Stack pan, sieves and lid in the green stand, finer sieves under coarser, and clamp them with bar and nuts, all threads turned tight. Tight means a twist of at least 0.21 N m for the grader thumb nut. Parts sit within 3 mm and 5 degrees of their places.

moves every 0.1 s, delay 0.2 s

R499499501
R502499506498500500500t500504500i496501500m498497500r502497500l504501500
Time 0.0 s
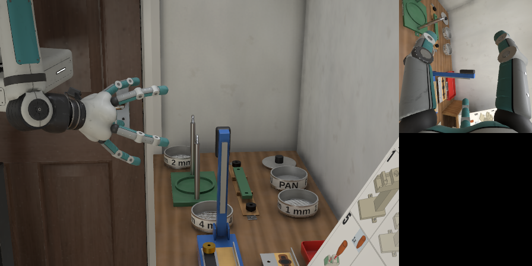C520 R471610563577526558564465431158t500410647i585472647m553573647r447573647l415472647e403502567

R506498513496500500500t500507500i493502500m496494500r504494500l507502500
R512496524492500501500t500510500i491503500m494492500r506492500l509503500
R518494534487500502500t500510500i490503500m494492500r506492500l510503500
R520493540484499503500t500509500i490503500m494491500r506491500l510503500
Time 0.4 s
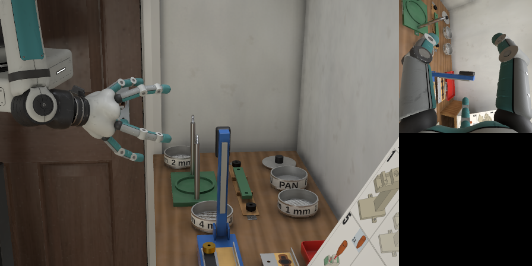C520 R473610567577529557564462433153t500416647i580474647m550568647r450568647l420474647e403501569

R520493541482499504500t500506500i490503500m494492500r506492500l510503500
R520493539482498504500t500505500i496501500m498497500r502497500l504501500
R520493538483497503500t500505500i496501500m498497500r502497500l504501500
R519494537483497503500t500500501i493503500m496494500r504494500l507503500
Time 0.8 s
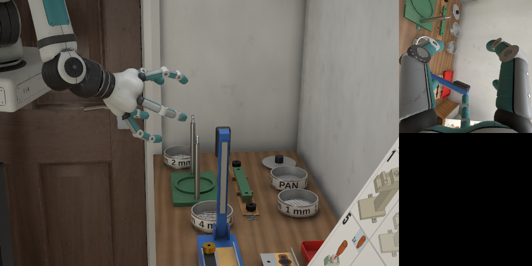C520 R481608582575544550566452443131t500426647i569477647m543559647r457559647l430477647e404491587

R518494536483497504500t500513501i474509499m484478499r516478499l526509499
R518494536483496505500t500499500i500501500m499500500r501500500l500501500
R519494536483496505500t500501499
R520493536484495505500
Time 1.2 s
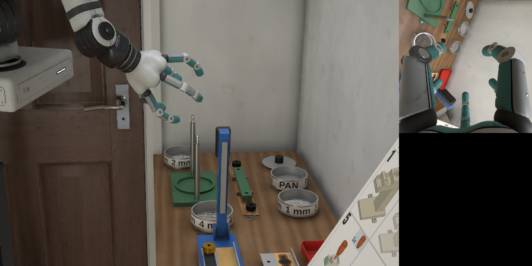C520 R491606600569562537573442463105t500434648i554482647m534546647r466546647l446482647e399484605

R520494536484494506500i506498499m504505499r496505499l494498499
R518495532486495505500
R514495526490496504500
R511495522492496504500
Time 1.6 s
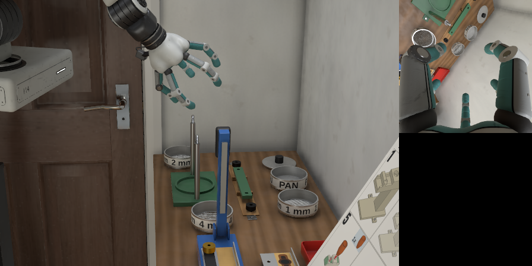C520 R500604616560576525580442484121t500431647i565479647m540556647r460556647l435479647e395482615

R511496521492496504500
R512496521493496504500
R512496521494496504500
R511496521494496503500
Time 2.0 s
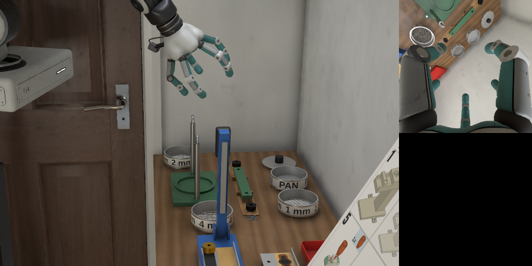C520 R506603627554582518584446496122t500432647i565479647m541556647r459556647l434479647e397482618

R511497522494496503500
R515495527493495505500
R519494534492494506500
R516495530493495504500
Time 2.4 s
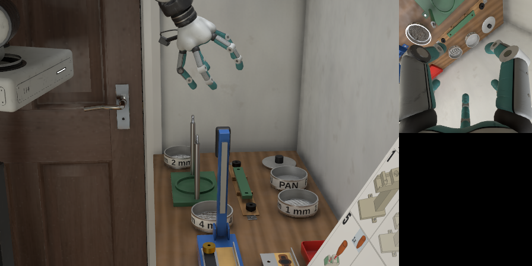C520 R512602637548587513587451507122t500432647i565479647m541556647r459556647l434479647e402484621

R510497520496497502500
R504497509499498501500
hold
hold
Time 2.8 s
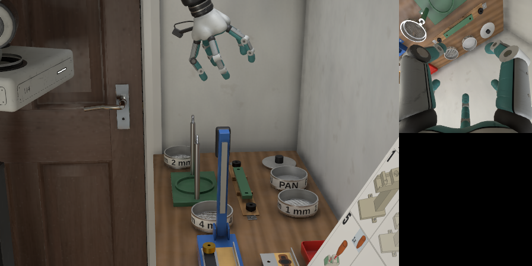C520 R519601648542590508589457517122t500432647i566479647m541556647r459556647l434479647e409486626

hold
hold
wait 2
R497498498
hold
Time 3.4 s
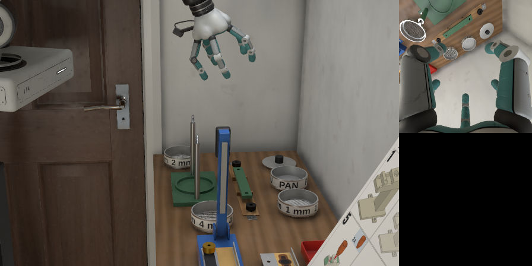C520 R519601649541591508589458517122t500432647i566479647m541556647r459556647l434479647e410487626

hold
hold
hold
B504500500
B513500500
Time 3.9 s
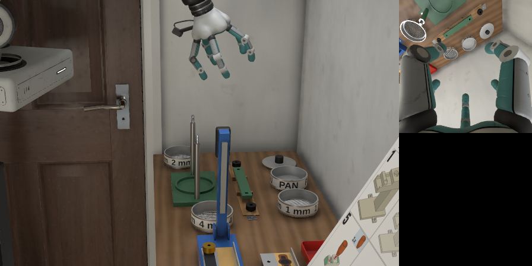C520 R519600648541591509589458517122t500432647i566479647m541556647r459556647l434479647e410486626

B524500500
B534500500
B540500499
B543500499
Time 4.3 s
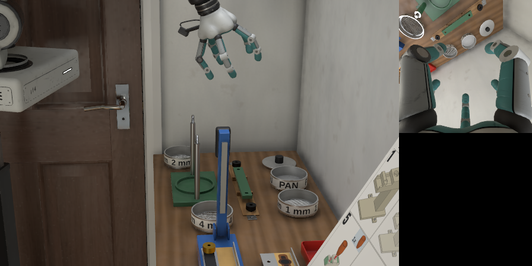C520 R525600647542590508589457517122t500432647i566479647m541556647r459556647l434479647e415486625

B542500500
B539500500
B532500500
B524500500
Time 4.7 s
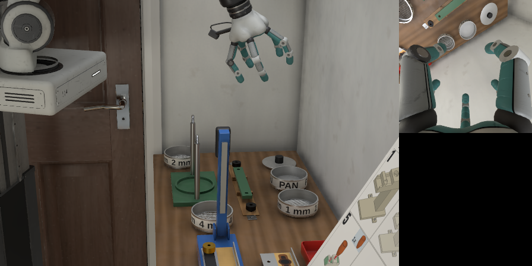C520 R544601642541591509589458517122t500432647i566479647m541556647r459556647l434479647e433487620

B514500500
hold
hold
hold
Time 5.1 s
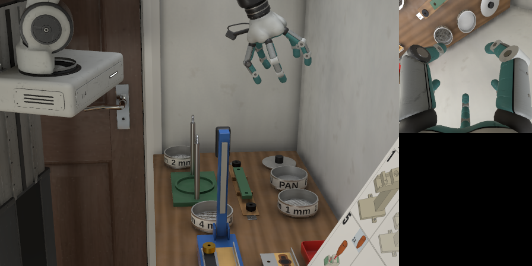C520 R553600640541591508589458517122t500432647i566479647m541556647r459556647l434479647e443486617

hold
hold
hold
hold
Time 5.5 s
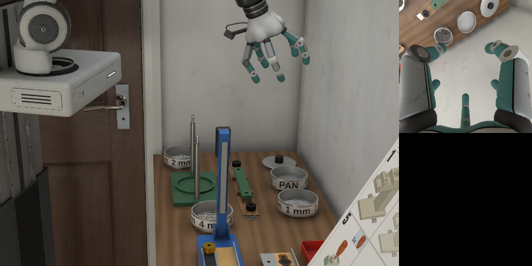C520 R552600640542591508589458517122t500432647i566479647m541556647r459556647l434479647e443486617

hold
R500506502501500497500
R504516505501499494500
R505528509502499492500
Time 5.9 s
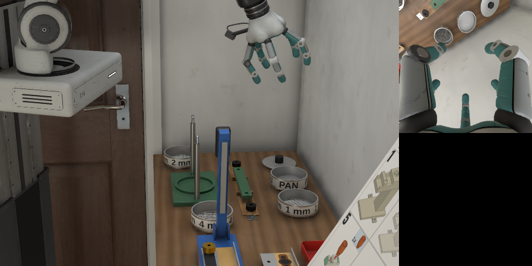C520 R553600640542590509589457517122t500432647i566479647m541556647r459556647l434479647e443486617

R505538513503500491500
R504544514503500494500
R502547514503501497500
R503548514503502502500
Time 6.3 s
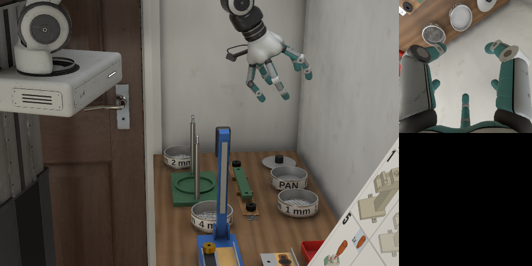C520 R556615645552585512583447516122t500432647i566479647m541556647r459556647l434479647e450490620

R505548514501502506500
R507547514500501510500
R508547514499501513500
R510545514497501515500
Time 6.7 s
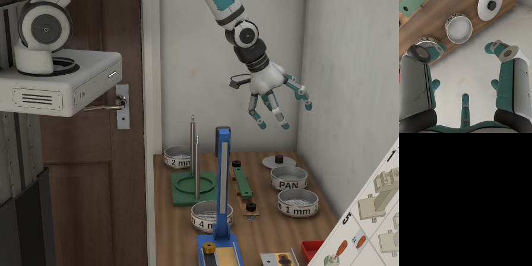C520 R558637651547587513586451513122t500432647i566479647m541556647r459556647l434479647e466500626

R510542513496501516500
R509538511496500516500
R508535510496500516500
R506530507495499515500
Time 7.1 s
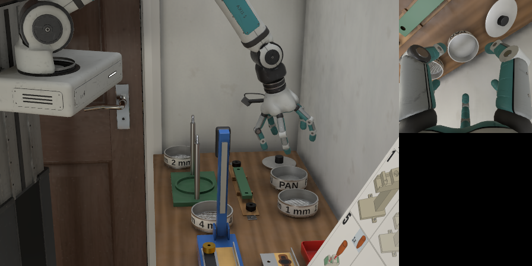C520 R562655657528596508595471513122t500432647i566479647m541556647r459556647l434479647e480518632

R504526505495499513500
R502520503497500509500
R500515501498500505500
R499507500499499502500
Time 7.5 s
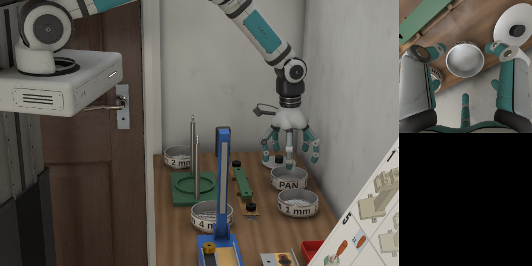C520 R565671661503600501599497515122t500432647i566479647m541556647r459556647l434479647e490537636

hold
hold
hold
R499505499
R499511499
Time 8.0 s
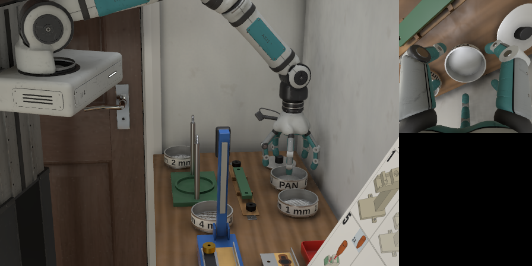C520 R565674661500600500599500516122t500432647i566479647m541556647r459556647l434479647e492543637

R499517499501501500500
R500519499t500503500i498500500m499498500r501498500l502500500
R499517499t500506500i495501500m497496500r503496500l505501500
R499511499t500509500i492502500m495493500r505493500l508502500
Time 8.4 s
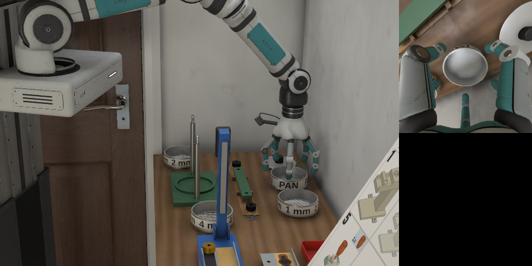C520 R565678661500600500599500516122t500432647i566479647m541556647r459556647l434479647e493547637

R499505499t500510500i490503500m494491500r506491500l510503500
R499501499i489504500m493490500r507490500l511504500
Rt500495500i495502500m497496500r503496500l505502500
Ri499500500m499499500r501499500l501500500
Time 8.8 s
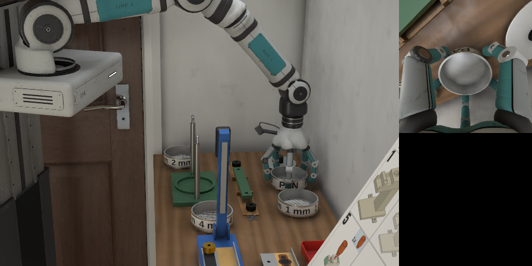C520 R565685661500600500599500515110t500439647i560480647m537551646r463551646l440480647e494552637

Rt500499499i492503499m495493499r505493499l508503499
Rt500509499i484505498m490487498r510487498l516505498
Rt500513499i479507497m487483497r513483497l521507497
hold
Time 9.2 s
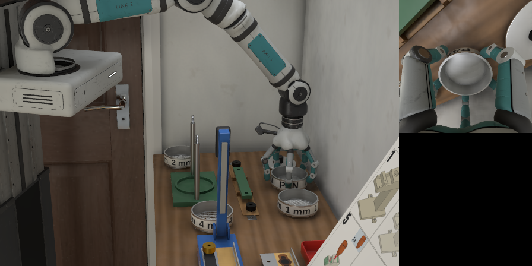C520 R565685661500600500599500515104t500437647i555482646m534547646r466547646l444481646e494552637

R499497499l520508497
R499490499
R498480499
R494468499
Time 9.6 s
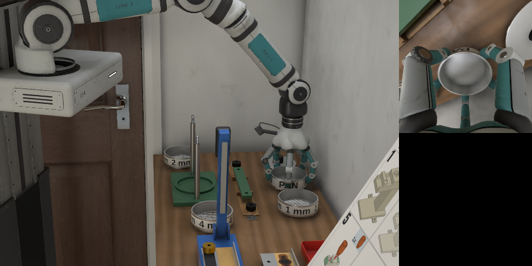C520 R565685661500600500599500515098t500441646i554481646m533545646r467545646l445481646e494552637

R488459498500501500500
R479456497i481507497r510483497l520509497
R469459496500501500500
R463463495m489486497r508482497l520510497
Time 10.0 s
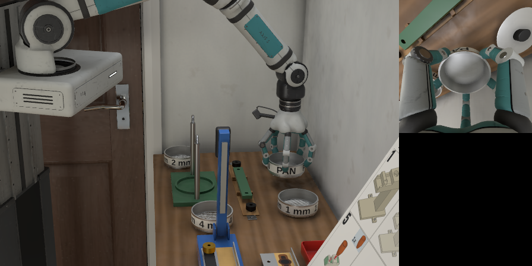C520 R562670660500600501599500514098t500441646i553482646m533544646r469547646l445480646e491540637

R459466494499501500500
R457469493
R456471493500502501500
R455473494r507481497l520511497
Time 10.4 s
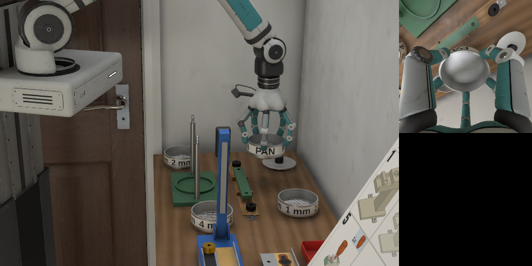C520 R545655658501600500599499513097t500441646i553482646m533544646r468546646l445480647e481519635

R454475494
R454475493500501501500
R454475493
R454476493500501500500
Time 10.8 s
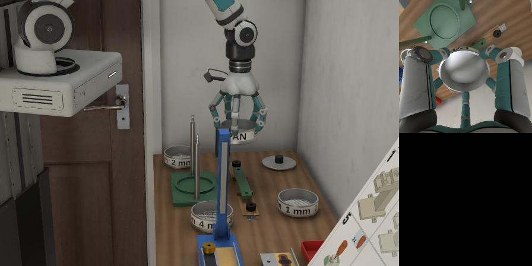C520 R526643656501600500599499511097t500441647i553482646m532544646r468546646l444480647e467503632

R455478493i482505497r507481497
R461486494500501501500
R468497496500501501500r506481497l520512496
R479514497
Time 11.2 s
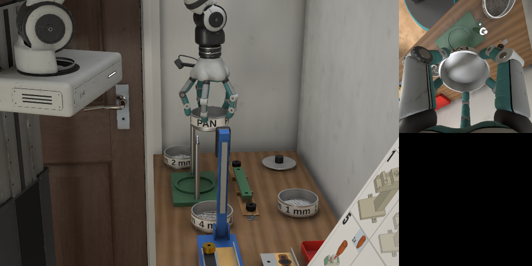C520 R506634653501600500600499510097t500441647i553482646m532544646r467546646l444480647e450491628

R488530498
R495542499
R499548499
R500550499i482504497r506480497l519513496
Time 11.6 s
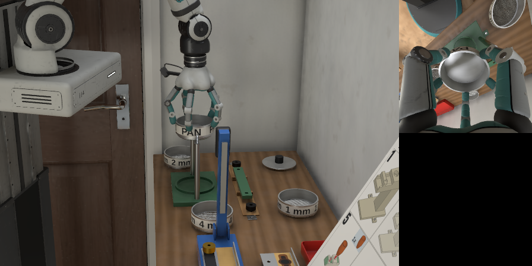C520 R498640653501600500600499509097t500441647i553482646m532544646r467546646l444480647e449491629

R499549499
R498546498
R499541499
R499530499
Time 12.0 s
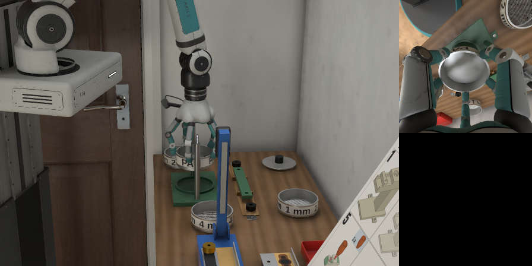C520 R498666653500600500600500509097t500441647i553482646m532544646r467546646l444480646e466504637

R498518499m491487498r505480497l519514497
R499507499
hold
hold
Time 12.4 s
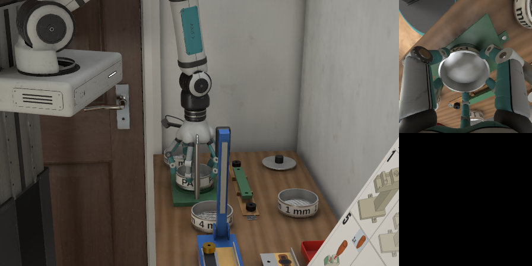C520 R498677652500600500600500509097t500441647i553482646m532544646r467545646l444480646e475516641

hold
R499496500
R500493501
R500494501i483503497r505479496l519515496
hold
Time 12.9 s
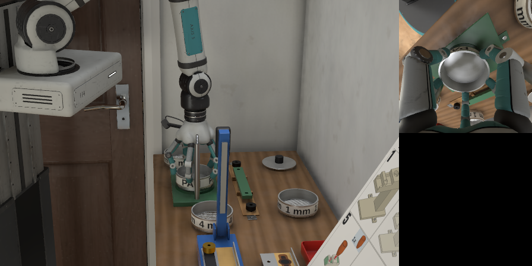C520 R498677652500600500600500509097t500441647i553482646m532544646r467545646l444480646e475516641

R499498499
hold
R498499499
R498501499
R499503499
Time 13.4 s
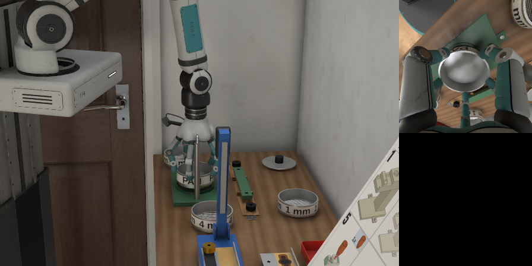C520 R499676653500600500600500509097t500441647i553482646m532544646r467545646l444480646e475515641

R499504499i484503498m492488498
R499505499
R499505499
R499504499
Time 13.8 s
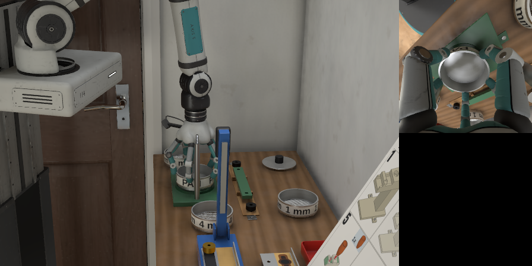C520 R498678653500600500600500509097t500441647i553482646m532544646r467545646l444480646e476516642

hold
R499499499
hold
hold
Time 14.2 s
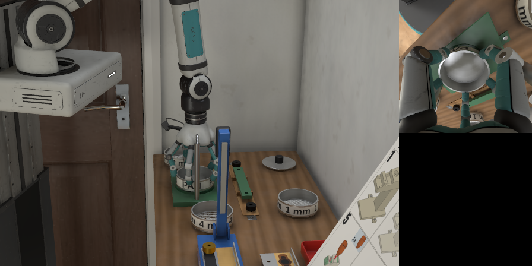C520 R498679653500600500600500509097t500441647i553482646m532544646r467545646l444480646e477518642

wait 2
Ri484502498r505479497l519516497
Rt500506500i490501499m495493499r505488499l512507499
Rt500501500i498500500m499499500r501498500l502502500
R499499499500501500500t500499500i501500500m500501500r499500500l499500500
Rm500501500r499500500
R499500499500500499500t500499500i501500500m500501500r499500500
Rt500499500m501501500r499500500l499500500
R498496500t500496500i504499500m503503500r497503500l496499500
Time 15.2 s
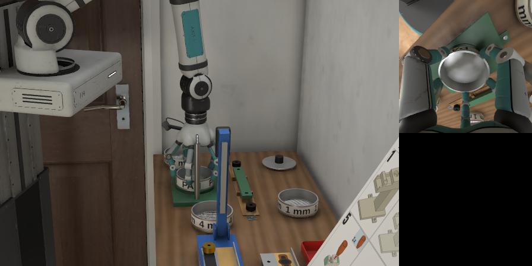C520 R498679652500600500600500508100t500439647i554481646m533545646r466547646l442479646e477517642

R498487500t500493500i509497500m506508500r494508500l492499500
R499476499t500492500i510497500m507510500r493509500l491499500
R499462499t500496500i508498500r496506500l495500500
R499452499l499500500
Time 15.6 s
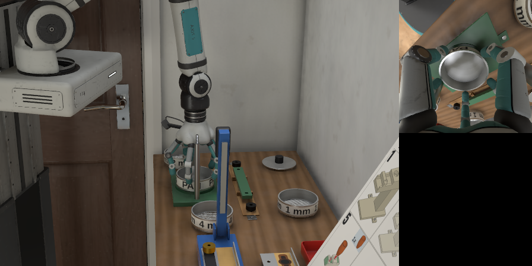C520 R498677653501600500600499508108t500435647i558480647m535548647r463550647l439478647e475515641

R498447500
R499446500
R500445499
R503447497
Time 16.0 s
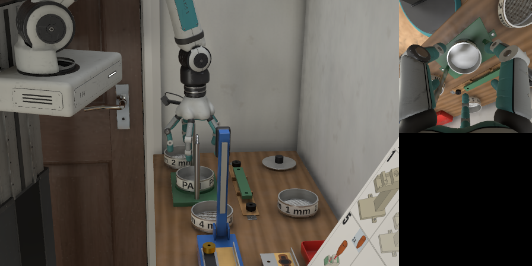C520 R498658653501600500600499508122t500431647i565478647m540556647r459556647l434478647e462501635

R511451494
R519461491500500499500
R525476487502499493500
R528491485504499487500
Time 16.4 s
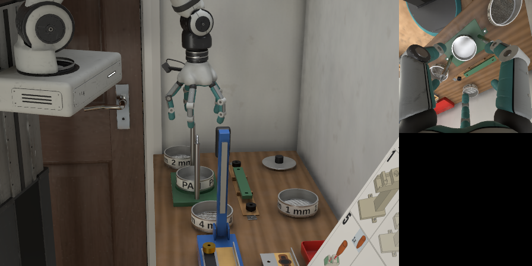C520 R500637652501600500600499508122t500431647i565478647m541556647r459556647l434478647e446489627

R529502485505500484500
R531510484505500482500
R534517482503500481500
R538522481501500484500
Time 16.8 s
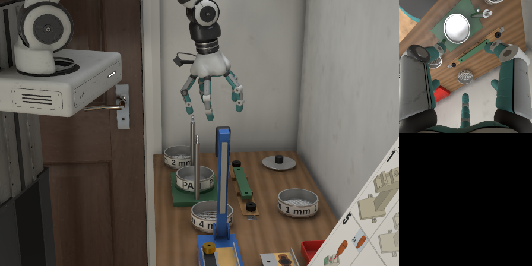C520 R512629647514599505599485509122t500431647i566478647m541556647r460556647l434478647e443487622

R541524481500499490500
R541522481499499496500
R533518483498500502500
R526514486498500505500
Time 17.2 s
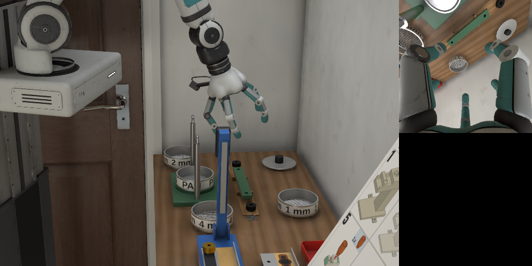C520 R531638638538592508592461509122t500431647i566478647m541556647r460556647l434478647e456493621

R523513488498500506500
R526517486497500510500
R532523485496500514500
R535527484496500517500
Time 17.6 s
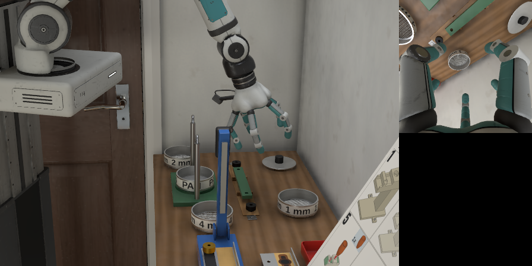C520 R544646632532594505594467510122t500431647i566478647m541556647r460556647l434478647e468501620

R533529485497500517500
R529532487498500513500
R523536489499500508500
R516533492
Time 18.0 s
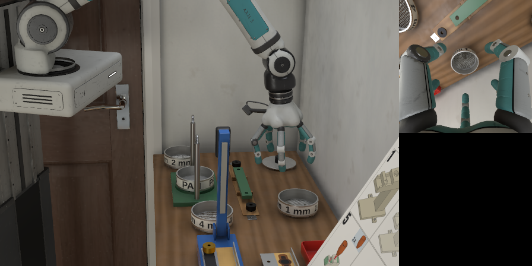C520 R556656626511599501599489511122t500431647i566478647m541556647r460556647l434478647e485519618

R508524495500500500500
R502513498
R499505499
hold
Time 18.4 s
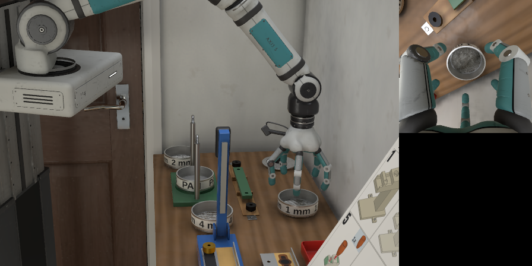C520 R566671622500600499599500511122t500431647i566478647m541556647r460556647l434478647e494537617

hold
hold
hold
R500504500
R500511500501499500500
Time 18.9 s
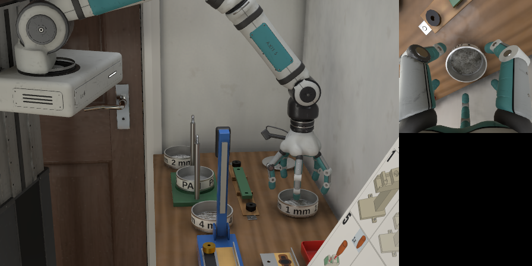C520 R566674622500600499599500511122t500431647i566478647m541556647r460556647l434478647e494538617

R500518500
R500520500t500504500i499501500m499498500r501499500l502501500
R499518500t500507500i495502500m497496500r503496500l505502500
R499512500t500510500i492503500m495493500r505493500l508503500
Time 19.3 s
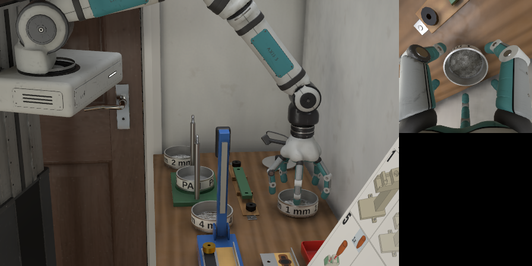C520 R566679622500600500599500512122t500431647i566478647m541556647r460556647l434478647e496542617

R498506499t500509500i490504500m494491500r506491500l510504500
Ri489504500m493491500r507491500l511504500
Rt500492500i495502500m497496500r503496500l505502500
Rt500493500i499500500m499500500r500499500l501500500
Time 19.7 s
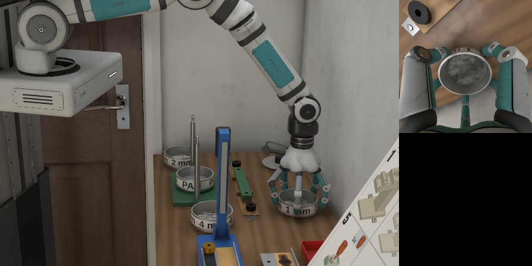C520 R566685622500600500599500512109t500439647i560480647m537551646r463551647l440480647e497547617

Rt500499500i493502500m495494500r505493500l508503500
Rt500510499i485505498m490487498r510487498l515505498
Rt500514499i479507497m487483497r513482497l521507497
Rt500511499
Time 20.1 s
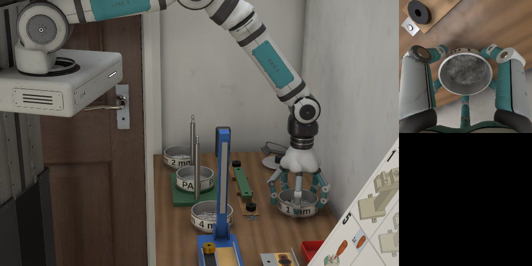C520 R566685622500600500599500512105t500436647i555482647m534547647r465547647l444482647e497547617

R499497500
R499489500
R498479500r512485497
R493466501l520509497
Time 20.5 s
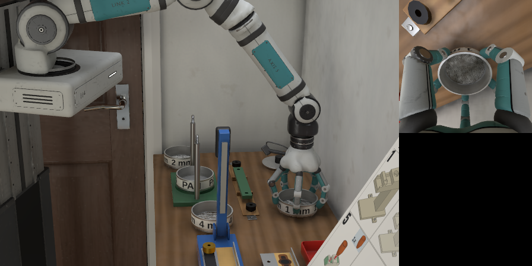C520 R566684622500600500599500512098t500441646i554482647m533545647r466545647l445481647e497547617

R486457505
R476455509500501500500
R467459513
R462463515
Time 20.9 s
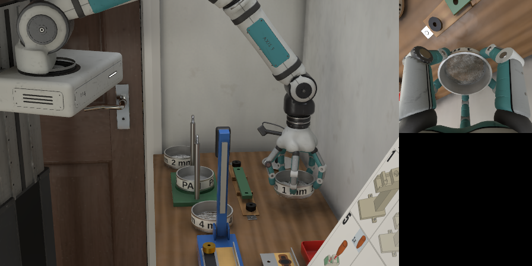C520 R562669624501600500599499512098t500441646i554482647m533545647r466545647l445481647e493534618

R459467517500501501500
R457470517
R456472518
R454474519
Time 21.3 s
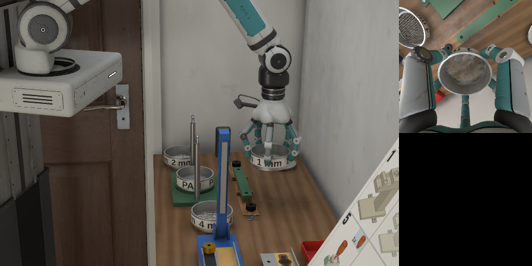C520 R548655630501600500599499511098t500441646i554482647m533545647r466545647l445481647e481515621

R454475519
R454475518500501501500
R454476518
R454476519
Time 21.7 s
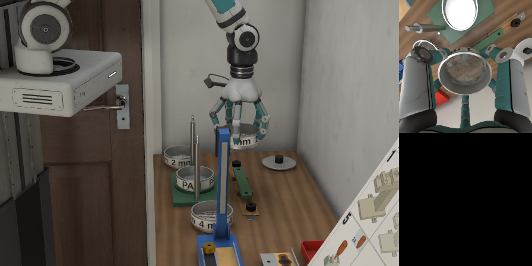C520 R526642640500600500599500510098t500441646i554482647m533545647r466545647l445481647e466501624

R456477518
R461486516
R468499513501501501500
R480518508
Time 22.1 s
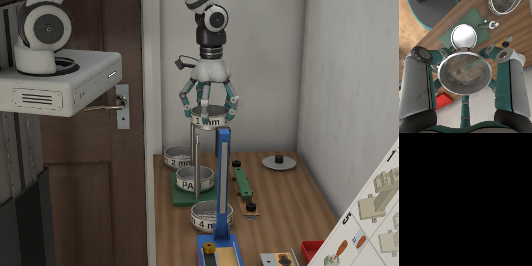C520 R506633649500600500600500509098t500441646i554482647m533545647r466545647l445481647e450490626

R490535504
R496546501500500500500
R498551499
R499550499
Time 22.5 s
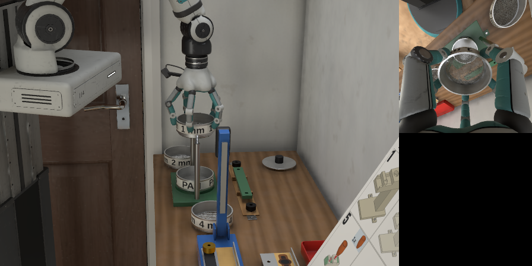C520 R499644652499600500600501508098t500441646i554482647m533545647r467545647l445481647e451492629

R499545499
R499533499
R498520499
R498508499
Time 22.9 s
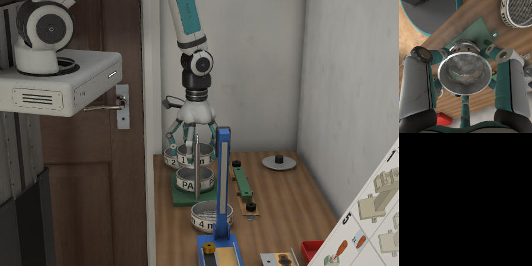C520 R499665652499600500600501509098t500441646i554482647m533545647r467545647l445481647e467505637

hold
hold
Ri481509497m487485497l520510497
hold
hold
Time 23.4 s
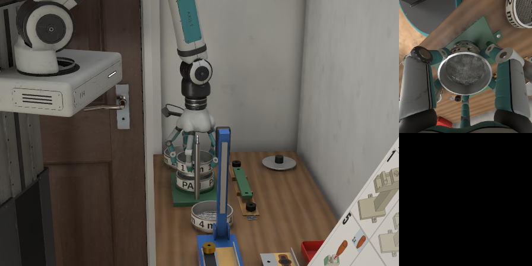C520 R498669652500600500600500509098t500441646i554482647m533545647r467545647l445481647e471509639

R499500500
R499502500
R499504499
R499505499
R499505499
R499504500
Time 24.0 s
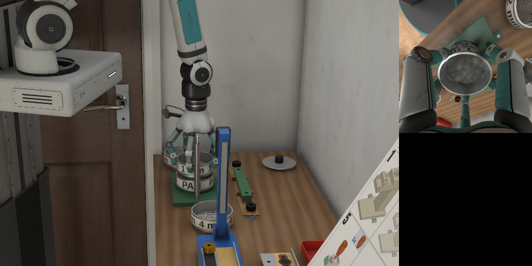C520 R499670652500600500600500509098t500441646i554482647m533545647r466546647l445481647e471510639

R499503500
R499504499
R499503499
R499499499
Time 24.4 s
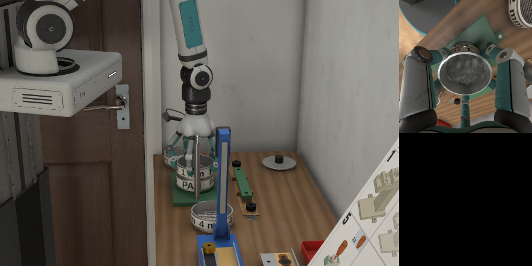C520 R499673652500600500600500509098t500441646i554482647m533545647r466546647l445481647e473512640

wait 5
Rt500508500i482508497m488486497r512485497l519509497
Rt500504500i491504499m494493499r506493499l509505499
Rt500500499i500500501m500500501r500500501l500500501
Rt500499500i501500500m500501500r500501500l499500500
hold
Rt500499501i501500500m500501500r500500499l499500500
R499498499t500499500i501500500m501501500r499501500l499500500
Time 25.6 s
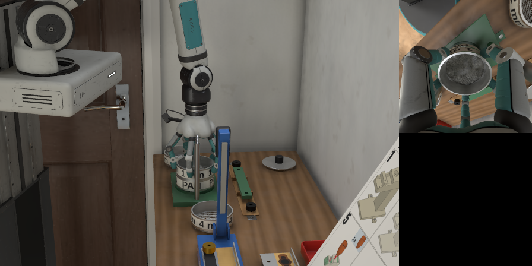C520 R499673652500600500600500509102t500440647i556481647m534546647r465547647l443480647e473513640

R498491499t500495500i506498500m504505500r496505500l495499500
R498480499t500492500i508498500m506508500r494508500l492498500
R498466499i508498500m506508500l492498500
R499455499
R499449500r499502500
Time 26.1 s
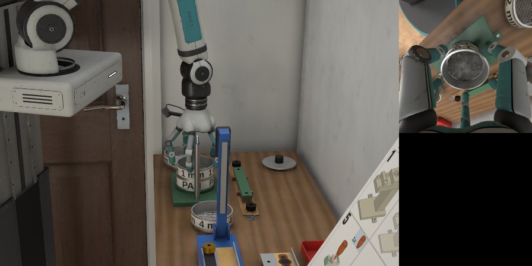C520 R498667652500600500600500509115t500433647i562480647m538552647r461553647l438479647e471509639

R499448500m500501500
R498455504
R496466510500500499500
R493484519503500495500
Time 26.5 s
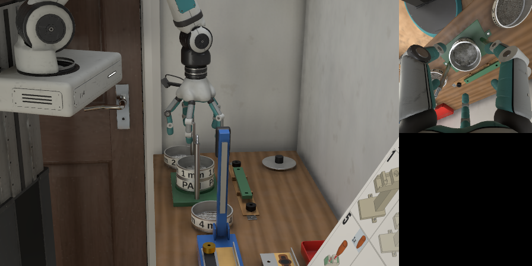C520 R498645653500600500600500509121t500431647i565479647m541555647r460555647l435478647e456495632

R491500526506500491500
R490512532509500488500
R489519535511500487500
R488522537511500488500
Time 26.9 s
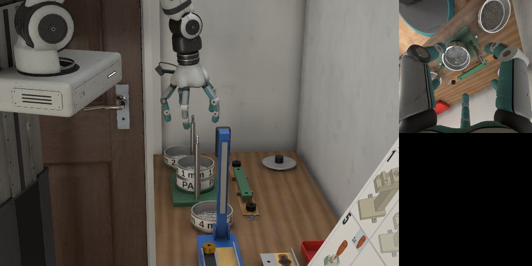C520 R496640661508600504599492508122t500431647i565479647m540556647r460556647l435478647e446490631

R488523538511500491500
R488525540507500497500
R488528543501499504500
R490529540495499509500
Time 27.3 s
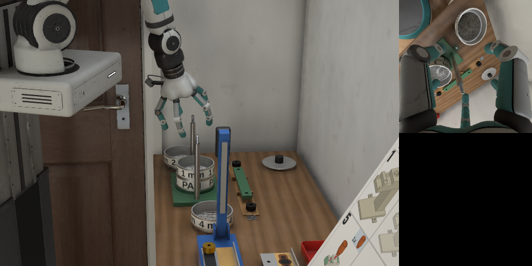C520 R493649677524595519596474506122t500431647i565479647m540556647r460556647l434478647e449495642

R491529534490500512500
R492527526488500512500
R494526519489500511500
R497523511492500508500
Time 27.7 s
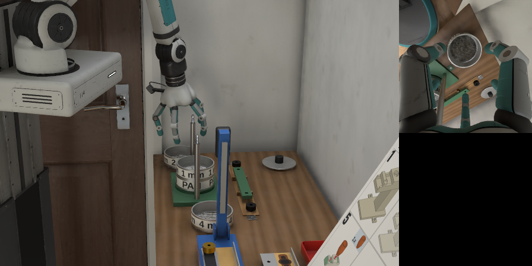C520 R488664696511599511599488508122t500431647i565479647m540556647r460556647l434478647e454506657

R499518505496500504500
R499510501499500502500
R499503499
R499499499500500500500
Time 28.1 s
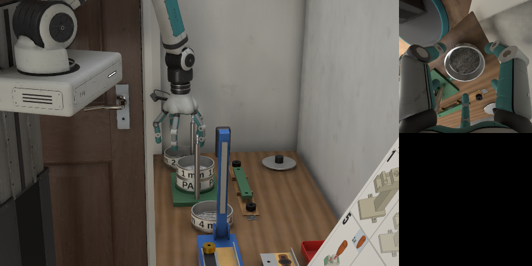C520 R487674700500600500600500508122t500431647i565479647m540556647r460556647l434478647e458518666

R499499499
hold
hold
hold
R500499499
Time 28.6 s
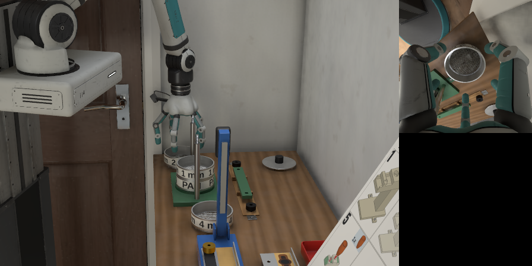C520 R487674700500600500600500508122t500431647i565479647m540556647r460556647l434478647e459519667

hold
R500499499
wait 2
R499505499
R499512498
R499517498
R499520498t500502500i499500500m500499500r501499500l501501500
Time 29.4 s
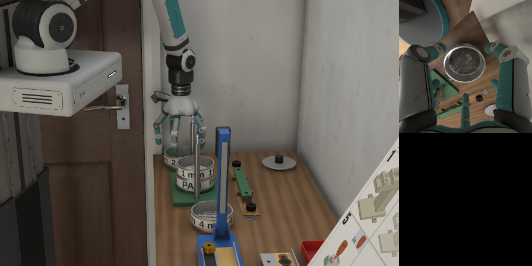C520 R487675700500600500600500508122t500431647i565479647m540556647r460556647l434478647e459520667

R499517499t500506500i496501500m497496500r503496500l504502500
R499512499t500509500i493502500m495494500r505493500l507503500
R499506499t500510500i490503500m494492500r506491500l510503500
Rt500508500i489504500m493491500r507491500l511503500
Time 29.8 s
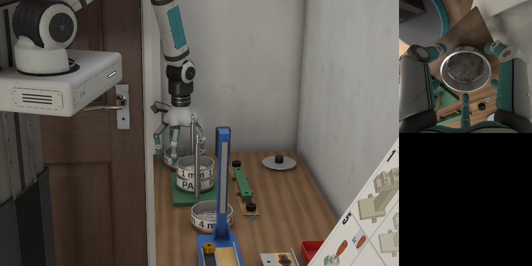C520 R487683700500600500600500508119t500433647i564479647m540555647r460555647l435479647e462526670

Ri496502500m498496500r503496500l504501500
Rt500492500i501500500m500500499r500501500l504502500
Rt500498499i493502499m496494499r504494499l506502499
Rt500505499i485505498m491488498r509487498l514505498
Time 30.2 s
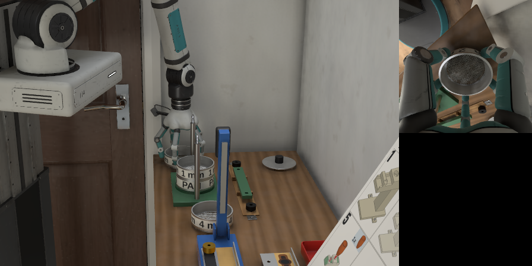C520 R487685700500600500600500508101t500441647i556482647m534548647r466547647l444482647e462527671

Rt500513499i479507497m487482497r513482497l520507497
hold
R499497499
R499490499
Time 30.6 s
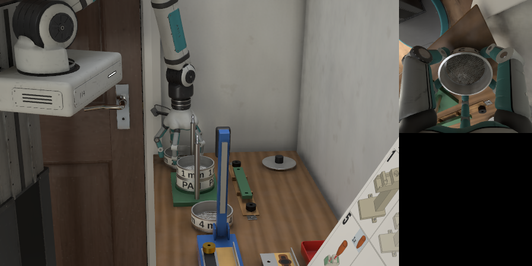C520 R487685700500600500600500508099t500441646i555481647m533545646r467545646l446481647e462527671

R499480499
R499467499
R499455499
R499448496
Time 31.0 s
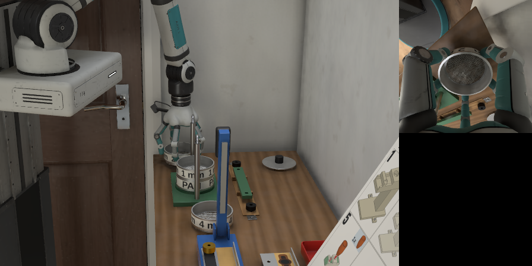C520 R487681700500600500600500508098t500441647i555481647m533545646r467545646l446481647e461524669

R500446494
R501447491
R502448488
R504449483
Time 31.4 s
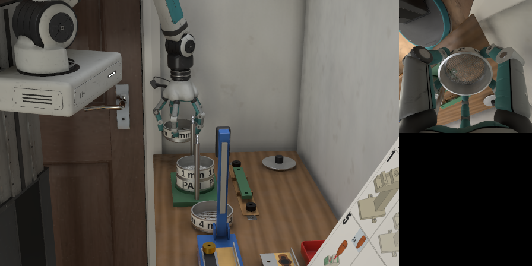C520 R487662699500600500600500508098t500441647i555481647m533545646r467545646l446481647e454508660

R505452477
R507460467
R509469459
R511482453
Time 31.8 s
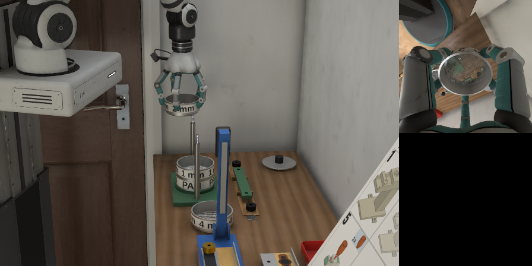C520 R488640693500600500600500508098t500441647i555481647m533545646r467545646l446481647e445494645

R512492450
R512499449
R512503450
R509514459499501499500
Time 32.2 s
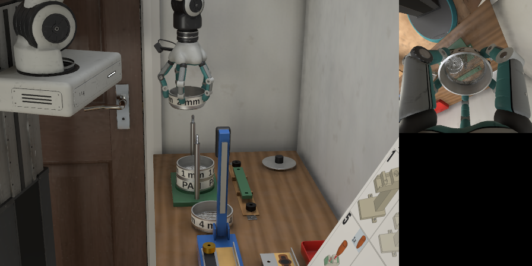C520 R493628671500600501600500508098t500441647i555481647m533545646r467545646l446481647e440488632

R507526470
R504539483
R501548494
R499549499
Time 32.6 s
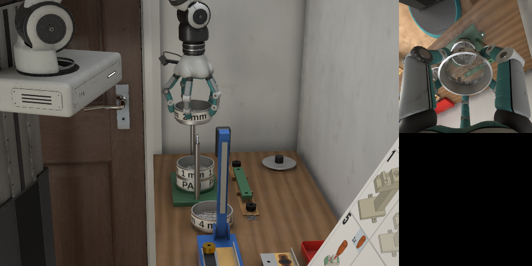C520 R497633655500600500600500508098t500441647i555481647m533545646r467545646l446481647e445489628

R499544499
R499532499
R498519499
R498508499
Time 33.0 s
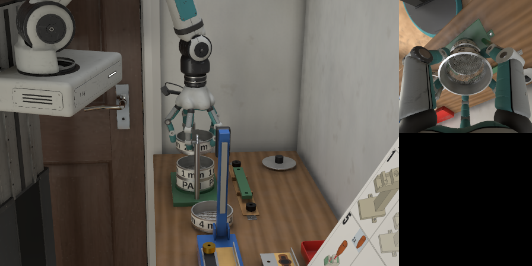C520 R498656652500600500600500508098t500441647i555481647m533545646r467545646l446481647e461500635

hold
hold
hold
R500500499
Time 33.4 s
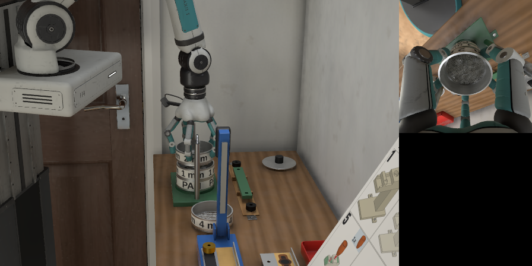C520 R498662652501600500600499508098t500441647i555481647m533545646r467545646l446481647e465503637

R501502500500500501500
R500503500
R499503499
R499504499
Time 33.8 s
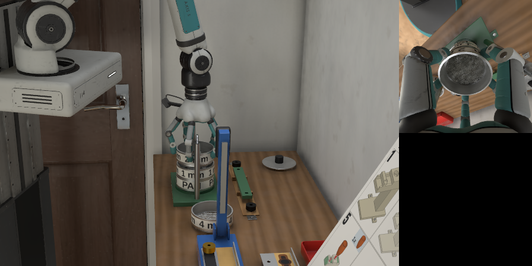C520 R499662652500600500600500508098t500441647i555481647m533545646r467545646l446481647e466504637

R499504499501500500500
R499504499
R499503499
R499502499
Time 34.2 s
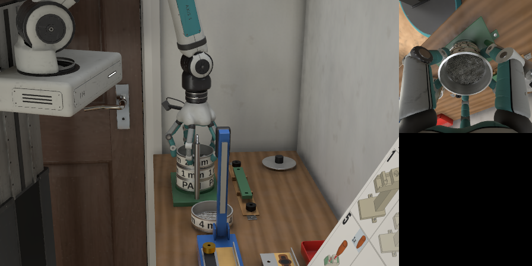C520 R499665652499600500600501508098t500441647i555481647m533545646r467545646l446481647e468506637

hold
R499500500500500500500i480508497m488486497r512485497l519508497
hold
hold
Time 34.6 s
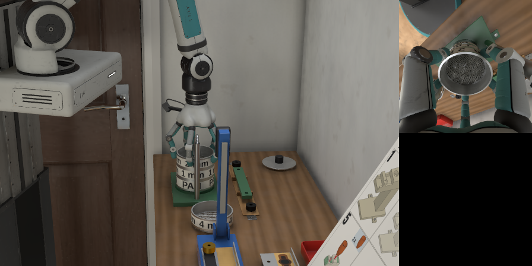C520 R499666652499600500600501508098t500441646i555481647m533545646r467545646l446481647e469507638

R499499499
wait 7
R499500499t500506499i486506498m491490498r509490498l514506498
R498501499t500502500i496502500m497497500r503497500l504502500
Rt500499500i501500500m500501500r500501500l499500500
hold
Rt500499500m500501500r499500500l499500500
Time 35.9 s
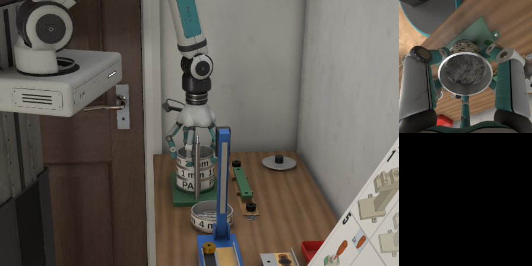C520 R499666652499600500600501508100t500440646i556481647m534546646r466545646l445481647e469507638

R499499500t500499500i501500500m501500500r499500500
R499491500t500497500i503499500m502502500r498502500l497499500
R499482499t500493500i507498500m505507500r495508500l492498500
R499470499t500491500i509497500m506509500r494510500l490497500
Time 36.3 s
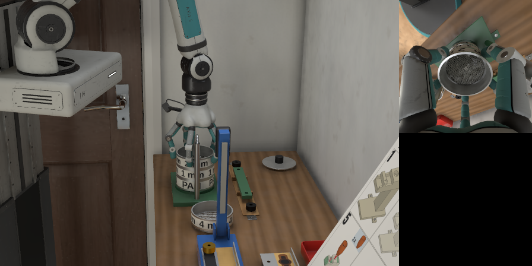C520 R499665652499600500600501508103t500438646i557481647m534547646r465546646l444481647e469507638

R499459499t500495500i506498500r495508500l493498500
R499452498r498504500
R499451495i501500500m501501500l499500500
R502454487500500499500
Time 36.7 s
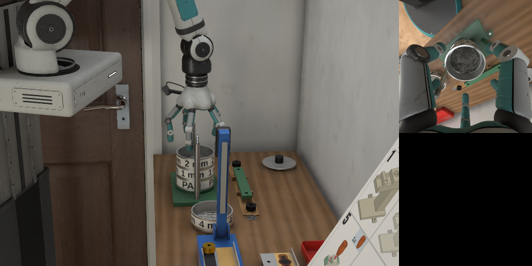C520 R499651652500600500600500508121t500431647i565478647m540555646r460555647l435478647e460498634

R504460478501500498500
R505471470502499492500
R506483464503499487500
R507492458502499486500
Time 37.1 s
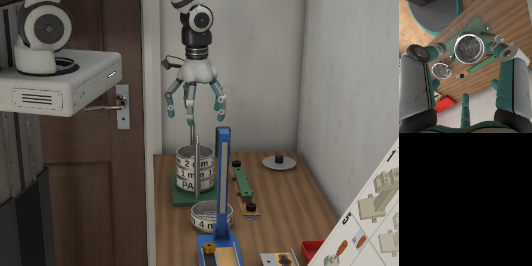C520 R500633647501600501600499508122t500431647i565478647m541556646r460556647l435478647e444488624

R508498453500499487500
R509505452498499491500
R510512453497500496500
R509523458496500499500
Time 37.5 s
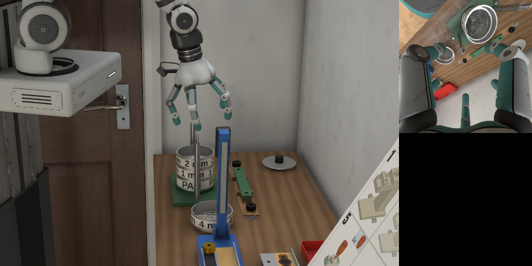C520 R503629629521598504597479509122t500431647i565479647m541556646r460556647l435478647e434483615

R508534464496500500500
R506542472497500502500
R504546479499500505500
R503548485500500510500
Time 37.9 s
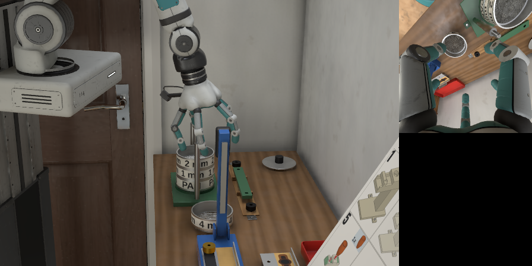C520 R508641610524597500597477511122t500431647i565479647m541556646r460556647l435478647e446487611

R502547489500500514500
R501545493500500513500
R500540496500500510500
R499529498500500505500
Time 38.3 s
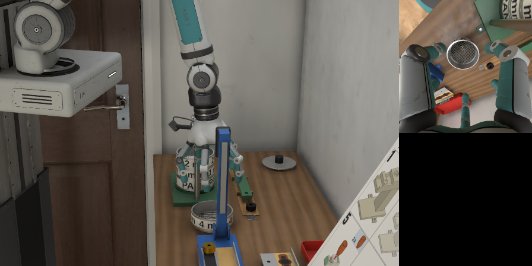C520 R509662604507600500599493511122t500431647i565479647m541556646r460556647l435478647e469501607

R499518499
R499508499500500500500
hold
R499499500
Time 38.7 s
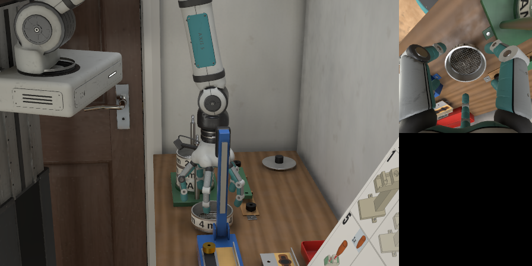C520 R509674603500600500599500511122t500431647i565479647m541556646r460556647l435478647e480513605

hold
hold
hold
R499505499
R499511498
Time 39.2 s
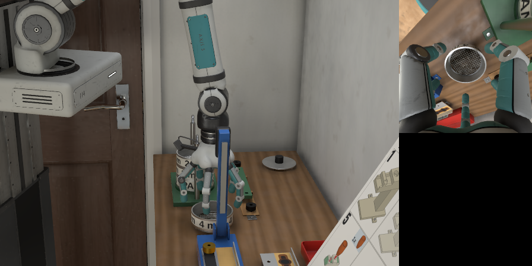C520 R509674603500600500599500511122t500431647i565479647m541556646r460556647l435478647e480514606

R500517498501501500500
R500519499t500502500i499501500m499498500r501498500l501501500
R499517500t500506500i496502500m496495500r503496500l504502500
R498511500t500509500i492503500m494493500r505493500l508503500
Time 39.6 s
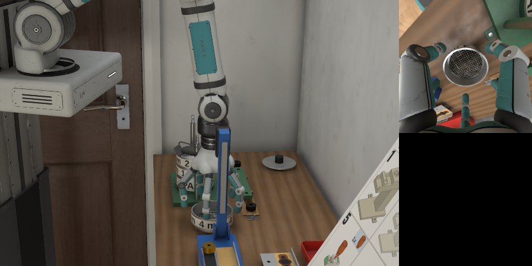C520 R509679603500600500599500511122t500431647i565479647m541556646r460556647l435478647e483518605

R498505500t500511500i490503500m493491500r506491500l510503500
R499501499i489503500m494491500r507490500l511503500
Rt500505500i496501500m497496500r503496500l504501500
Rt500493500i499500500m500499500r500499500l501500500
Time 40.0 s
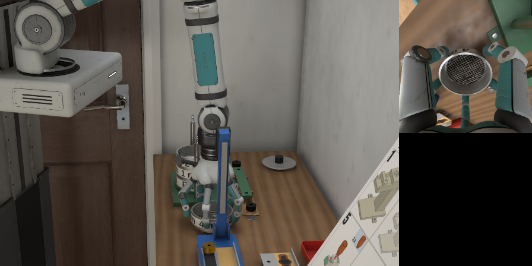C520 R509685603499600500599500510109t500438647i560481647m537551646r463551647l439481647e487523605

Rt500499500i493503499m495493499r504494499l507502499
Rt500505499i485505498m491487498r509487498l515505498
Rt500512499i479507497m487482497r513483497l521507497
hold
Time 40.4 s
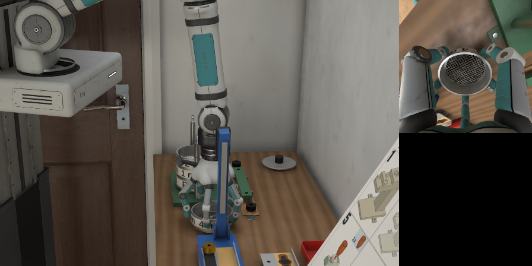C520 R509685603500600500599500510101t500439647i555481647m534546646r466546646l445481647e487523604

R499497500i480508497
R499491500m488485497
R499482499
R498469499
R498458500
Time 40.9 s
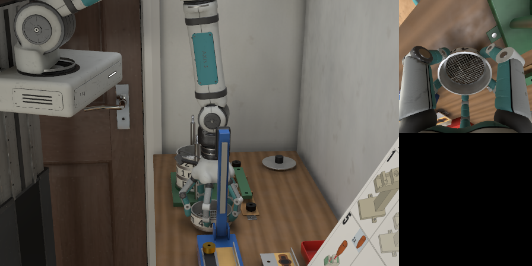C520 R509683603500600500599500510098t500441646i555481647m533545646r467544646l446481647e486521605

R498452502
R498450504
R497450506
R496450509500500500500
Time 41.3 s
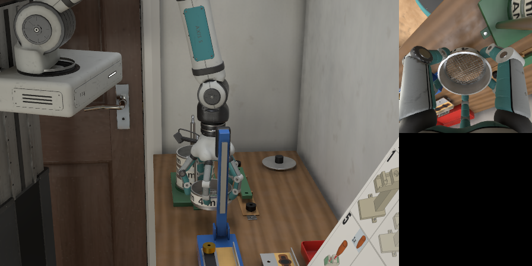C520 R509667604500600500599500510098t500441646i555481647m533545646r467544646l446481647e475508606

R495451513
R495454519
R493459526
R491465533500500500500
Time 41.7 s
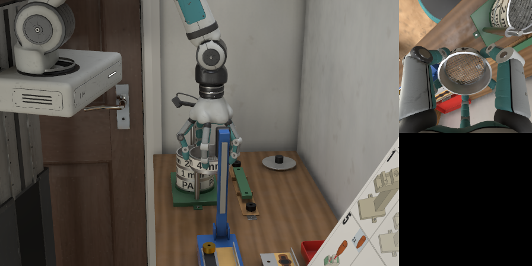C520 R508647607500600500599500510098t500441646i555481647m533545646r467544646l446481647e457493609

R489476540
R488487545500501500500
R488495548
R488499548
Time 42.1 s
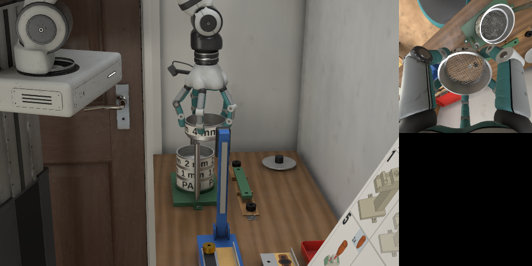C520 R505630623501600500599499510098t500441646i555481647m533545646r467544646l446481647e443486615

R488505544i480509497l519508497
R490512539
R493525528
R496536516
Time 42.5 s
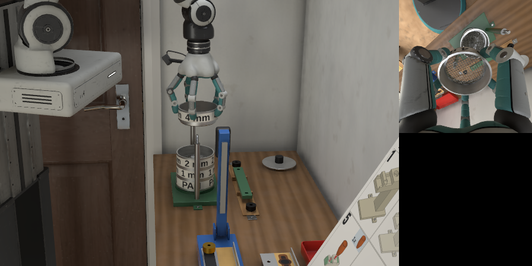C520 R500629644501600499600500509098t500441646i555481647m533545646r467544646l446481647e441486622

R498541506
R499540500
R499530498
R499518499
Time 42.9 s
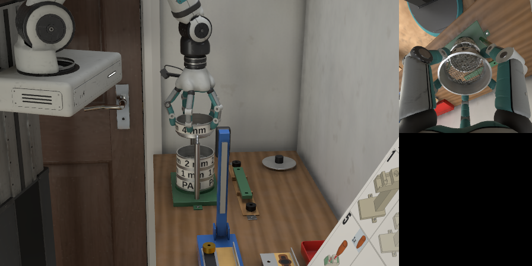C520 R498641653500600499600500509098t500441646i555481647m533545646r467544646l446481647e452493631

R499507499
R498501499
hold
hold
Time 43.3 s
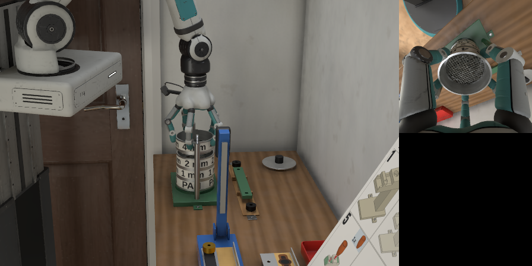C520 R498654652500600500600500509098t500441646i555481647m533545646r467544646l446481647e460498634

hold
R500501499501500500500
R501503499
R500503499
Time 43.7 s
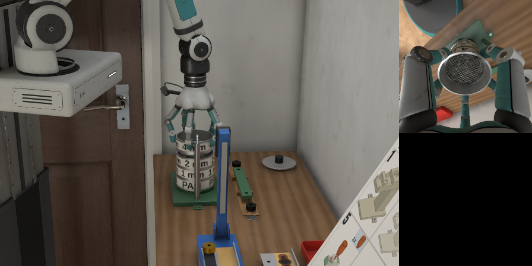C520 R498654652500600500600500509098t500441646i555481647m533545646r467544646l446481647e460498634

R499503499500500501500
R499504499
R499504499i481510497m489484497
R499503499
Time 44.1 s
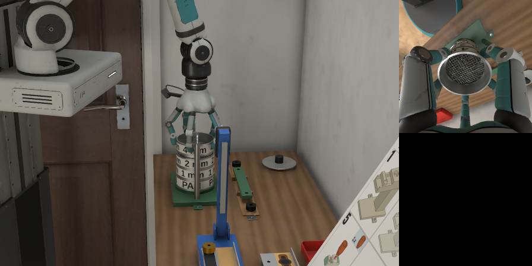C520 R499656652499600500600501509098t500441646i555481647m533545646r467544646l446481647e461500634

R499503499
hold
R499499499
R498499499
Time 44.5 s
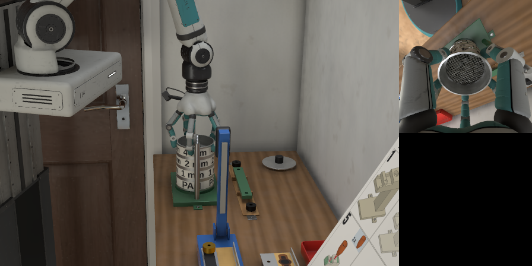C520 R499657652499600500600501509098t500441646i555481647m533545646r467544646l446481647e463501635

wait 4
Rt500507500i484508498m491487498r510488498l515507498
Rt500503500i494503500m496495500r504495500l506503500
Rt500499500i501500500m500501500r500501500l499500500
hold
Rt500499500m501500500r500501500
R499498499t500499500i501500500m501500500l499500500
R499491499t500497500i502499500m501502500r499502500l498499500
R499481499t500502500i500501500m499500500r500501500l499501500
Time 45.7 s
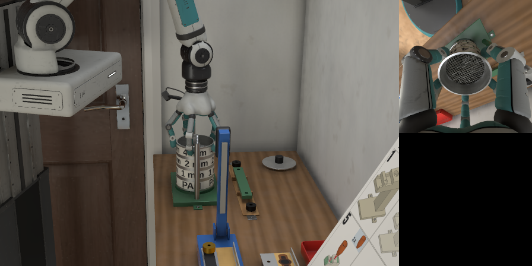C520 R499657652499600500600501509102t500439647i557481647m534547646r466546647l444481647e463501635

R499467500t500506500i500501500m499500500
R499457501t500510500i500501500
R503453507t500511500
R508456516501499498500t500512500
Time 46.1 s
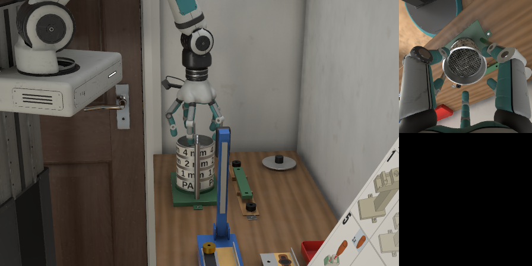C520 R499649652499600501600500509102t500440647i558481647m534547646r465547647l443481647e457496632

R513467525503495494500t500512500
R517479531505491490500t500512500
R519490533506490488500t500511500
R518496533507490487500t500511500
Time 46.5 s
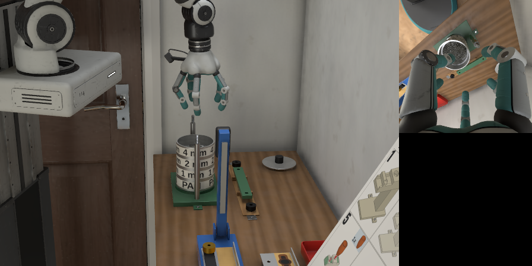C520 R504630661506600504599494514091t500456647i558481647m534547646r466547647l443481647e444488628

R518500530508490486500t500504498i491503499m495492499r506492499l509503499
R519503527507490486500t500501500i499500500m499499500r501499500l501500500
R521506525506490486500t500502500i497501500m498497500r502497500l503501500
R525509526505489487500i497501500m498497500r502497500l503501500
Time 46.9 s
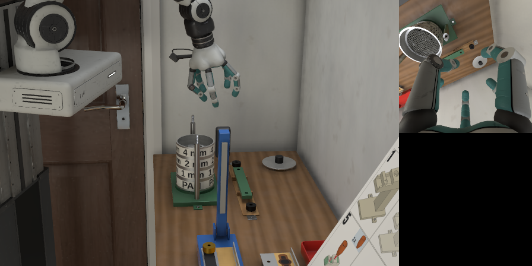C520 R512629674522597514593475526082t500467646i556482647m533546646r466546646l444482646e444489631

R531515525501488489500i492503500m495493500r505494500l508502500
R537520523498487492500i490503500m494491500r506491500l510503500
R539525520495487496500i489504500m493491500r507491500l511504500
R541528515493488498500i489504500m493491500r507490500l511504500
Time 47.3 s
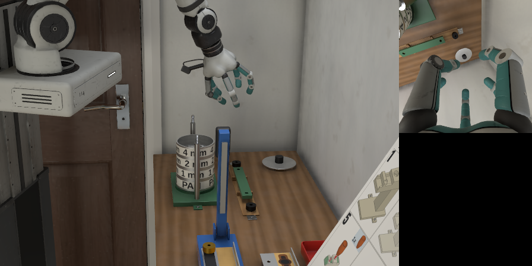C520 R526634688537590524579456542071t500469646i550484646m529540646r471540646l451484646e451494638

R541529510491489502500i489504500m493491500r507491500l511504500
R539530508490489506500i489503500m494492500r506492500l511503500
R535530507490490509500i494502500m498496500r503496500l505501500
R531530506490491510500i495501500m498497500r502497500l505501500
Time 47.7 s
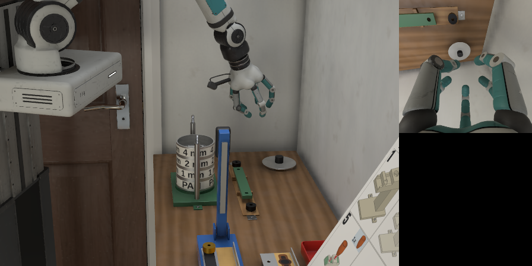C520 R545647694532593520570463561053t500469646i537488647m521530646r479530647l463488647e467509646

R526529505490491510500t500502499i497501499m498497499r502497499l503501499
R522529505491491510500t500507497i490503496m494492496r506492496l510504496
R518529504492491510500t500500501i498501500m500499500r500499500l502501500
R514529503493491509500t500501500i496501499m498497499r502497499l504501499
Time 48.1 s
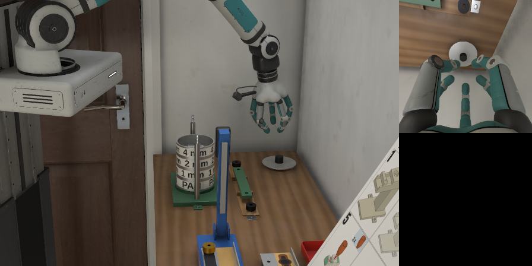C520 R558662697513599508564485575045t500470646i531490646m518525646r482525646l469490646e480531651

R507524501496493506500t500496502i503499502m502503502r498503502l497499502
R502517500499495503500
R500507499
hold
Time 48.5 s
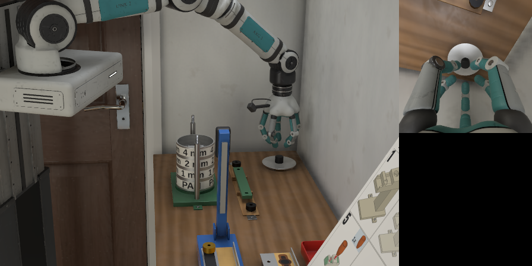C520 R563674698500600500556500583041t500471646i528491646m517523645r483523645l472491646e487554654

hold
hold
R499505500499500500500
R499512500
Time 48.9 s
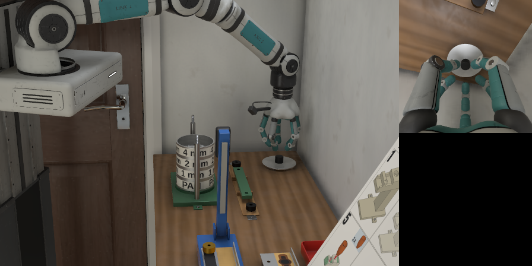C520 R563675698500600501555500584045t500469647i529491646m518524646r482524646l471491646e488557654

R498518499
R499519499t500502500i499500500m500499500r500499500l501500500
R498517499t500506500i496501500m498497500r502496500l504501500
R498512499t500509500i492503500m496494500r505494500l508503500
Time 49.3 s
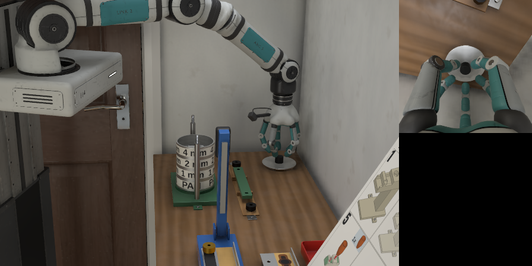C520 R563682698500600499555501584045t500469647i529490646m518524646r482524646l471491646e488563655

R499506499t500511500i490503500m494492500r506492500l510503500
Rt500511500i489504500m493491500r507491500l511504500
Rt500505500i490503500m494492500r506492500l510503500
Rt500499500i495502500m497496500r503496500l505502500
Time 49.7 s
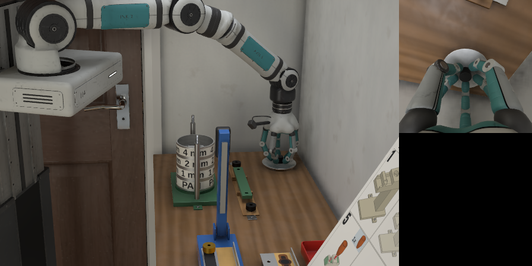C520 R563687698500600500555500584028t500480647i522493647m514518646r487518647l478493647e488568655

Rt500504498i496501498m498497498r502497498l503501498
R498499499t500510495i490504494m494492494r506491494l510503494
Rt500515493i484506490m490486490r510486490l516506490
Rt500515492i482506488m489484489r512484488l518506489
hold
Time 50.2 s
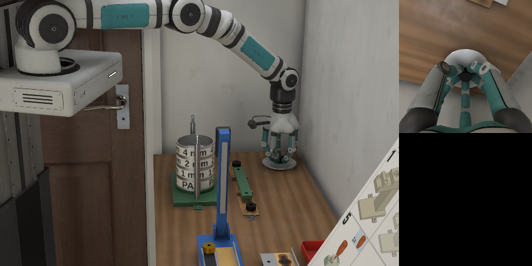C520 R563687698500600500555500584022t500482647i518494647m511516647r489515647l483494647e488568655

hold
hold
R498497500
hold
hold
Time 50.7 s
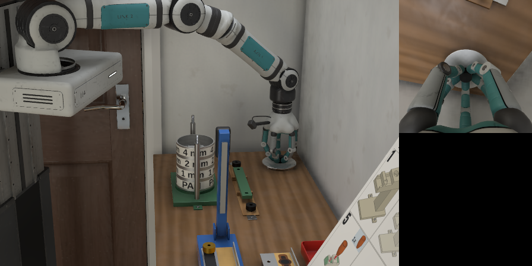C520 R563687698500600500555500584020t500483647i517494646m511515647r489515647l483495646e488568655

hold
R499489499
R498479498500499499500
R496471497500494499500
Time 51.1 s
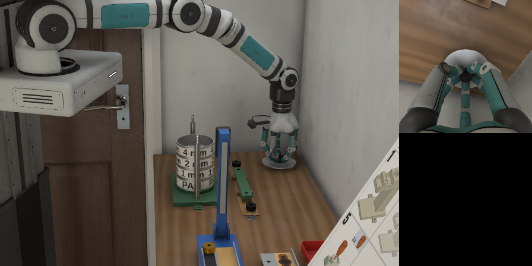C520 R563686698500600500555500584020t500483647i517494646m511515647r489515647l483495646e488568655

R493469495500487500500
R488468492500483501500
R483469488500482501500
R478471484500482500500
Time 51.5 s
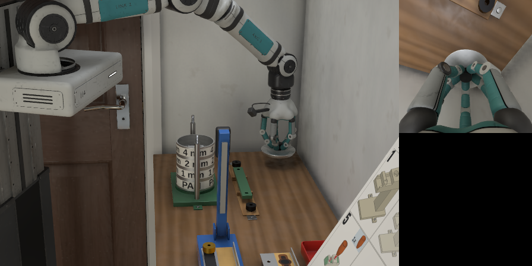C520 R561674697501600500543500590020t500483647i517494646m511515647r489515647l483495646e487555655

R474472481500482500500
R471472479499482500500
R468473477499481500500
R464474475500481501500
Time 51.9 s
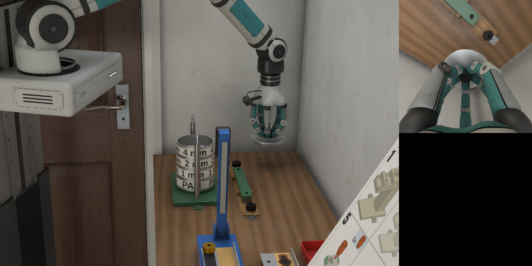C520 R552663691501600500520500598020t500483647i517494646m511515647r489515647l483495646e483536651

R461474473500482501500
R461475472500483500500
R462477472499483500500
R463479473499482501500
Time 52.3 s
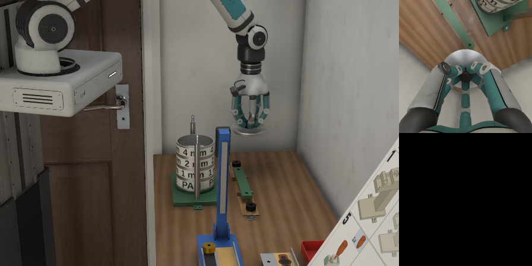C520 R537652680501600500491500600020t500483647i517494646m511515647r489515647l483495646e474516645

R465480475500482501500
R465480475500482501500
R463479473499482501500
R462479472499482500500
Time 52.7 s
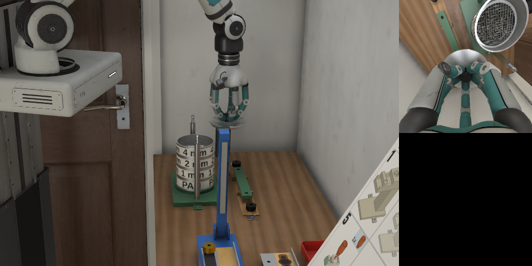C520 R521643669501600500464500593020t500483647i517494646m511515647r489515647l483495646e462502638

R462482473500483500500
R468493478500486501500
R477506483500490501500
R487520490t500513493i483506490m488485489l517505489
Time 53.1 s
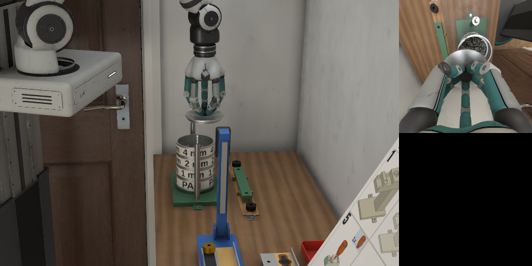C520 R505635657501600500440500580020t500483647i517494646m511515647r489515647l484495646e449491629

R494527495
R497526498
R498519499
R499509499
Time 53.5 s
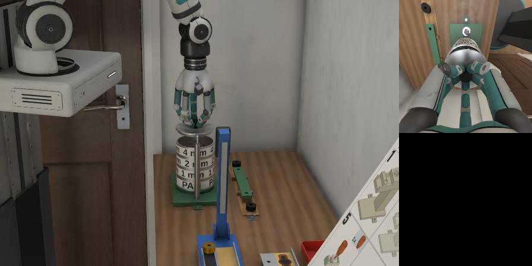C520 R498644652500600500433500575020t500483647i517495646m511515646r489515647l484495646e451492630

hold
hold
R499499499
R499501499
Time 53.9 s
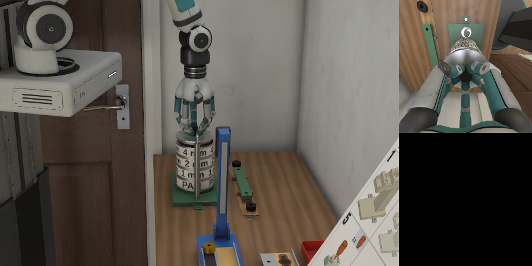C520 R498648652500600500433500575020t500483647i517495646m511515646r489515647l484495646e455495632

R500503499
R500503499
R499504499
R499504499
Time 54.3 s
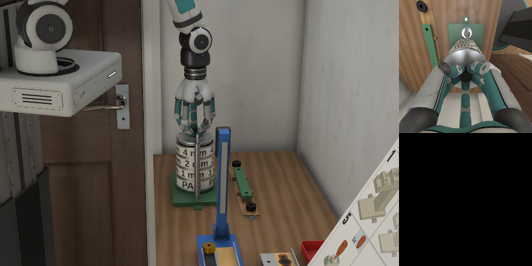C520 R498649652500600500433500575020t500483647i517495646m511515646r489515647l484495646e456495632

R499504499
R499503499
R499503499
hold
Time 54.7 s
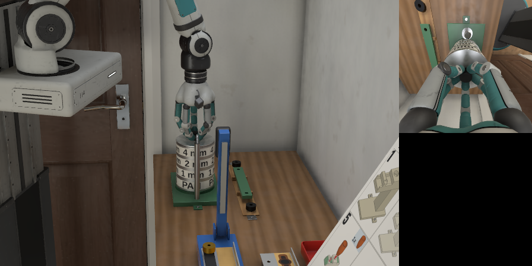C520 R498651652500600500433500575020t500483647i517495646m511515646r489515647l484495646e458496633

R498499499
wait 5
Rt500510495i486505492m491487491r510487491l514504492
Rt500504498i495502497m496495497r504495497l505502497
Rt500499500i501500500m500501500r500501500l499500500
hold
Rt500499500m500501500r499500500
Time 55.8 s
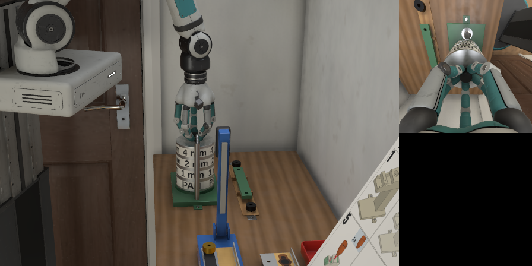C520 R498651652500600500433500575022t500482647i518494647m511516647r489516647l483494646e458497633

R499498500i501500500r500500499l500500499
R499493500t500498500i502499500m501502500r499502500l498499500
R499485499t500493499i506498499m504505499r496505499l494498499
R499475499t500490499i509497499m506507499r495507499l490497500
R500468499t500490500i509497500m506507500r495507500l490497501
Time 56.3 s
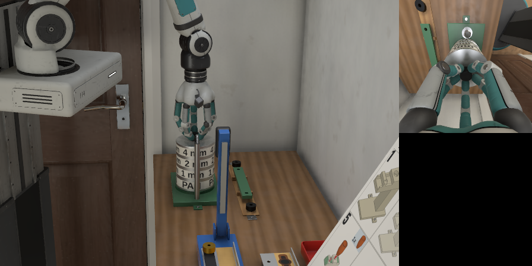C520 R498649652500600500433500575026t500480647i520494647m512518647r488517647l481494646e457496633

R505470500l493498501
R510477500m501502501
R513486501
R512494501
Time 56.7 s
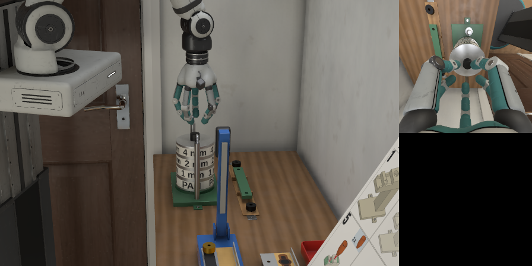C520 R500637652500600500433500575045t500470647i529491646m518525646r482524646l471491647e449490628

R507498500
hold
hold
hold
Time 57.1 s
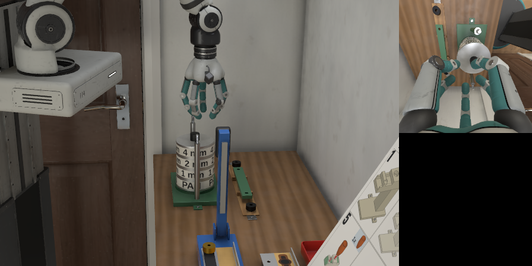C520 R504635653500600500433500575046t500469647i529491646m518525647r482525647l470491647e449490628

hold
R499500499
hold
R499500499
hold
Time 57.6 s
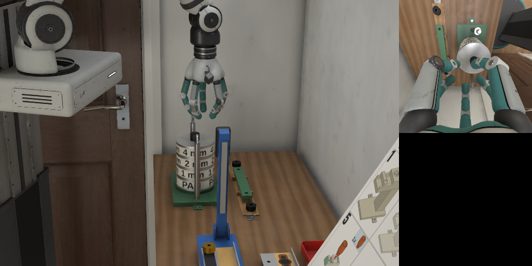C520 R504635653500600500433500575046t500469647i529491646m518525647r482525647l470491647e449490628

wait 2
Rt500497501i504498502m502502501r498503501l496498501
Rt500483504i517494504m510514504r490514504l483494504
Rt500465505i556482499m523531504r478530505l444482499
Rt500450500i565479491m529540500r473538501l434479491
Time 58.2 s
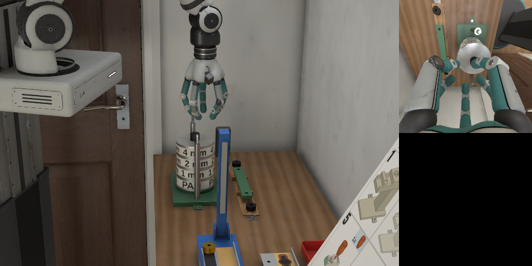C520 R504635653500600500433500575049t500468647i531490648m519526648r481526647l469490647e449490628

Rt500460497i557482485m526535496r474536496l443482484
Rt500474494i532490485l469490485
Rt500488496l486495491
Ri511496491l490496492
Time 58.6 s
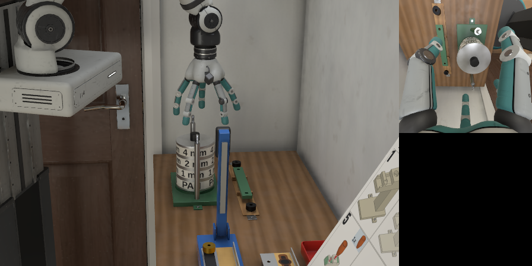C520 R504635653500600500433500575149t500417649i597468641m548567649r452566649l403469641e449490628

Rt500499500i509497492r499501499l493497494
Rl493498495
R503499500500498499500t500508500m498498499r502497499
R510500500500496499500t500510500m496495499r504494500
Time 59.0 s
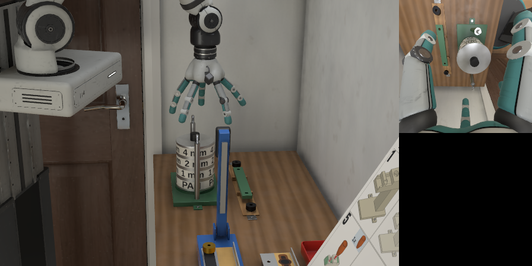C520 R504635653500600500433500575158t500409646i609464632m553572647r447573647l391464632e449490628

R519500500500493500500t500511500m495493500r505492500
R529501500500489500500t500509500m494492500r506492500
R533504501500486500500t500507500m494492500r506492500
R531508501500485500500t500505500m494491500r506492500
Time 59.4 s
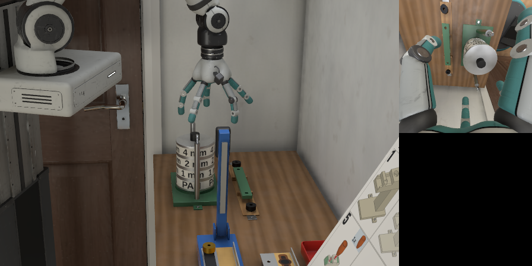C520 R511635653500600500427500569145t500421647i613463629m548566647r452566647l387463629e452492628

R527511501500484500500t500505500m494491500r506491500
R522514500500484499500t500505500m494491500r507491500
R517517500500484499500t500506500m493491500r507491500
R513520500500484499500t500507500m493491500r507491500
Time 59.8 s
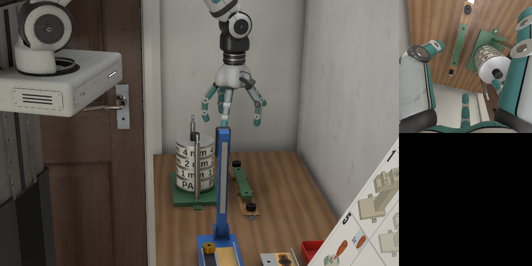C520 R525640654500600500413500549124t500429647i613463629m541556647r459556647l387463629e462498630

R509524500500483499500t500508500m493491500r507491500
R505528499500483500500t500508500m493491500r507490500
R503532499500484500500t500508500m493491500r507490500
R501536499500484499500t500508500m493490500r507490500
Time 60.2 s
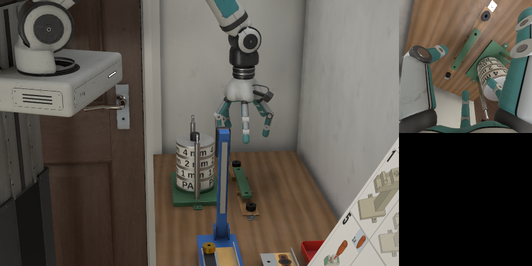C520 R531650654500600500403500525100t500437647i613463629m533545647r468545647l387463629e470506632

R499538499500485499500t500508500m493490500r507490500
R498537499500486499500t500509500m493490500r507490500
R499531500500489499500t500510500m493490500r506491500
R499521500500493500500t500511500m496495500r503495500
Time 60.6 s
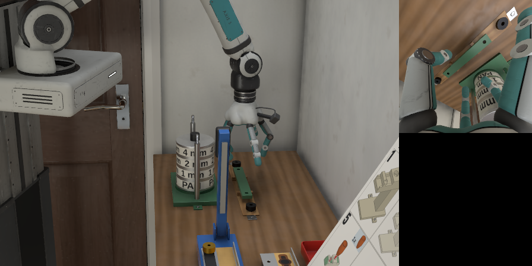C520 R531665654500600499400500504078t500446647i613463629m526536647r475535647l387463629e479516635

R499511499501496500500t500511500m497496500r503496500
R498504499t500511500
R498500499t500506500r501499500
Rt500506500
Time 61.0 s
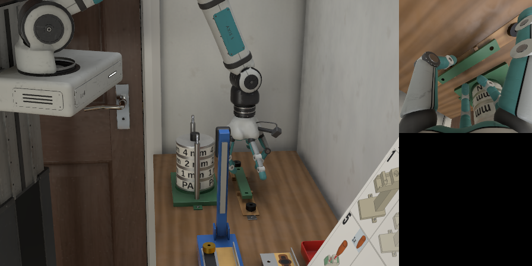C520 R531675654500600500400500491055t500460647i613463629m519527647r480527647l387464629e483524637

hold
R499502499
R499508499
R499515499
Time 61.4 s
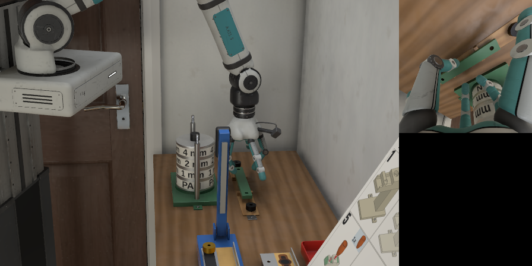C520 R531676654500600500400500492049t500467647i613463629m519526647r481526647l387464629e483524637

R499520499
R499520498t500505500m497496500r503497500
R499515499t500508500m495493500r505494500
R499509499t500511500m494491500r506491500
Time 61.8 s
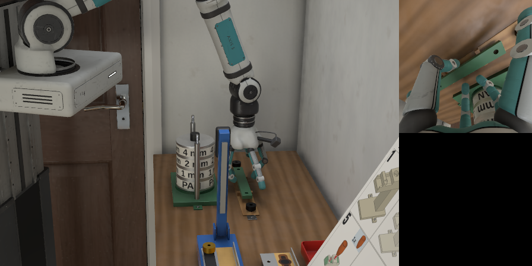C520 R531683654500600500400500492048t500468647i613463629m519526647r481526647l387464629e486529637

Rt500511499m493490499r507490499
Rt500506499m496494499r504495499
Rt500503498m498497498r502498498
Rt500508495i499500502m496494496r503495496l503501503
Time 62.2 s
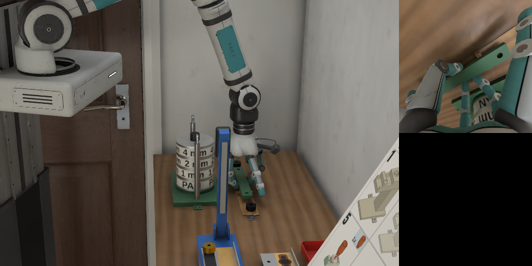C520 R531687654500600500400500492029t500478648i613463629m513518648r487519648l387464629e488533638

Rt500514493i496501504m494491494r505491495l506502505
Rt500515493i494502505m493489494r505490495l506502505
Rt500514493i494502505m494489494l506502505
Ri494502505m495489494l506502505
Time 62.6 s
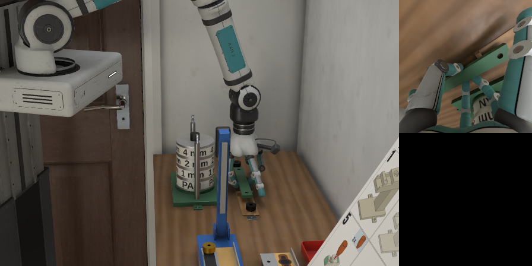C520 R531687653500600500400500492027t500478647i612464630m512518647r488518646l389464631e488533638

Ri494502505l506502505
Ri494502504l506502504
Ri494502504l506502504
R499498500i494502504m496489494r504490495
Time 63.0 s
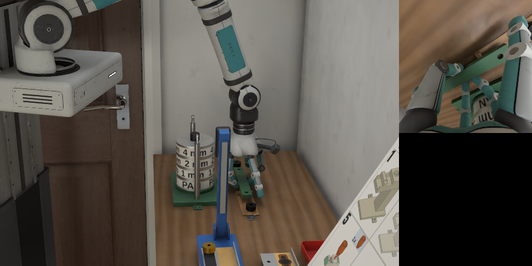C520 R531687653500600500400500492026t500479647i604466637m511518647r488518646l398467638e488533638

Ri493502504l505502503
Ri493502504
Ri493502504l504501502
R499497499i494502503l504501502
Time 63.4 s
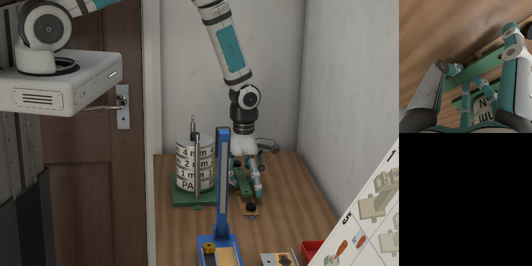C520 R531687654500600500400500492026t500479647i596469641m512518646r488518646l404469642e488533638

R499491499
R499482499m497488495r503490495l503501501
R498470499
R497459499l503501501
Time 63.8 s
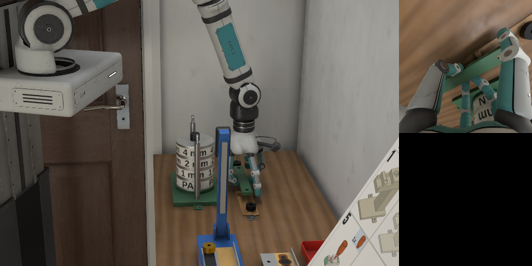C520 R531684654500600500400500492026t500479647i590471645m512518646r488518646l408470644e487532638

R494453499
R490451499
R484452498
R478455497501499501500
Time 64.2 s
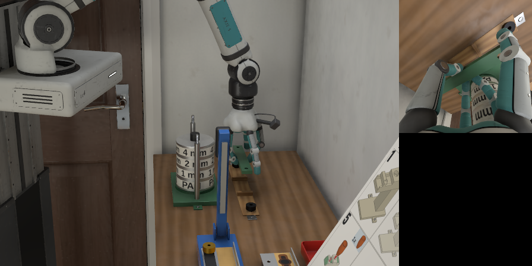C520 R530667653501600500400501492026t500479647i589471645m512517646r488518646l411471645e480519635

R471459497
R466464496r502490496
R460469496
R458474495
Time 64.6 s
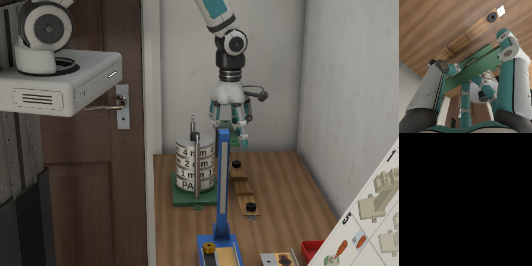C520 R519648653500600501400500491026t500479647i589471645m512517646r488517646l411471645e467503632

R461481495501500501500
R467488496
R478497498
R489504499
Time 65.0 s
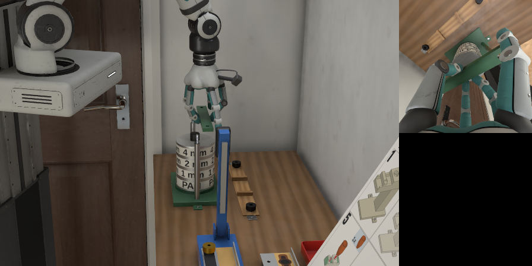C520 R504638651500600502400500491027t500479647i589471645m512517646r488518646l411471645e451491628

R495504499
Rm498488495r501489496
hold
hold
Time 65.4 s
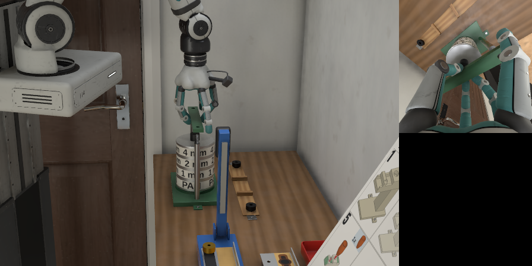C520 R498639651499600502400500491027t500479647i589471645m512517646r488518646l411471645e448490627

R499500499
R499502499501501500500
R499503499502501500500
R499504499
R499504499
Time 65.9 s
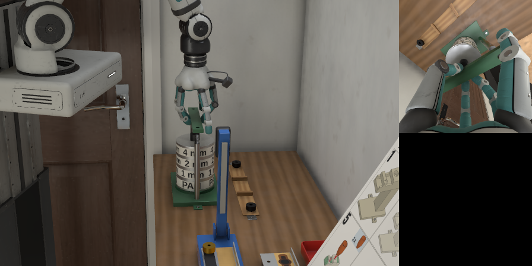C520 R498640651499600502400499491027t500478647i589471645m512517646r488517646l411471645e449490627

R499504499
R499504499
R499504499
R499503499
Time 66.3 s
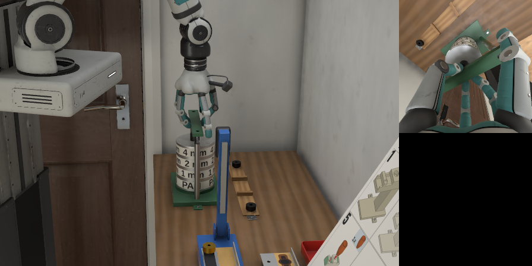C520 R498642651499600504400499492027t500478647i589471645m512517646r488517646l411471645e451491628

R499503499
R499504499
R499504499
R499504499
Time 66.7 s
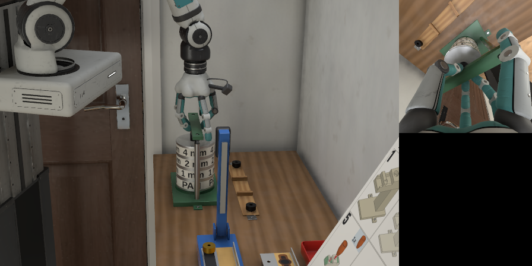C520 R498644651499600504400499492027t500479647i589471645m512517646r488517646l411471645e452492629

R499504499t500515492m499488495
R499504499
R499503499
R499502499
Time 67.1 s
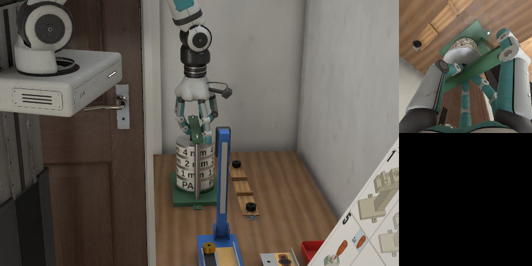C520 R498646651499600503400499492027t500479647i589471645m512517646r488517646l411471645e454494629

hold
hold
R499500499t500511495m498492497r502492497
R499500499501501500500t500504498m500497499r500497499
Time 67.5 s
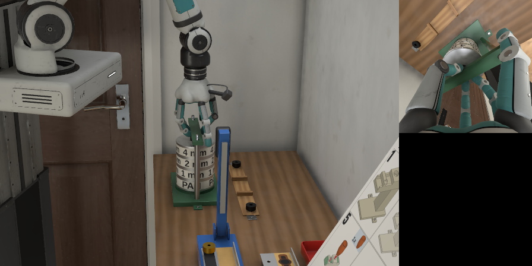C520 R498648651499600504400500492027t500479647i589471645m513517646r488517646l411471645e455494630

Rt500499500m501500500r499500500
R499500499500500500500m501500500r499500500
Rt500499500m501501500r499500500
R499499500r499501500
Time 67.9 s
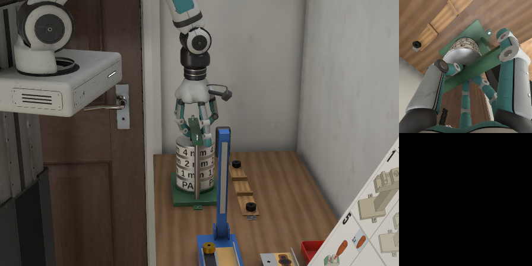C520 R498648651499600504400500492029t500477647i589471645m513518647r487518647l411471645e455494630

R499491499t500497500m502502500r498502500
R499481498t500493499i508498496m505506499r495506499l492497496
R502473496t500492499i515495491m506507499r493508499l487496492
R506471493t500494500i516495490m504505500r495506500l487496492
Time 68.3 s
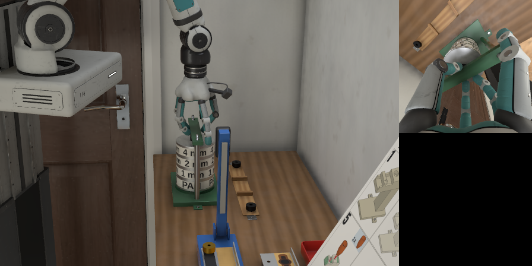C520 R498645651499600504400499492033t500475647i589471645m514520647r486520647l411471645e454493629

R509479491i515495490r498503500l487496491
R510490490l491497493
R507497493i507498494l493497495
Rl495498496
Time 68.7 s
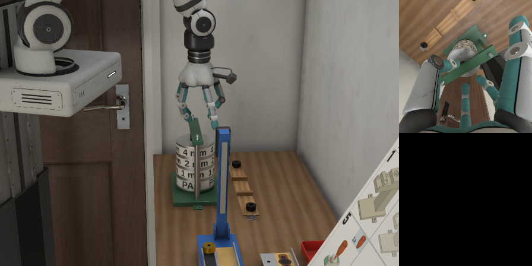C520 R501635648500600504400500492048t500468647i607465634m519526647r481526646l396466636e447489625

Rl496499497
Rl497499497
hold
hold
Rt500497501i499500501m502503501r498502502l500500501
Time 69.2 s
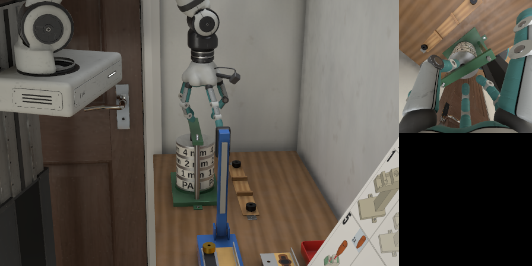C520 R502635647499600504400499492048t500468647i612464630m519526647r481526646l388464630e448489624

Rt500484504i493502506m510514504r490513505l507502506
Rt500466505i484505512m522530505r478530505l517506513
Rt500451500i477507515m529540500r471540500l523508515
Rt500461497i479507512m525535496r475535496l521507512
Rt500474495
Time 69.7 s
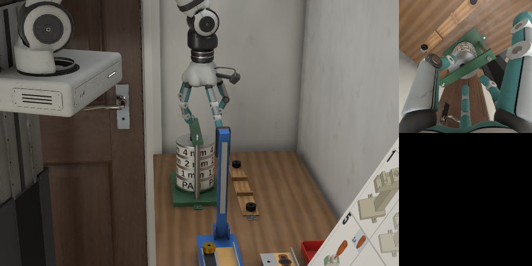C520 R502635647499600504400500492079t500452651i606466635m528538651r472538651l394465635e448489624

Rt500488496i494502503
Rr498503498
Rt500498499
R502499497t500505500i496501500m498497499r502497499l504501500
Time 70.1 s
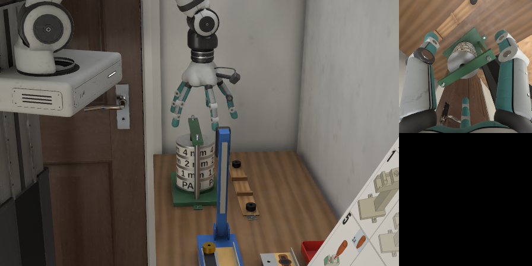C520 R502635647499600504400500492158t500411647i586472646m552572647r448572648l414472646e448489624

R508500492500501500500t500509500i493502500m496494500r504495500l507502500
R516502485499503500500t500512500i491503500m494492500r505492500l510503500
R525504479499506500500t500510500i490503500m494492500r506492500l510503500
R531507475499508500500t500508500i490503500m494492500r506491500l510503500
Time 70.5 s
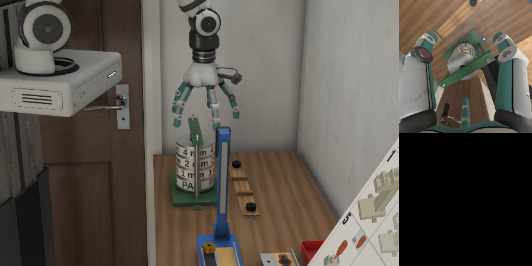C520 R504635645499600504400499493156t500414647i582473647m550569647r450570647l418473647e449489624

R533512472498509499500t500506500i490503500m494492500r506491500l510503500
R533518472498510499500t500505500i490503500m494492500r506491500l511503500
R531523474498510499500t500505500i490504500m494492500r506491500l511504500
R527529476498508499500t500506500i490504500m494492500r507491500l511504500
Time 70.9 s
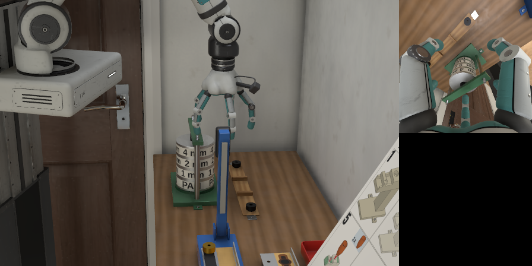C520 R517639635499600502400499504131t500426647i570477647m543559647r457559647l430477647e458494621

R523535480t500507500i490504500m494492500r507491500l511504500
R518540484t500508500i489503500m494491500r507491500l511504500
R514543488t500509500i489503500m494491500r507491500l511504500
R509543492t500509500i489503500m493491500r507491500l511504500
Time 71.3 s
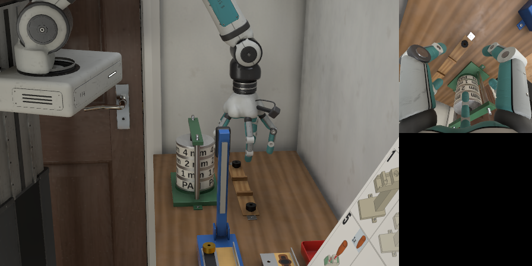C520 R529650625500600500401500515113t500431647i560481647m537551647r463550647l442481647e473505618

R504540494t500509500i489504500m493491500r507490500l512503500
R501532496t500509500i489504500m493490500r507490500l512503500
R500522498t500510500i488504500m493490500r507490500l512504500
R499511500t500510500i488504500m493490500r507490500l511504500
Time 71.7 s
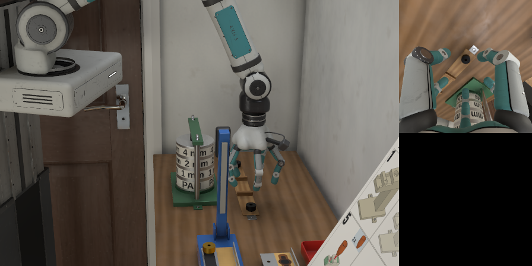C520 R535671620500600500401500515086t500443647i546485647m529540647r472538647l456486647e485520616

R498504500t500511500i494502500m496495500r504495500l505502500
Rt500511500i494502500m496495500r503496500l504501500
Rt500511500m497496500
Rt500502499i496501499m498497499r502497499l503501499
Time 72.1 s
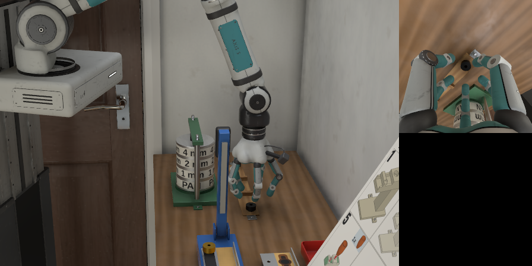C520 R535678620500600500401500515060t500456647i533489647m521529647r480527647l469490647e488525617

Rt500501499i498500499r501499499l501500499
R499502499t500503500
R499508499500501500500
R499514499t500504500
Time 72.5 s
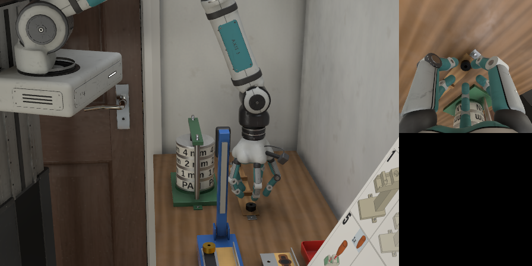C520 R535678620500600500401500515050t500463646i529490647m518525647r482525647l471490646e488525617

R499519499t500502499i495502499m497496499r503496499l504502499
R499517499t500501500i501500500m500501500r499500500l499500501
R499512499t500503500i498501500m498498500r501498500l502501500
R498506499t500507501i496502501m497496501r503496501l504501501
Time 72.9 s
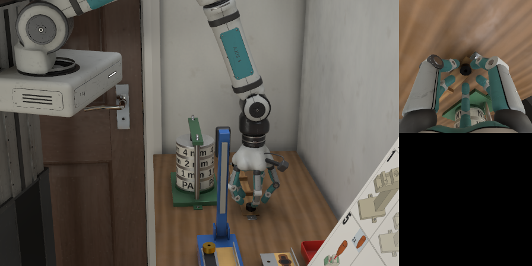C520 R535684620500600500401500516046t500468646i528490646m518525646r482525646l471490646e491530617

R498502499t500510500i492503500m495493500r505493500l508503500
Rt500511500i489503500m494491500r507491500l510503500
Rt500511500i490503500m494491500r506491500l511504500
Rt500505498i493502497m496494497r504495497l506502497
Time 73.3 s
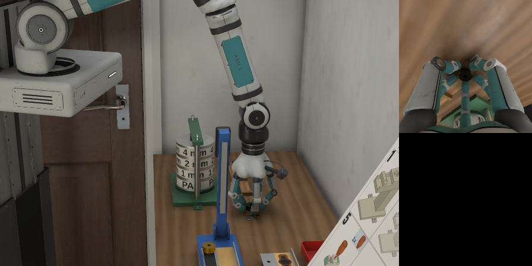C520 R535688620500600500401500516036t500474647i524492647m515521647r485521647l475492647e492533617

Rt500507495i488504492m493491493r507490492l511503493
Rt500511492i483506488m490486489r511485488l516505489
Ri484506490m491488491r510487490l515504491
Rt500510495r510488492
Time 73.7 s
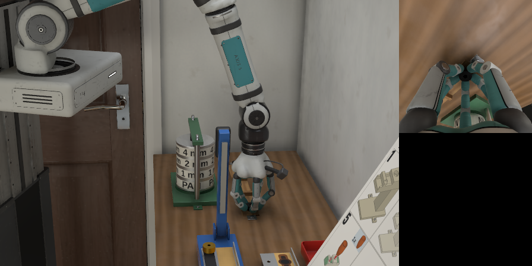C520 R535688620500600500401500516023t500481647i519494647m511516647r488516647l481494647e492533617

R499493499i485505491
R499484499
R498471500
R497459500501499500500
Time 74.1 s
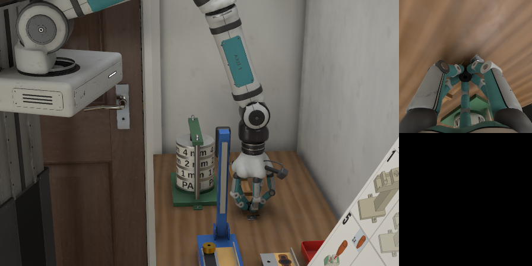C520 R535687620500600500401500516021t500482645i518494645m511515645r488515645l482494645e492532617

R494451501501497500500
R490448502500496501500
R485449504500496501500
R479451505500496500500
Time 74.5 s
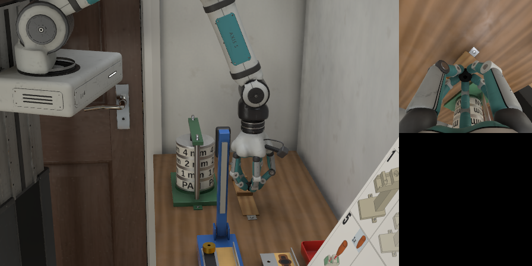C520 R535674620501600500401500515021t500482645i518494645m511515645r488515645l482494645e484519616

R472456508500496500500
R465461510500495501500
R460467512500495501500
R457472513500496501500
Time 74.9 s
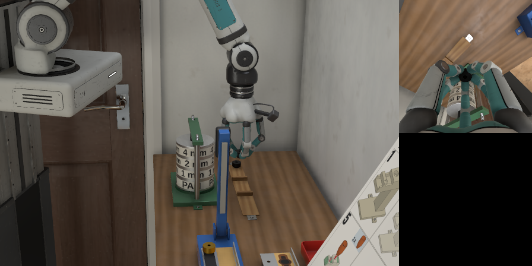C520 R527652622501600500400501509021t500482645i518494645m511515645r488515645l482494645e469502617

R458478513501497501500
R462484511501498500500
R473494507500498500500
R485504504
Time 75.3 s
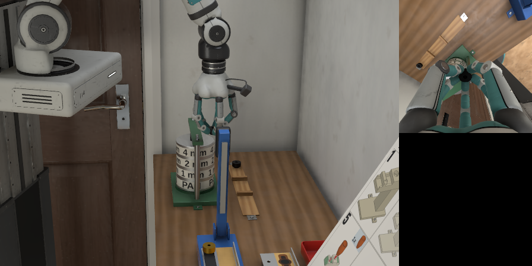C520 R508637629500600500400500501021t500482645i518494645m511515645r488515645l482494645e451490618

R494506501
hold
hold
hold
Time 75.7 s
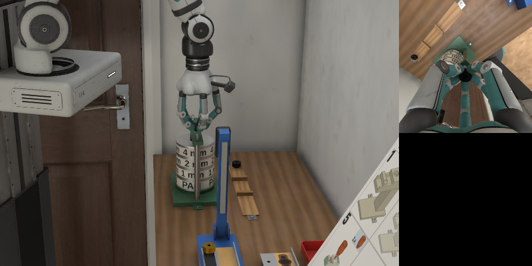C520 R500637632500600500400500499021t500482645i518494645m511515645r488515645l482494645e447488619

R498500500
R498502500m492489493r511488492l515503492
R499504500
R499504500
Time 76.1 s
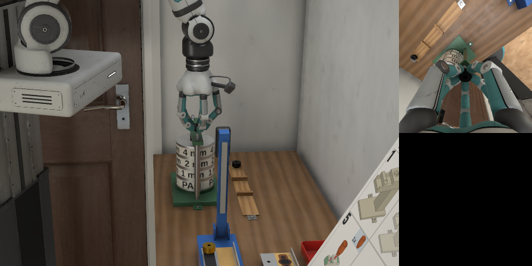C520 R500637632500600500400500500021t500482645i518494645m511515645r488515645l482494645e447488619

R499504500
R498505500
R498505499
R499504499
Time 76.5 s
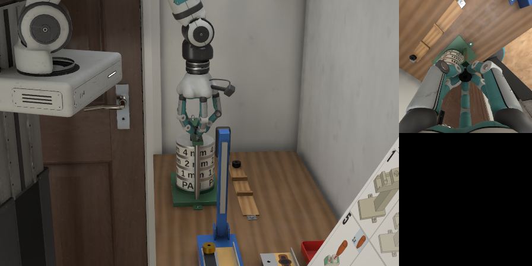C520 R500640632500600500400500500021t500482645i518494645m511515645r489515646l482494645e449489620

R499504499
R499504499
R499504499
R499499499
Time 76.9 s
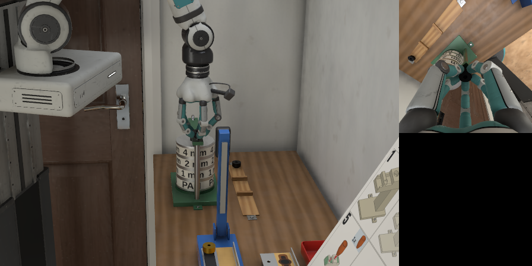C520 R500642632500600500400500500021t500482645i518494645m511515645r489515646l482494645e451490620

hold
hold
hold
hold
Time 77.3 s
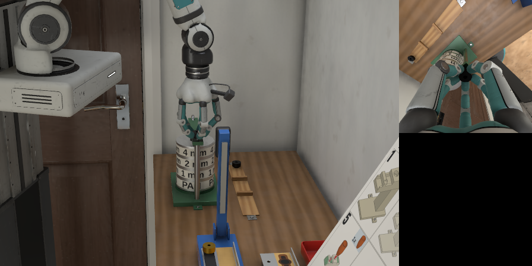C520 R500642632500600500400500500021t500482645i518494645m511515645r488515646l482494645e451490620

hold
R499499499500522500500
R499499499500544500500
R499499499500551500500i485506492m491490493r511488491l515502492
R499499499500552500500
R499499499500552500500
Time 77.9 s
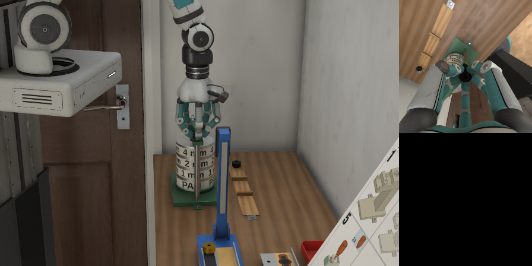C520 R500642632500600500405500532021t500482645i518494645m511515645r489515646l482494645e451490620

R499500499500552500500
R499500499500552500500
R499499499501552500500
R499499499501552500500
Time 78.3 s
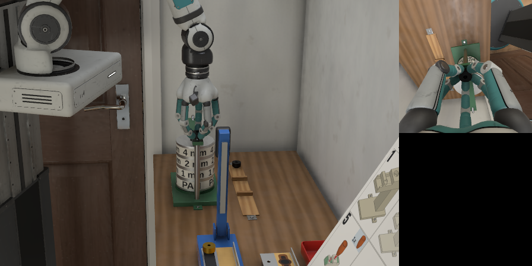C520 R500642632500600500456500590021t500482645i518494646m511515645r489515646l482494645e451490620

R499500499500552501500
R499500499500552501500
R499499499500552500500
R499499499500552500500
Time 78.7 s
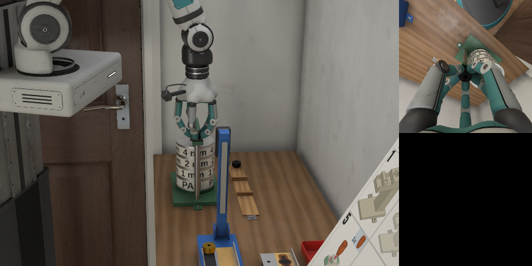C520 R500642632500600501534500594021t500482645i518494646m511515645r489515646l482494645e452490620

R499500499500552500500
R499500498500552500500
R499499498500552500500
R499500499500552500500
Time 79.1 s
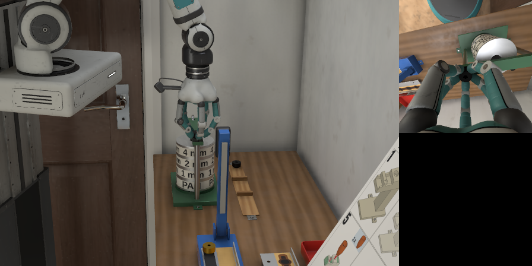C520 R500642632500600500591500542021t500482645i518494646m511515645r489515645l482494645e452490620

R499500499500552500500
R499499499501552500500t500510494l515501492
R499500499501552500500
R499500499500552500500
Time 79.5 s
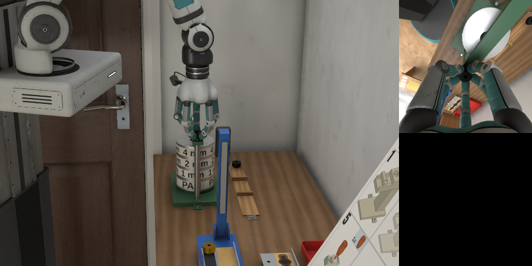C520 R500642632500600500593500464021t500482645i518494646m511515645r489515645l482494645e452490620

R499499499500552501500
R499499499500552501500
R499500499500552500500i485507490r510488491
R499500499500552500500
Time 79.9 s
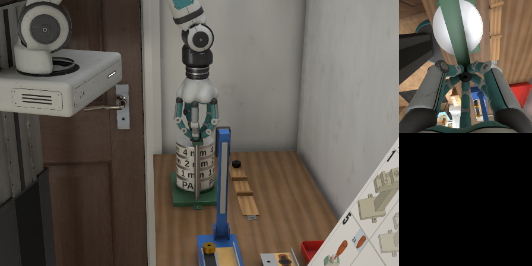C520 R500642632500600501540501408021t500481645i518494646m511515645r489515645l482494645e452490620

R499499499500552500500
R499500499500552500500t500509495i486506492m492491493r509489492l513501493
R499500499500552500500t500504498i494503497m496496497r504495497l506501497
R499499499500552501500t500499500i500500501m501500500r501500500l500500501
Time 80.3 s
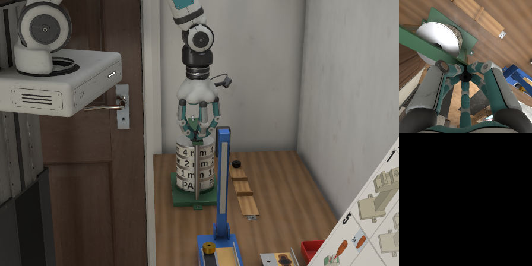C520 R500643632500600501471501404021t500481645i518494645m511515645r489515645l482494645e452491620

R499499499500538500500i501500500r500501500l499500500
R499500499500517500500t500499500i501500500m500501500
R499500499500490500500m500501500r500500499l500499499
R499500499500465500500t500498500i502500500m501502500r499501500l499499500
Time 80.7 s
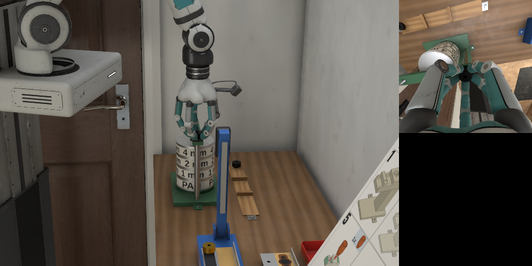C520 R500642632500600501411500455024t500480645i519493646m512515646r488516646l480494646e452490620

R499499499500452499500t500496500i503499500m502503500r498503500l497498500
R499499499500448499500
R498499499500448500500m502502500l498499500
R498499499500448500500t500498500i502499500m502502500r499502500l498500500
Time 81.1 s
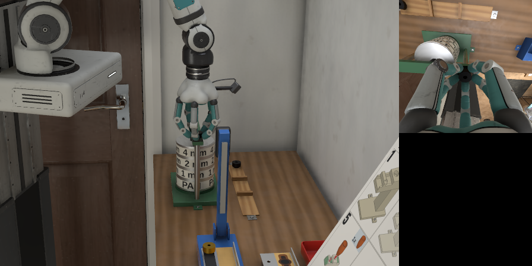C520 R500643632500600500436500423028t500478646i521493646m513517646r487518646l479493646e452491620

R499499499500448500500t500498501m502502501r499502501l498500501
R499499499500448500500i502499501m501502501
R499499500501448500500
R499499500501448500500l499500500
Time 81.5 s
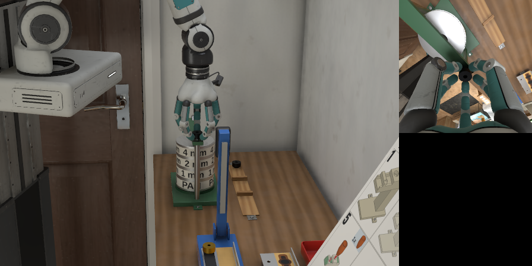C520 R500643632500600500511500401034t500475646i523492646m515520646r485520646l477492646e452491620

R499499499500448499500
R499499499500448499500
R499499499500449500500
R499499499500449500500
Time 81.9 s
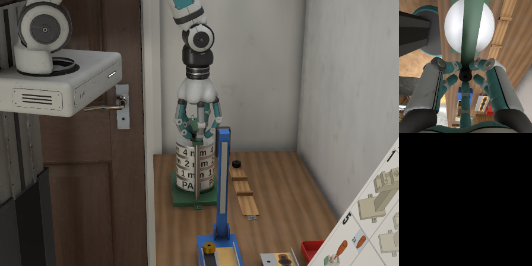C520 R500643632500600500579500438036t500474646i525492647m515521646r485521647l475492646e452491620

R499499499500448500500
R498499499500448500500
R498499499500448499500
R499499499501448499500
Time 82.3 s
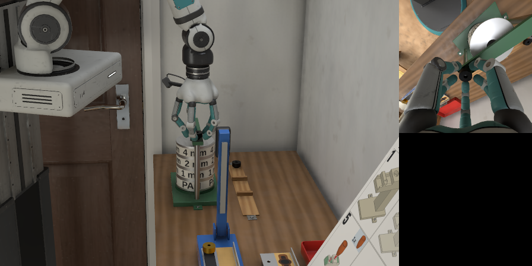C520 R500642632500600500599500513036t500474646i525492647m515521646r485521647l475492646e452491620

R499499499500448500500
R499499499500448500500
R499499500500448500500
R499499499500448499500
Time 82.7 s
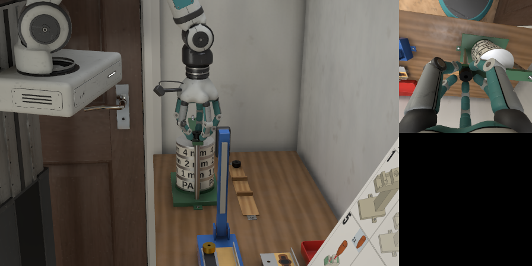C520 R500642632500600501560500580036t500474646i525492647m515521646r485521647l475492646e452490620

R499499499500448499500
R498499499500449500500
R498499499500448500500
R499500499500448499500t500503500i497501500m498498500r502498500l502501500
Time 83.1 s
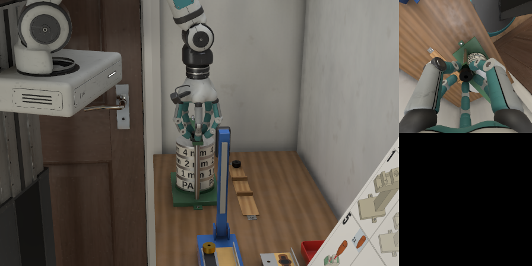C520 R500642632500600501485499599036t500474646i525492647m515521646r485521647l475492646e451490620

R499499499500448499500t500506500i493502500m496495500r504495500l506502500
R499499500500448500500t500509500i490503500m494492500r506492500l509503500
R499499500500448500500t500505500i494502500m497496500r503496500l507502500
R499499499500455500500t500505500i494502500m497496500r503495500l505501500
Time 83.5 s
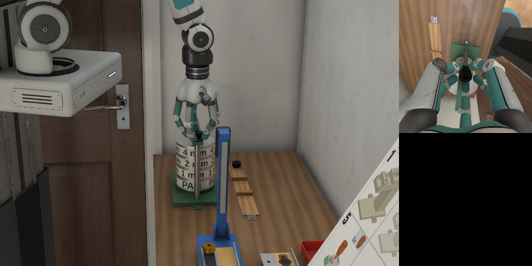C520 R500642632500600500419500558032t500476647i523492647m514519647r486519647l477493646e451490620

R499499499501475500500t500503498i493502496m497495497r504495497l505502497
Rt500508495i486504492m493489493r509490493l512504493
R499500499500499499500t500512493i481505488m490485489r512485489l517506489
Rm491486490r512486489
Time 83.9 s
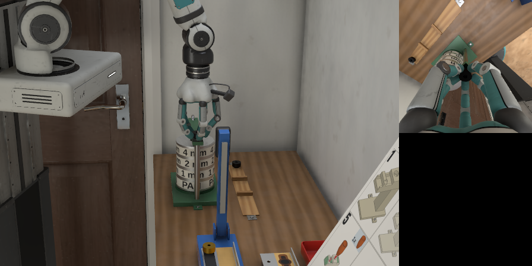C520 R500642632499600501400499501023t500481647i519494648m511516648r488516648l481494648e452490620

Rt500511494r512487490l516505491
Rm491487491
R499499499500507500500
R499499499500527500500
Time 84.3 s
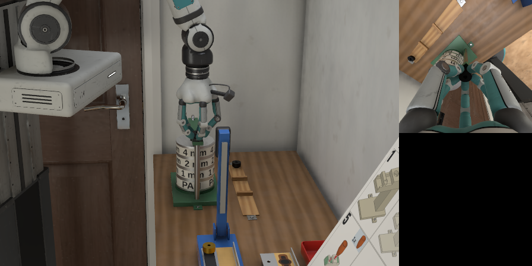C520 R500642632500600501400500500021t500482646i518495647m511515646r488515647l482494646e452490620

R499499499500544500500
R499499499500551500500i481505489m489487491l517504490
R499499499500552500500t500512494m489487490r512485489l518504490
R499499499500552500500l518503490
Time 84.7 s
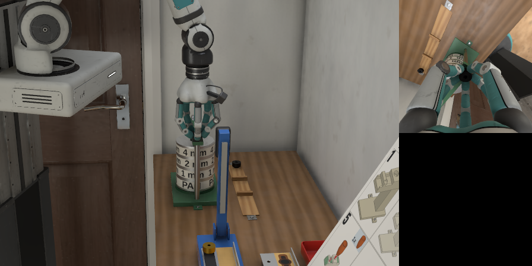C520 R500642632500600500404500527021t500482646i518494647m511514646r489515647l481495646e452490620

R499499499500552500500
R499499499501552501500m488487490
R499499499501552501500
R499499499500552500500
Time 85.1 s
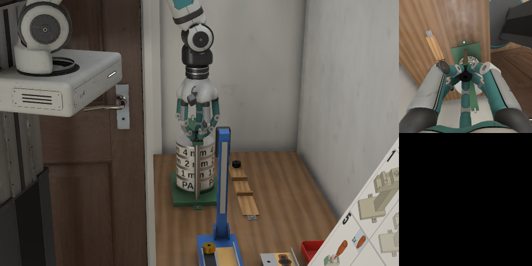C520 R500643632500600500461500592021t500482646i518494647m511514646r489515647l482495646e452490621

R499499499500552500500
R499499499500552500500
R499499499500552500500
R499499499500552501500
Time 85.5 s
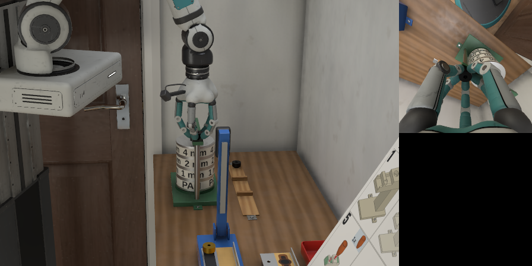C520 R500643632500600501529499596021t500482646i518494647m511514646r489515647l482495646e452490620

R499499498500552501500
R499499498500552500500
R499499499500552500500
R499499499500552500500
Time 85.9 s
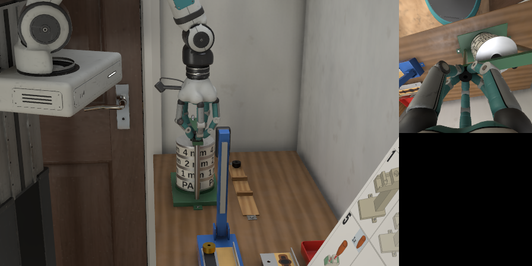C520 R500643632499600500593500537021t500482646i518494647m511514646r489515646l482495646e452491620

R499499499500552500500
R499499499500552500500
R499499499500552500500i480505488m488488491r512486490l518502490
R499499499500552500500
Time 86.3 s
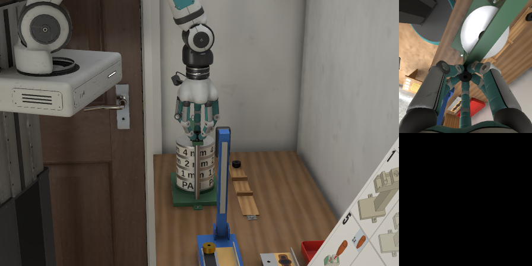C520 R500643632500600500591501460021t500482646i518494647m511514646r489515646l482495646e452491620

R499499499500552500500
R499499499500552500500
R499499499500552500500
R499499499500552500500
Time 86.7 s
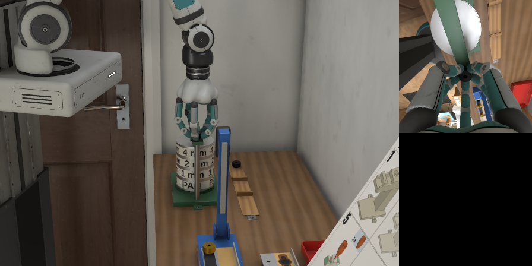C520 R500643632500600500535501406021t500482646i518494647m511514646r489515646l482494646e452491620

R499499499500552500500
R499499499500552500500t500510495i484503491m490490493r510489492l515502492
R499499499500552500500t500504498i494501497m496496497r504496497l506501497
R499499499500550500500t500499500i501500500m501500500r500501500l499500500
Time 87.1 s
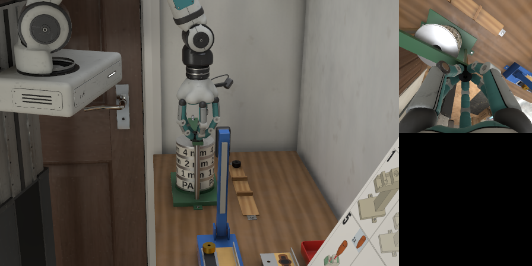C520 R500643632500600501458500409021t500482646i518494647m511515646r489515646l482494646e452491620

R499499499500534500500
R499499499500512500500t500499500m500501500r500500499
R499499499500485500500t500499500i501500500r499500500l500499500
R499499499500461500500t500498500i502499500m501502500r498501500l498498500
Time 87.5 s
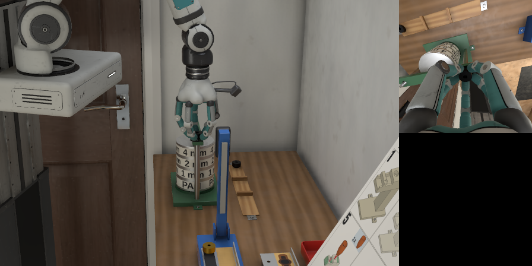C520 R500643632500600501410500457024t500480647i519493647m512515647r488517647l480494647e452491620

R499499499500450500500t500495499i506498499m503504499r497504499l495498499
R498499499500448499500t500496500i505498500m503504500r497505500l496498500
R498500499500448499500i503499500r498504500l498499500
R499500499500448500500i501500500r500502501
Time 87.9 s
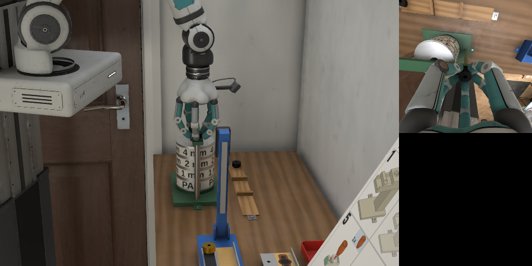C520 R500643632500600500439500421028t500478647i521493647m513517646r486518647l478493646e452491620

R499499499500448500500r501500500
R499499499500448500500
R499499499500449500500
R499499500501449500500
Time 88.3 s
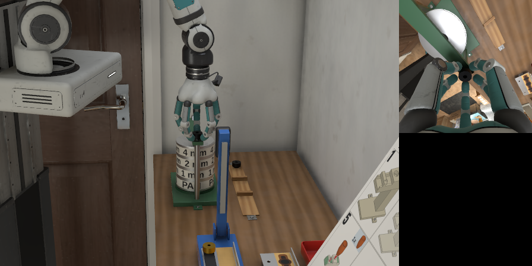C520 R500643632500600500514500401035t500475647i524492647m515520646r485521647l476492646e452491620

R498499500501448500500
R498499499500448499500
R499499499500448499500
R499499499500448500500
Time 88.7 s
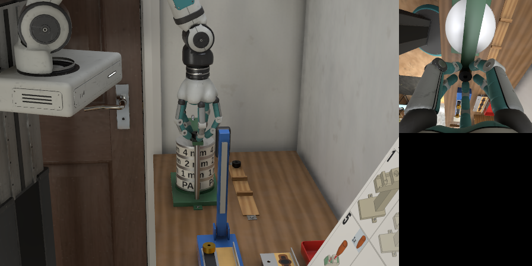C520 R500643632499600501581501441035t500475647i524492647m515520646r485521647l476492646e452491620

R499499499500448500500
R499499499500448500500
R499499499500448499500
R499500499500448499500
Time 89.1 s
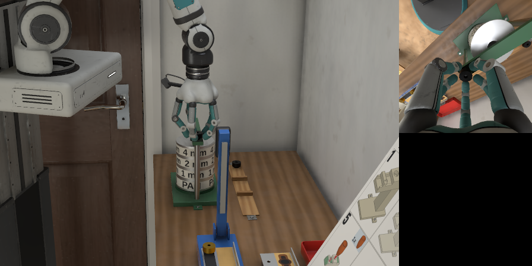C520 R500643632500600501599500516035t500475647i524492647m515520646r485521647l476492646e452491620

R498500499500448500500
R499499499500448500500
R499499499500449500500
R499499500500449499500
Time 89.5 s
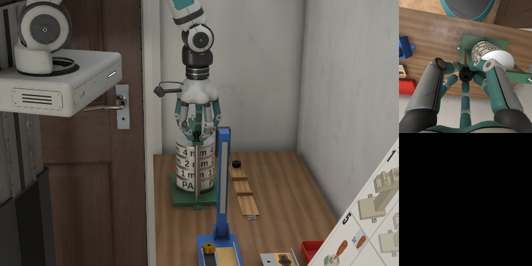C520 R499643632500600500557500582035t500475647i524492647m515520646r485521647l476492646e452491620

R499499500500448499500
R498499499500448500500
R498499499500448500500
R499499499500448500500
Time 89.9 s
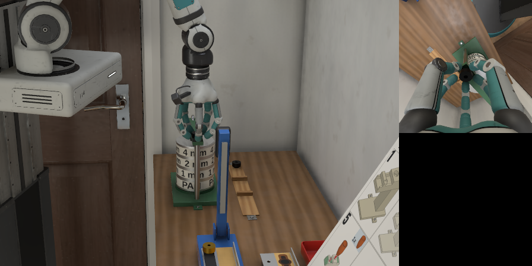C520 R500643632500600500482500598035t500475647i524492647m515520646r485521647l476492646e452491620

R499499499500448499500
R499499499501448499500t500504500i496501500m498498500r502497500l503501500
R499499499500448500500t500507500i493502500m496495500r504494500l506502500
R499499499500458500500t500505500i495502500m494492500r504494500l509503500
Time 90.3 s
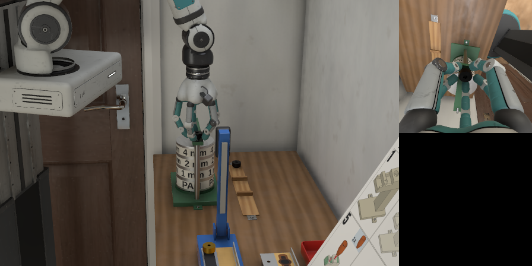C520 R500643632500600500417500556035t500475647i524492647m515520646r485521647l476492646e452491620

R499499500500479500500t500505500i494502500m497496500l505502500
Rt500501500i495502500r500500499
R499500499t500506497i493502496m496495496r505494496l506502496
Rt500510494i487504492m492489492r510488492l512504492
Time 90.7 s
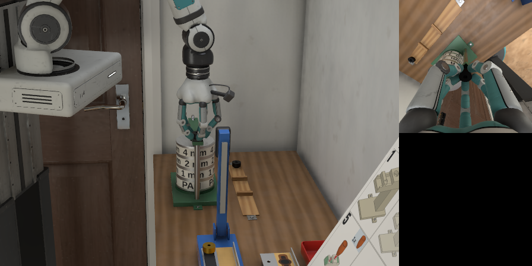C520 R500643632499600500400499502025t500480647i519494647m511516647r487517647l481494647e452491620

Rm492488492l513504492
R498499499m493489493l512504493
R498499499500510500500
R498499499500531500500
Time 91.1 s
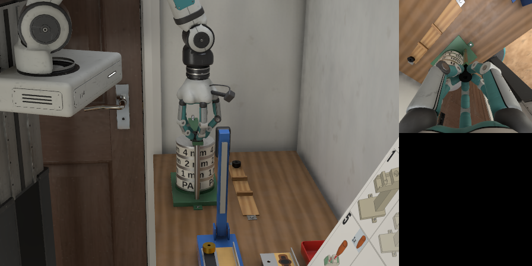C520 R500643632500600500400500501022t500482646i517494646m511515646r488516647l482494646e452491621

R499499499500546500500r508489493
R499499499500551500500i488506493m492490493r508488493l513504494
R499499499500552500500t500511494i486507491m490488491r510486491l515504492
R499499499500552500500t500512494i484507490m489486490r511484490l517504491
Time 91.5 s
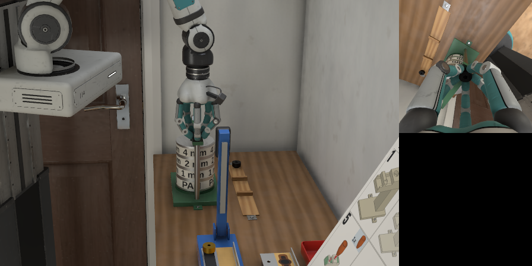C520 R500643632500600500405499532022t500482646i517493646m511515646r488516647l482495646e452491620

R499499499500552500500l517504490
R499499499500552500500i484507490m489486490
R499499499500551500500
R499499499500551500500
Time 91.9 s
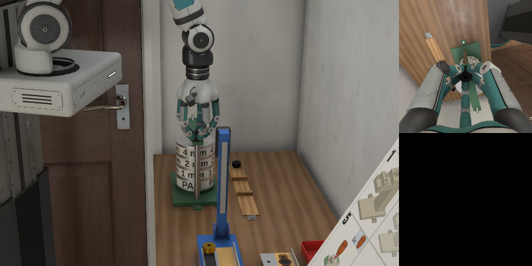C520 R500643632500600501465499594022t500482646i517494646m511515646r488516646l482495646e452491620

R499499499500552500500
R499499499500552500500
R499499499500552501500
R499499499500552501500
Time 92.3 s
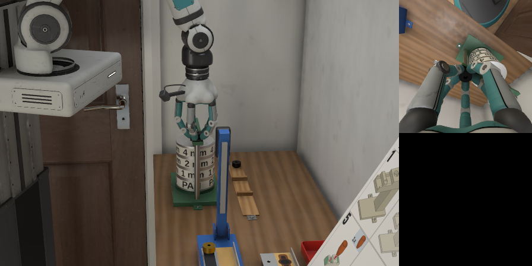C520 R499643632500600500533500595022t500482646i517494646m511515646r488516646l482495646e452491620

R499499499500552500500
R499499499500552500500i484508490m488487490l516503491
R499499499500552500500
R499499499500552500500
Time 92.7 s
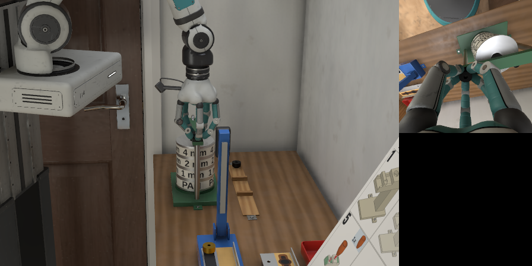C520 R499643632500600500590500543021t500482646i517494646m511515646r489516646l483495646e452491621

R499499498500552500500
R499499498500552500500
R499499499500552500500
R499499498501552500500
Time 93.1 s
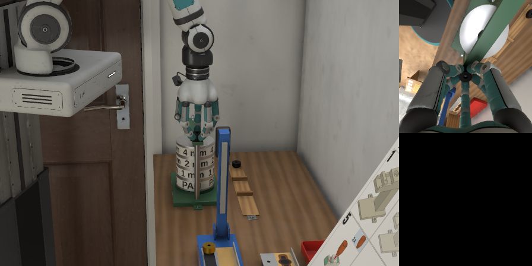C520 R500643632500600500594500465021t500482646i517494646m511515646r488516646l483494646e452491621

R499499498501552500500
R499499499500551500500
R499499499500551500500
R499499499500552500500t500513493i484509490
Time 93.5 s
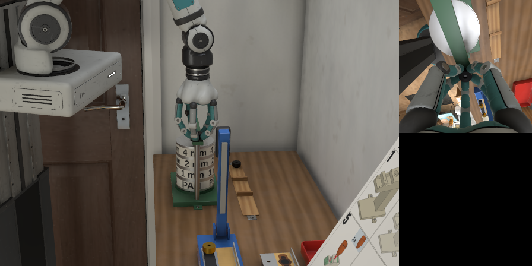C520 R500643632500600501532501405021t500481646i517494646m511515646r488515646l483494646e452491620

R499499499500552500500
R499499499500552500500t500509495i489507493m492491494r508489493l512503494
R498499499500552500500t500503499i497502498m498497498r502497498l504501498
R498499499500548500500t500499500i500499500m501500500r500501500l499500500
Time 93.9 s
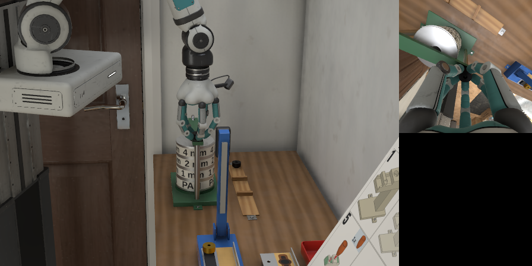C520 R500643632500600501464501407021t500482646i517494646m511515646r488515647l482494646e452491620

R499499499500530500500i500499500
R499499499500507500500t500499500i501500500m500501500r499500500
R499499499500479500500t500499500r499500500l500499500
R499499499500458500500t500497499i503500499m501503499r498502499l498498499
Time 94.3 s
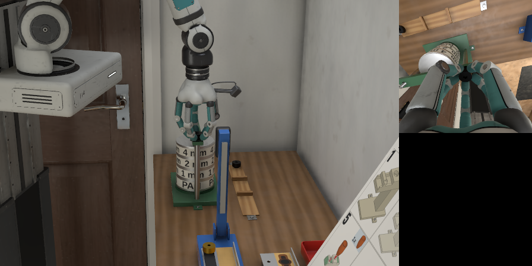C520 R500643632500600501411500454024t500480647i518493647m512516646r487517647l481494647e452491620

R498499499500450500500t500495499i505499499m503504499r498504499l495498499
R498499499500448500500t500495500i505499500m504505500l495499500
R499499499500448500500t500497501m502503501
R499500499501448499500m501501501l499500501
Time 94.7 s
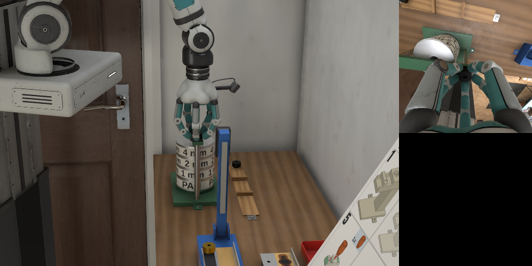C520 R500643632500600500443500418030t500477646i521493646m513518646r486518646l479492646e452491620

R499500499501448499500
R499499499500448500500
R499499500500448500500
R499499500500448500500
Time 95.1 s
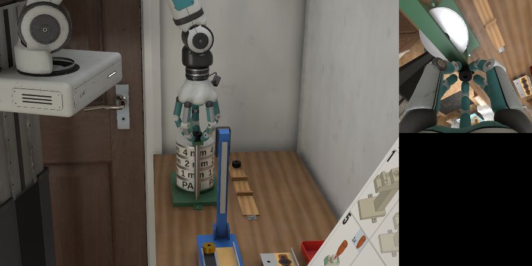C520 R500643632500600501509501400036t500474647i524492646m515521646r484521646l475492647e452491620

R499499499500448499500
R499499499500449499500
R498499499500449500500
R498499499500448500500
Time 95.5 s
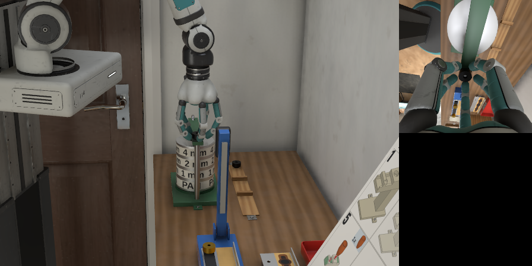C520 R500643632500600500584500445036t500474647i524492646m515521647r484521646l476492647e452491621

R499499499500448500500
R499499499500448500500
R499499499500448500500
R499499499500448499500
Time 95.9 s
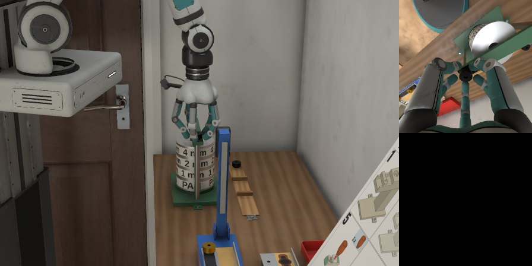C520 R500643632500600500598500521036t500474647i524492646m515521647r484521646l476492647e452491620

R499499499501448499500
R498499499500448500500
R499500499500448500500
R499500500500448500500
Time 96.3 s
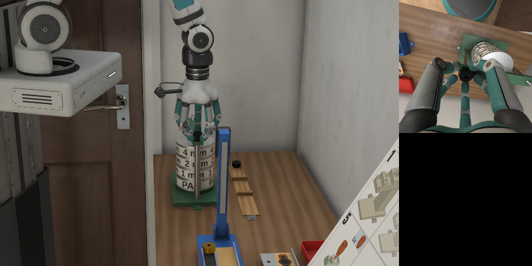C520 R500643632500600501553499585036t500474647i524492646m515521647r484521646l476492647e452491620

R499499499500449499500
R498499499500449499500
R498499499500448500500
R499499500500448500500
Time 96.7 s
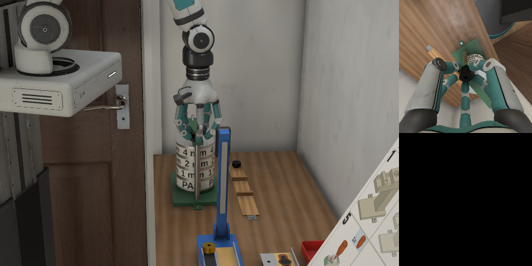C520 R500643632500600501477499597036t500474647i524492646m515521647r484521646l476492647e452491620

R499499499500448499500t500502499l501501500
R499499499500448499500t500505499i497501500m498497500r502498500l504502500
R499499499500448500500t500508500i493502500m496494500r504495500l507503500
R499499499500462500500t500505500i490503500m494492500r506492500l505502500
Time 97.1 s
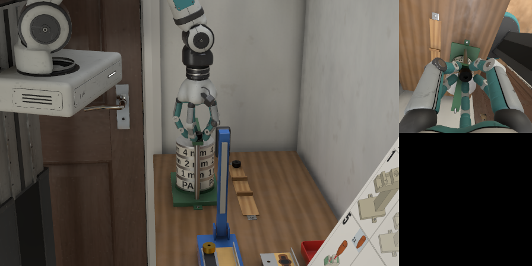C520 R500643632500600500414500552036t500474647i524492646m515521647r484521646l476492647e452491621

R499499499501484500500t500504500i496502500m497496500r504495500l506502500
Rt500499500i495502500m500499500r501498500l501500500
R498500499500500500500t500505497i495502497m497494496r503496497l507503496
Rt500510495i489503493m493489492r507491493l513505492
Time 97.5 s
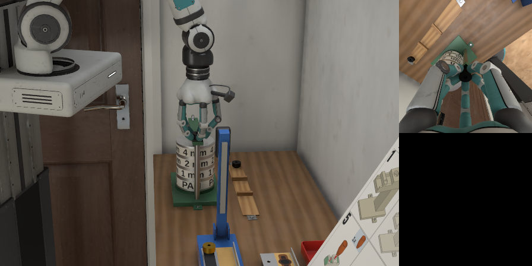C520 R500643632500600500400500501025t500480647i518494647m512517648r488517647l480494647e452491620

Rt500511495i488504492m492488492r508490493l514505492
hold
hold
R499499499500522500500i489503494l513506493
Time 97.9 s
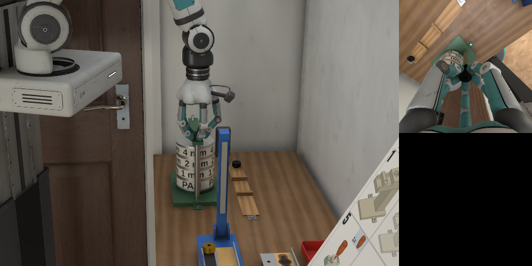C520 R500643632500600501400500500022t500481646i517494646m511516646r488515646l482494647e452491620

R499499499500544500500t500511495i487504493m491487492r508489493l514506492
R498499499500551500500t500511494i486504492l515506491
R499499499500552500500t500513493i484506490m489485490r509486491l518506490
R499499499500552500500
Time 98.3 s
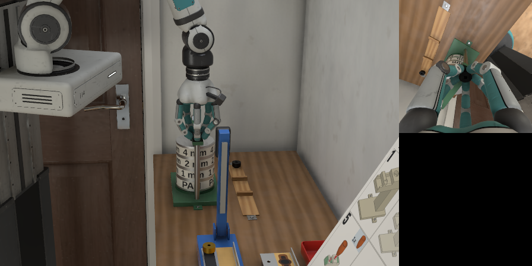C520 R500643632500600501409500541022t500481646i517494646m511516646r489516646l482495646e452491620

R499499499500552500500r509485491l518505490
R499499500500552501500
R499499500500552501500
R499499499500552500500
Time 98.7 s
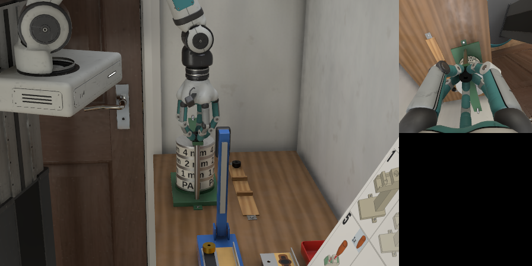C520 R500643632500600501457500590022t500482646i517494646m511516646r490516646l482495646e452491620

R499499499500552500500
R499499499500552500500
R499499499500552500500
R499499499500552500500r508485490l517505490
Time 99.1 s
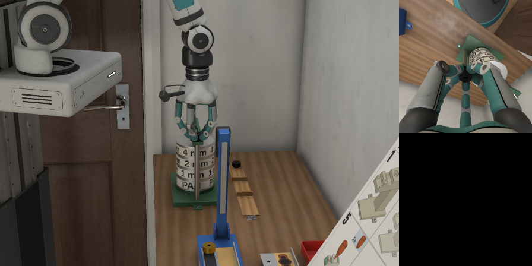C520 R499643632500600500543500590022t500482646i517494646m512516646r490516646l483495646e452491621

R499499499500552500500
R499499499500552500500
R499499499501552500500
R499499499501552500500i484507490m488485490r507485491
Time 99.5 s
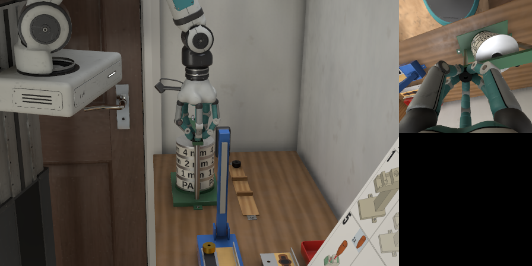C520 R499643632500600500595500532022t500481646i517494646m512516646r490516646l483494646e452491621

R499499498500552501500
R499499499500552501500
R499499499500552500500
R499499498500552500500
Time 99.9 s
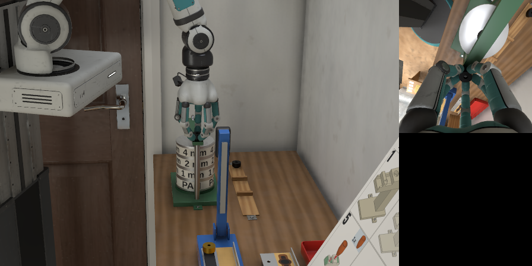C520 R499643632500600501593501464022t500481646i517495646m511516646r489515646l483494646e452491621

R499499498500552500500
R499499498500552500500
R499499498500552500500i483506490m489484490l516507490
R499499499500552500500
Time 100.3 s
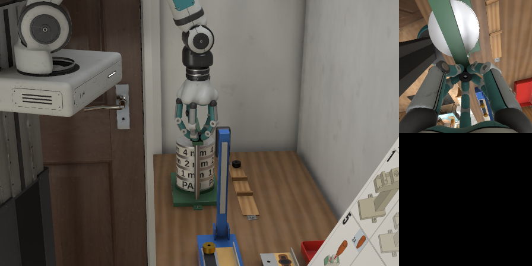C520 R500643632500600501539501408022t500481646i517495646m511516646r489515646l483494646e453491621

R498499499500552500500
R498499499500552500500t500512494i485505491m491486491r507487492l515507491
R498499499500552501500t500505498i493502497m496493497r503494497l507503497
R498499499500552501500t500499500i500501500m499500500r499500500l500499500
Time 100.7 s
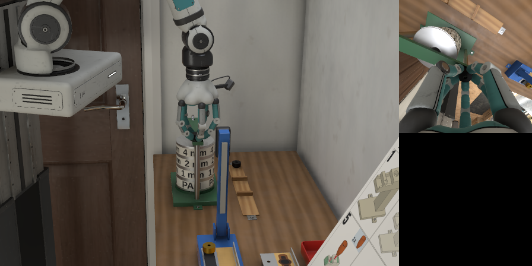C520 R500643632500600501462501408022t500481646i517494646m511516646r489515646l482494646e452491621

R498499499500539500500i501500500m500501500
R498499499500517500500r499500500l500500499
R499499499500490500500t500500499i501500499m500501499r500500499l500500499
R499499499500465500500t500499499i502500499m501502499r499502499l498500499
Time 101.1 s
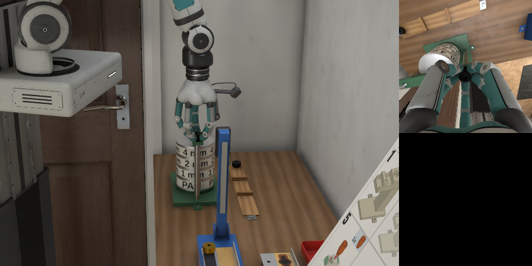C520 R500643632500600501409500458025t500479647i518493647m512517647r488516646l481493647e452491620

R499499499500451499500t500496499i504499499m503504499r497504499l496499499
R499499499500448499500t500496500i504499500m503503500r498504500l496500500
R499499499500448500500r499502500
R499499499500448500500i502499501r500501501
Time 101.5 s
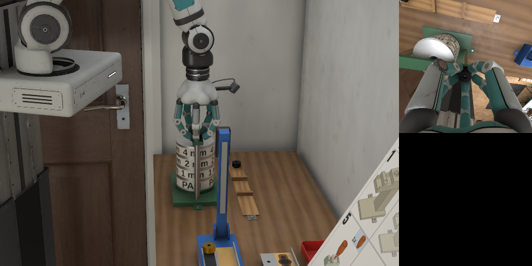C520 R500643632500600501436500423028t500478646i520494646m512518646r487518645l479492646e452491620

R499499499500448499500
R498499500500448499500
R498499500500448500500
R499499499500449500500i501500500
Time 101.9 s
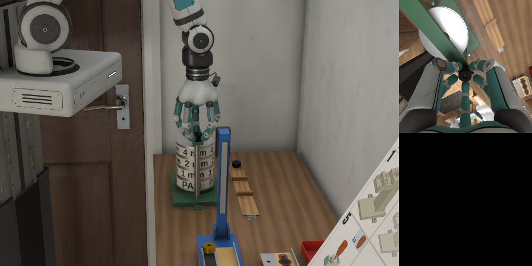C520 R500643632500600500520500402034t500475646i523492646m514520646r485520646l476492646e452491621

R499499499501449500500
R499499499501448500500
R499499499500448500500
R499499499500448499500
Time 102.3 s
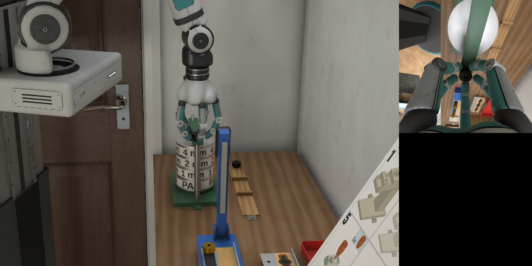C520 R499643632500600501584501446034t500475646i524492646m515520646r485520646l476492646e452491620

R499499499500448499500
R499499499500448500500
R499499499500448500500
R498499499500448499500
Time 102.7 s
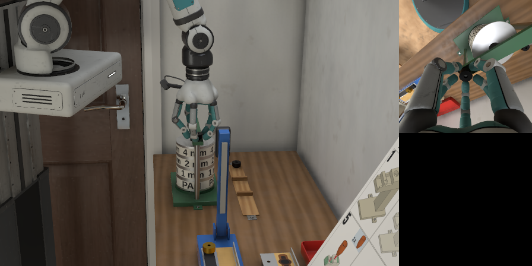C520 R500643632500600501599500512034t500475646i524492646m515520646r485520646l476492646e452491620

R498499499500448499500
R499499500500448500500
R499499500500449500500
R499499499500449499500
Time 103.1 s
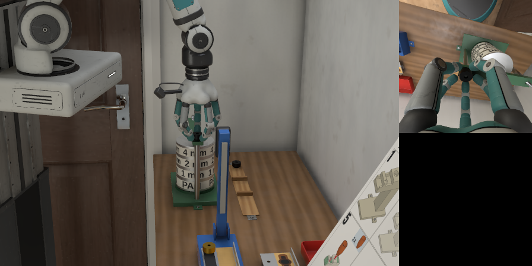C520 R499643632500600501552499585034t500475646i524492646m515520646r485520646l476492646e452491620

R499499499500448499500
R499499499500448500500
R499499499500448500500
R498499499500448499500
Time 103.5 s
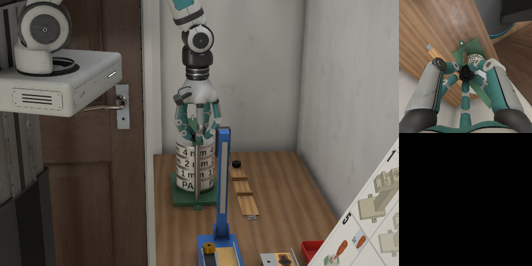C520 R500643632500600501476499597034t500475646i524492646m515520646r485520646l476492646e452491620

R498499499500448499500
R499499499500448500500t500502500i498501500m499498500r501499500l502501500
R499499499500448500500t500506500i494502500m497496500r503496500l506502500
R499500499500455500500t500509500i491503500m495493500r505493500l509503500
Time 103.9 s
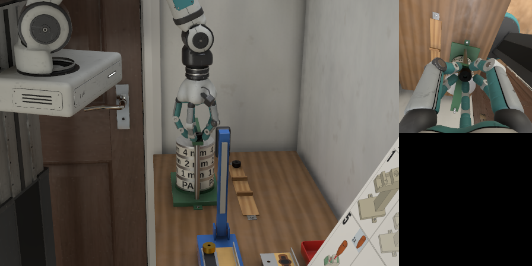C520 R499643632500600500414500551034t500475646i524492646m515520646r485520646l476492647e452491620

R499499499500475499500t500504500i495501500m497496500r502497500l505502500
Rt500505500i495501500m497496500l500500499
R498500499500499500500t500503498i495501497m497496497r503495497l507503496
Rt500508495i488503493m493490493r508490493l514505492
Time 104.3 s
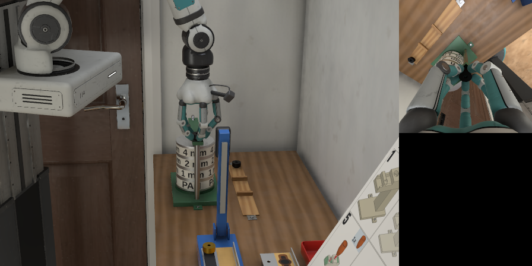C520 R500643632500600500400500501024t500481647i519494647m512516647r488517647l480493648e452491620

Rt500509495i487504492m493489493r509489493l515506492
Rm493490494
Rt500508496i488503494m493491494
hold
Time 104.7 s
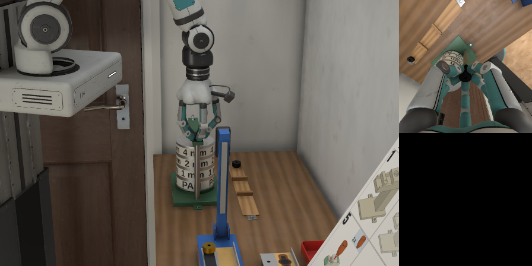C520 R500643632500600500400500501021t500482646i518495646m511515646r488516646l481493647e452491621

hold
R498499499
hold
Ri487503493l514506493
Rt500510495i486503492m491489493r509489493l516507492
R498499499501501500500t500512494i483504490m490487491r511487491l518508490
R498499499501515500500t500518489i475507483m485480484r516480484l526510482
R498499499500535500500t500520488i473508481m483478482r517478482l528511480
R498499499500547501500r516477482
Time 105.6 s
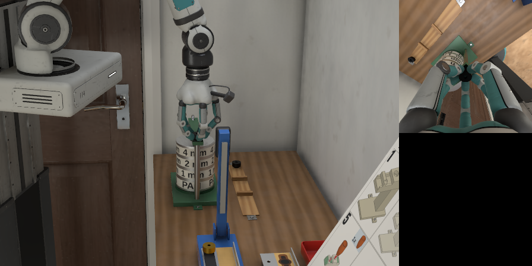C520 R500643632500600501400500504021t500482646i517495646m511515646r489516646l481494647e452491620

R498499499500550501500t500519488m481480482l528510481
R498499499500551500500l528509481
R498499499500551500500
R498499499500550501500
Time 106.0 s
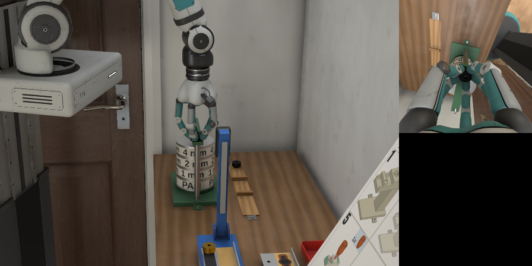C520 R500643632500600501426499567020t500483646i517494646m512514646r490516646l482494646e452491620

R498499499500550501500
R498499499500550500500
R498499499500550500500
R499499499500550501500
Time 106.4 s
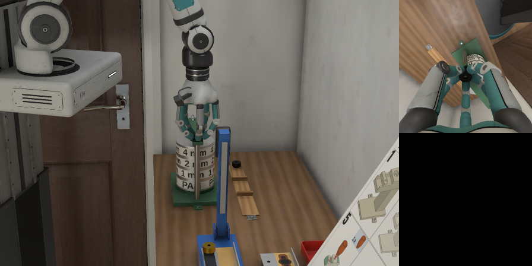C520 R499643632500600501494499600020t500483646i517495646m512514646r490516646l483493646e452491620

R499499499500550501500
R499499499500550500500m480480481r514476482l527511481
R499499499500549500500
R499499499500534500500
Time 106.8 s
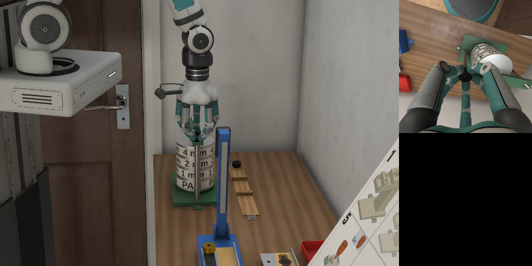C520 R499643632500600501565500576020t500483645i517495646m512514646r490516646l483493646e452491620

R499499499500514500500
hold
hold
R499499499500512500500
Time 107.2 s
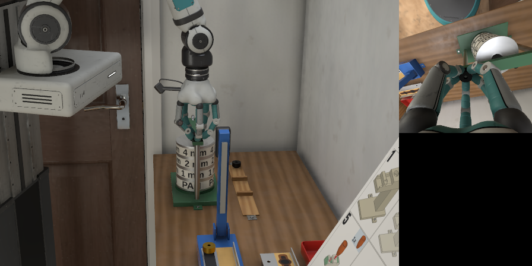C520 R499643632500600500590500544020t500483645i517495646m512514646r490516646l483494646e452491621

R499499499500524500500
R499499498500528500500
R499499498500529500500t500517490i476507484m480483484r512478485l524510484
R499499498501529500500t500519488i473508481m479481481r514476482l526510481
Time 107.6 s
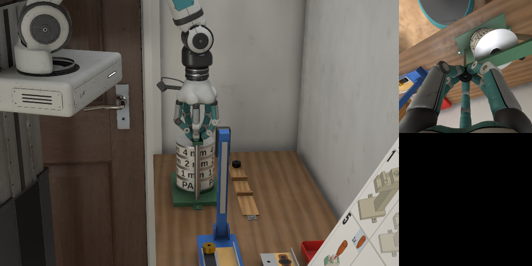C520 R499643632500600500597500522020t500483645i517495646m512514646r490516645l483494646e452491621

R499499498501529500500
R499498498500529500500
R499498498500529500500
R499499498500529500500
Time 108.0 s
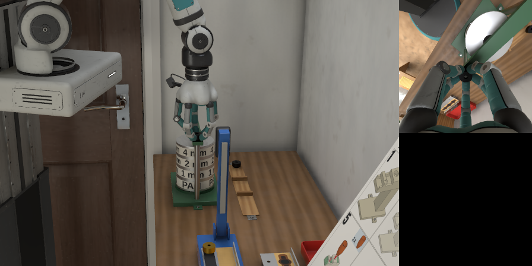C520 R499643632500600501599500484020t500483645i517495646m512514646r490516645l483494646e452491620

R499498498500529500500i474509482m477482481r512475482l527508482
R499498498500529500500
R499498498500528500500i474511482m474483480r510474482l527505482
R499498498500521500500
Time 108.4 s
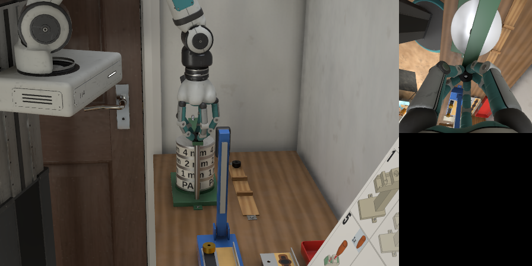C520 R499643632500600500580500440020t500483646i517493646m514513646r492517645l483496646e452491621

R499498498500514500500t501519488i475513481m472485480r508473482l527503482
R499498498500512500500
R499498498500511500500t501519488i476515482r507472482l528502483
R499498498500511500500
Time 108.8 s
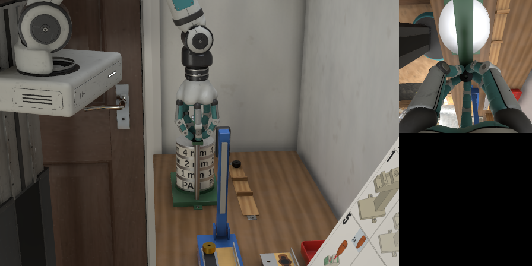C520 R499643632500600501560500420021t500483646i517492646m515512646r493517645l483497645e452491621

R499498498500510500500t501519488m471486480r506472482l528500482
R499498498500507500500t501520488i476516482m470486480
Rt501520488m469487480r506471482l528499482
Rt501520488i477517482r505471482
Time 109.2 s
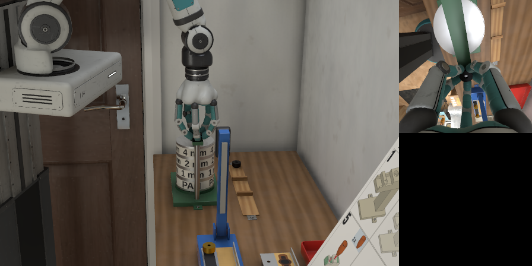C520 R499643632500600501550501413021t500482646i517492646m515512646r493517645l483496646e452491620

R499499499500500500500t502520488
Rt502520488i477517482r505470482
Rt502519488i477517482m469487480
Rt502519488m468487479r505470481
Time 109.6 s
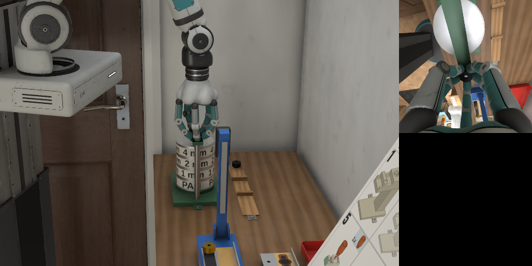C520 R499643632500600501550501414021t500482646i517493646m515512646r493516645l484494646e452491621

Rt502519488
Rt501513492i483509489m480487486r505479488l519502489
Rt500503499i496503498m495498498r501495498l505501498
Rt500499500i501500500m501500500r500501500l499500500
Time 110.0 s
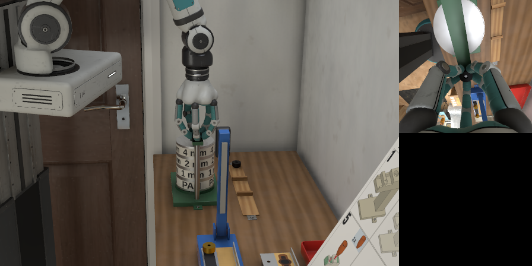C520 R499643632500600501550501414021t500482646i517493646m514513646r492516645l485493646e452491621

Rm500501500
Rt500500499m499501500r499500500l499500500
Rt500500499i500501499
Rt500497499i503500499m500504499r497502499l497499499
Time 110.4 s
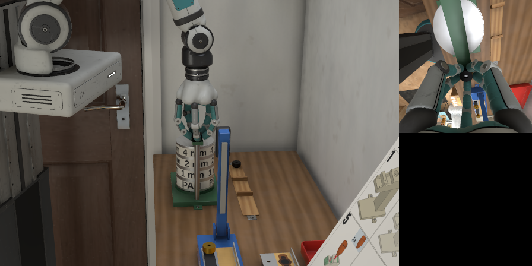C520 R499643632500600501549501413025t500480646i519491647m517513646r492519646l483493646e452491621

Rt500494500i507500500m501508500r493504500l493498500
Rt500493500i507500500m501509500r492504500l492498500
Rt500496501i504500501m499506501r495502501l495499501
Rm499502501
hold
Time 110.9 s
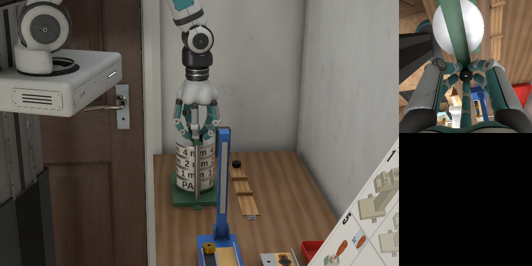C520 R499643632500600501549501413032t500476646i523492646m517518646r488520645l479492646e452491621

hold
hold
R498490499
R499480500t500498500i502500500m501501500r499501501l498500500
R502472506t500496500i504499500m502504500r497503501l496499500
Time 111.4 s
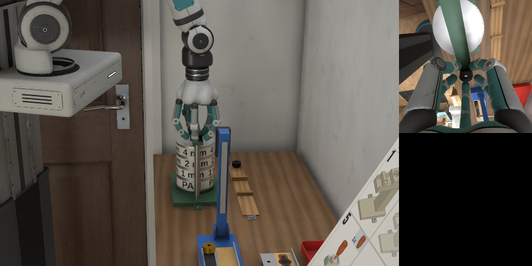C520 R499643632500600501549501413038t500473646i525491647m516522647r485522646l475491647e452491621

R505469513501499498500r497503500l496499500
R510478523502497493500
R514491531504494489500m501501500
R516502535505493486500
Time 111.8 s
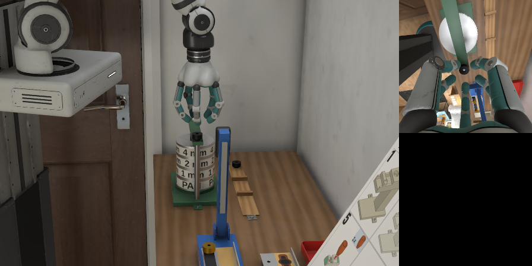C520 R501633635501600501549500413044t500470647i528491647m517524647r483524647l472491647e443487619

R516509535506494484500
R515512535508494484500
R514511532508494485500
R511508521505496489500
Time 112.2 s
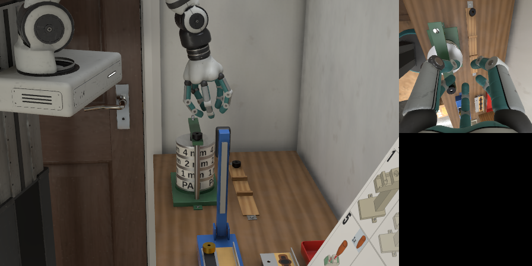C520 R509633653523597510557495418046t500469647i529490647m518525647r482525646l471490647e442487624

R506505512503497493500
R503503510502498496500
R502503509502498497500
R503503508503498497500
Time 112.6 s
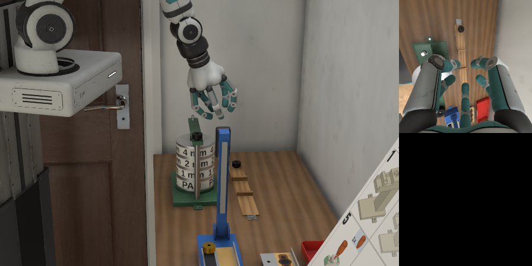C520 R514636662536592517561491421046t500469647i529490647m518525647r482525646l471490647e447490628

R503503508503498496500
R503503508502498496500
R503503507502498497500
R504504510502498497500
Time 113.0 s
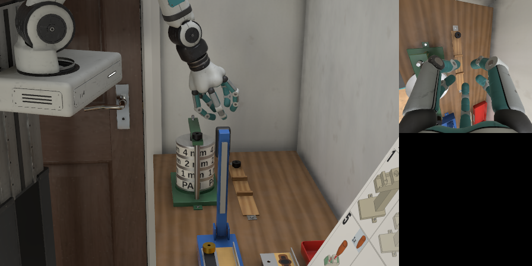C520 R516638666540589521563490423046t500469647i529490647m518525647r482525646l471490647e449491631

R510513522500495497500
R517522534498492499500
R517525534495491505500
R514524526492492509500
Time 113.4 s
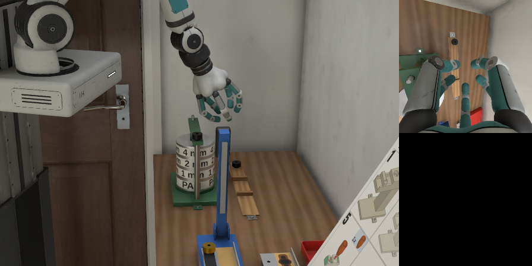C520 R519641672543587524566488426046t500469646i529490647m518525647r482525646l471490647e454495635

R510523520491493511500
R508524517490494513500
R507527516490494514500
R506530513490494513500
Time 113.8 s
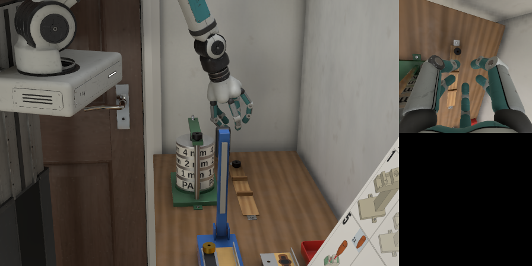C520 R526653685529594518576489435046t500469647i529490647m518525647r482525646l471490647e464506645

R505534510491494512500
R504537507492493511500
R502531504495495508500
R500521501498497503500
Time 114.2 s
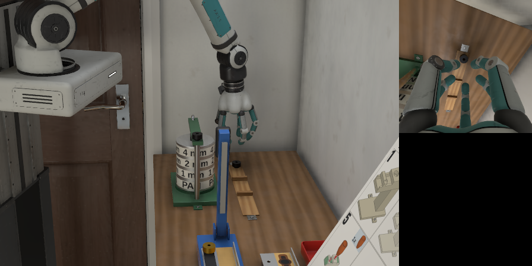C520 R529669691505600504584497445046t500469647i529490647m518525647r482525646l471490647e474522653

R499510499
R498503499500500500500
R499499500500500500500
R499499500
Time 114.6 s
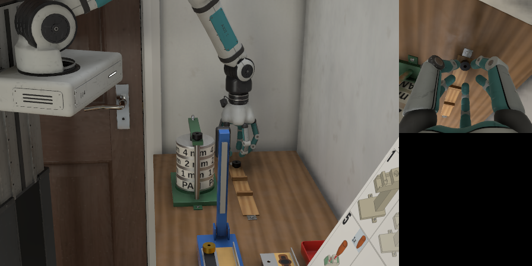C520 R530678692500600500586500449046t500469647i529490647m518525647r482525646l471490647e478533657

hold
hold
R499504499
R498510498
R498516498
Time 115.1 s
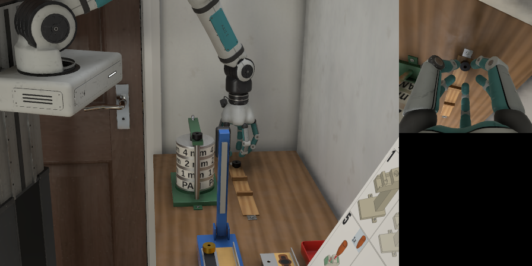C520 R529678692500600500586500449046t500469647i529490647m518525647r482525646l471490647e479534657

R499518499t500502500i498501500m498498500r501499500l502501500
R499516499t500505500i495502500m496495500r503496500l505502500
R499511499t500508500i491503500m495493500r505494500l508503500
R499505499t500510500i489503500m494491500r506492500l510504500
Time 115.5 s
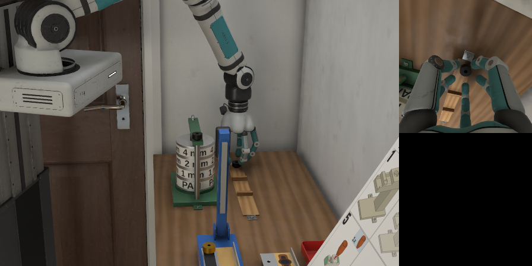C520 R529685691500600500586500449045t500470646i529491647m518525647r482525646l471490647e480539658

Rt500511500i489503500m493491500r507491500l511504500
Rt500505500i494502499m496495499r504494500l506502499
Rt500499500i498501499m499499499r503496500l503501499
Rt500504497i493502496m496493496r503496497l507502496
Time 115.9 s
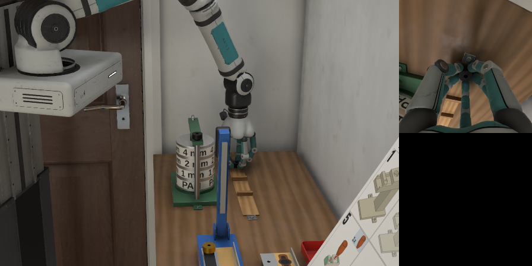C520 R529688691500600500586500449026t500480647i519494647m512517648r487518647l480494647e481541658

Rt500510495i487504493m492487493r507491494l513504493
Rt500515493i480506489m488483489r510486490l519506489
Rt500515493i480506489m487482489r510485490l519507489
R499497500t500514493m488482488
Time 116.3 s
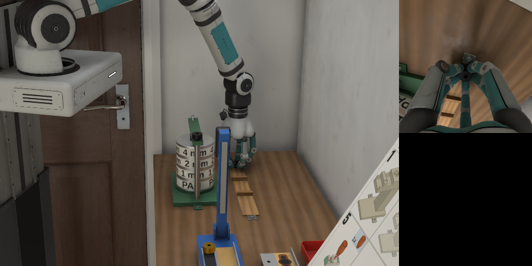C520 R529688691500600500586500449024t500480647i518494647m512516647r489516647l482494647e481541658

R499489500
R499480499
R498466499500497500500r511486490
R496455498500493500500
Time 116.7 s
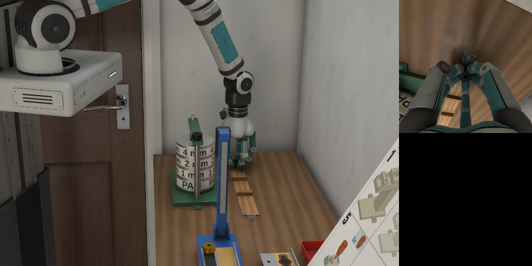C520 R529687691500600500586500449022t500482647i517495647m511516647r489515646l483494647e481540658

R493448496500489500500
R489447493499486500500
R483449490499484500500
R478453488500483500500
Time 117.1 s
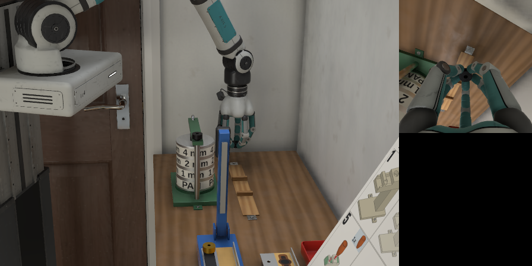C520 R528669691500600500591500458022t500482647i517495647m511516647r489515646l483494647e475526654

R472459484500482501500
R468465481499482501500
R463470478499484500500
R460473477500485500500
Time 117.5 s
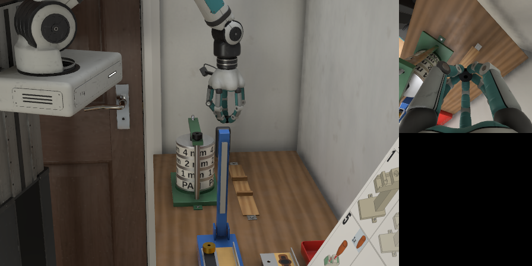C520 R519648685500600500598500483022t500482647i517495647m511516647r489515646l483494647e464508647

R461479477500488501500
R467486480500491501500
R478497487499494500500
R488505493499497500500
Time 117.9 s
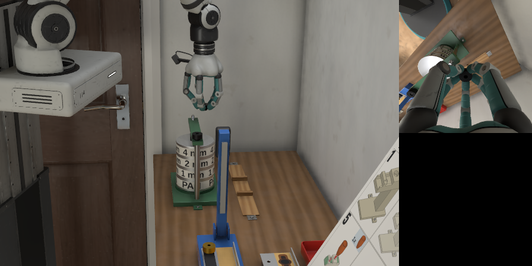C520 R502637676501600500600499505022t500482647i517495647m511516647r489515646l483494647e450494639

Rm489481488r510485490l517508490
R499501499
hold
hold
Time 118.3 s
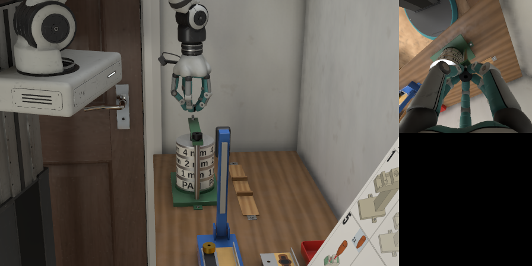C520 R496637672501600500599499511022t500482647i517495647m511516647r489515646l483494647e447492637

hold
R499501499
R499504498
R499505498
R499504498i480505488r509485490
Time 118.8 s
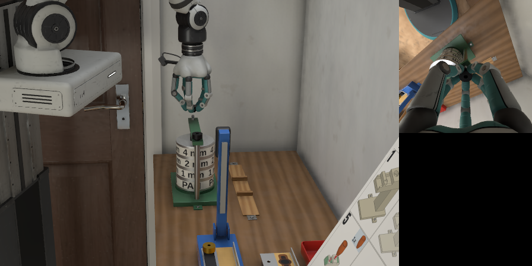C520 R496637672500600499599500511022t500482647i517494647m511516647r489515646l483495647e447492637

R499504499
R499504499
R499504499
R499504499
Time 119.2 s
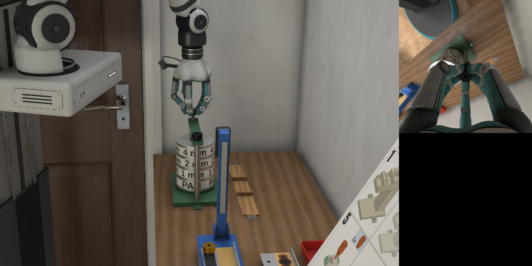C520 R496640672500600499599500511022t500482647i517494647m511516647r489515646l483495647e449493638

R499505499
R499504499
R499499499
hold
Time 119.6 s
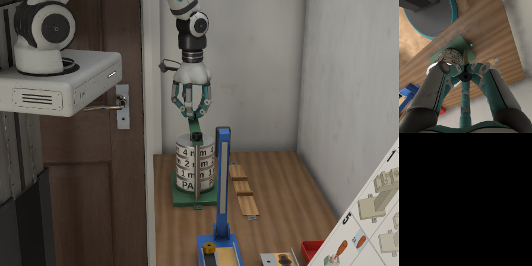C520 R496642672500600499599500511021t500482647i517494647m511516647r489515646l482495647e450494639

hold
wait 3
R498499499500522500500
R498499499500544500500
R498499499500552500500
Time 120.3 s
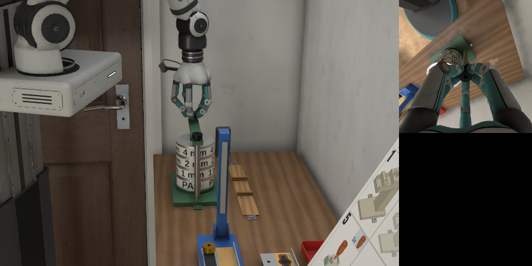C520 R496642672500600500599500511022t500482647i517494647m511516647r489515646l482495647e450494639

R498499499501552500500l518506490
R498499499501552500500
R498499499500553500500
R498499499500553500500
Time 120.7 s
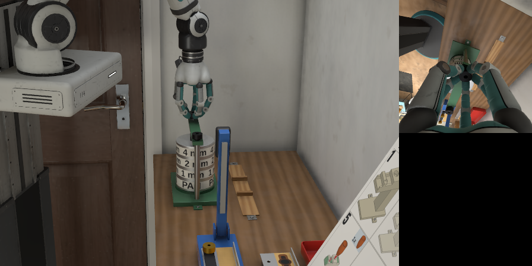C520 R496642672500600500587500450022t500482647i517494647m511516647r489515646l482495647e450494639

R498499499500552500500
R498499498500552500500
R498500499500552500500t500510495i485504492m491485491r507488493l513505493
R498500499500552500500t500504499i495502498m497495498r502496498l505502498
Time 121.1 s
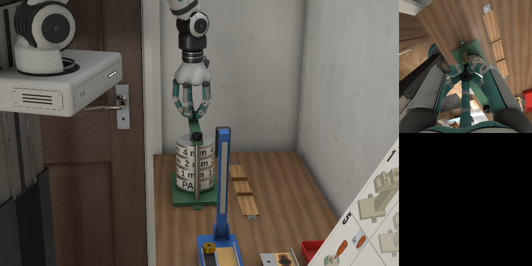C520 R496642672500600500525500403022t500482647i517494647m512516647r489515646l483494647e450494639

R498499499500549500500t500499500i500501500m500501500r500501500l499500500
R498500499500530500500i501500500m500501500r499501500
R498500499500507500500t500500499
R499500498500480500500t500500499i500500499m500501499r499501499l499500499
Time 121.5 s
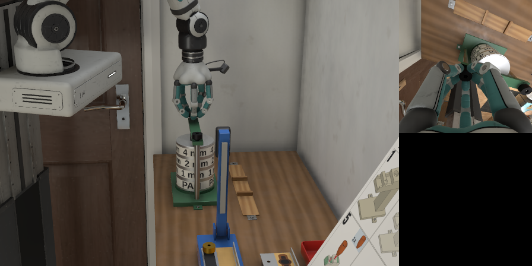C520 R496642672500600500441500419024t500480648i518494648m512516648r489516647l482494647e450494639

R499500498500458500500t500498500i502500499m502502500r498502500l497499500
R499499499500449500500t500494499i506498499m504505499r496505500l493498499
R499499500500448500500t500494500m503504500r497503501
R499499500500448500500t500497499m501502499l497499499
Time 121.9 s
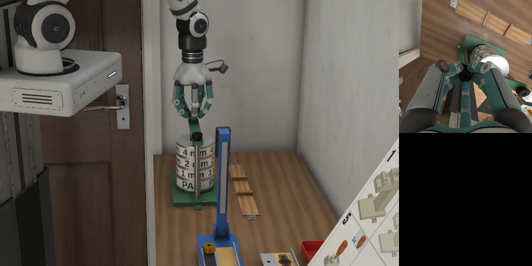C520 R496642672500600500462500407027t500479647i520494647m513518647r488517646l480493647e450494639

R499499499500448500500i501500500r499501500l499500500
R499498499500448500500t500501500
R499498499500448500500i499500500
R499499499500448500500
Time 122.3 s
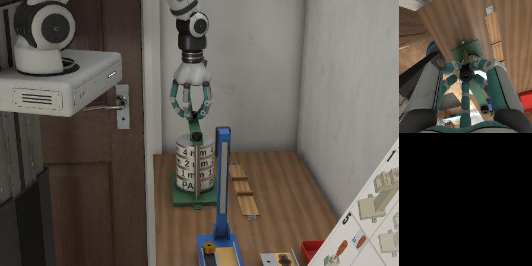C520 R496642672500600500540500408035t500474646i525492647m515521647r485520647l475492646e450494639

R499500499500449500500
R499499499500449500500
R499499499500448500500
R499499499500448500500
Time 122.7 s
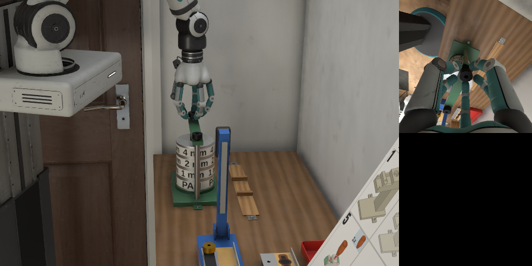C520 R496642672500600500589500455035t500474646i525492647m515521646r485521646l475492646e450494639

R499499499500448500500
R499499499500448500500
R499499499500448500500
R499499499500448500500
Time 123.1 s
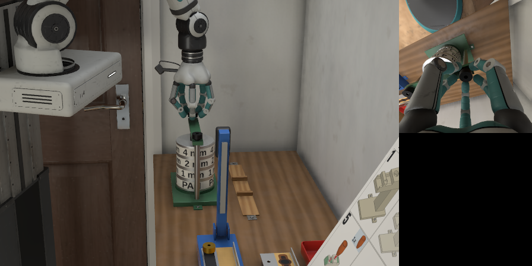C520 R496642672500600500591500542035t500474647i524492647m515521646r485521646l475492646e450494639

R499499499499448500500
R499499499499449500500
R499499500500449500500
R499499500500448500500
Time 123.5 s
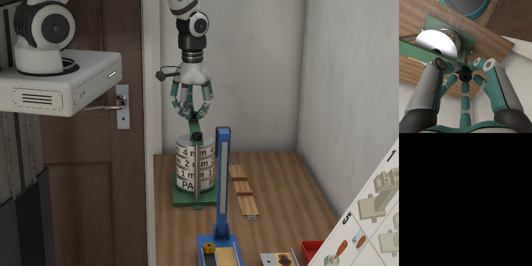C520 R496642672500600500534500594035t500474647i524492647m515521646r485521646l475492646e450494639

R499499499500448500500
R499499499500448500500
R499499499500448500500
R499499499500448500500
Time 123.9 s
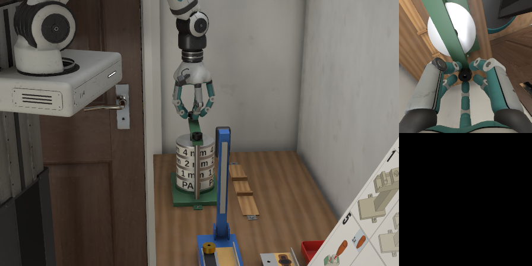C520 R496642672500600499457500590035t500474647i524492647m515521646r485521646l475492646e450494639

R499499499500448500500
R499499499500448500500
R499499499500448500500t500504500i496501500m498497500r502497500l503501500
R499499499500449500500t500507500i493503500m496494500r504494500l507502500
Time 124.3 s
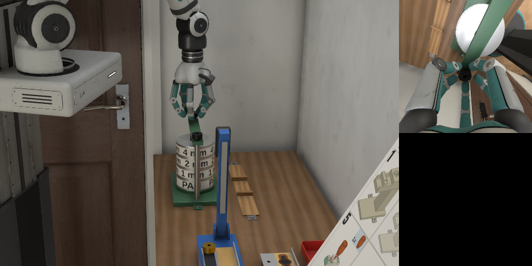C520 R496642672500600499405500532035t500474647i524492647m515521646r485521646l475492646e450494639

R499499499500462500500t500510500i490503500m494492500r506492500l510503500
R499499499500483500500t500505500i495502500m497496500r503496500l504501500
Rt500499500i499500500m497496500r503496500l500500499
Rt500505497i493501496m497495497r504495497l506502497
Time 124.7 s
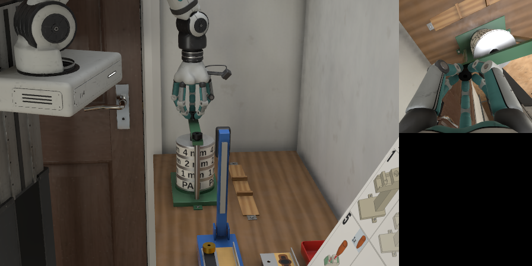C520 R496642672500600499406500467027t500479647i520493647m513517647r487518647l479493647e450494639

Rt500511494i486503492m493489493r508490493l513505493
Rt500516492i480506489m489485489r511486489l519506490
Ri481506489
R499499499501514500500i481505489
R499499499501535500500
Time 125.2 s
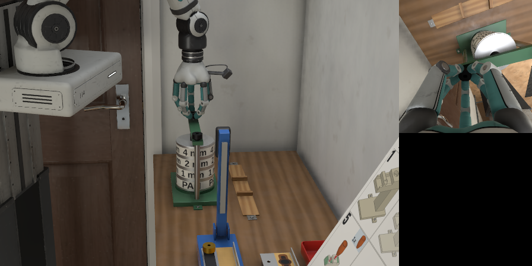C520 R496642672500600499409500460021t500481647i518495647m511514647r489514646l481494646e450494639

R499499499500548500500t500514493l518503491
R499499499500552500500
R499499499500552500500
R499499499500552500500
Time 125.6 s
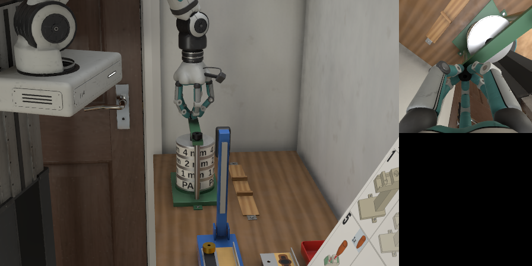C520 R496642672500600500400500503020t500481647i518495647m511514647r489514646l481495646e450494639

R499499499500552500500
R499499499500552500500
R499499499500552500500
R499499498500552500500i482503490l518502490
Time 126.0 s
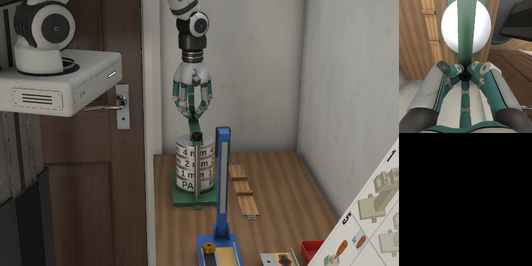C520 R496642672500600500440500580020t500481647i518495647m510514647r489514646l481495646e450494639

R499499498500552500500
R498499498500552500500
R498499498500552500500
R498499498500552500500
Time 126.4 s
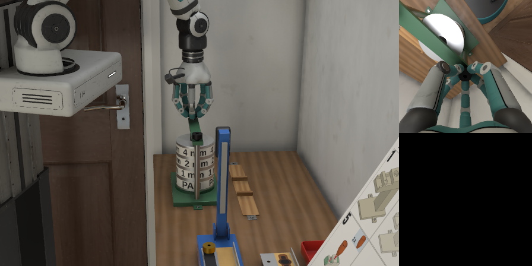C520 R496642672500600500505500600020t500481647i518495647m510514647r489515646l481495646e450494639

R498499498500552500500
R498499498500552500500
R498499498500552500500
R498499498500552500500
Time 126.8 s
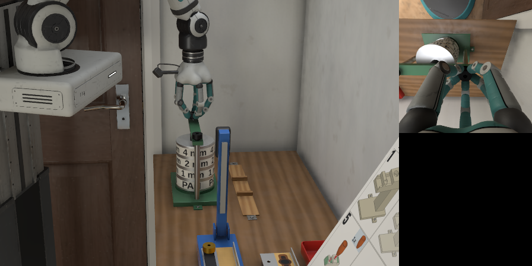C520 R496642672500600500581500558020t500481647i518495647m511514647r489515646l482495646e450494639

R498499498500552500500m488486489l518501490
R497499498500552500500
R497499499500552500500
R497499499500552500500
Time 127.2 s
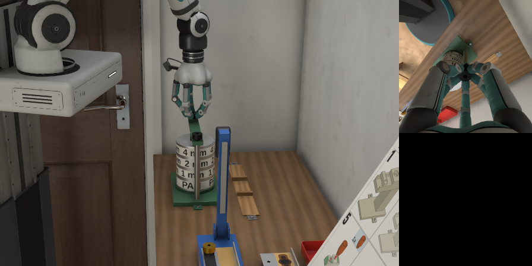C520 R496642672500600500598500483020t500481647i518495647m511514647r489515646l482495646e450494639

R497499499500552499500
R497499499500552499500
R498499499500552500500
R498499499500552500500
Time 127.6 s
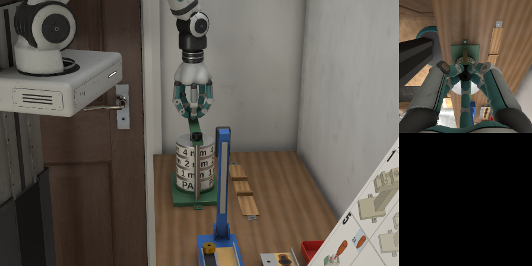C520 R496642672501600500556499417020t500481647i518495647m511514646r489515646l482495646e450494639

R498499499500552500500
R498499499500552500500t500508496i488501494m493491494r507491494l511500495
R498499499500552500500t500501499i498500499m499498499r501498499l502500499
R498499500500545499500t500499500i501500500m500501500r500501500l499500500
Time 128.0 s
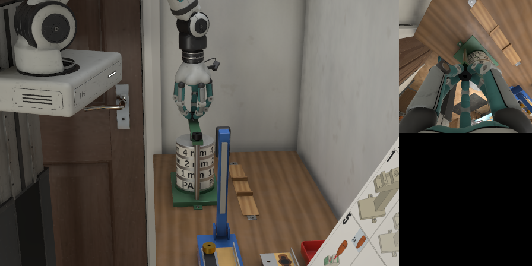C520 R496642672500600500490500400020t500481647i518495647m510514646r489514646l482494646e450494639

R498499500500525499500m500501500r499501500
R499499499500501500500
R499499499500475500500t500499500i500500499m500501500r499501500l499499500
R499499499500456500500t500496499i503499499m502503499r498503499l496498499
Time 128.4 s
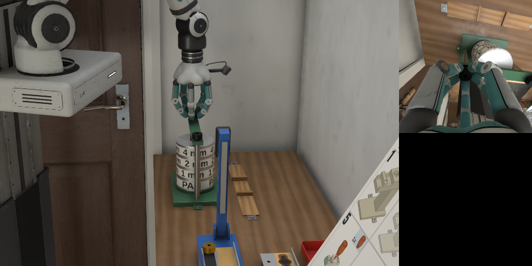C520 R496642672500600500435500424024t500479647i520494647m512516647r489516647l480495647e450494639

R499499499500449500500t500494499i505497499m504505499r497505500l495498500
R499499499500448500500m503504500l496498500
R499500499500448500500t500498500i502498500
R499499499500448500500
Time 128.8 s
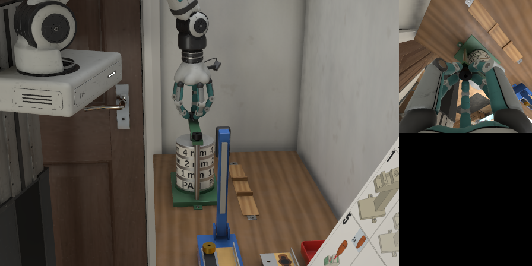C520 R496642672500600500495500400032t500475646i523493646m514519646r486519646l477493646e450494639

R499499499500448500500t500501500
R499499499500448500500
R499499499500448500500
R499499499500448500500
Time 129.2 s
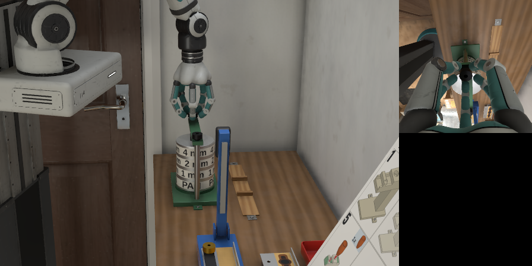C520 R496642672501600500560500420036t500474646i524492646m515520647r485521647l475492646e450494639

R499499499499448500500
R499499500499448500500
R499500500500448500500
R499500499500449500500
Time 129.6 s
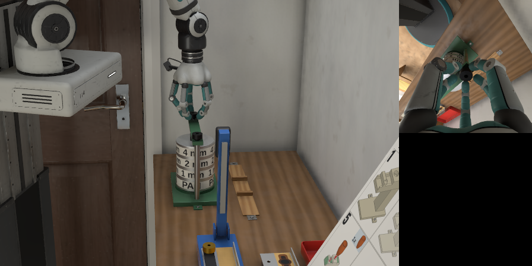C520 R496642672501600499600499497035t500474646i524492646m515520647r485521647l475492646e450494639

R499499499500449500500
R499498499500448500500
R499499499500448500500
R499499499499448500500
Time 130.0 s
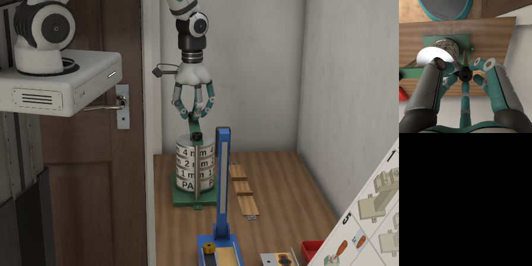C520 R496642672501600500572500569035t500474646i524492646m515520647r485521647l475492646e450494639

R499499499499448500500
R499499499500448500500
R499499499500448500500
R499499499500448500500
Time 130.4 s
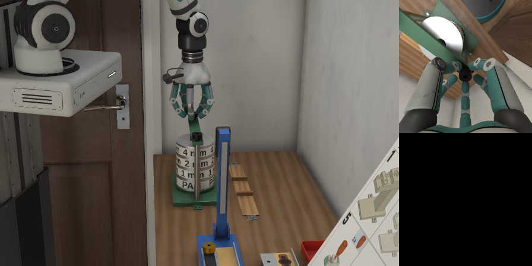C520 R496642672500600500501500600035t500474646i524492646m515520647r485521647l475492646e450494639

R499499500500448500500
R499499499500449500500
R499499499500449500500
R499499499500448500500
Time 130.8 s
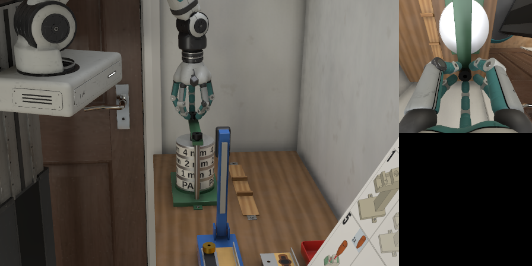C520 R496642672500600500429500571035t500474646i524492646m515520647r485521647l475492646e450494639

R499500499500448500500t500501500m499499500r501499500l501500500
R499500499500448500500t500505500i496502500m497496500r503496500l504501500
R499499499500450500500t500508500i493503500m495493500r505493500l507502500
R499499499500466500500t500507500i490503500m497496500r503496500l510503500
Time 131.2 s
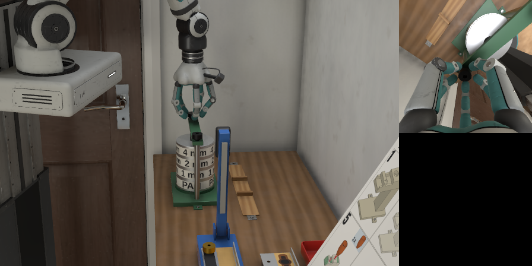C520 R496642672500600500400500509035t500474646i524492646m515520647r485521647l475492646e450494639

R499499499500487500500t500503500i496501500m496495500r503495500l504502500
Rt500502499m498498499r502498499l501501499
Rt500507496i493502495m494492495r506491495l508503495
Rt500512493i486505491m491487490r510486490l515505491
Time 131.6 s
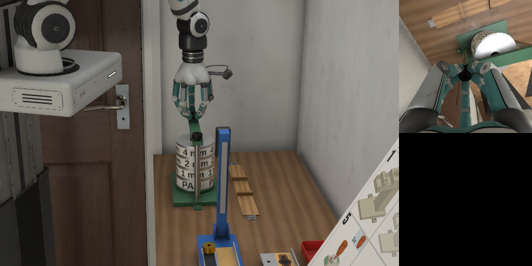C520 R496642672500600500408500460024t500480647i519494647m511515648r488516648l481494647e450494639

Rt500514492i483506489m489485489r512484488l518506489
R498498500500501499500i484506491m490486490
R498498500500517499500t500513493l517505490
R499498499500538500500r510485490
R499498499501550500500
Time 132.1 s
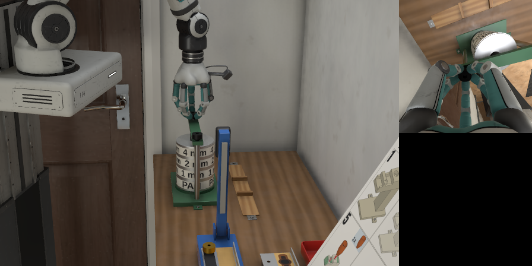C520 R496643672500600499408500461021t500481646i518494646m510514646r489515646l482494646e450494639

R499498499501552500500
R499498499500552500500
R499498499500552500500
R499498499500552500500
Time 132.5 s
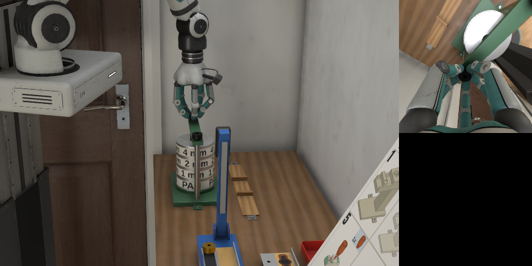C520 R496643672500600500404500527021t500481646i517494646m510514646r490516646l482494646e450494639

R499498499500552500500i485507491r509484490l517504491
R499498499500552500500
R499498499500552499500
R499498498500552499500
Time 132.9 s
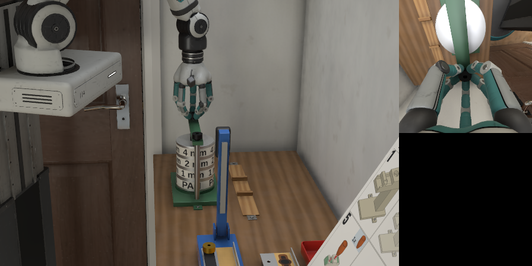C520 R496643672500600500452500588021t500481646i517494646m510514646r489516646l482494646e450494639

R499498498500552500500
R499498498500552500500
R498498498500552500500
R498498498501552500500
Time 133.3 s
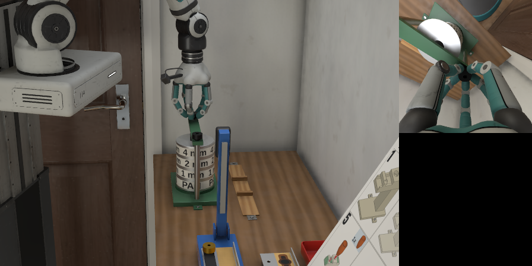C520 R496643672500600500529500596021t500481646i517494646m510514646r489515647l482494646e450494639

R498498498500552500500
R498498498500552500500m491485490r509483489l517503490
R498499498500552500500
R498498498500552500500
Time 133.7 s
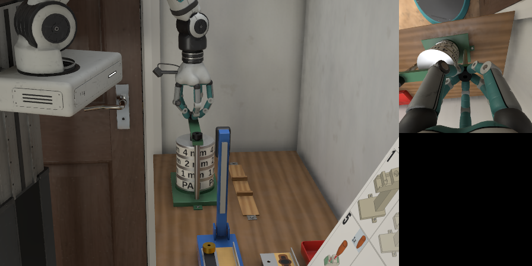C520 R496643672500600500589500546021t500481646i518494646m510514646r489516647l482494646e450494639

R498498498500552500500
R497499498500552500500
R497498498500552500500
R497498499500552500500
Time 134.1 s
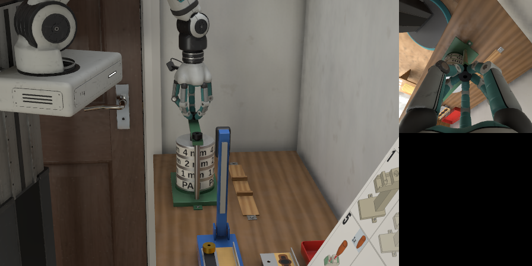C520 R496643672500600500595500469021t500481646i518494646m510514646r489515646l482494646e451495639

R497499499500552500500
R497498499500552500500
R497498499500552500500
R498499499500552499500
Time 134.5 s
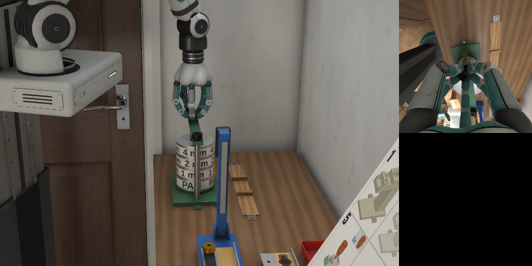C520 R496643672500600500544500410021t500481646i518494646m511514646r489515646l482494646e451495639

R498498499500552499500t500507497i492504496m495493496r505491495l509502496
R498498499501551500500t500501500i500501500m500500501r501500500l501500500
R498499499501542500500t500499500i501500500m500501500r500501500l499500500
R498499500500521500500m500501500r499500500
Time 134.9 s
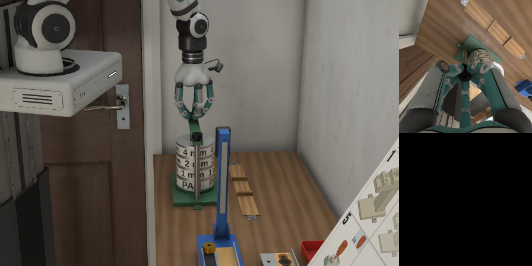C520 R496643672500600499467500406021t500481646i518494646m511514646r489515646l482494646e450495639

R498499500500496500500t500499499i500500499m500501499r499500499l500499499
R499499499500470500500i500500499m500501499r499500499l499499499
R499499499500453500500t500496499i503499499m502503499r497503499l496499500
R499499499500448500500m503503499r498503500
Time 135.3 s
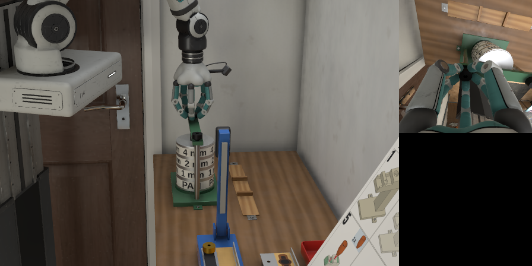C520 R496643672500600500435500424025t500479647i520493647m512516647r488517647l481494646e450494639

R499499499500448500500t500497500
R499499499500448500500m502502500r499502500
R499499499500448500500i501500501
R499499499500449500500i501500501
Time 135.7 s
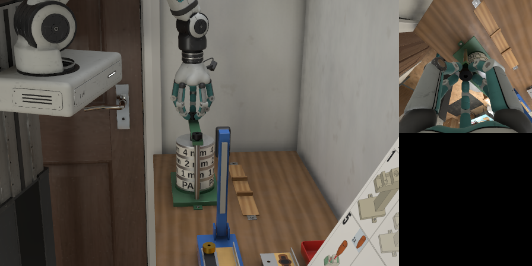C520 R496643672500600500508500400032t500475646i523492646m514519646r486519646l477493646e450494639

R499499499500449500500m500501501r499501501l499499501
R499499499500448500500
R499499499500448500500
R499499499500448500500
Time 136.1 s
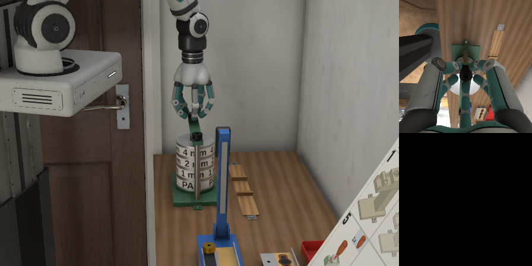C520 R496643672500600500577500436034t500475646i524492646m515520646r485520646l477493646e450494639

R499499500500448500500
R499499500500448500500
R499499499500448500500
R499499499500448500500
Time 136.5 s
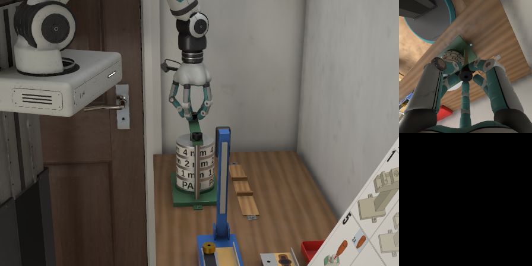C520 R496643672500600500599500510035t500475646i524492647m515521647r485521647l476492647e450494639

R499499499500448500500
R499500499500448500500
R499500499500449500500
R499499499500449500500
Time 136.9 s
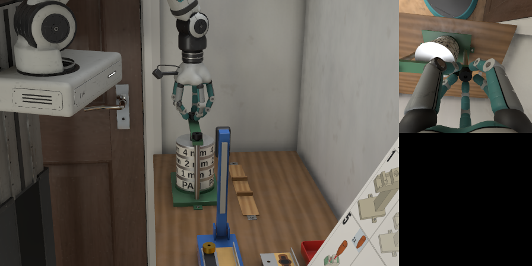C520 R496642672500600500562500578035t500475646i524492647m515521647r485521647l476492647e450494639

R499499499500448499500
R499499499500448499500
R499499499499448500500
R499499499499448500500
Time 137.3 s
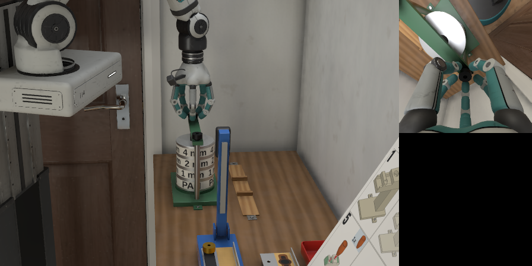C520 R496643672500600500488500599035t500475646i524492647m515521647r485521647l476492647e450494639

R499499499500448500500
R499499499500448500500
R499499499500448500500
R499499500500448500500t500501501i498501500m499498500r502498500l503501500
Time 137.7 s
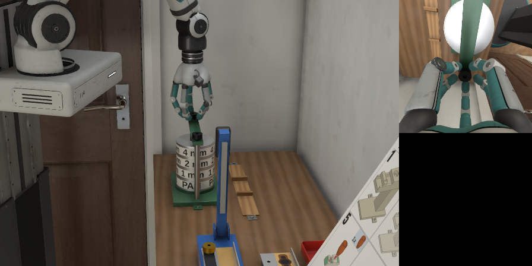C520 R496643672500600500420500561035t500475646i524492647m515521647r485521647l476492647e450494639

R499499499500449500500t500504501i495502500m497495500r504495500l506502500
R499499499500452500500t500508501i492503500
R499499499500470500500t500506500i495502500m497495500r503495500l506502500
R499499499500490500500t500501499i495502499m496495499r503495499l506502499
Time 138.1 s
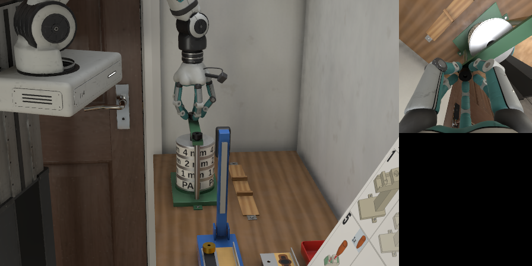C520 R496643672500600500401500486032t500476647i522493647m514519647r486520647l478493647e450495639

Rt500504498m498497498r502497498l505502498
Rt500510495i489502494m494492494r506492494l511504493
Rt500515493i483504490m491487490r510487491l517507489
Rt500515492i481505489m489485489r511486490l519508488
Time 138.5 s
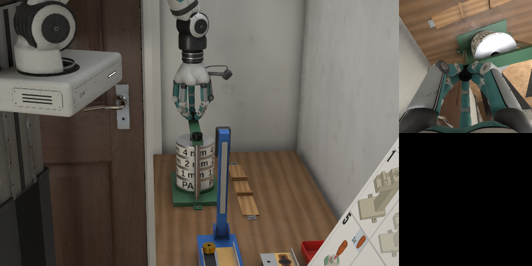C520 R496643672500600500408500460024t500479647i519495647m512516647r489515647l481493648e450494639

R498498499500503500500m490485490l518507489
R498498499500522500500t500514493
R498498499500542500500
R498498499500551500500
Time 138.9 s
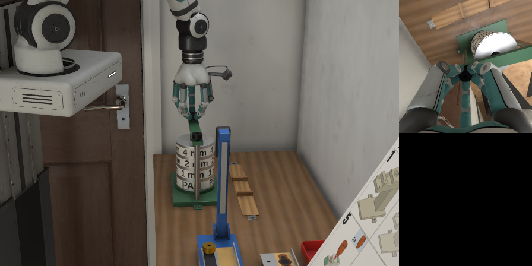C520 R496643672500600500408500462021t500481647i518495646m511516646r490515646l483494647e451495639

R498498499500552500500
R498498499500552500500
R498498499500553500500r509486490
R498498499500553500500
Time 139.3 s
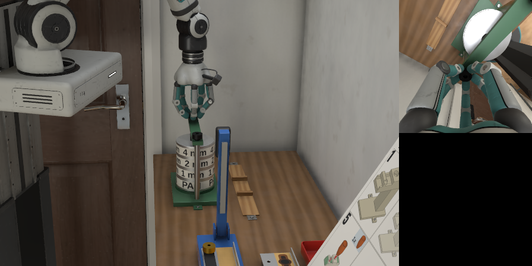C520 R496643672500600500402500521021t500481647i518495646m511515646r490515646l483494647e451495639

R498498499500553499500
R498498499500553499500
R498498499501552500500
R498498499501552500500m491484490r509485491l518507489
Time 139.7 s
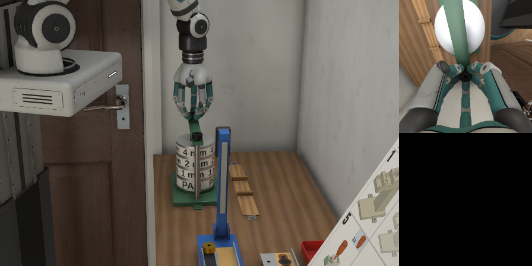C520 R496643672500600499455501589021t500481647i517495646m511516646r490515646l483494647e451495639

R498498499500553500500
R498498499500553500500
R498499499500552500500
R498499499501552500500
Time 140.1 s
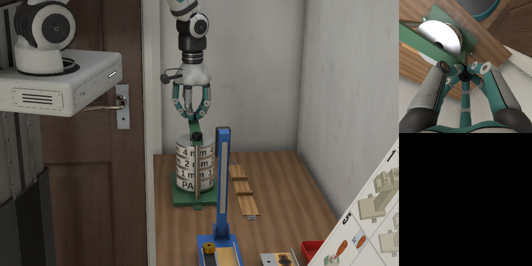C520 R496643672500600500532500595022t500481647i517495646m511516646r490515646l482494647e451495639

R498498499501553500500
R498498499500553500500
R498499499500552500500
R498499499500552500500
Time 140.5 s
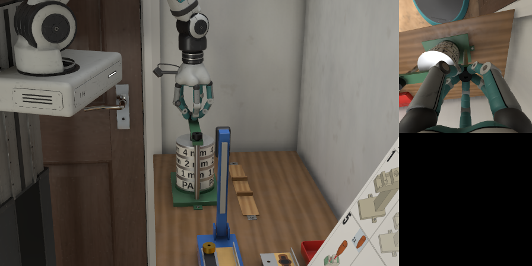C520 R496643672500600500590500543022t500481647i517495646m511516646r490515646l482494647e451495639

R498498499500553500500
R498499499500553500500
R498499499500552499500
R498498499500552499500
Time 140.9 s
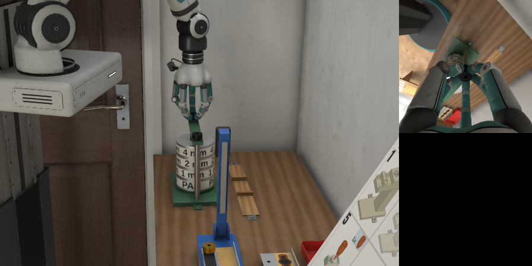C520 R496643672500600500594500466022t500481647i518495646m511516646r490515646l483494647e451495639

R498499499500552500500
R498499499501552500500
R498498499501552500500
R498499499500553500500t500512494i483503491m492485491r507486492l516506491
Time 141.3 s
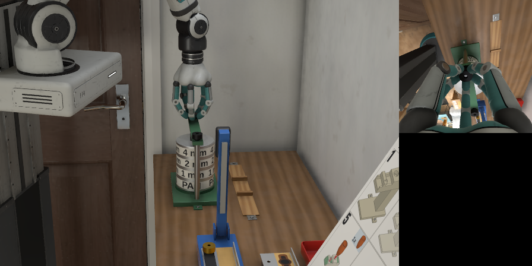C520 R496643672500600499541499409022t500481647i518495646m511516646r490515646l483494646e451495639

R498499499500553500500t500506497i492502496m496493496r503494496l507503496
R498499499500552500500t500500499i500501500m500501500r500501500l500501500
R498499499500538500500t500499500i501500500l499500500
R498499499500516500500m500501500r499501500
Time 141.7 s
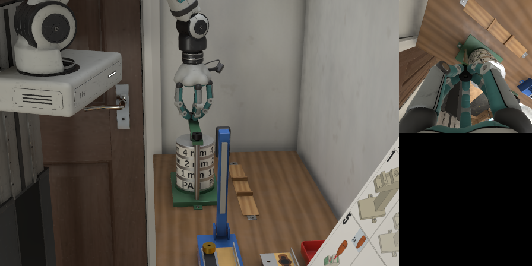C520 R496643672500600500473500404022t500481647i518495647m512515646r490515646l483494647e451495639

R499499499500490500500t500500499l499500500
R499499499500465500500t500499500i501500500m501502500r498501500l498499500
R499499499500452500500t500495499i505499499m503504499r497504500l494498499
R499499499500449500500t500495500i505497499m504504500r497504500l494498499
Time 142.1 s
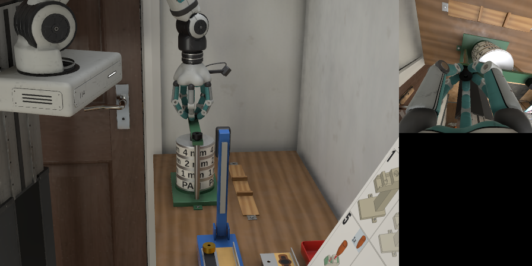C520 R496643672500600500436500423025t500479647i520494647m512517647r490517646l481494647e451495639

R499499499500448500500t500497500i504497499m502502500r497503500l496499500
R499499499500448500500i501498500
R499499499500448500500
R499499499500448500500i499500500
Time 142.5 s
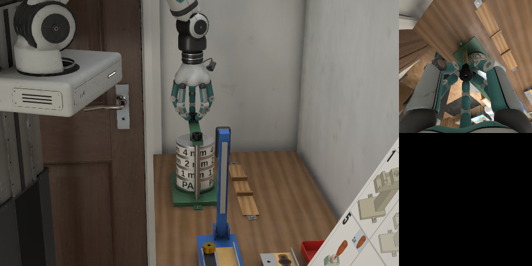C520 R496643672500600500502500400034t500475647i524493646m515521646r487520646l476492646e451495639

R499499499500448500500l501500500
R499499499500448500500
R499499499500448500500
R499499499500448500500
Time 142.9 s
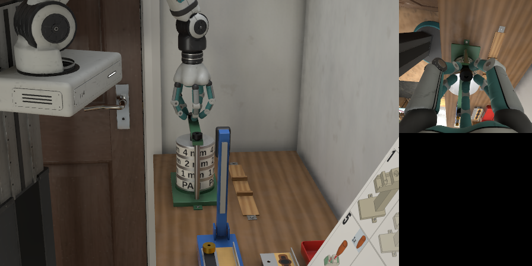C520 R496643672500600500580500440035t500474647i524492646m515521646r485521646l475492647e451495639

R499499499500448500500
R499499500500449500500
R499499500500449500500
R499499499500448500500
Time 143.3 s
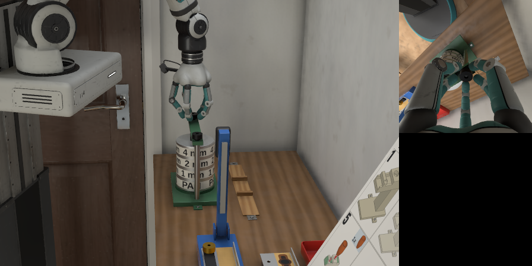C520 R496643672500600500599500515035t500474647i524492646m515521646r485521646l476492647e451495639

R499499499500448500500
R499499499500448500500
R499499499499448500500
R499499499499448500500
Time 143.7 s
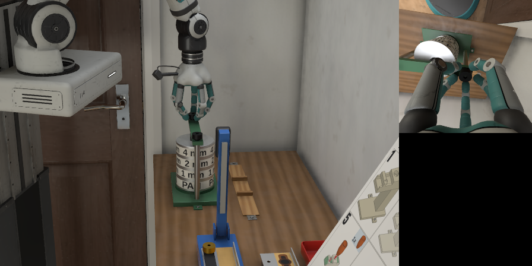C520 R496643672500600500559500581035t500474647i524492646m515521646r485521646l476492647e451495639

R499499499500448500500
R499499499500448500500
R499498499500448500500
R499498499500448500500
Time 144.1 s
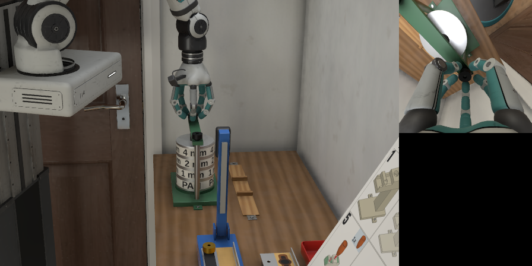C520 R496643672500600499483501599035t500474647i524492646m515521646r485521646l476492647e451495639

R499499499500449500500
R499500499500449500500
R499499500500448500500
R499499499500448500500t500503500i498501500m498498500r501498500l503501500
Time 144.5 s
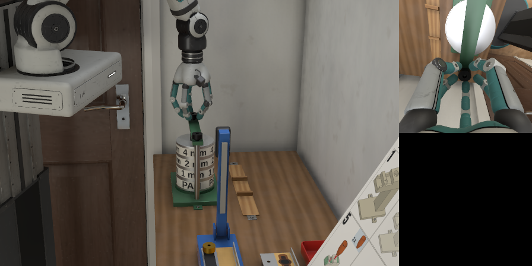C520 R496643672500600499418500557035t500474647i524492646m515521646r485521646l476492647e450494639

R499499499500448500500t500507500i495502500m496495500r503495500l506502500
R499499499500455500500t500505500i492503500m495493500r505493500l505502500
R499499499500475500500t500506500i496502500m497496500r502496500l505502500
R499499499500492500500t500500499i496502500m497496500r503496500l501500499
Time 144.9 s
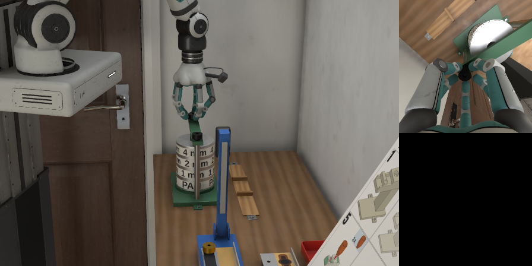C520 R496643672500600499400500491033t500476647i523492646m514520646r486520646l477492647e450495639

Rt500503499i497500499m498498499r501498499l504501498
Rt500508496i490502495m494492495r506492495l511504494
Rt500513494i484504491m491487491r510487491l517506491
Rt500514492i482505489m490485489r511486489l519507489
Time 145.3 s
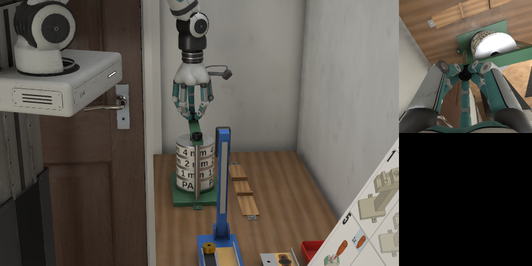C520 R496643672500600499409500460022t500480647i519494647m511515647r489515647l481493647e450494639

R499499499501507500500l518506490
R499499499501526500500t500513493r511487490
R499498499500544500500r510487491l518504490
R499498499500551500500
R499498499500552500500
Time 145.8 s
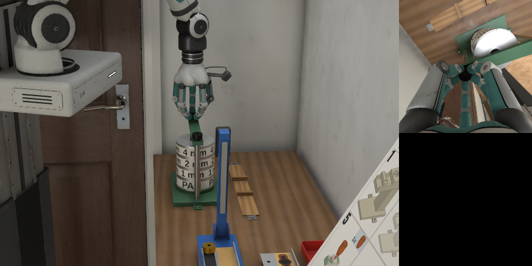C520 R496643672500600500403500476020t500481646i518495646m511514646r490514646l482495646e451495639

R499498499500552500500
R499499499500552500500
R499498498500552500500
R499498498500552500500
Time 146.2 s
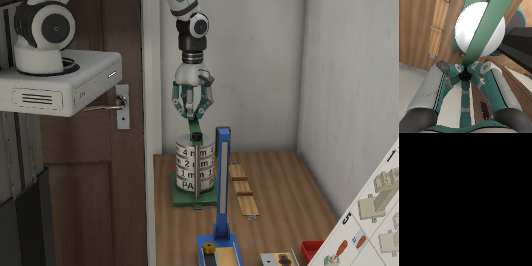C520 R496643672500600500415500552020t500481646i518495646m511514646r490514646l482495646e451495639

R499499498500552500500
R498498498500552500500i483503490m489487490l518503490
R498498498500552500500
R498499498500552500500
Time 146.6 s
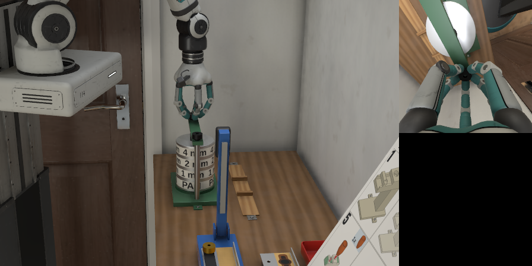C520 R496643672500600500478500597020t500481646i518495646m511514646r490515646l482495646e451495639

R498499498500552500500
R498498498500552500500
R498498498500552500500
R498499498500552500500m489486490r511486490l519502490
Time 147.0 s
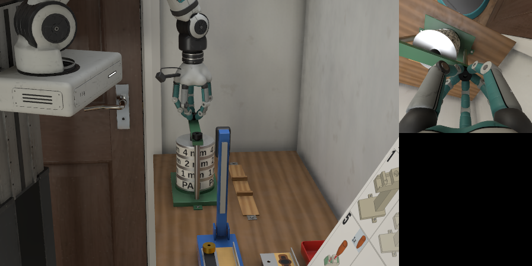C520 R496643672500600500545500589021t500481646i518495646m511515646r490515646l482495646e451495639

R498499498500552500500
R497498498500552500500
R497498499500552500500
R497499499500552500500
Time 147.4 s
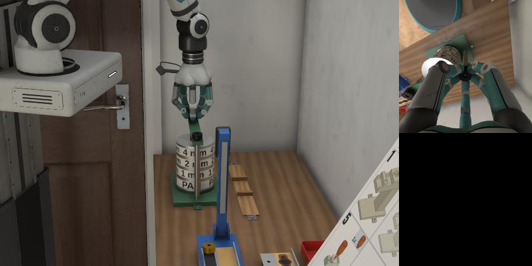C520 R496643672500600500598500520021t500481646i518495646m511514646r490515646l482494646e451495639

R497499499500551500500
R497498499501551500500
R498499499501552500500
R498499499500552500500
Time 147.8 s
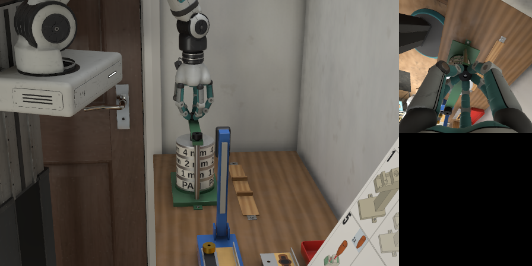C520 R496643672500600499583500444021t500481646i518495646m511514646r490515646l482494646e451495639

R498498499500552500500
R498499500500552500500
R498499500500552500500t500510495i485502492m490489492r509489492l515501492
R498498500500552499500t500504498i494501497m496496497r503496497l506501497
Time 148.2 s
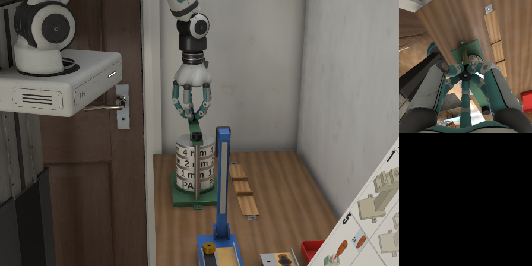C520 R496643672500600500519500402020t500481646i518495646m511514646r490514646l482494646e451495639

R498499500500551499500t500499500i501500500m500501500r500501500l499500500
R499499499500534500500
R499499499t500499500m500501500r499500500
R499499499500485500500i500500499r499500500l500499500
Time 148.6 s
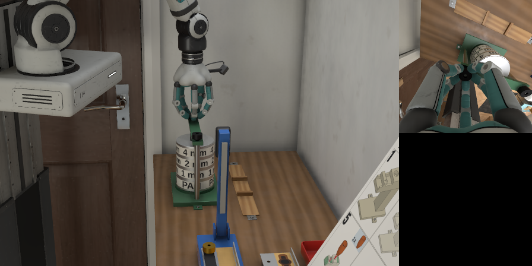C520 R496643672500600500443500418023t500480647i519494646m512515646r490515646l481494647e451495639

R499499499500462500500t500498500i502499500m501502500r498502500l498499500
R499499499500452500500t500496499i504498499m502503499r497504499l496498499
R499499499500450500500t500495499
R499499499500450500500t500497500i502499500r498503500l497499500
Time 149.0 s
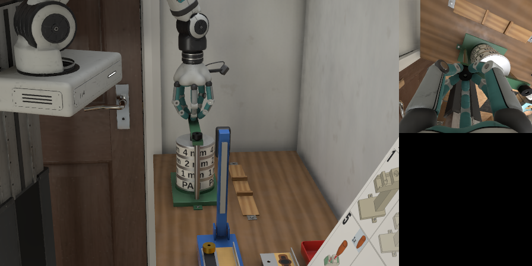C520 R496643672500600500458500409026t500478647i521494646m512516647r488516646l480494647e451495639

R499499499500450500500m501502501
R499499499500450500500r499501501
R499499499500450500500t500501500
R499500499500450500500
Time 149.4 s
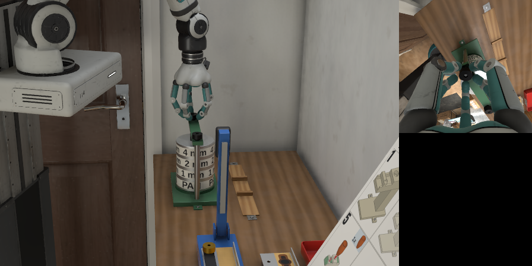C520 R496643672500600499533499405034t500474646i524493646m514519646r486520646l476492646e451495639

R499500499500450500500
R499499499500450500500
R499499499500450500500
R499499499500450500500t500502500i499500501m498498500r501498500l502500500
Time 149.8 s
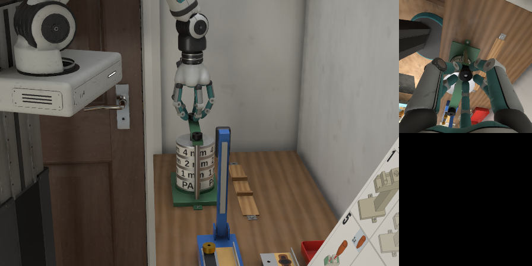C520 R496643672501600500589499455034t500475646i524493646m515520647r485521646l476492646e451495639

R499499499500450500500t500506500i495501501m497496500r503496500l505502500
R499499499499455500500t500509500i492502500m497496500r505493500l508503500
R499499499499473500500t500505500i495502500m497495500r503496500l504501500
Rt500501500i494502500m498497500l505501500
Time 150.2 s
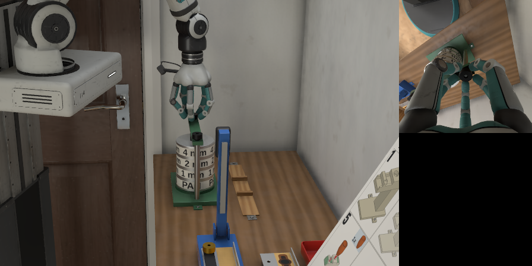C520 R496643672501600500596499529031t500477647i523493647m513519647r486519646l477493646e451495639

Rt500504498i496501498m498496498r503496498l503501498
Rt500509496i489503494m494490494r508491494l510503495
Rt500514493i483505490m490485490r512485490l516505491
Rt500514493i482506489m489484489r513484489l517506490
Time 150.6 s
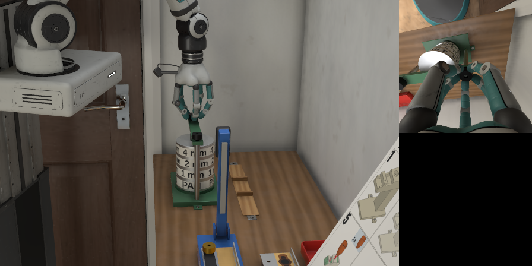C520 R496643672500600499586500551024t500481647i518494647m511517647r487516647l482494646e451495639

R499499499500505500500t500516490i479507486m487481486r515481486l520507487
R499499500501523500500t500520487i473509481m484476481r517477481l525508482
R499499500501539500500t500521487r518476480
R499499499500539500500m483477481l526506482
R499498500500532500500i474512481m481477481r516476481
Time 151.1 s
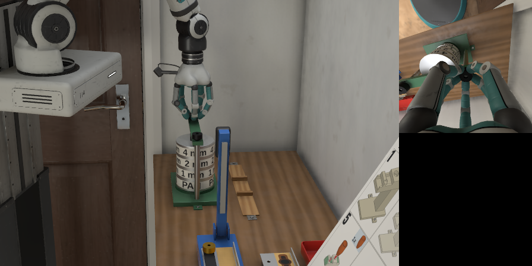C520 R496643672500600500593500537021t500483646i517493646m511515646r489516646l483496646e451495639

R499498500500529500500l526504483
R499498500500529500500i474514481m480478481r515475481l526503483
R499498500500528499500
R499498499500528499500
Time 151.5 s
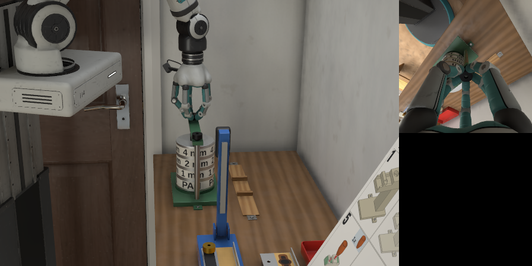C520 R496643672500600500599500485021t500483646i516492646m513514646r490516646l484497645e451495640

R499498499501529500500i475515480m479479480l527501483
R499498499501529500500
R499498499500529500500i475518480m477480480r513474481l527499483
R499498499500529500500
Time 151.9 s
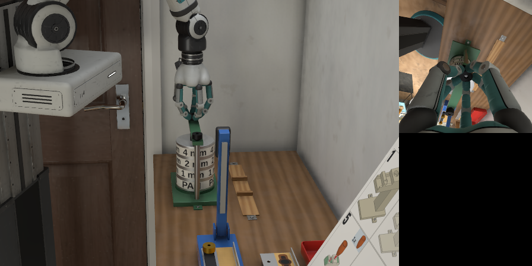C520 R496643672500600500583500445021t500483646i516491646m514514646r491516646l483498645e451495639

R500498499500529500500i476520480m475482480r510473481l527496483
R500498499500530500500i477522480m474483480l528494483
R500498499500530500500i477523480m473484480r508472481l528492483
R500498499500527500500i478525480m472485480l528491483
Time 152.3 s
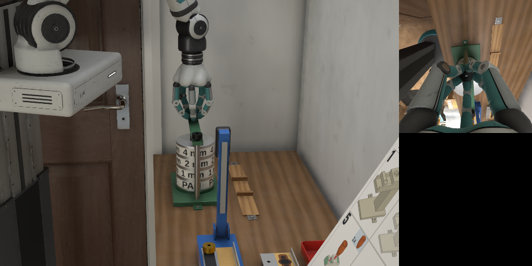C520 R496643672500600500553500415020t500483646i515489646m515512646r493517646l483500645e451495639

R500498499500517499500i478526480m471485480r507471482l529489483
Ri479527480m470486480l529488483
R499499499500497500500t501520488i479528479r506470481l529486482
Rt501520488m469487480l530485482
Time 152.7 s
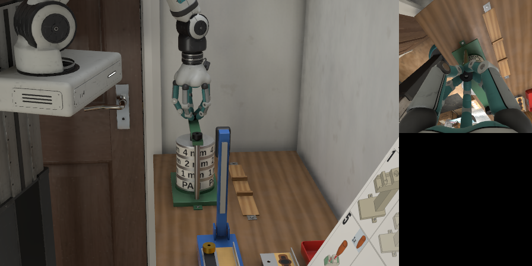C520 R496643672500600500521500402020t500483646i515488646m516511646r493517645l483500645e451495640

hold
Rt501520488i479528479m468487479r507471481l530485482
hold
Rt501511494i485516489m482489489r505483490l519495490
Rt500501499i499502499m498499499r501498499l502499499
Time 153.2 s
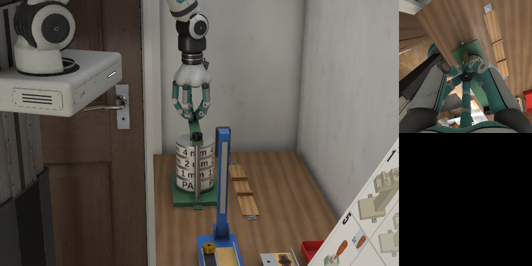C520 R496643672500600500525500403020t500483646i515489646m515512646r491515646l483499645e451495640

Rt500499500i501500500m500501500r500501500l499500500
Rm500501500
Rt500500499i501501500m499501500r499500500l500498500
Rt500499500i501501500m499501500l500498500
Rt500496500i505500500m501504500r497503500l496497500
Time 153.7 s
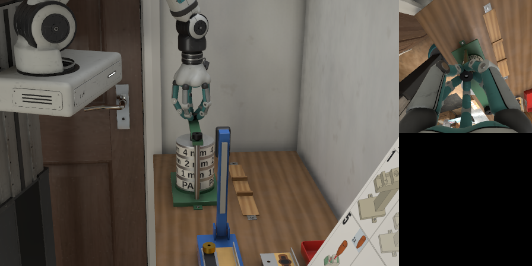C520 R496643672500600500524500403024t500481646i516487646m517513646r491518646l481500645e451495640

Rt500493500i508502500m501508500r494504500l494494500
Ri509502500m499509500l493493501
Ri505504500m498505500l496495501
Rr499500500l499497501
hold
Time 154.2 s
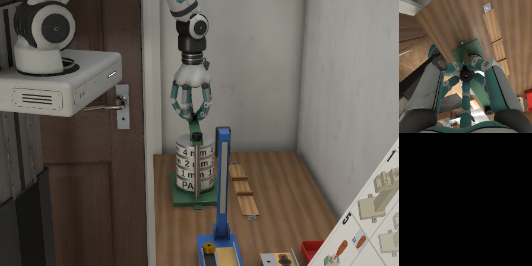C520 R496643672500600500523500403035t500475646i523489646m517519646r486521646l476495645e451495640

hold
R499490499t500496500i504499500m502503500r497504500l496499500
R499481499501500500500t500492500i507498500m504506500r495507500l493498500
R500474499504500495500t500490500i510497500m506509500r493509500l490497500
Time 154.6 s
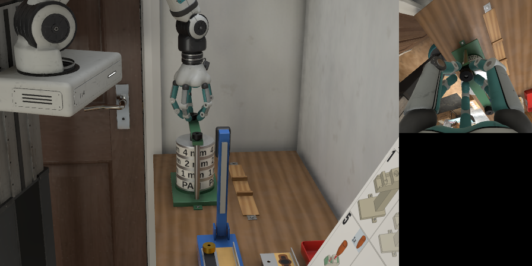C520 R496643672500600500523500403037t500474646i525491646m516521646r485521646l475492646e451495640

R501471500507500490500t500489500i511497500m507510500r493510500l489496500
R503471502509500487500t500490500i510497500m506509500r494508500l490497500
R505473504510500486500
R508476506511500486500
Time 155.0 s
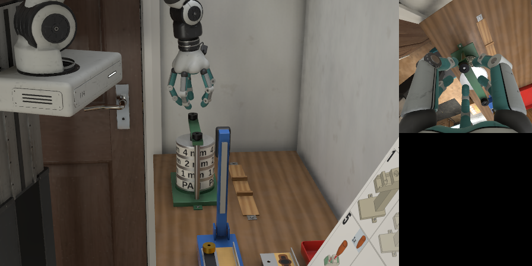C520 R497632673510599507524505403060t500462646i535488646m522530646r478531646l465489646e442489633

R511478508511500485500l498499500
R513480509511500485500
R513480509511500486500
R514480509510500487500
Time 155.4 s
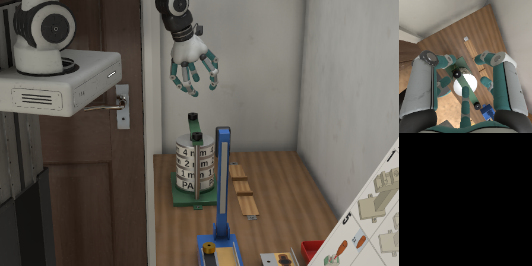C520 R502621677532592523526515405070t500457646i540487646m525535646r475534646l460487646e431484626

R513481509509500488500
R511484507507500490500
R507488504505500494500
R503494501503500497500
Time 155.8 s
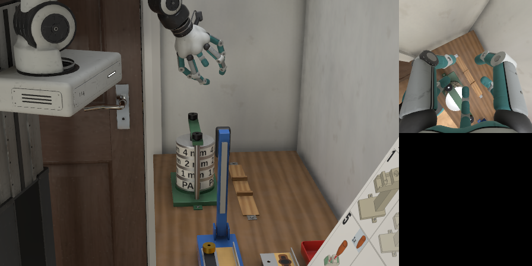C520 R509613681549580535529523407070t500457646i541487646m525535646r475534646l459487646e427482622

R501498499
hold
hold
hold
hold
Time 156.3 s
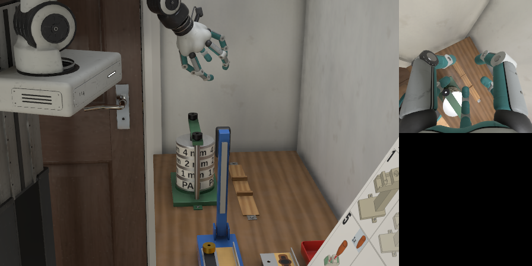C520 R510610682552577538530525408070t500457646i541487646m525535646r475534646l459487646e426482622

hold
R500500498
hold
hold
R500499499
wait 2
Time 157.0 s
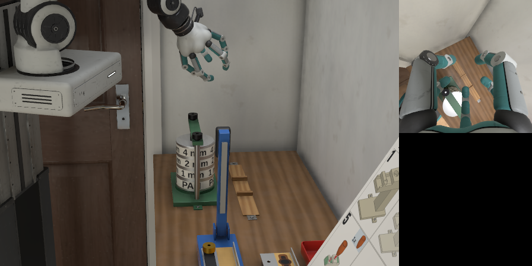C520 R510611682552577538530525408070t500457646i541487646m525535646r475534646l459487646e427482622

hold
hold
hold
hold
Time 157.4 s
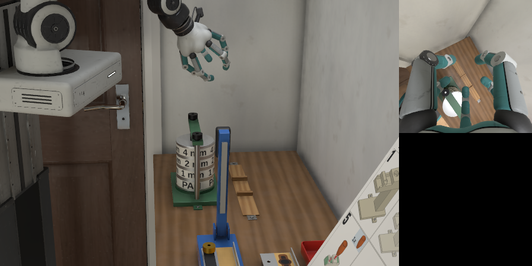C520 R510611682552577538530525408070t500457646i541487646m525535646r475534646l459487646e427482622

hold
hold
hold
hold
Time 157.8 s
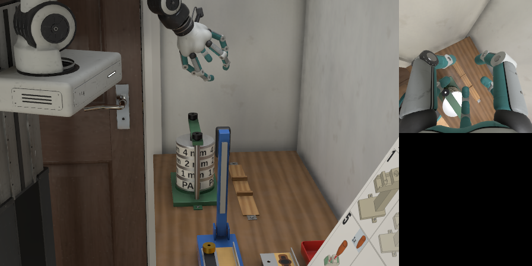C520 R510611682552577538530525408070t500457646i541487646m525535646r475534646l459487646e427482622

done
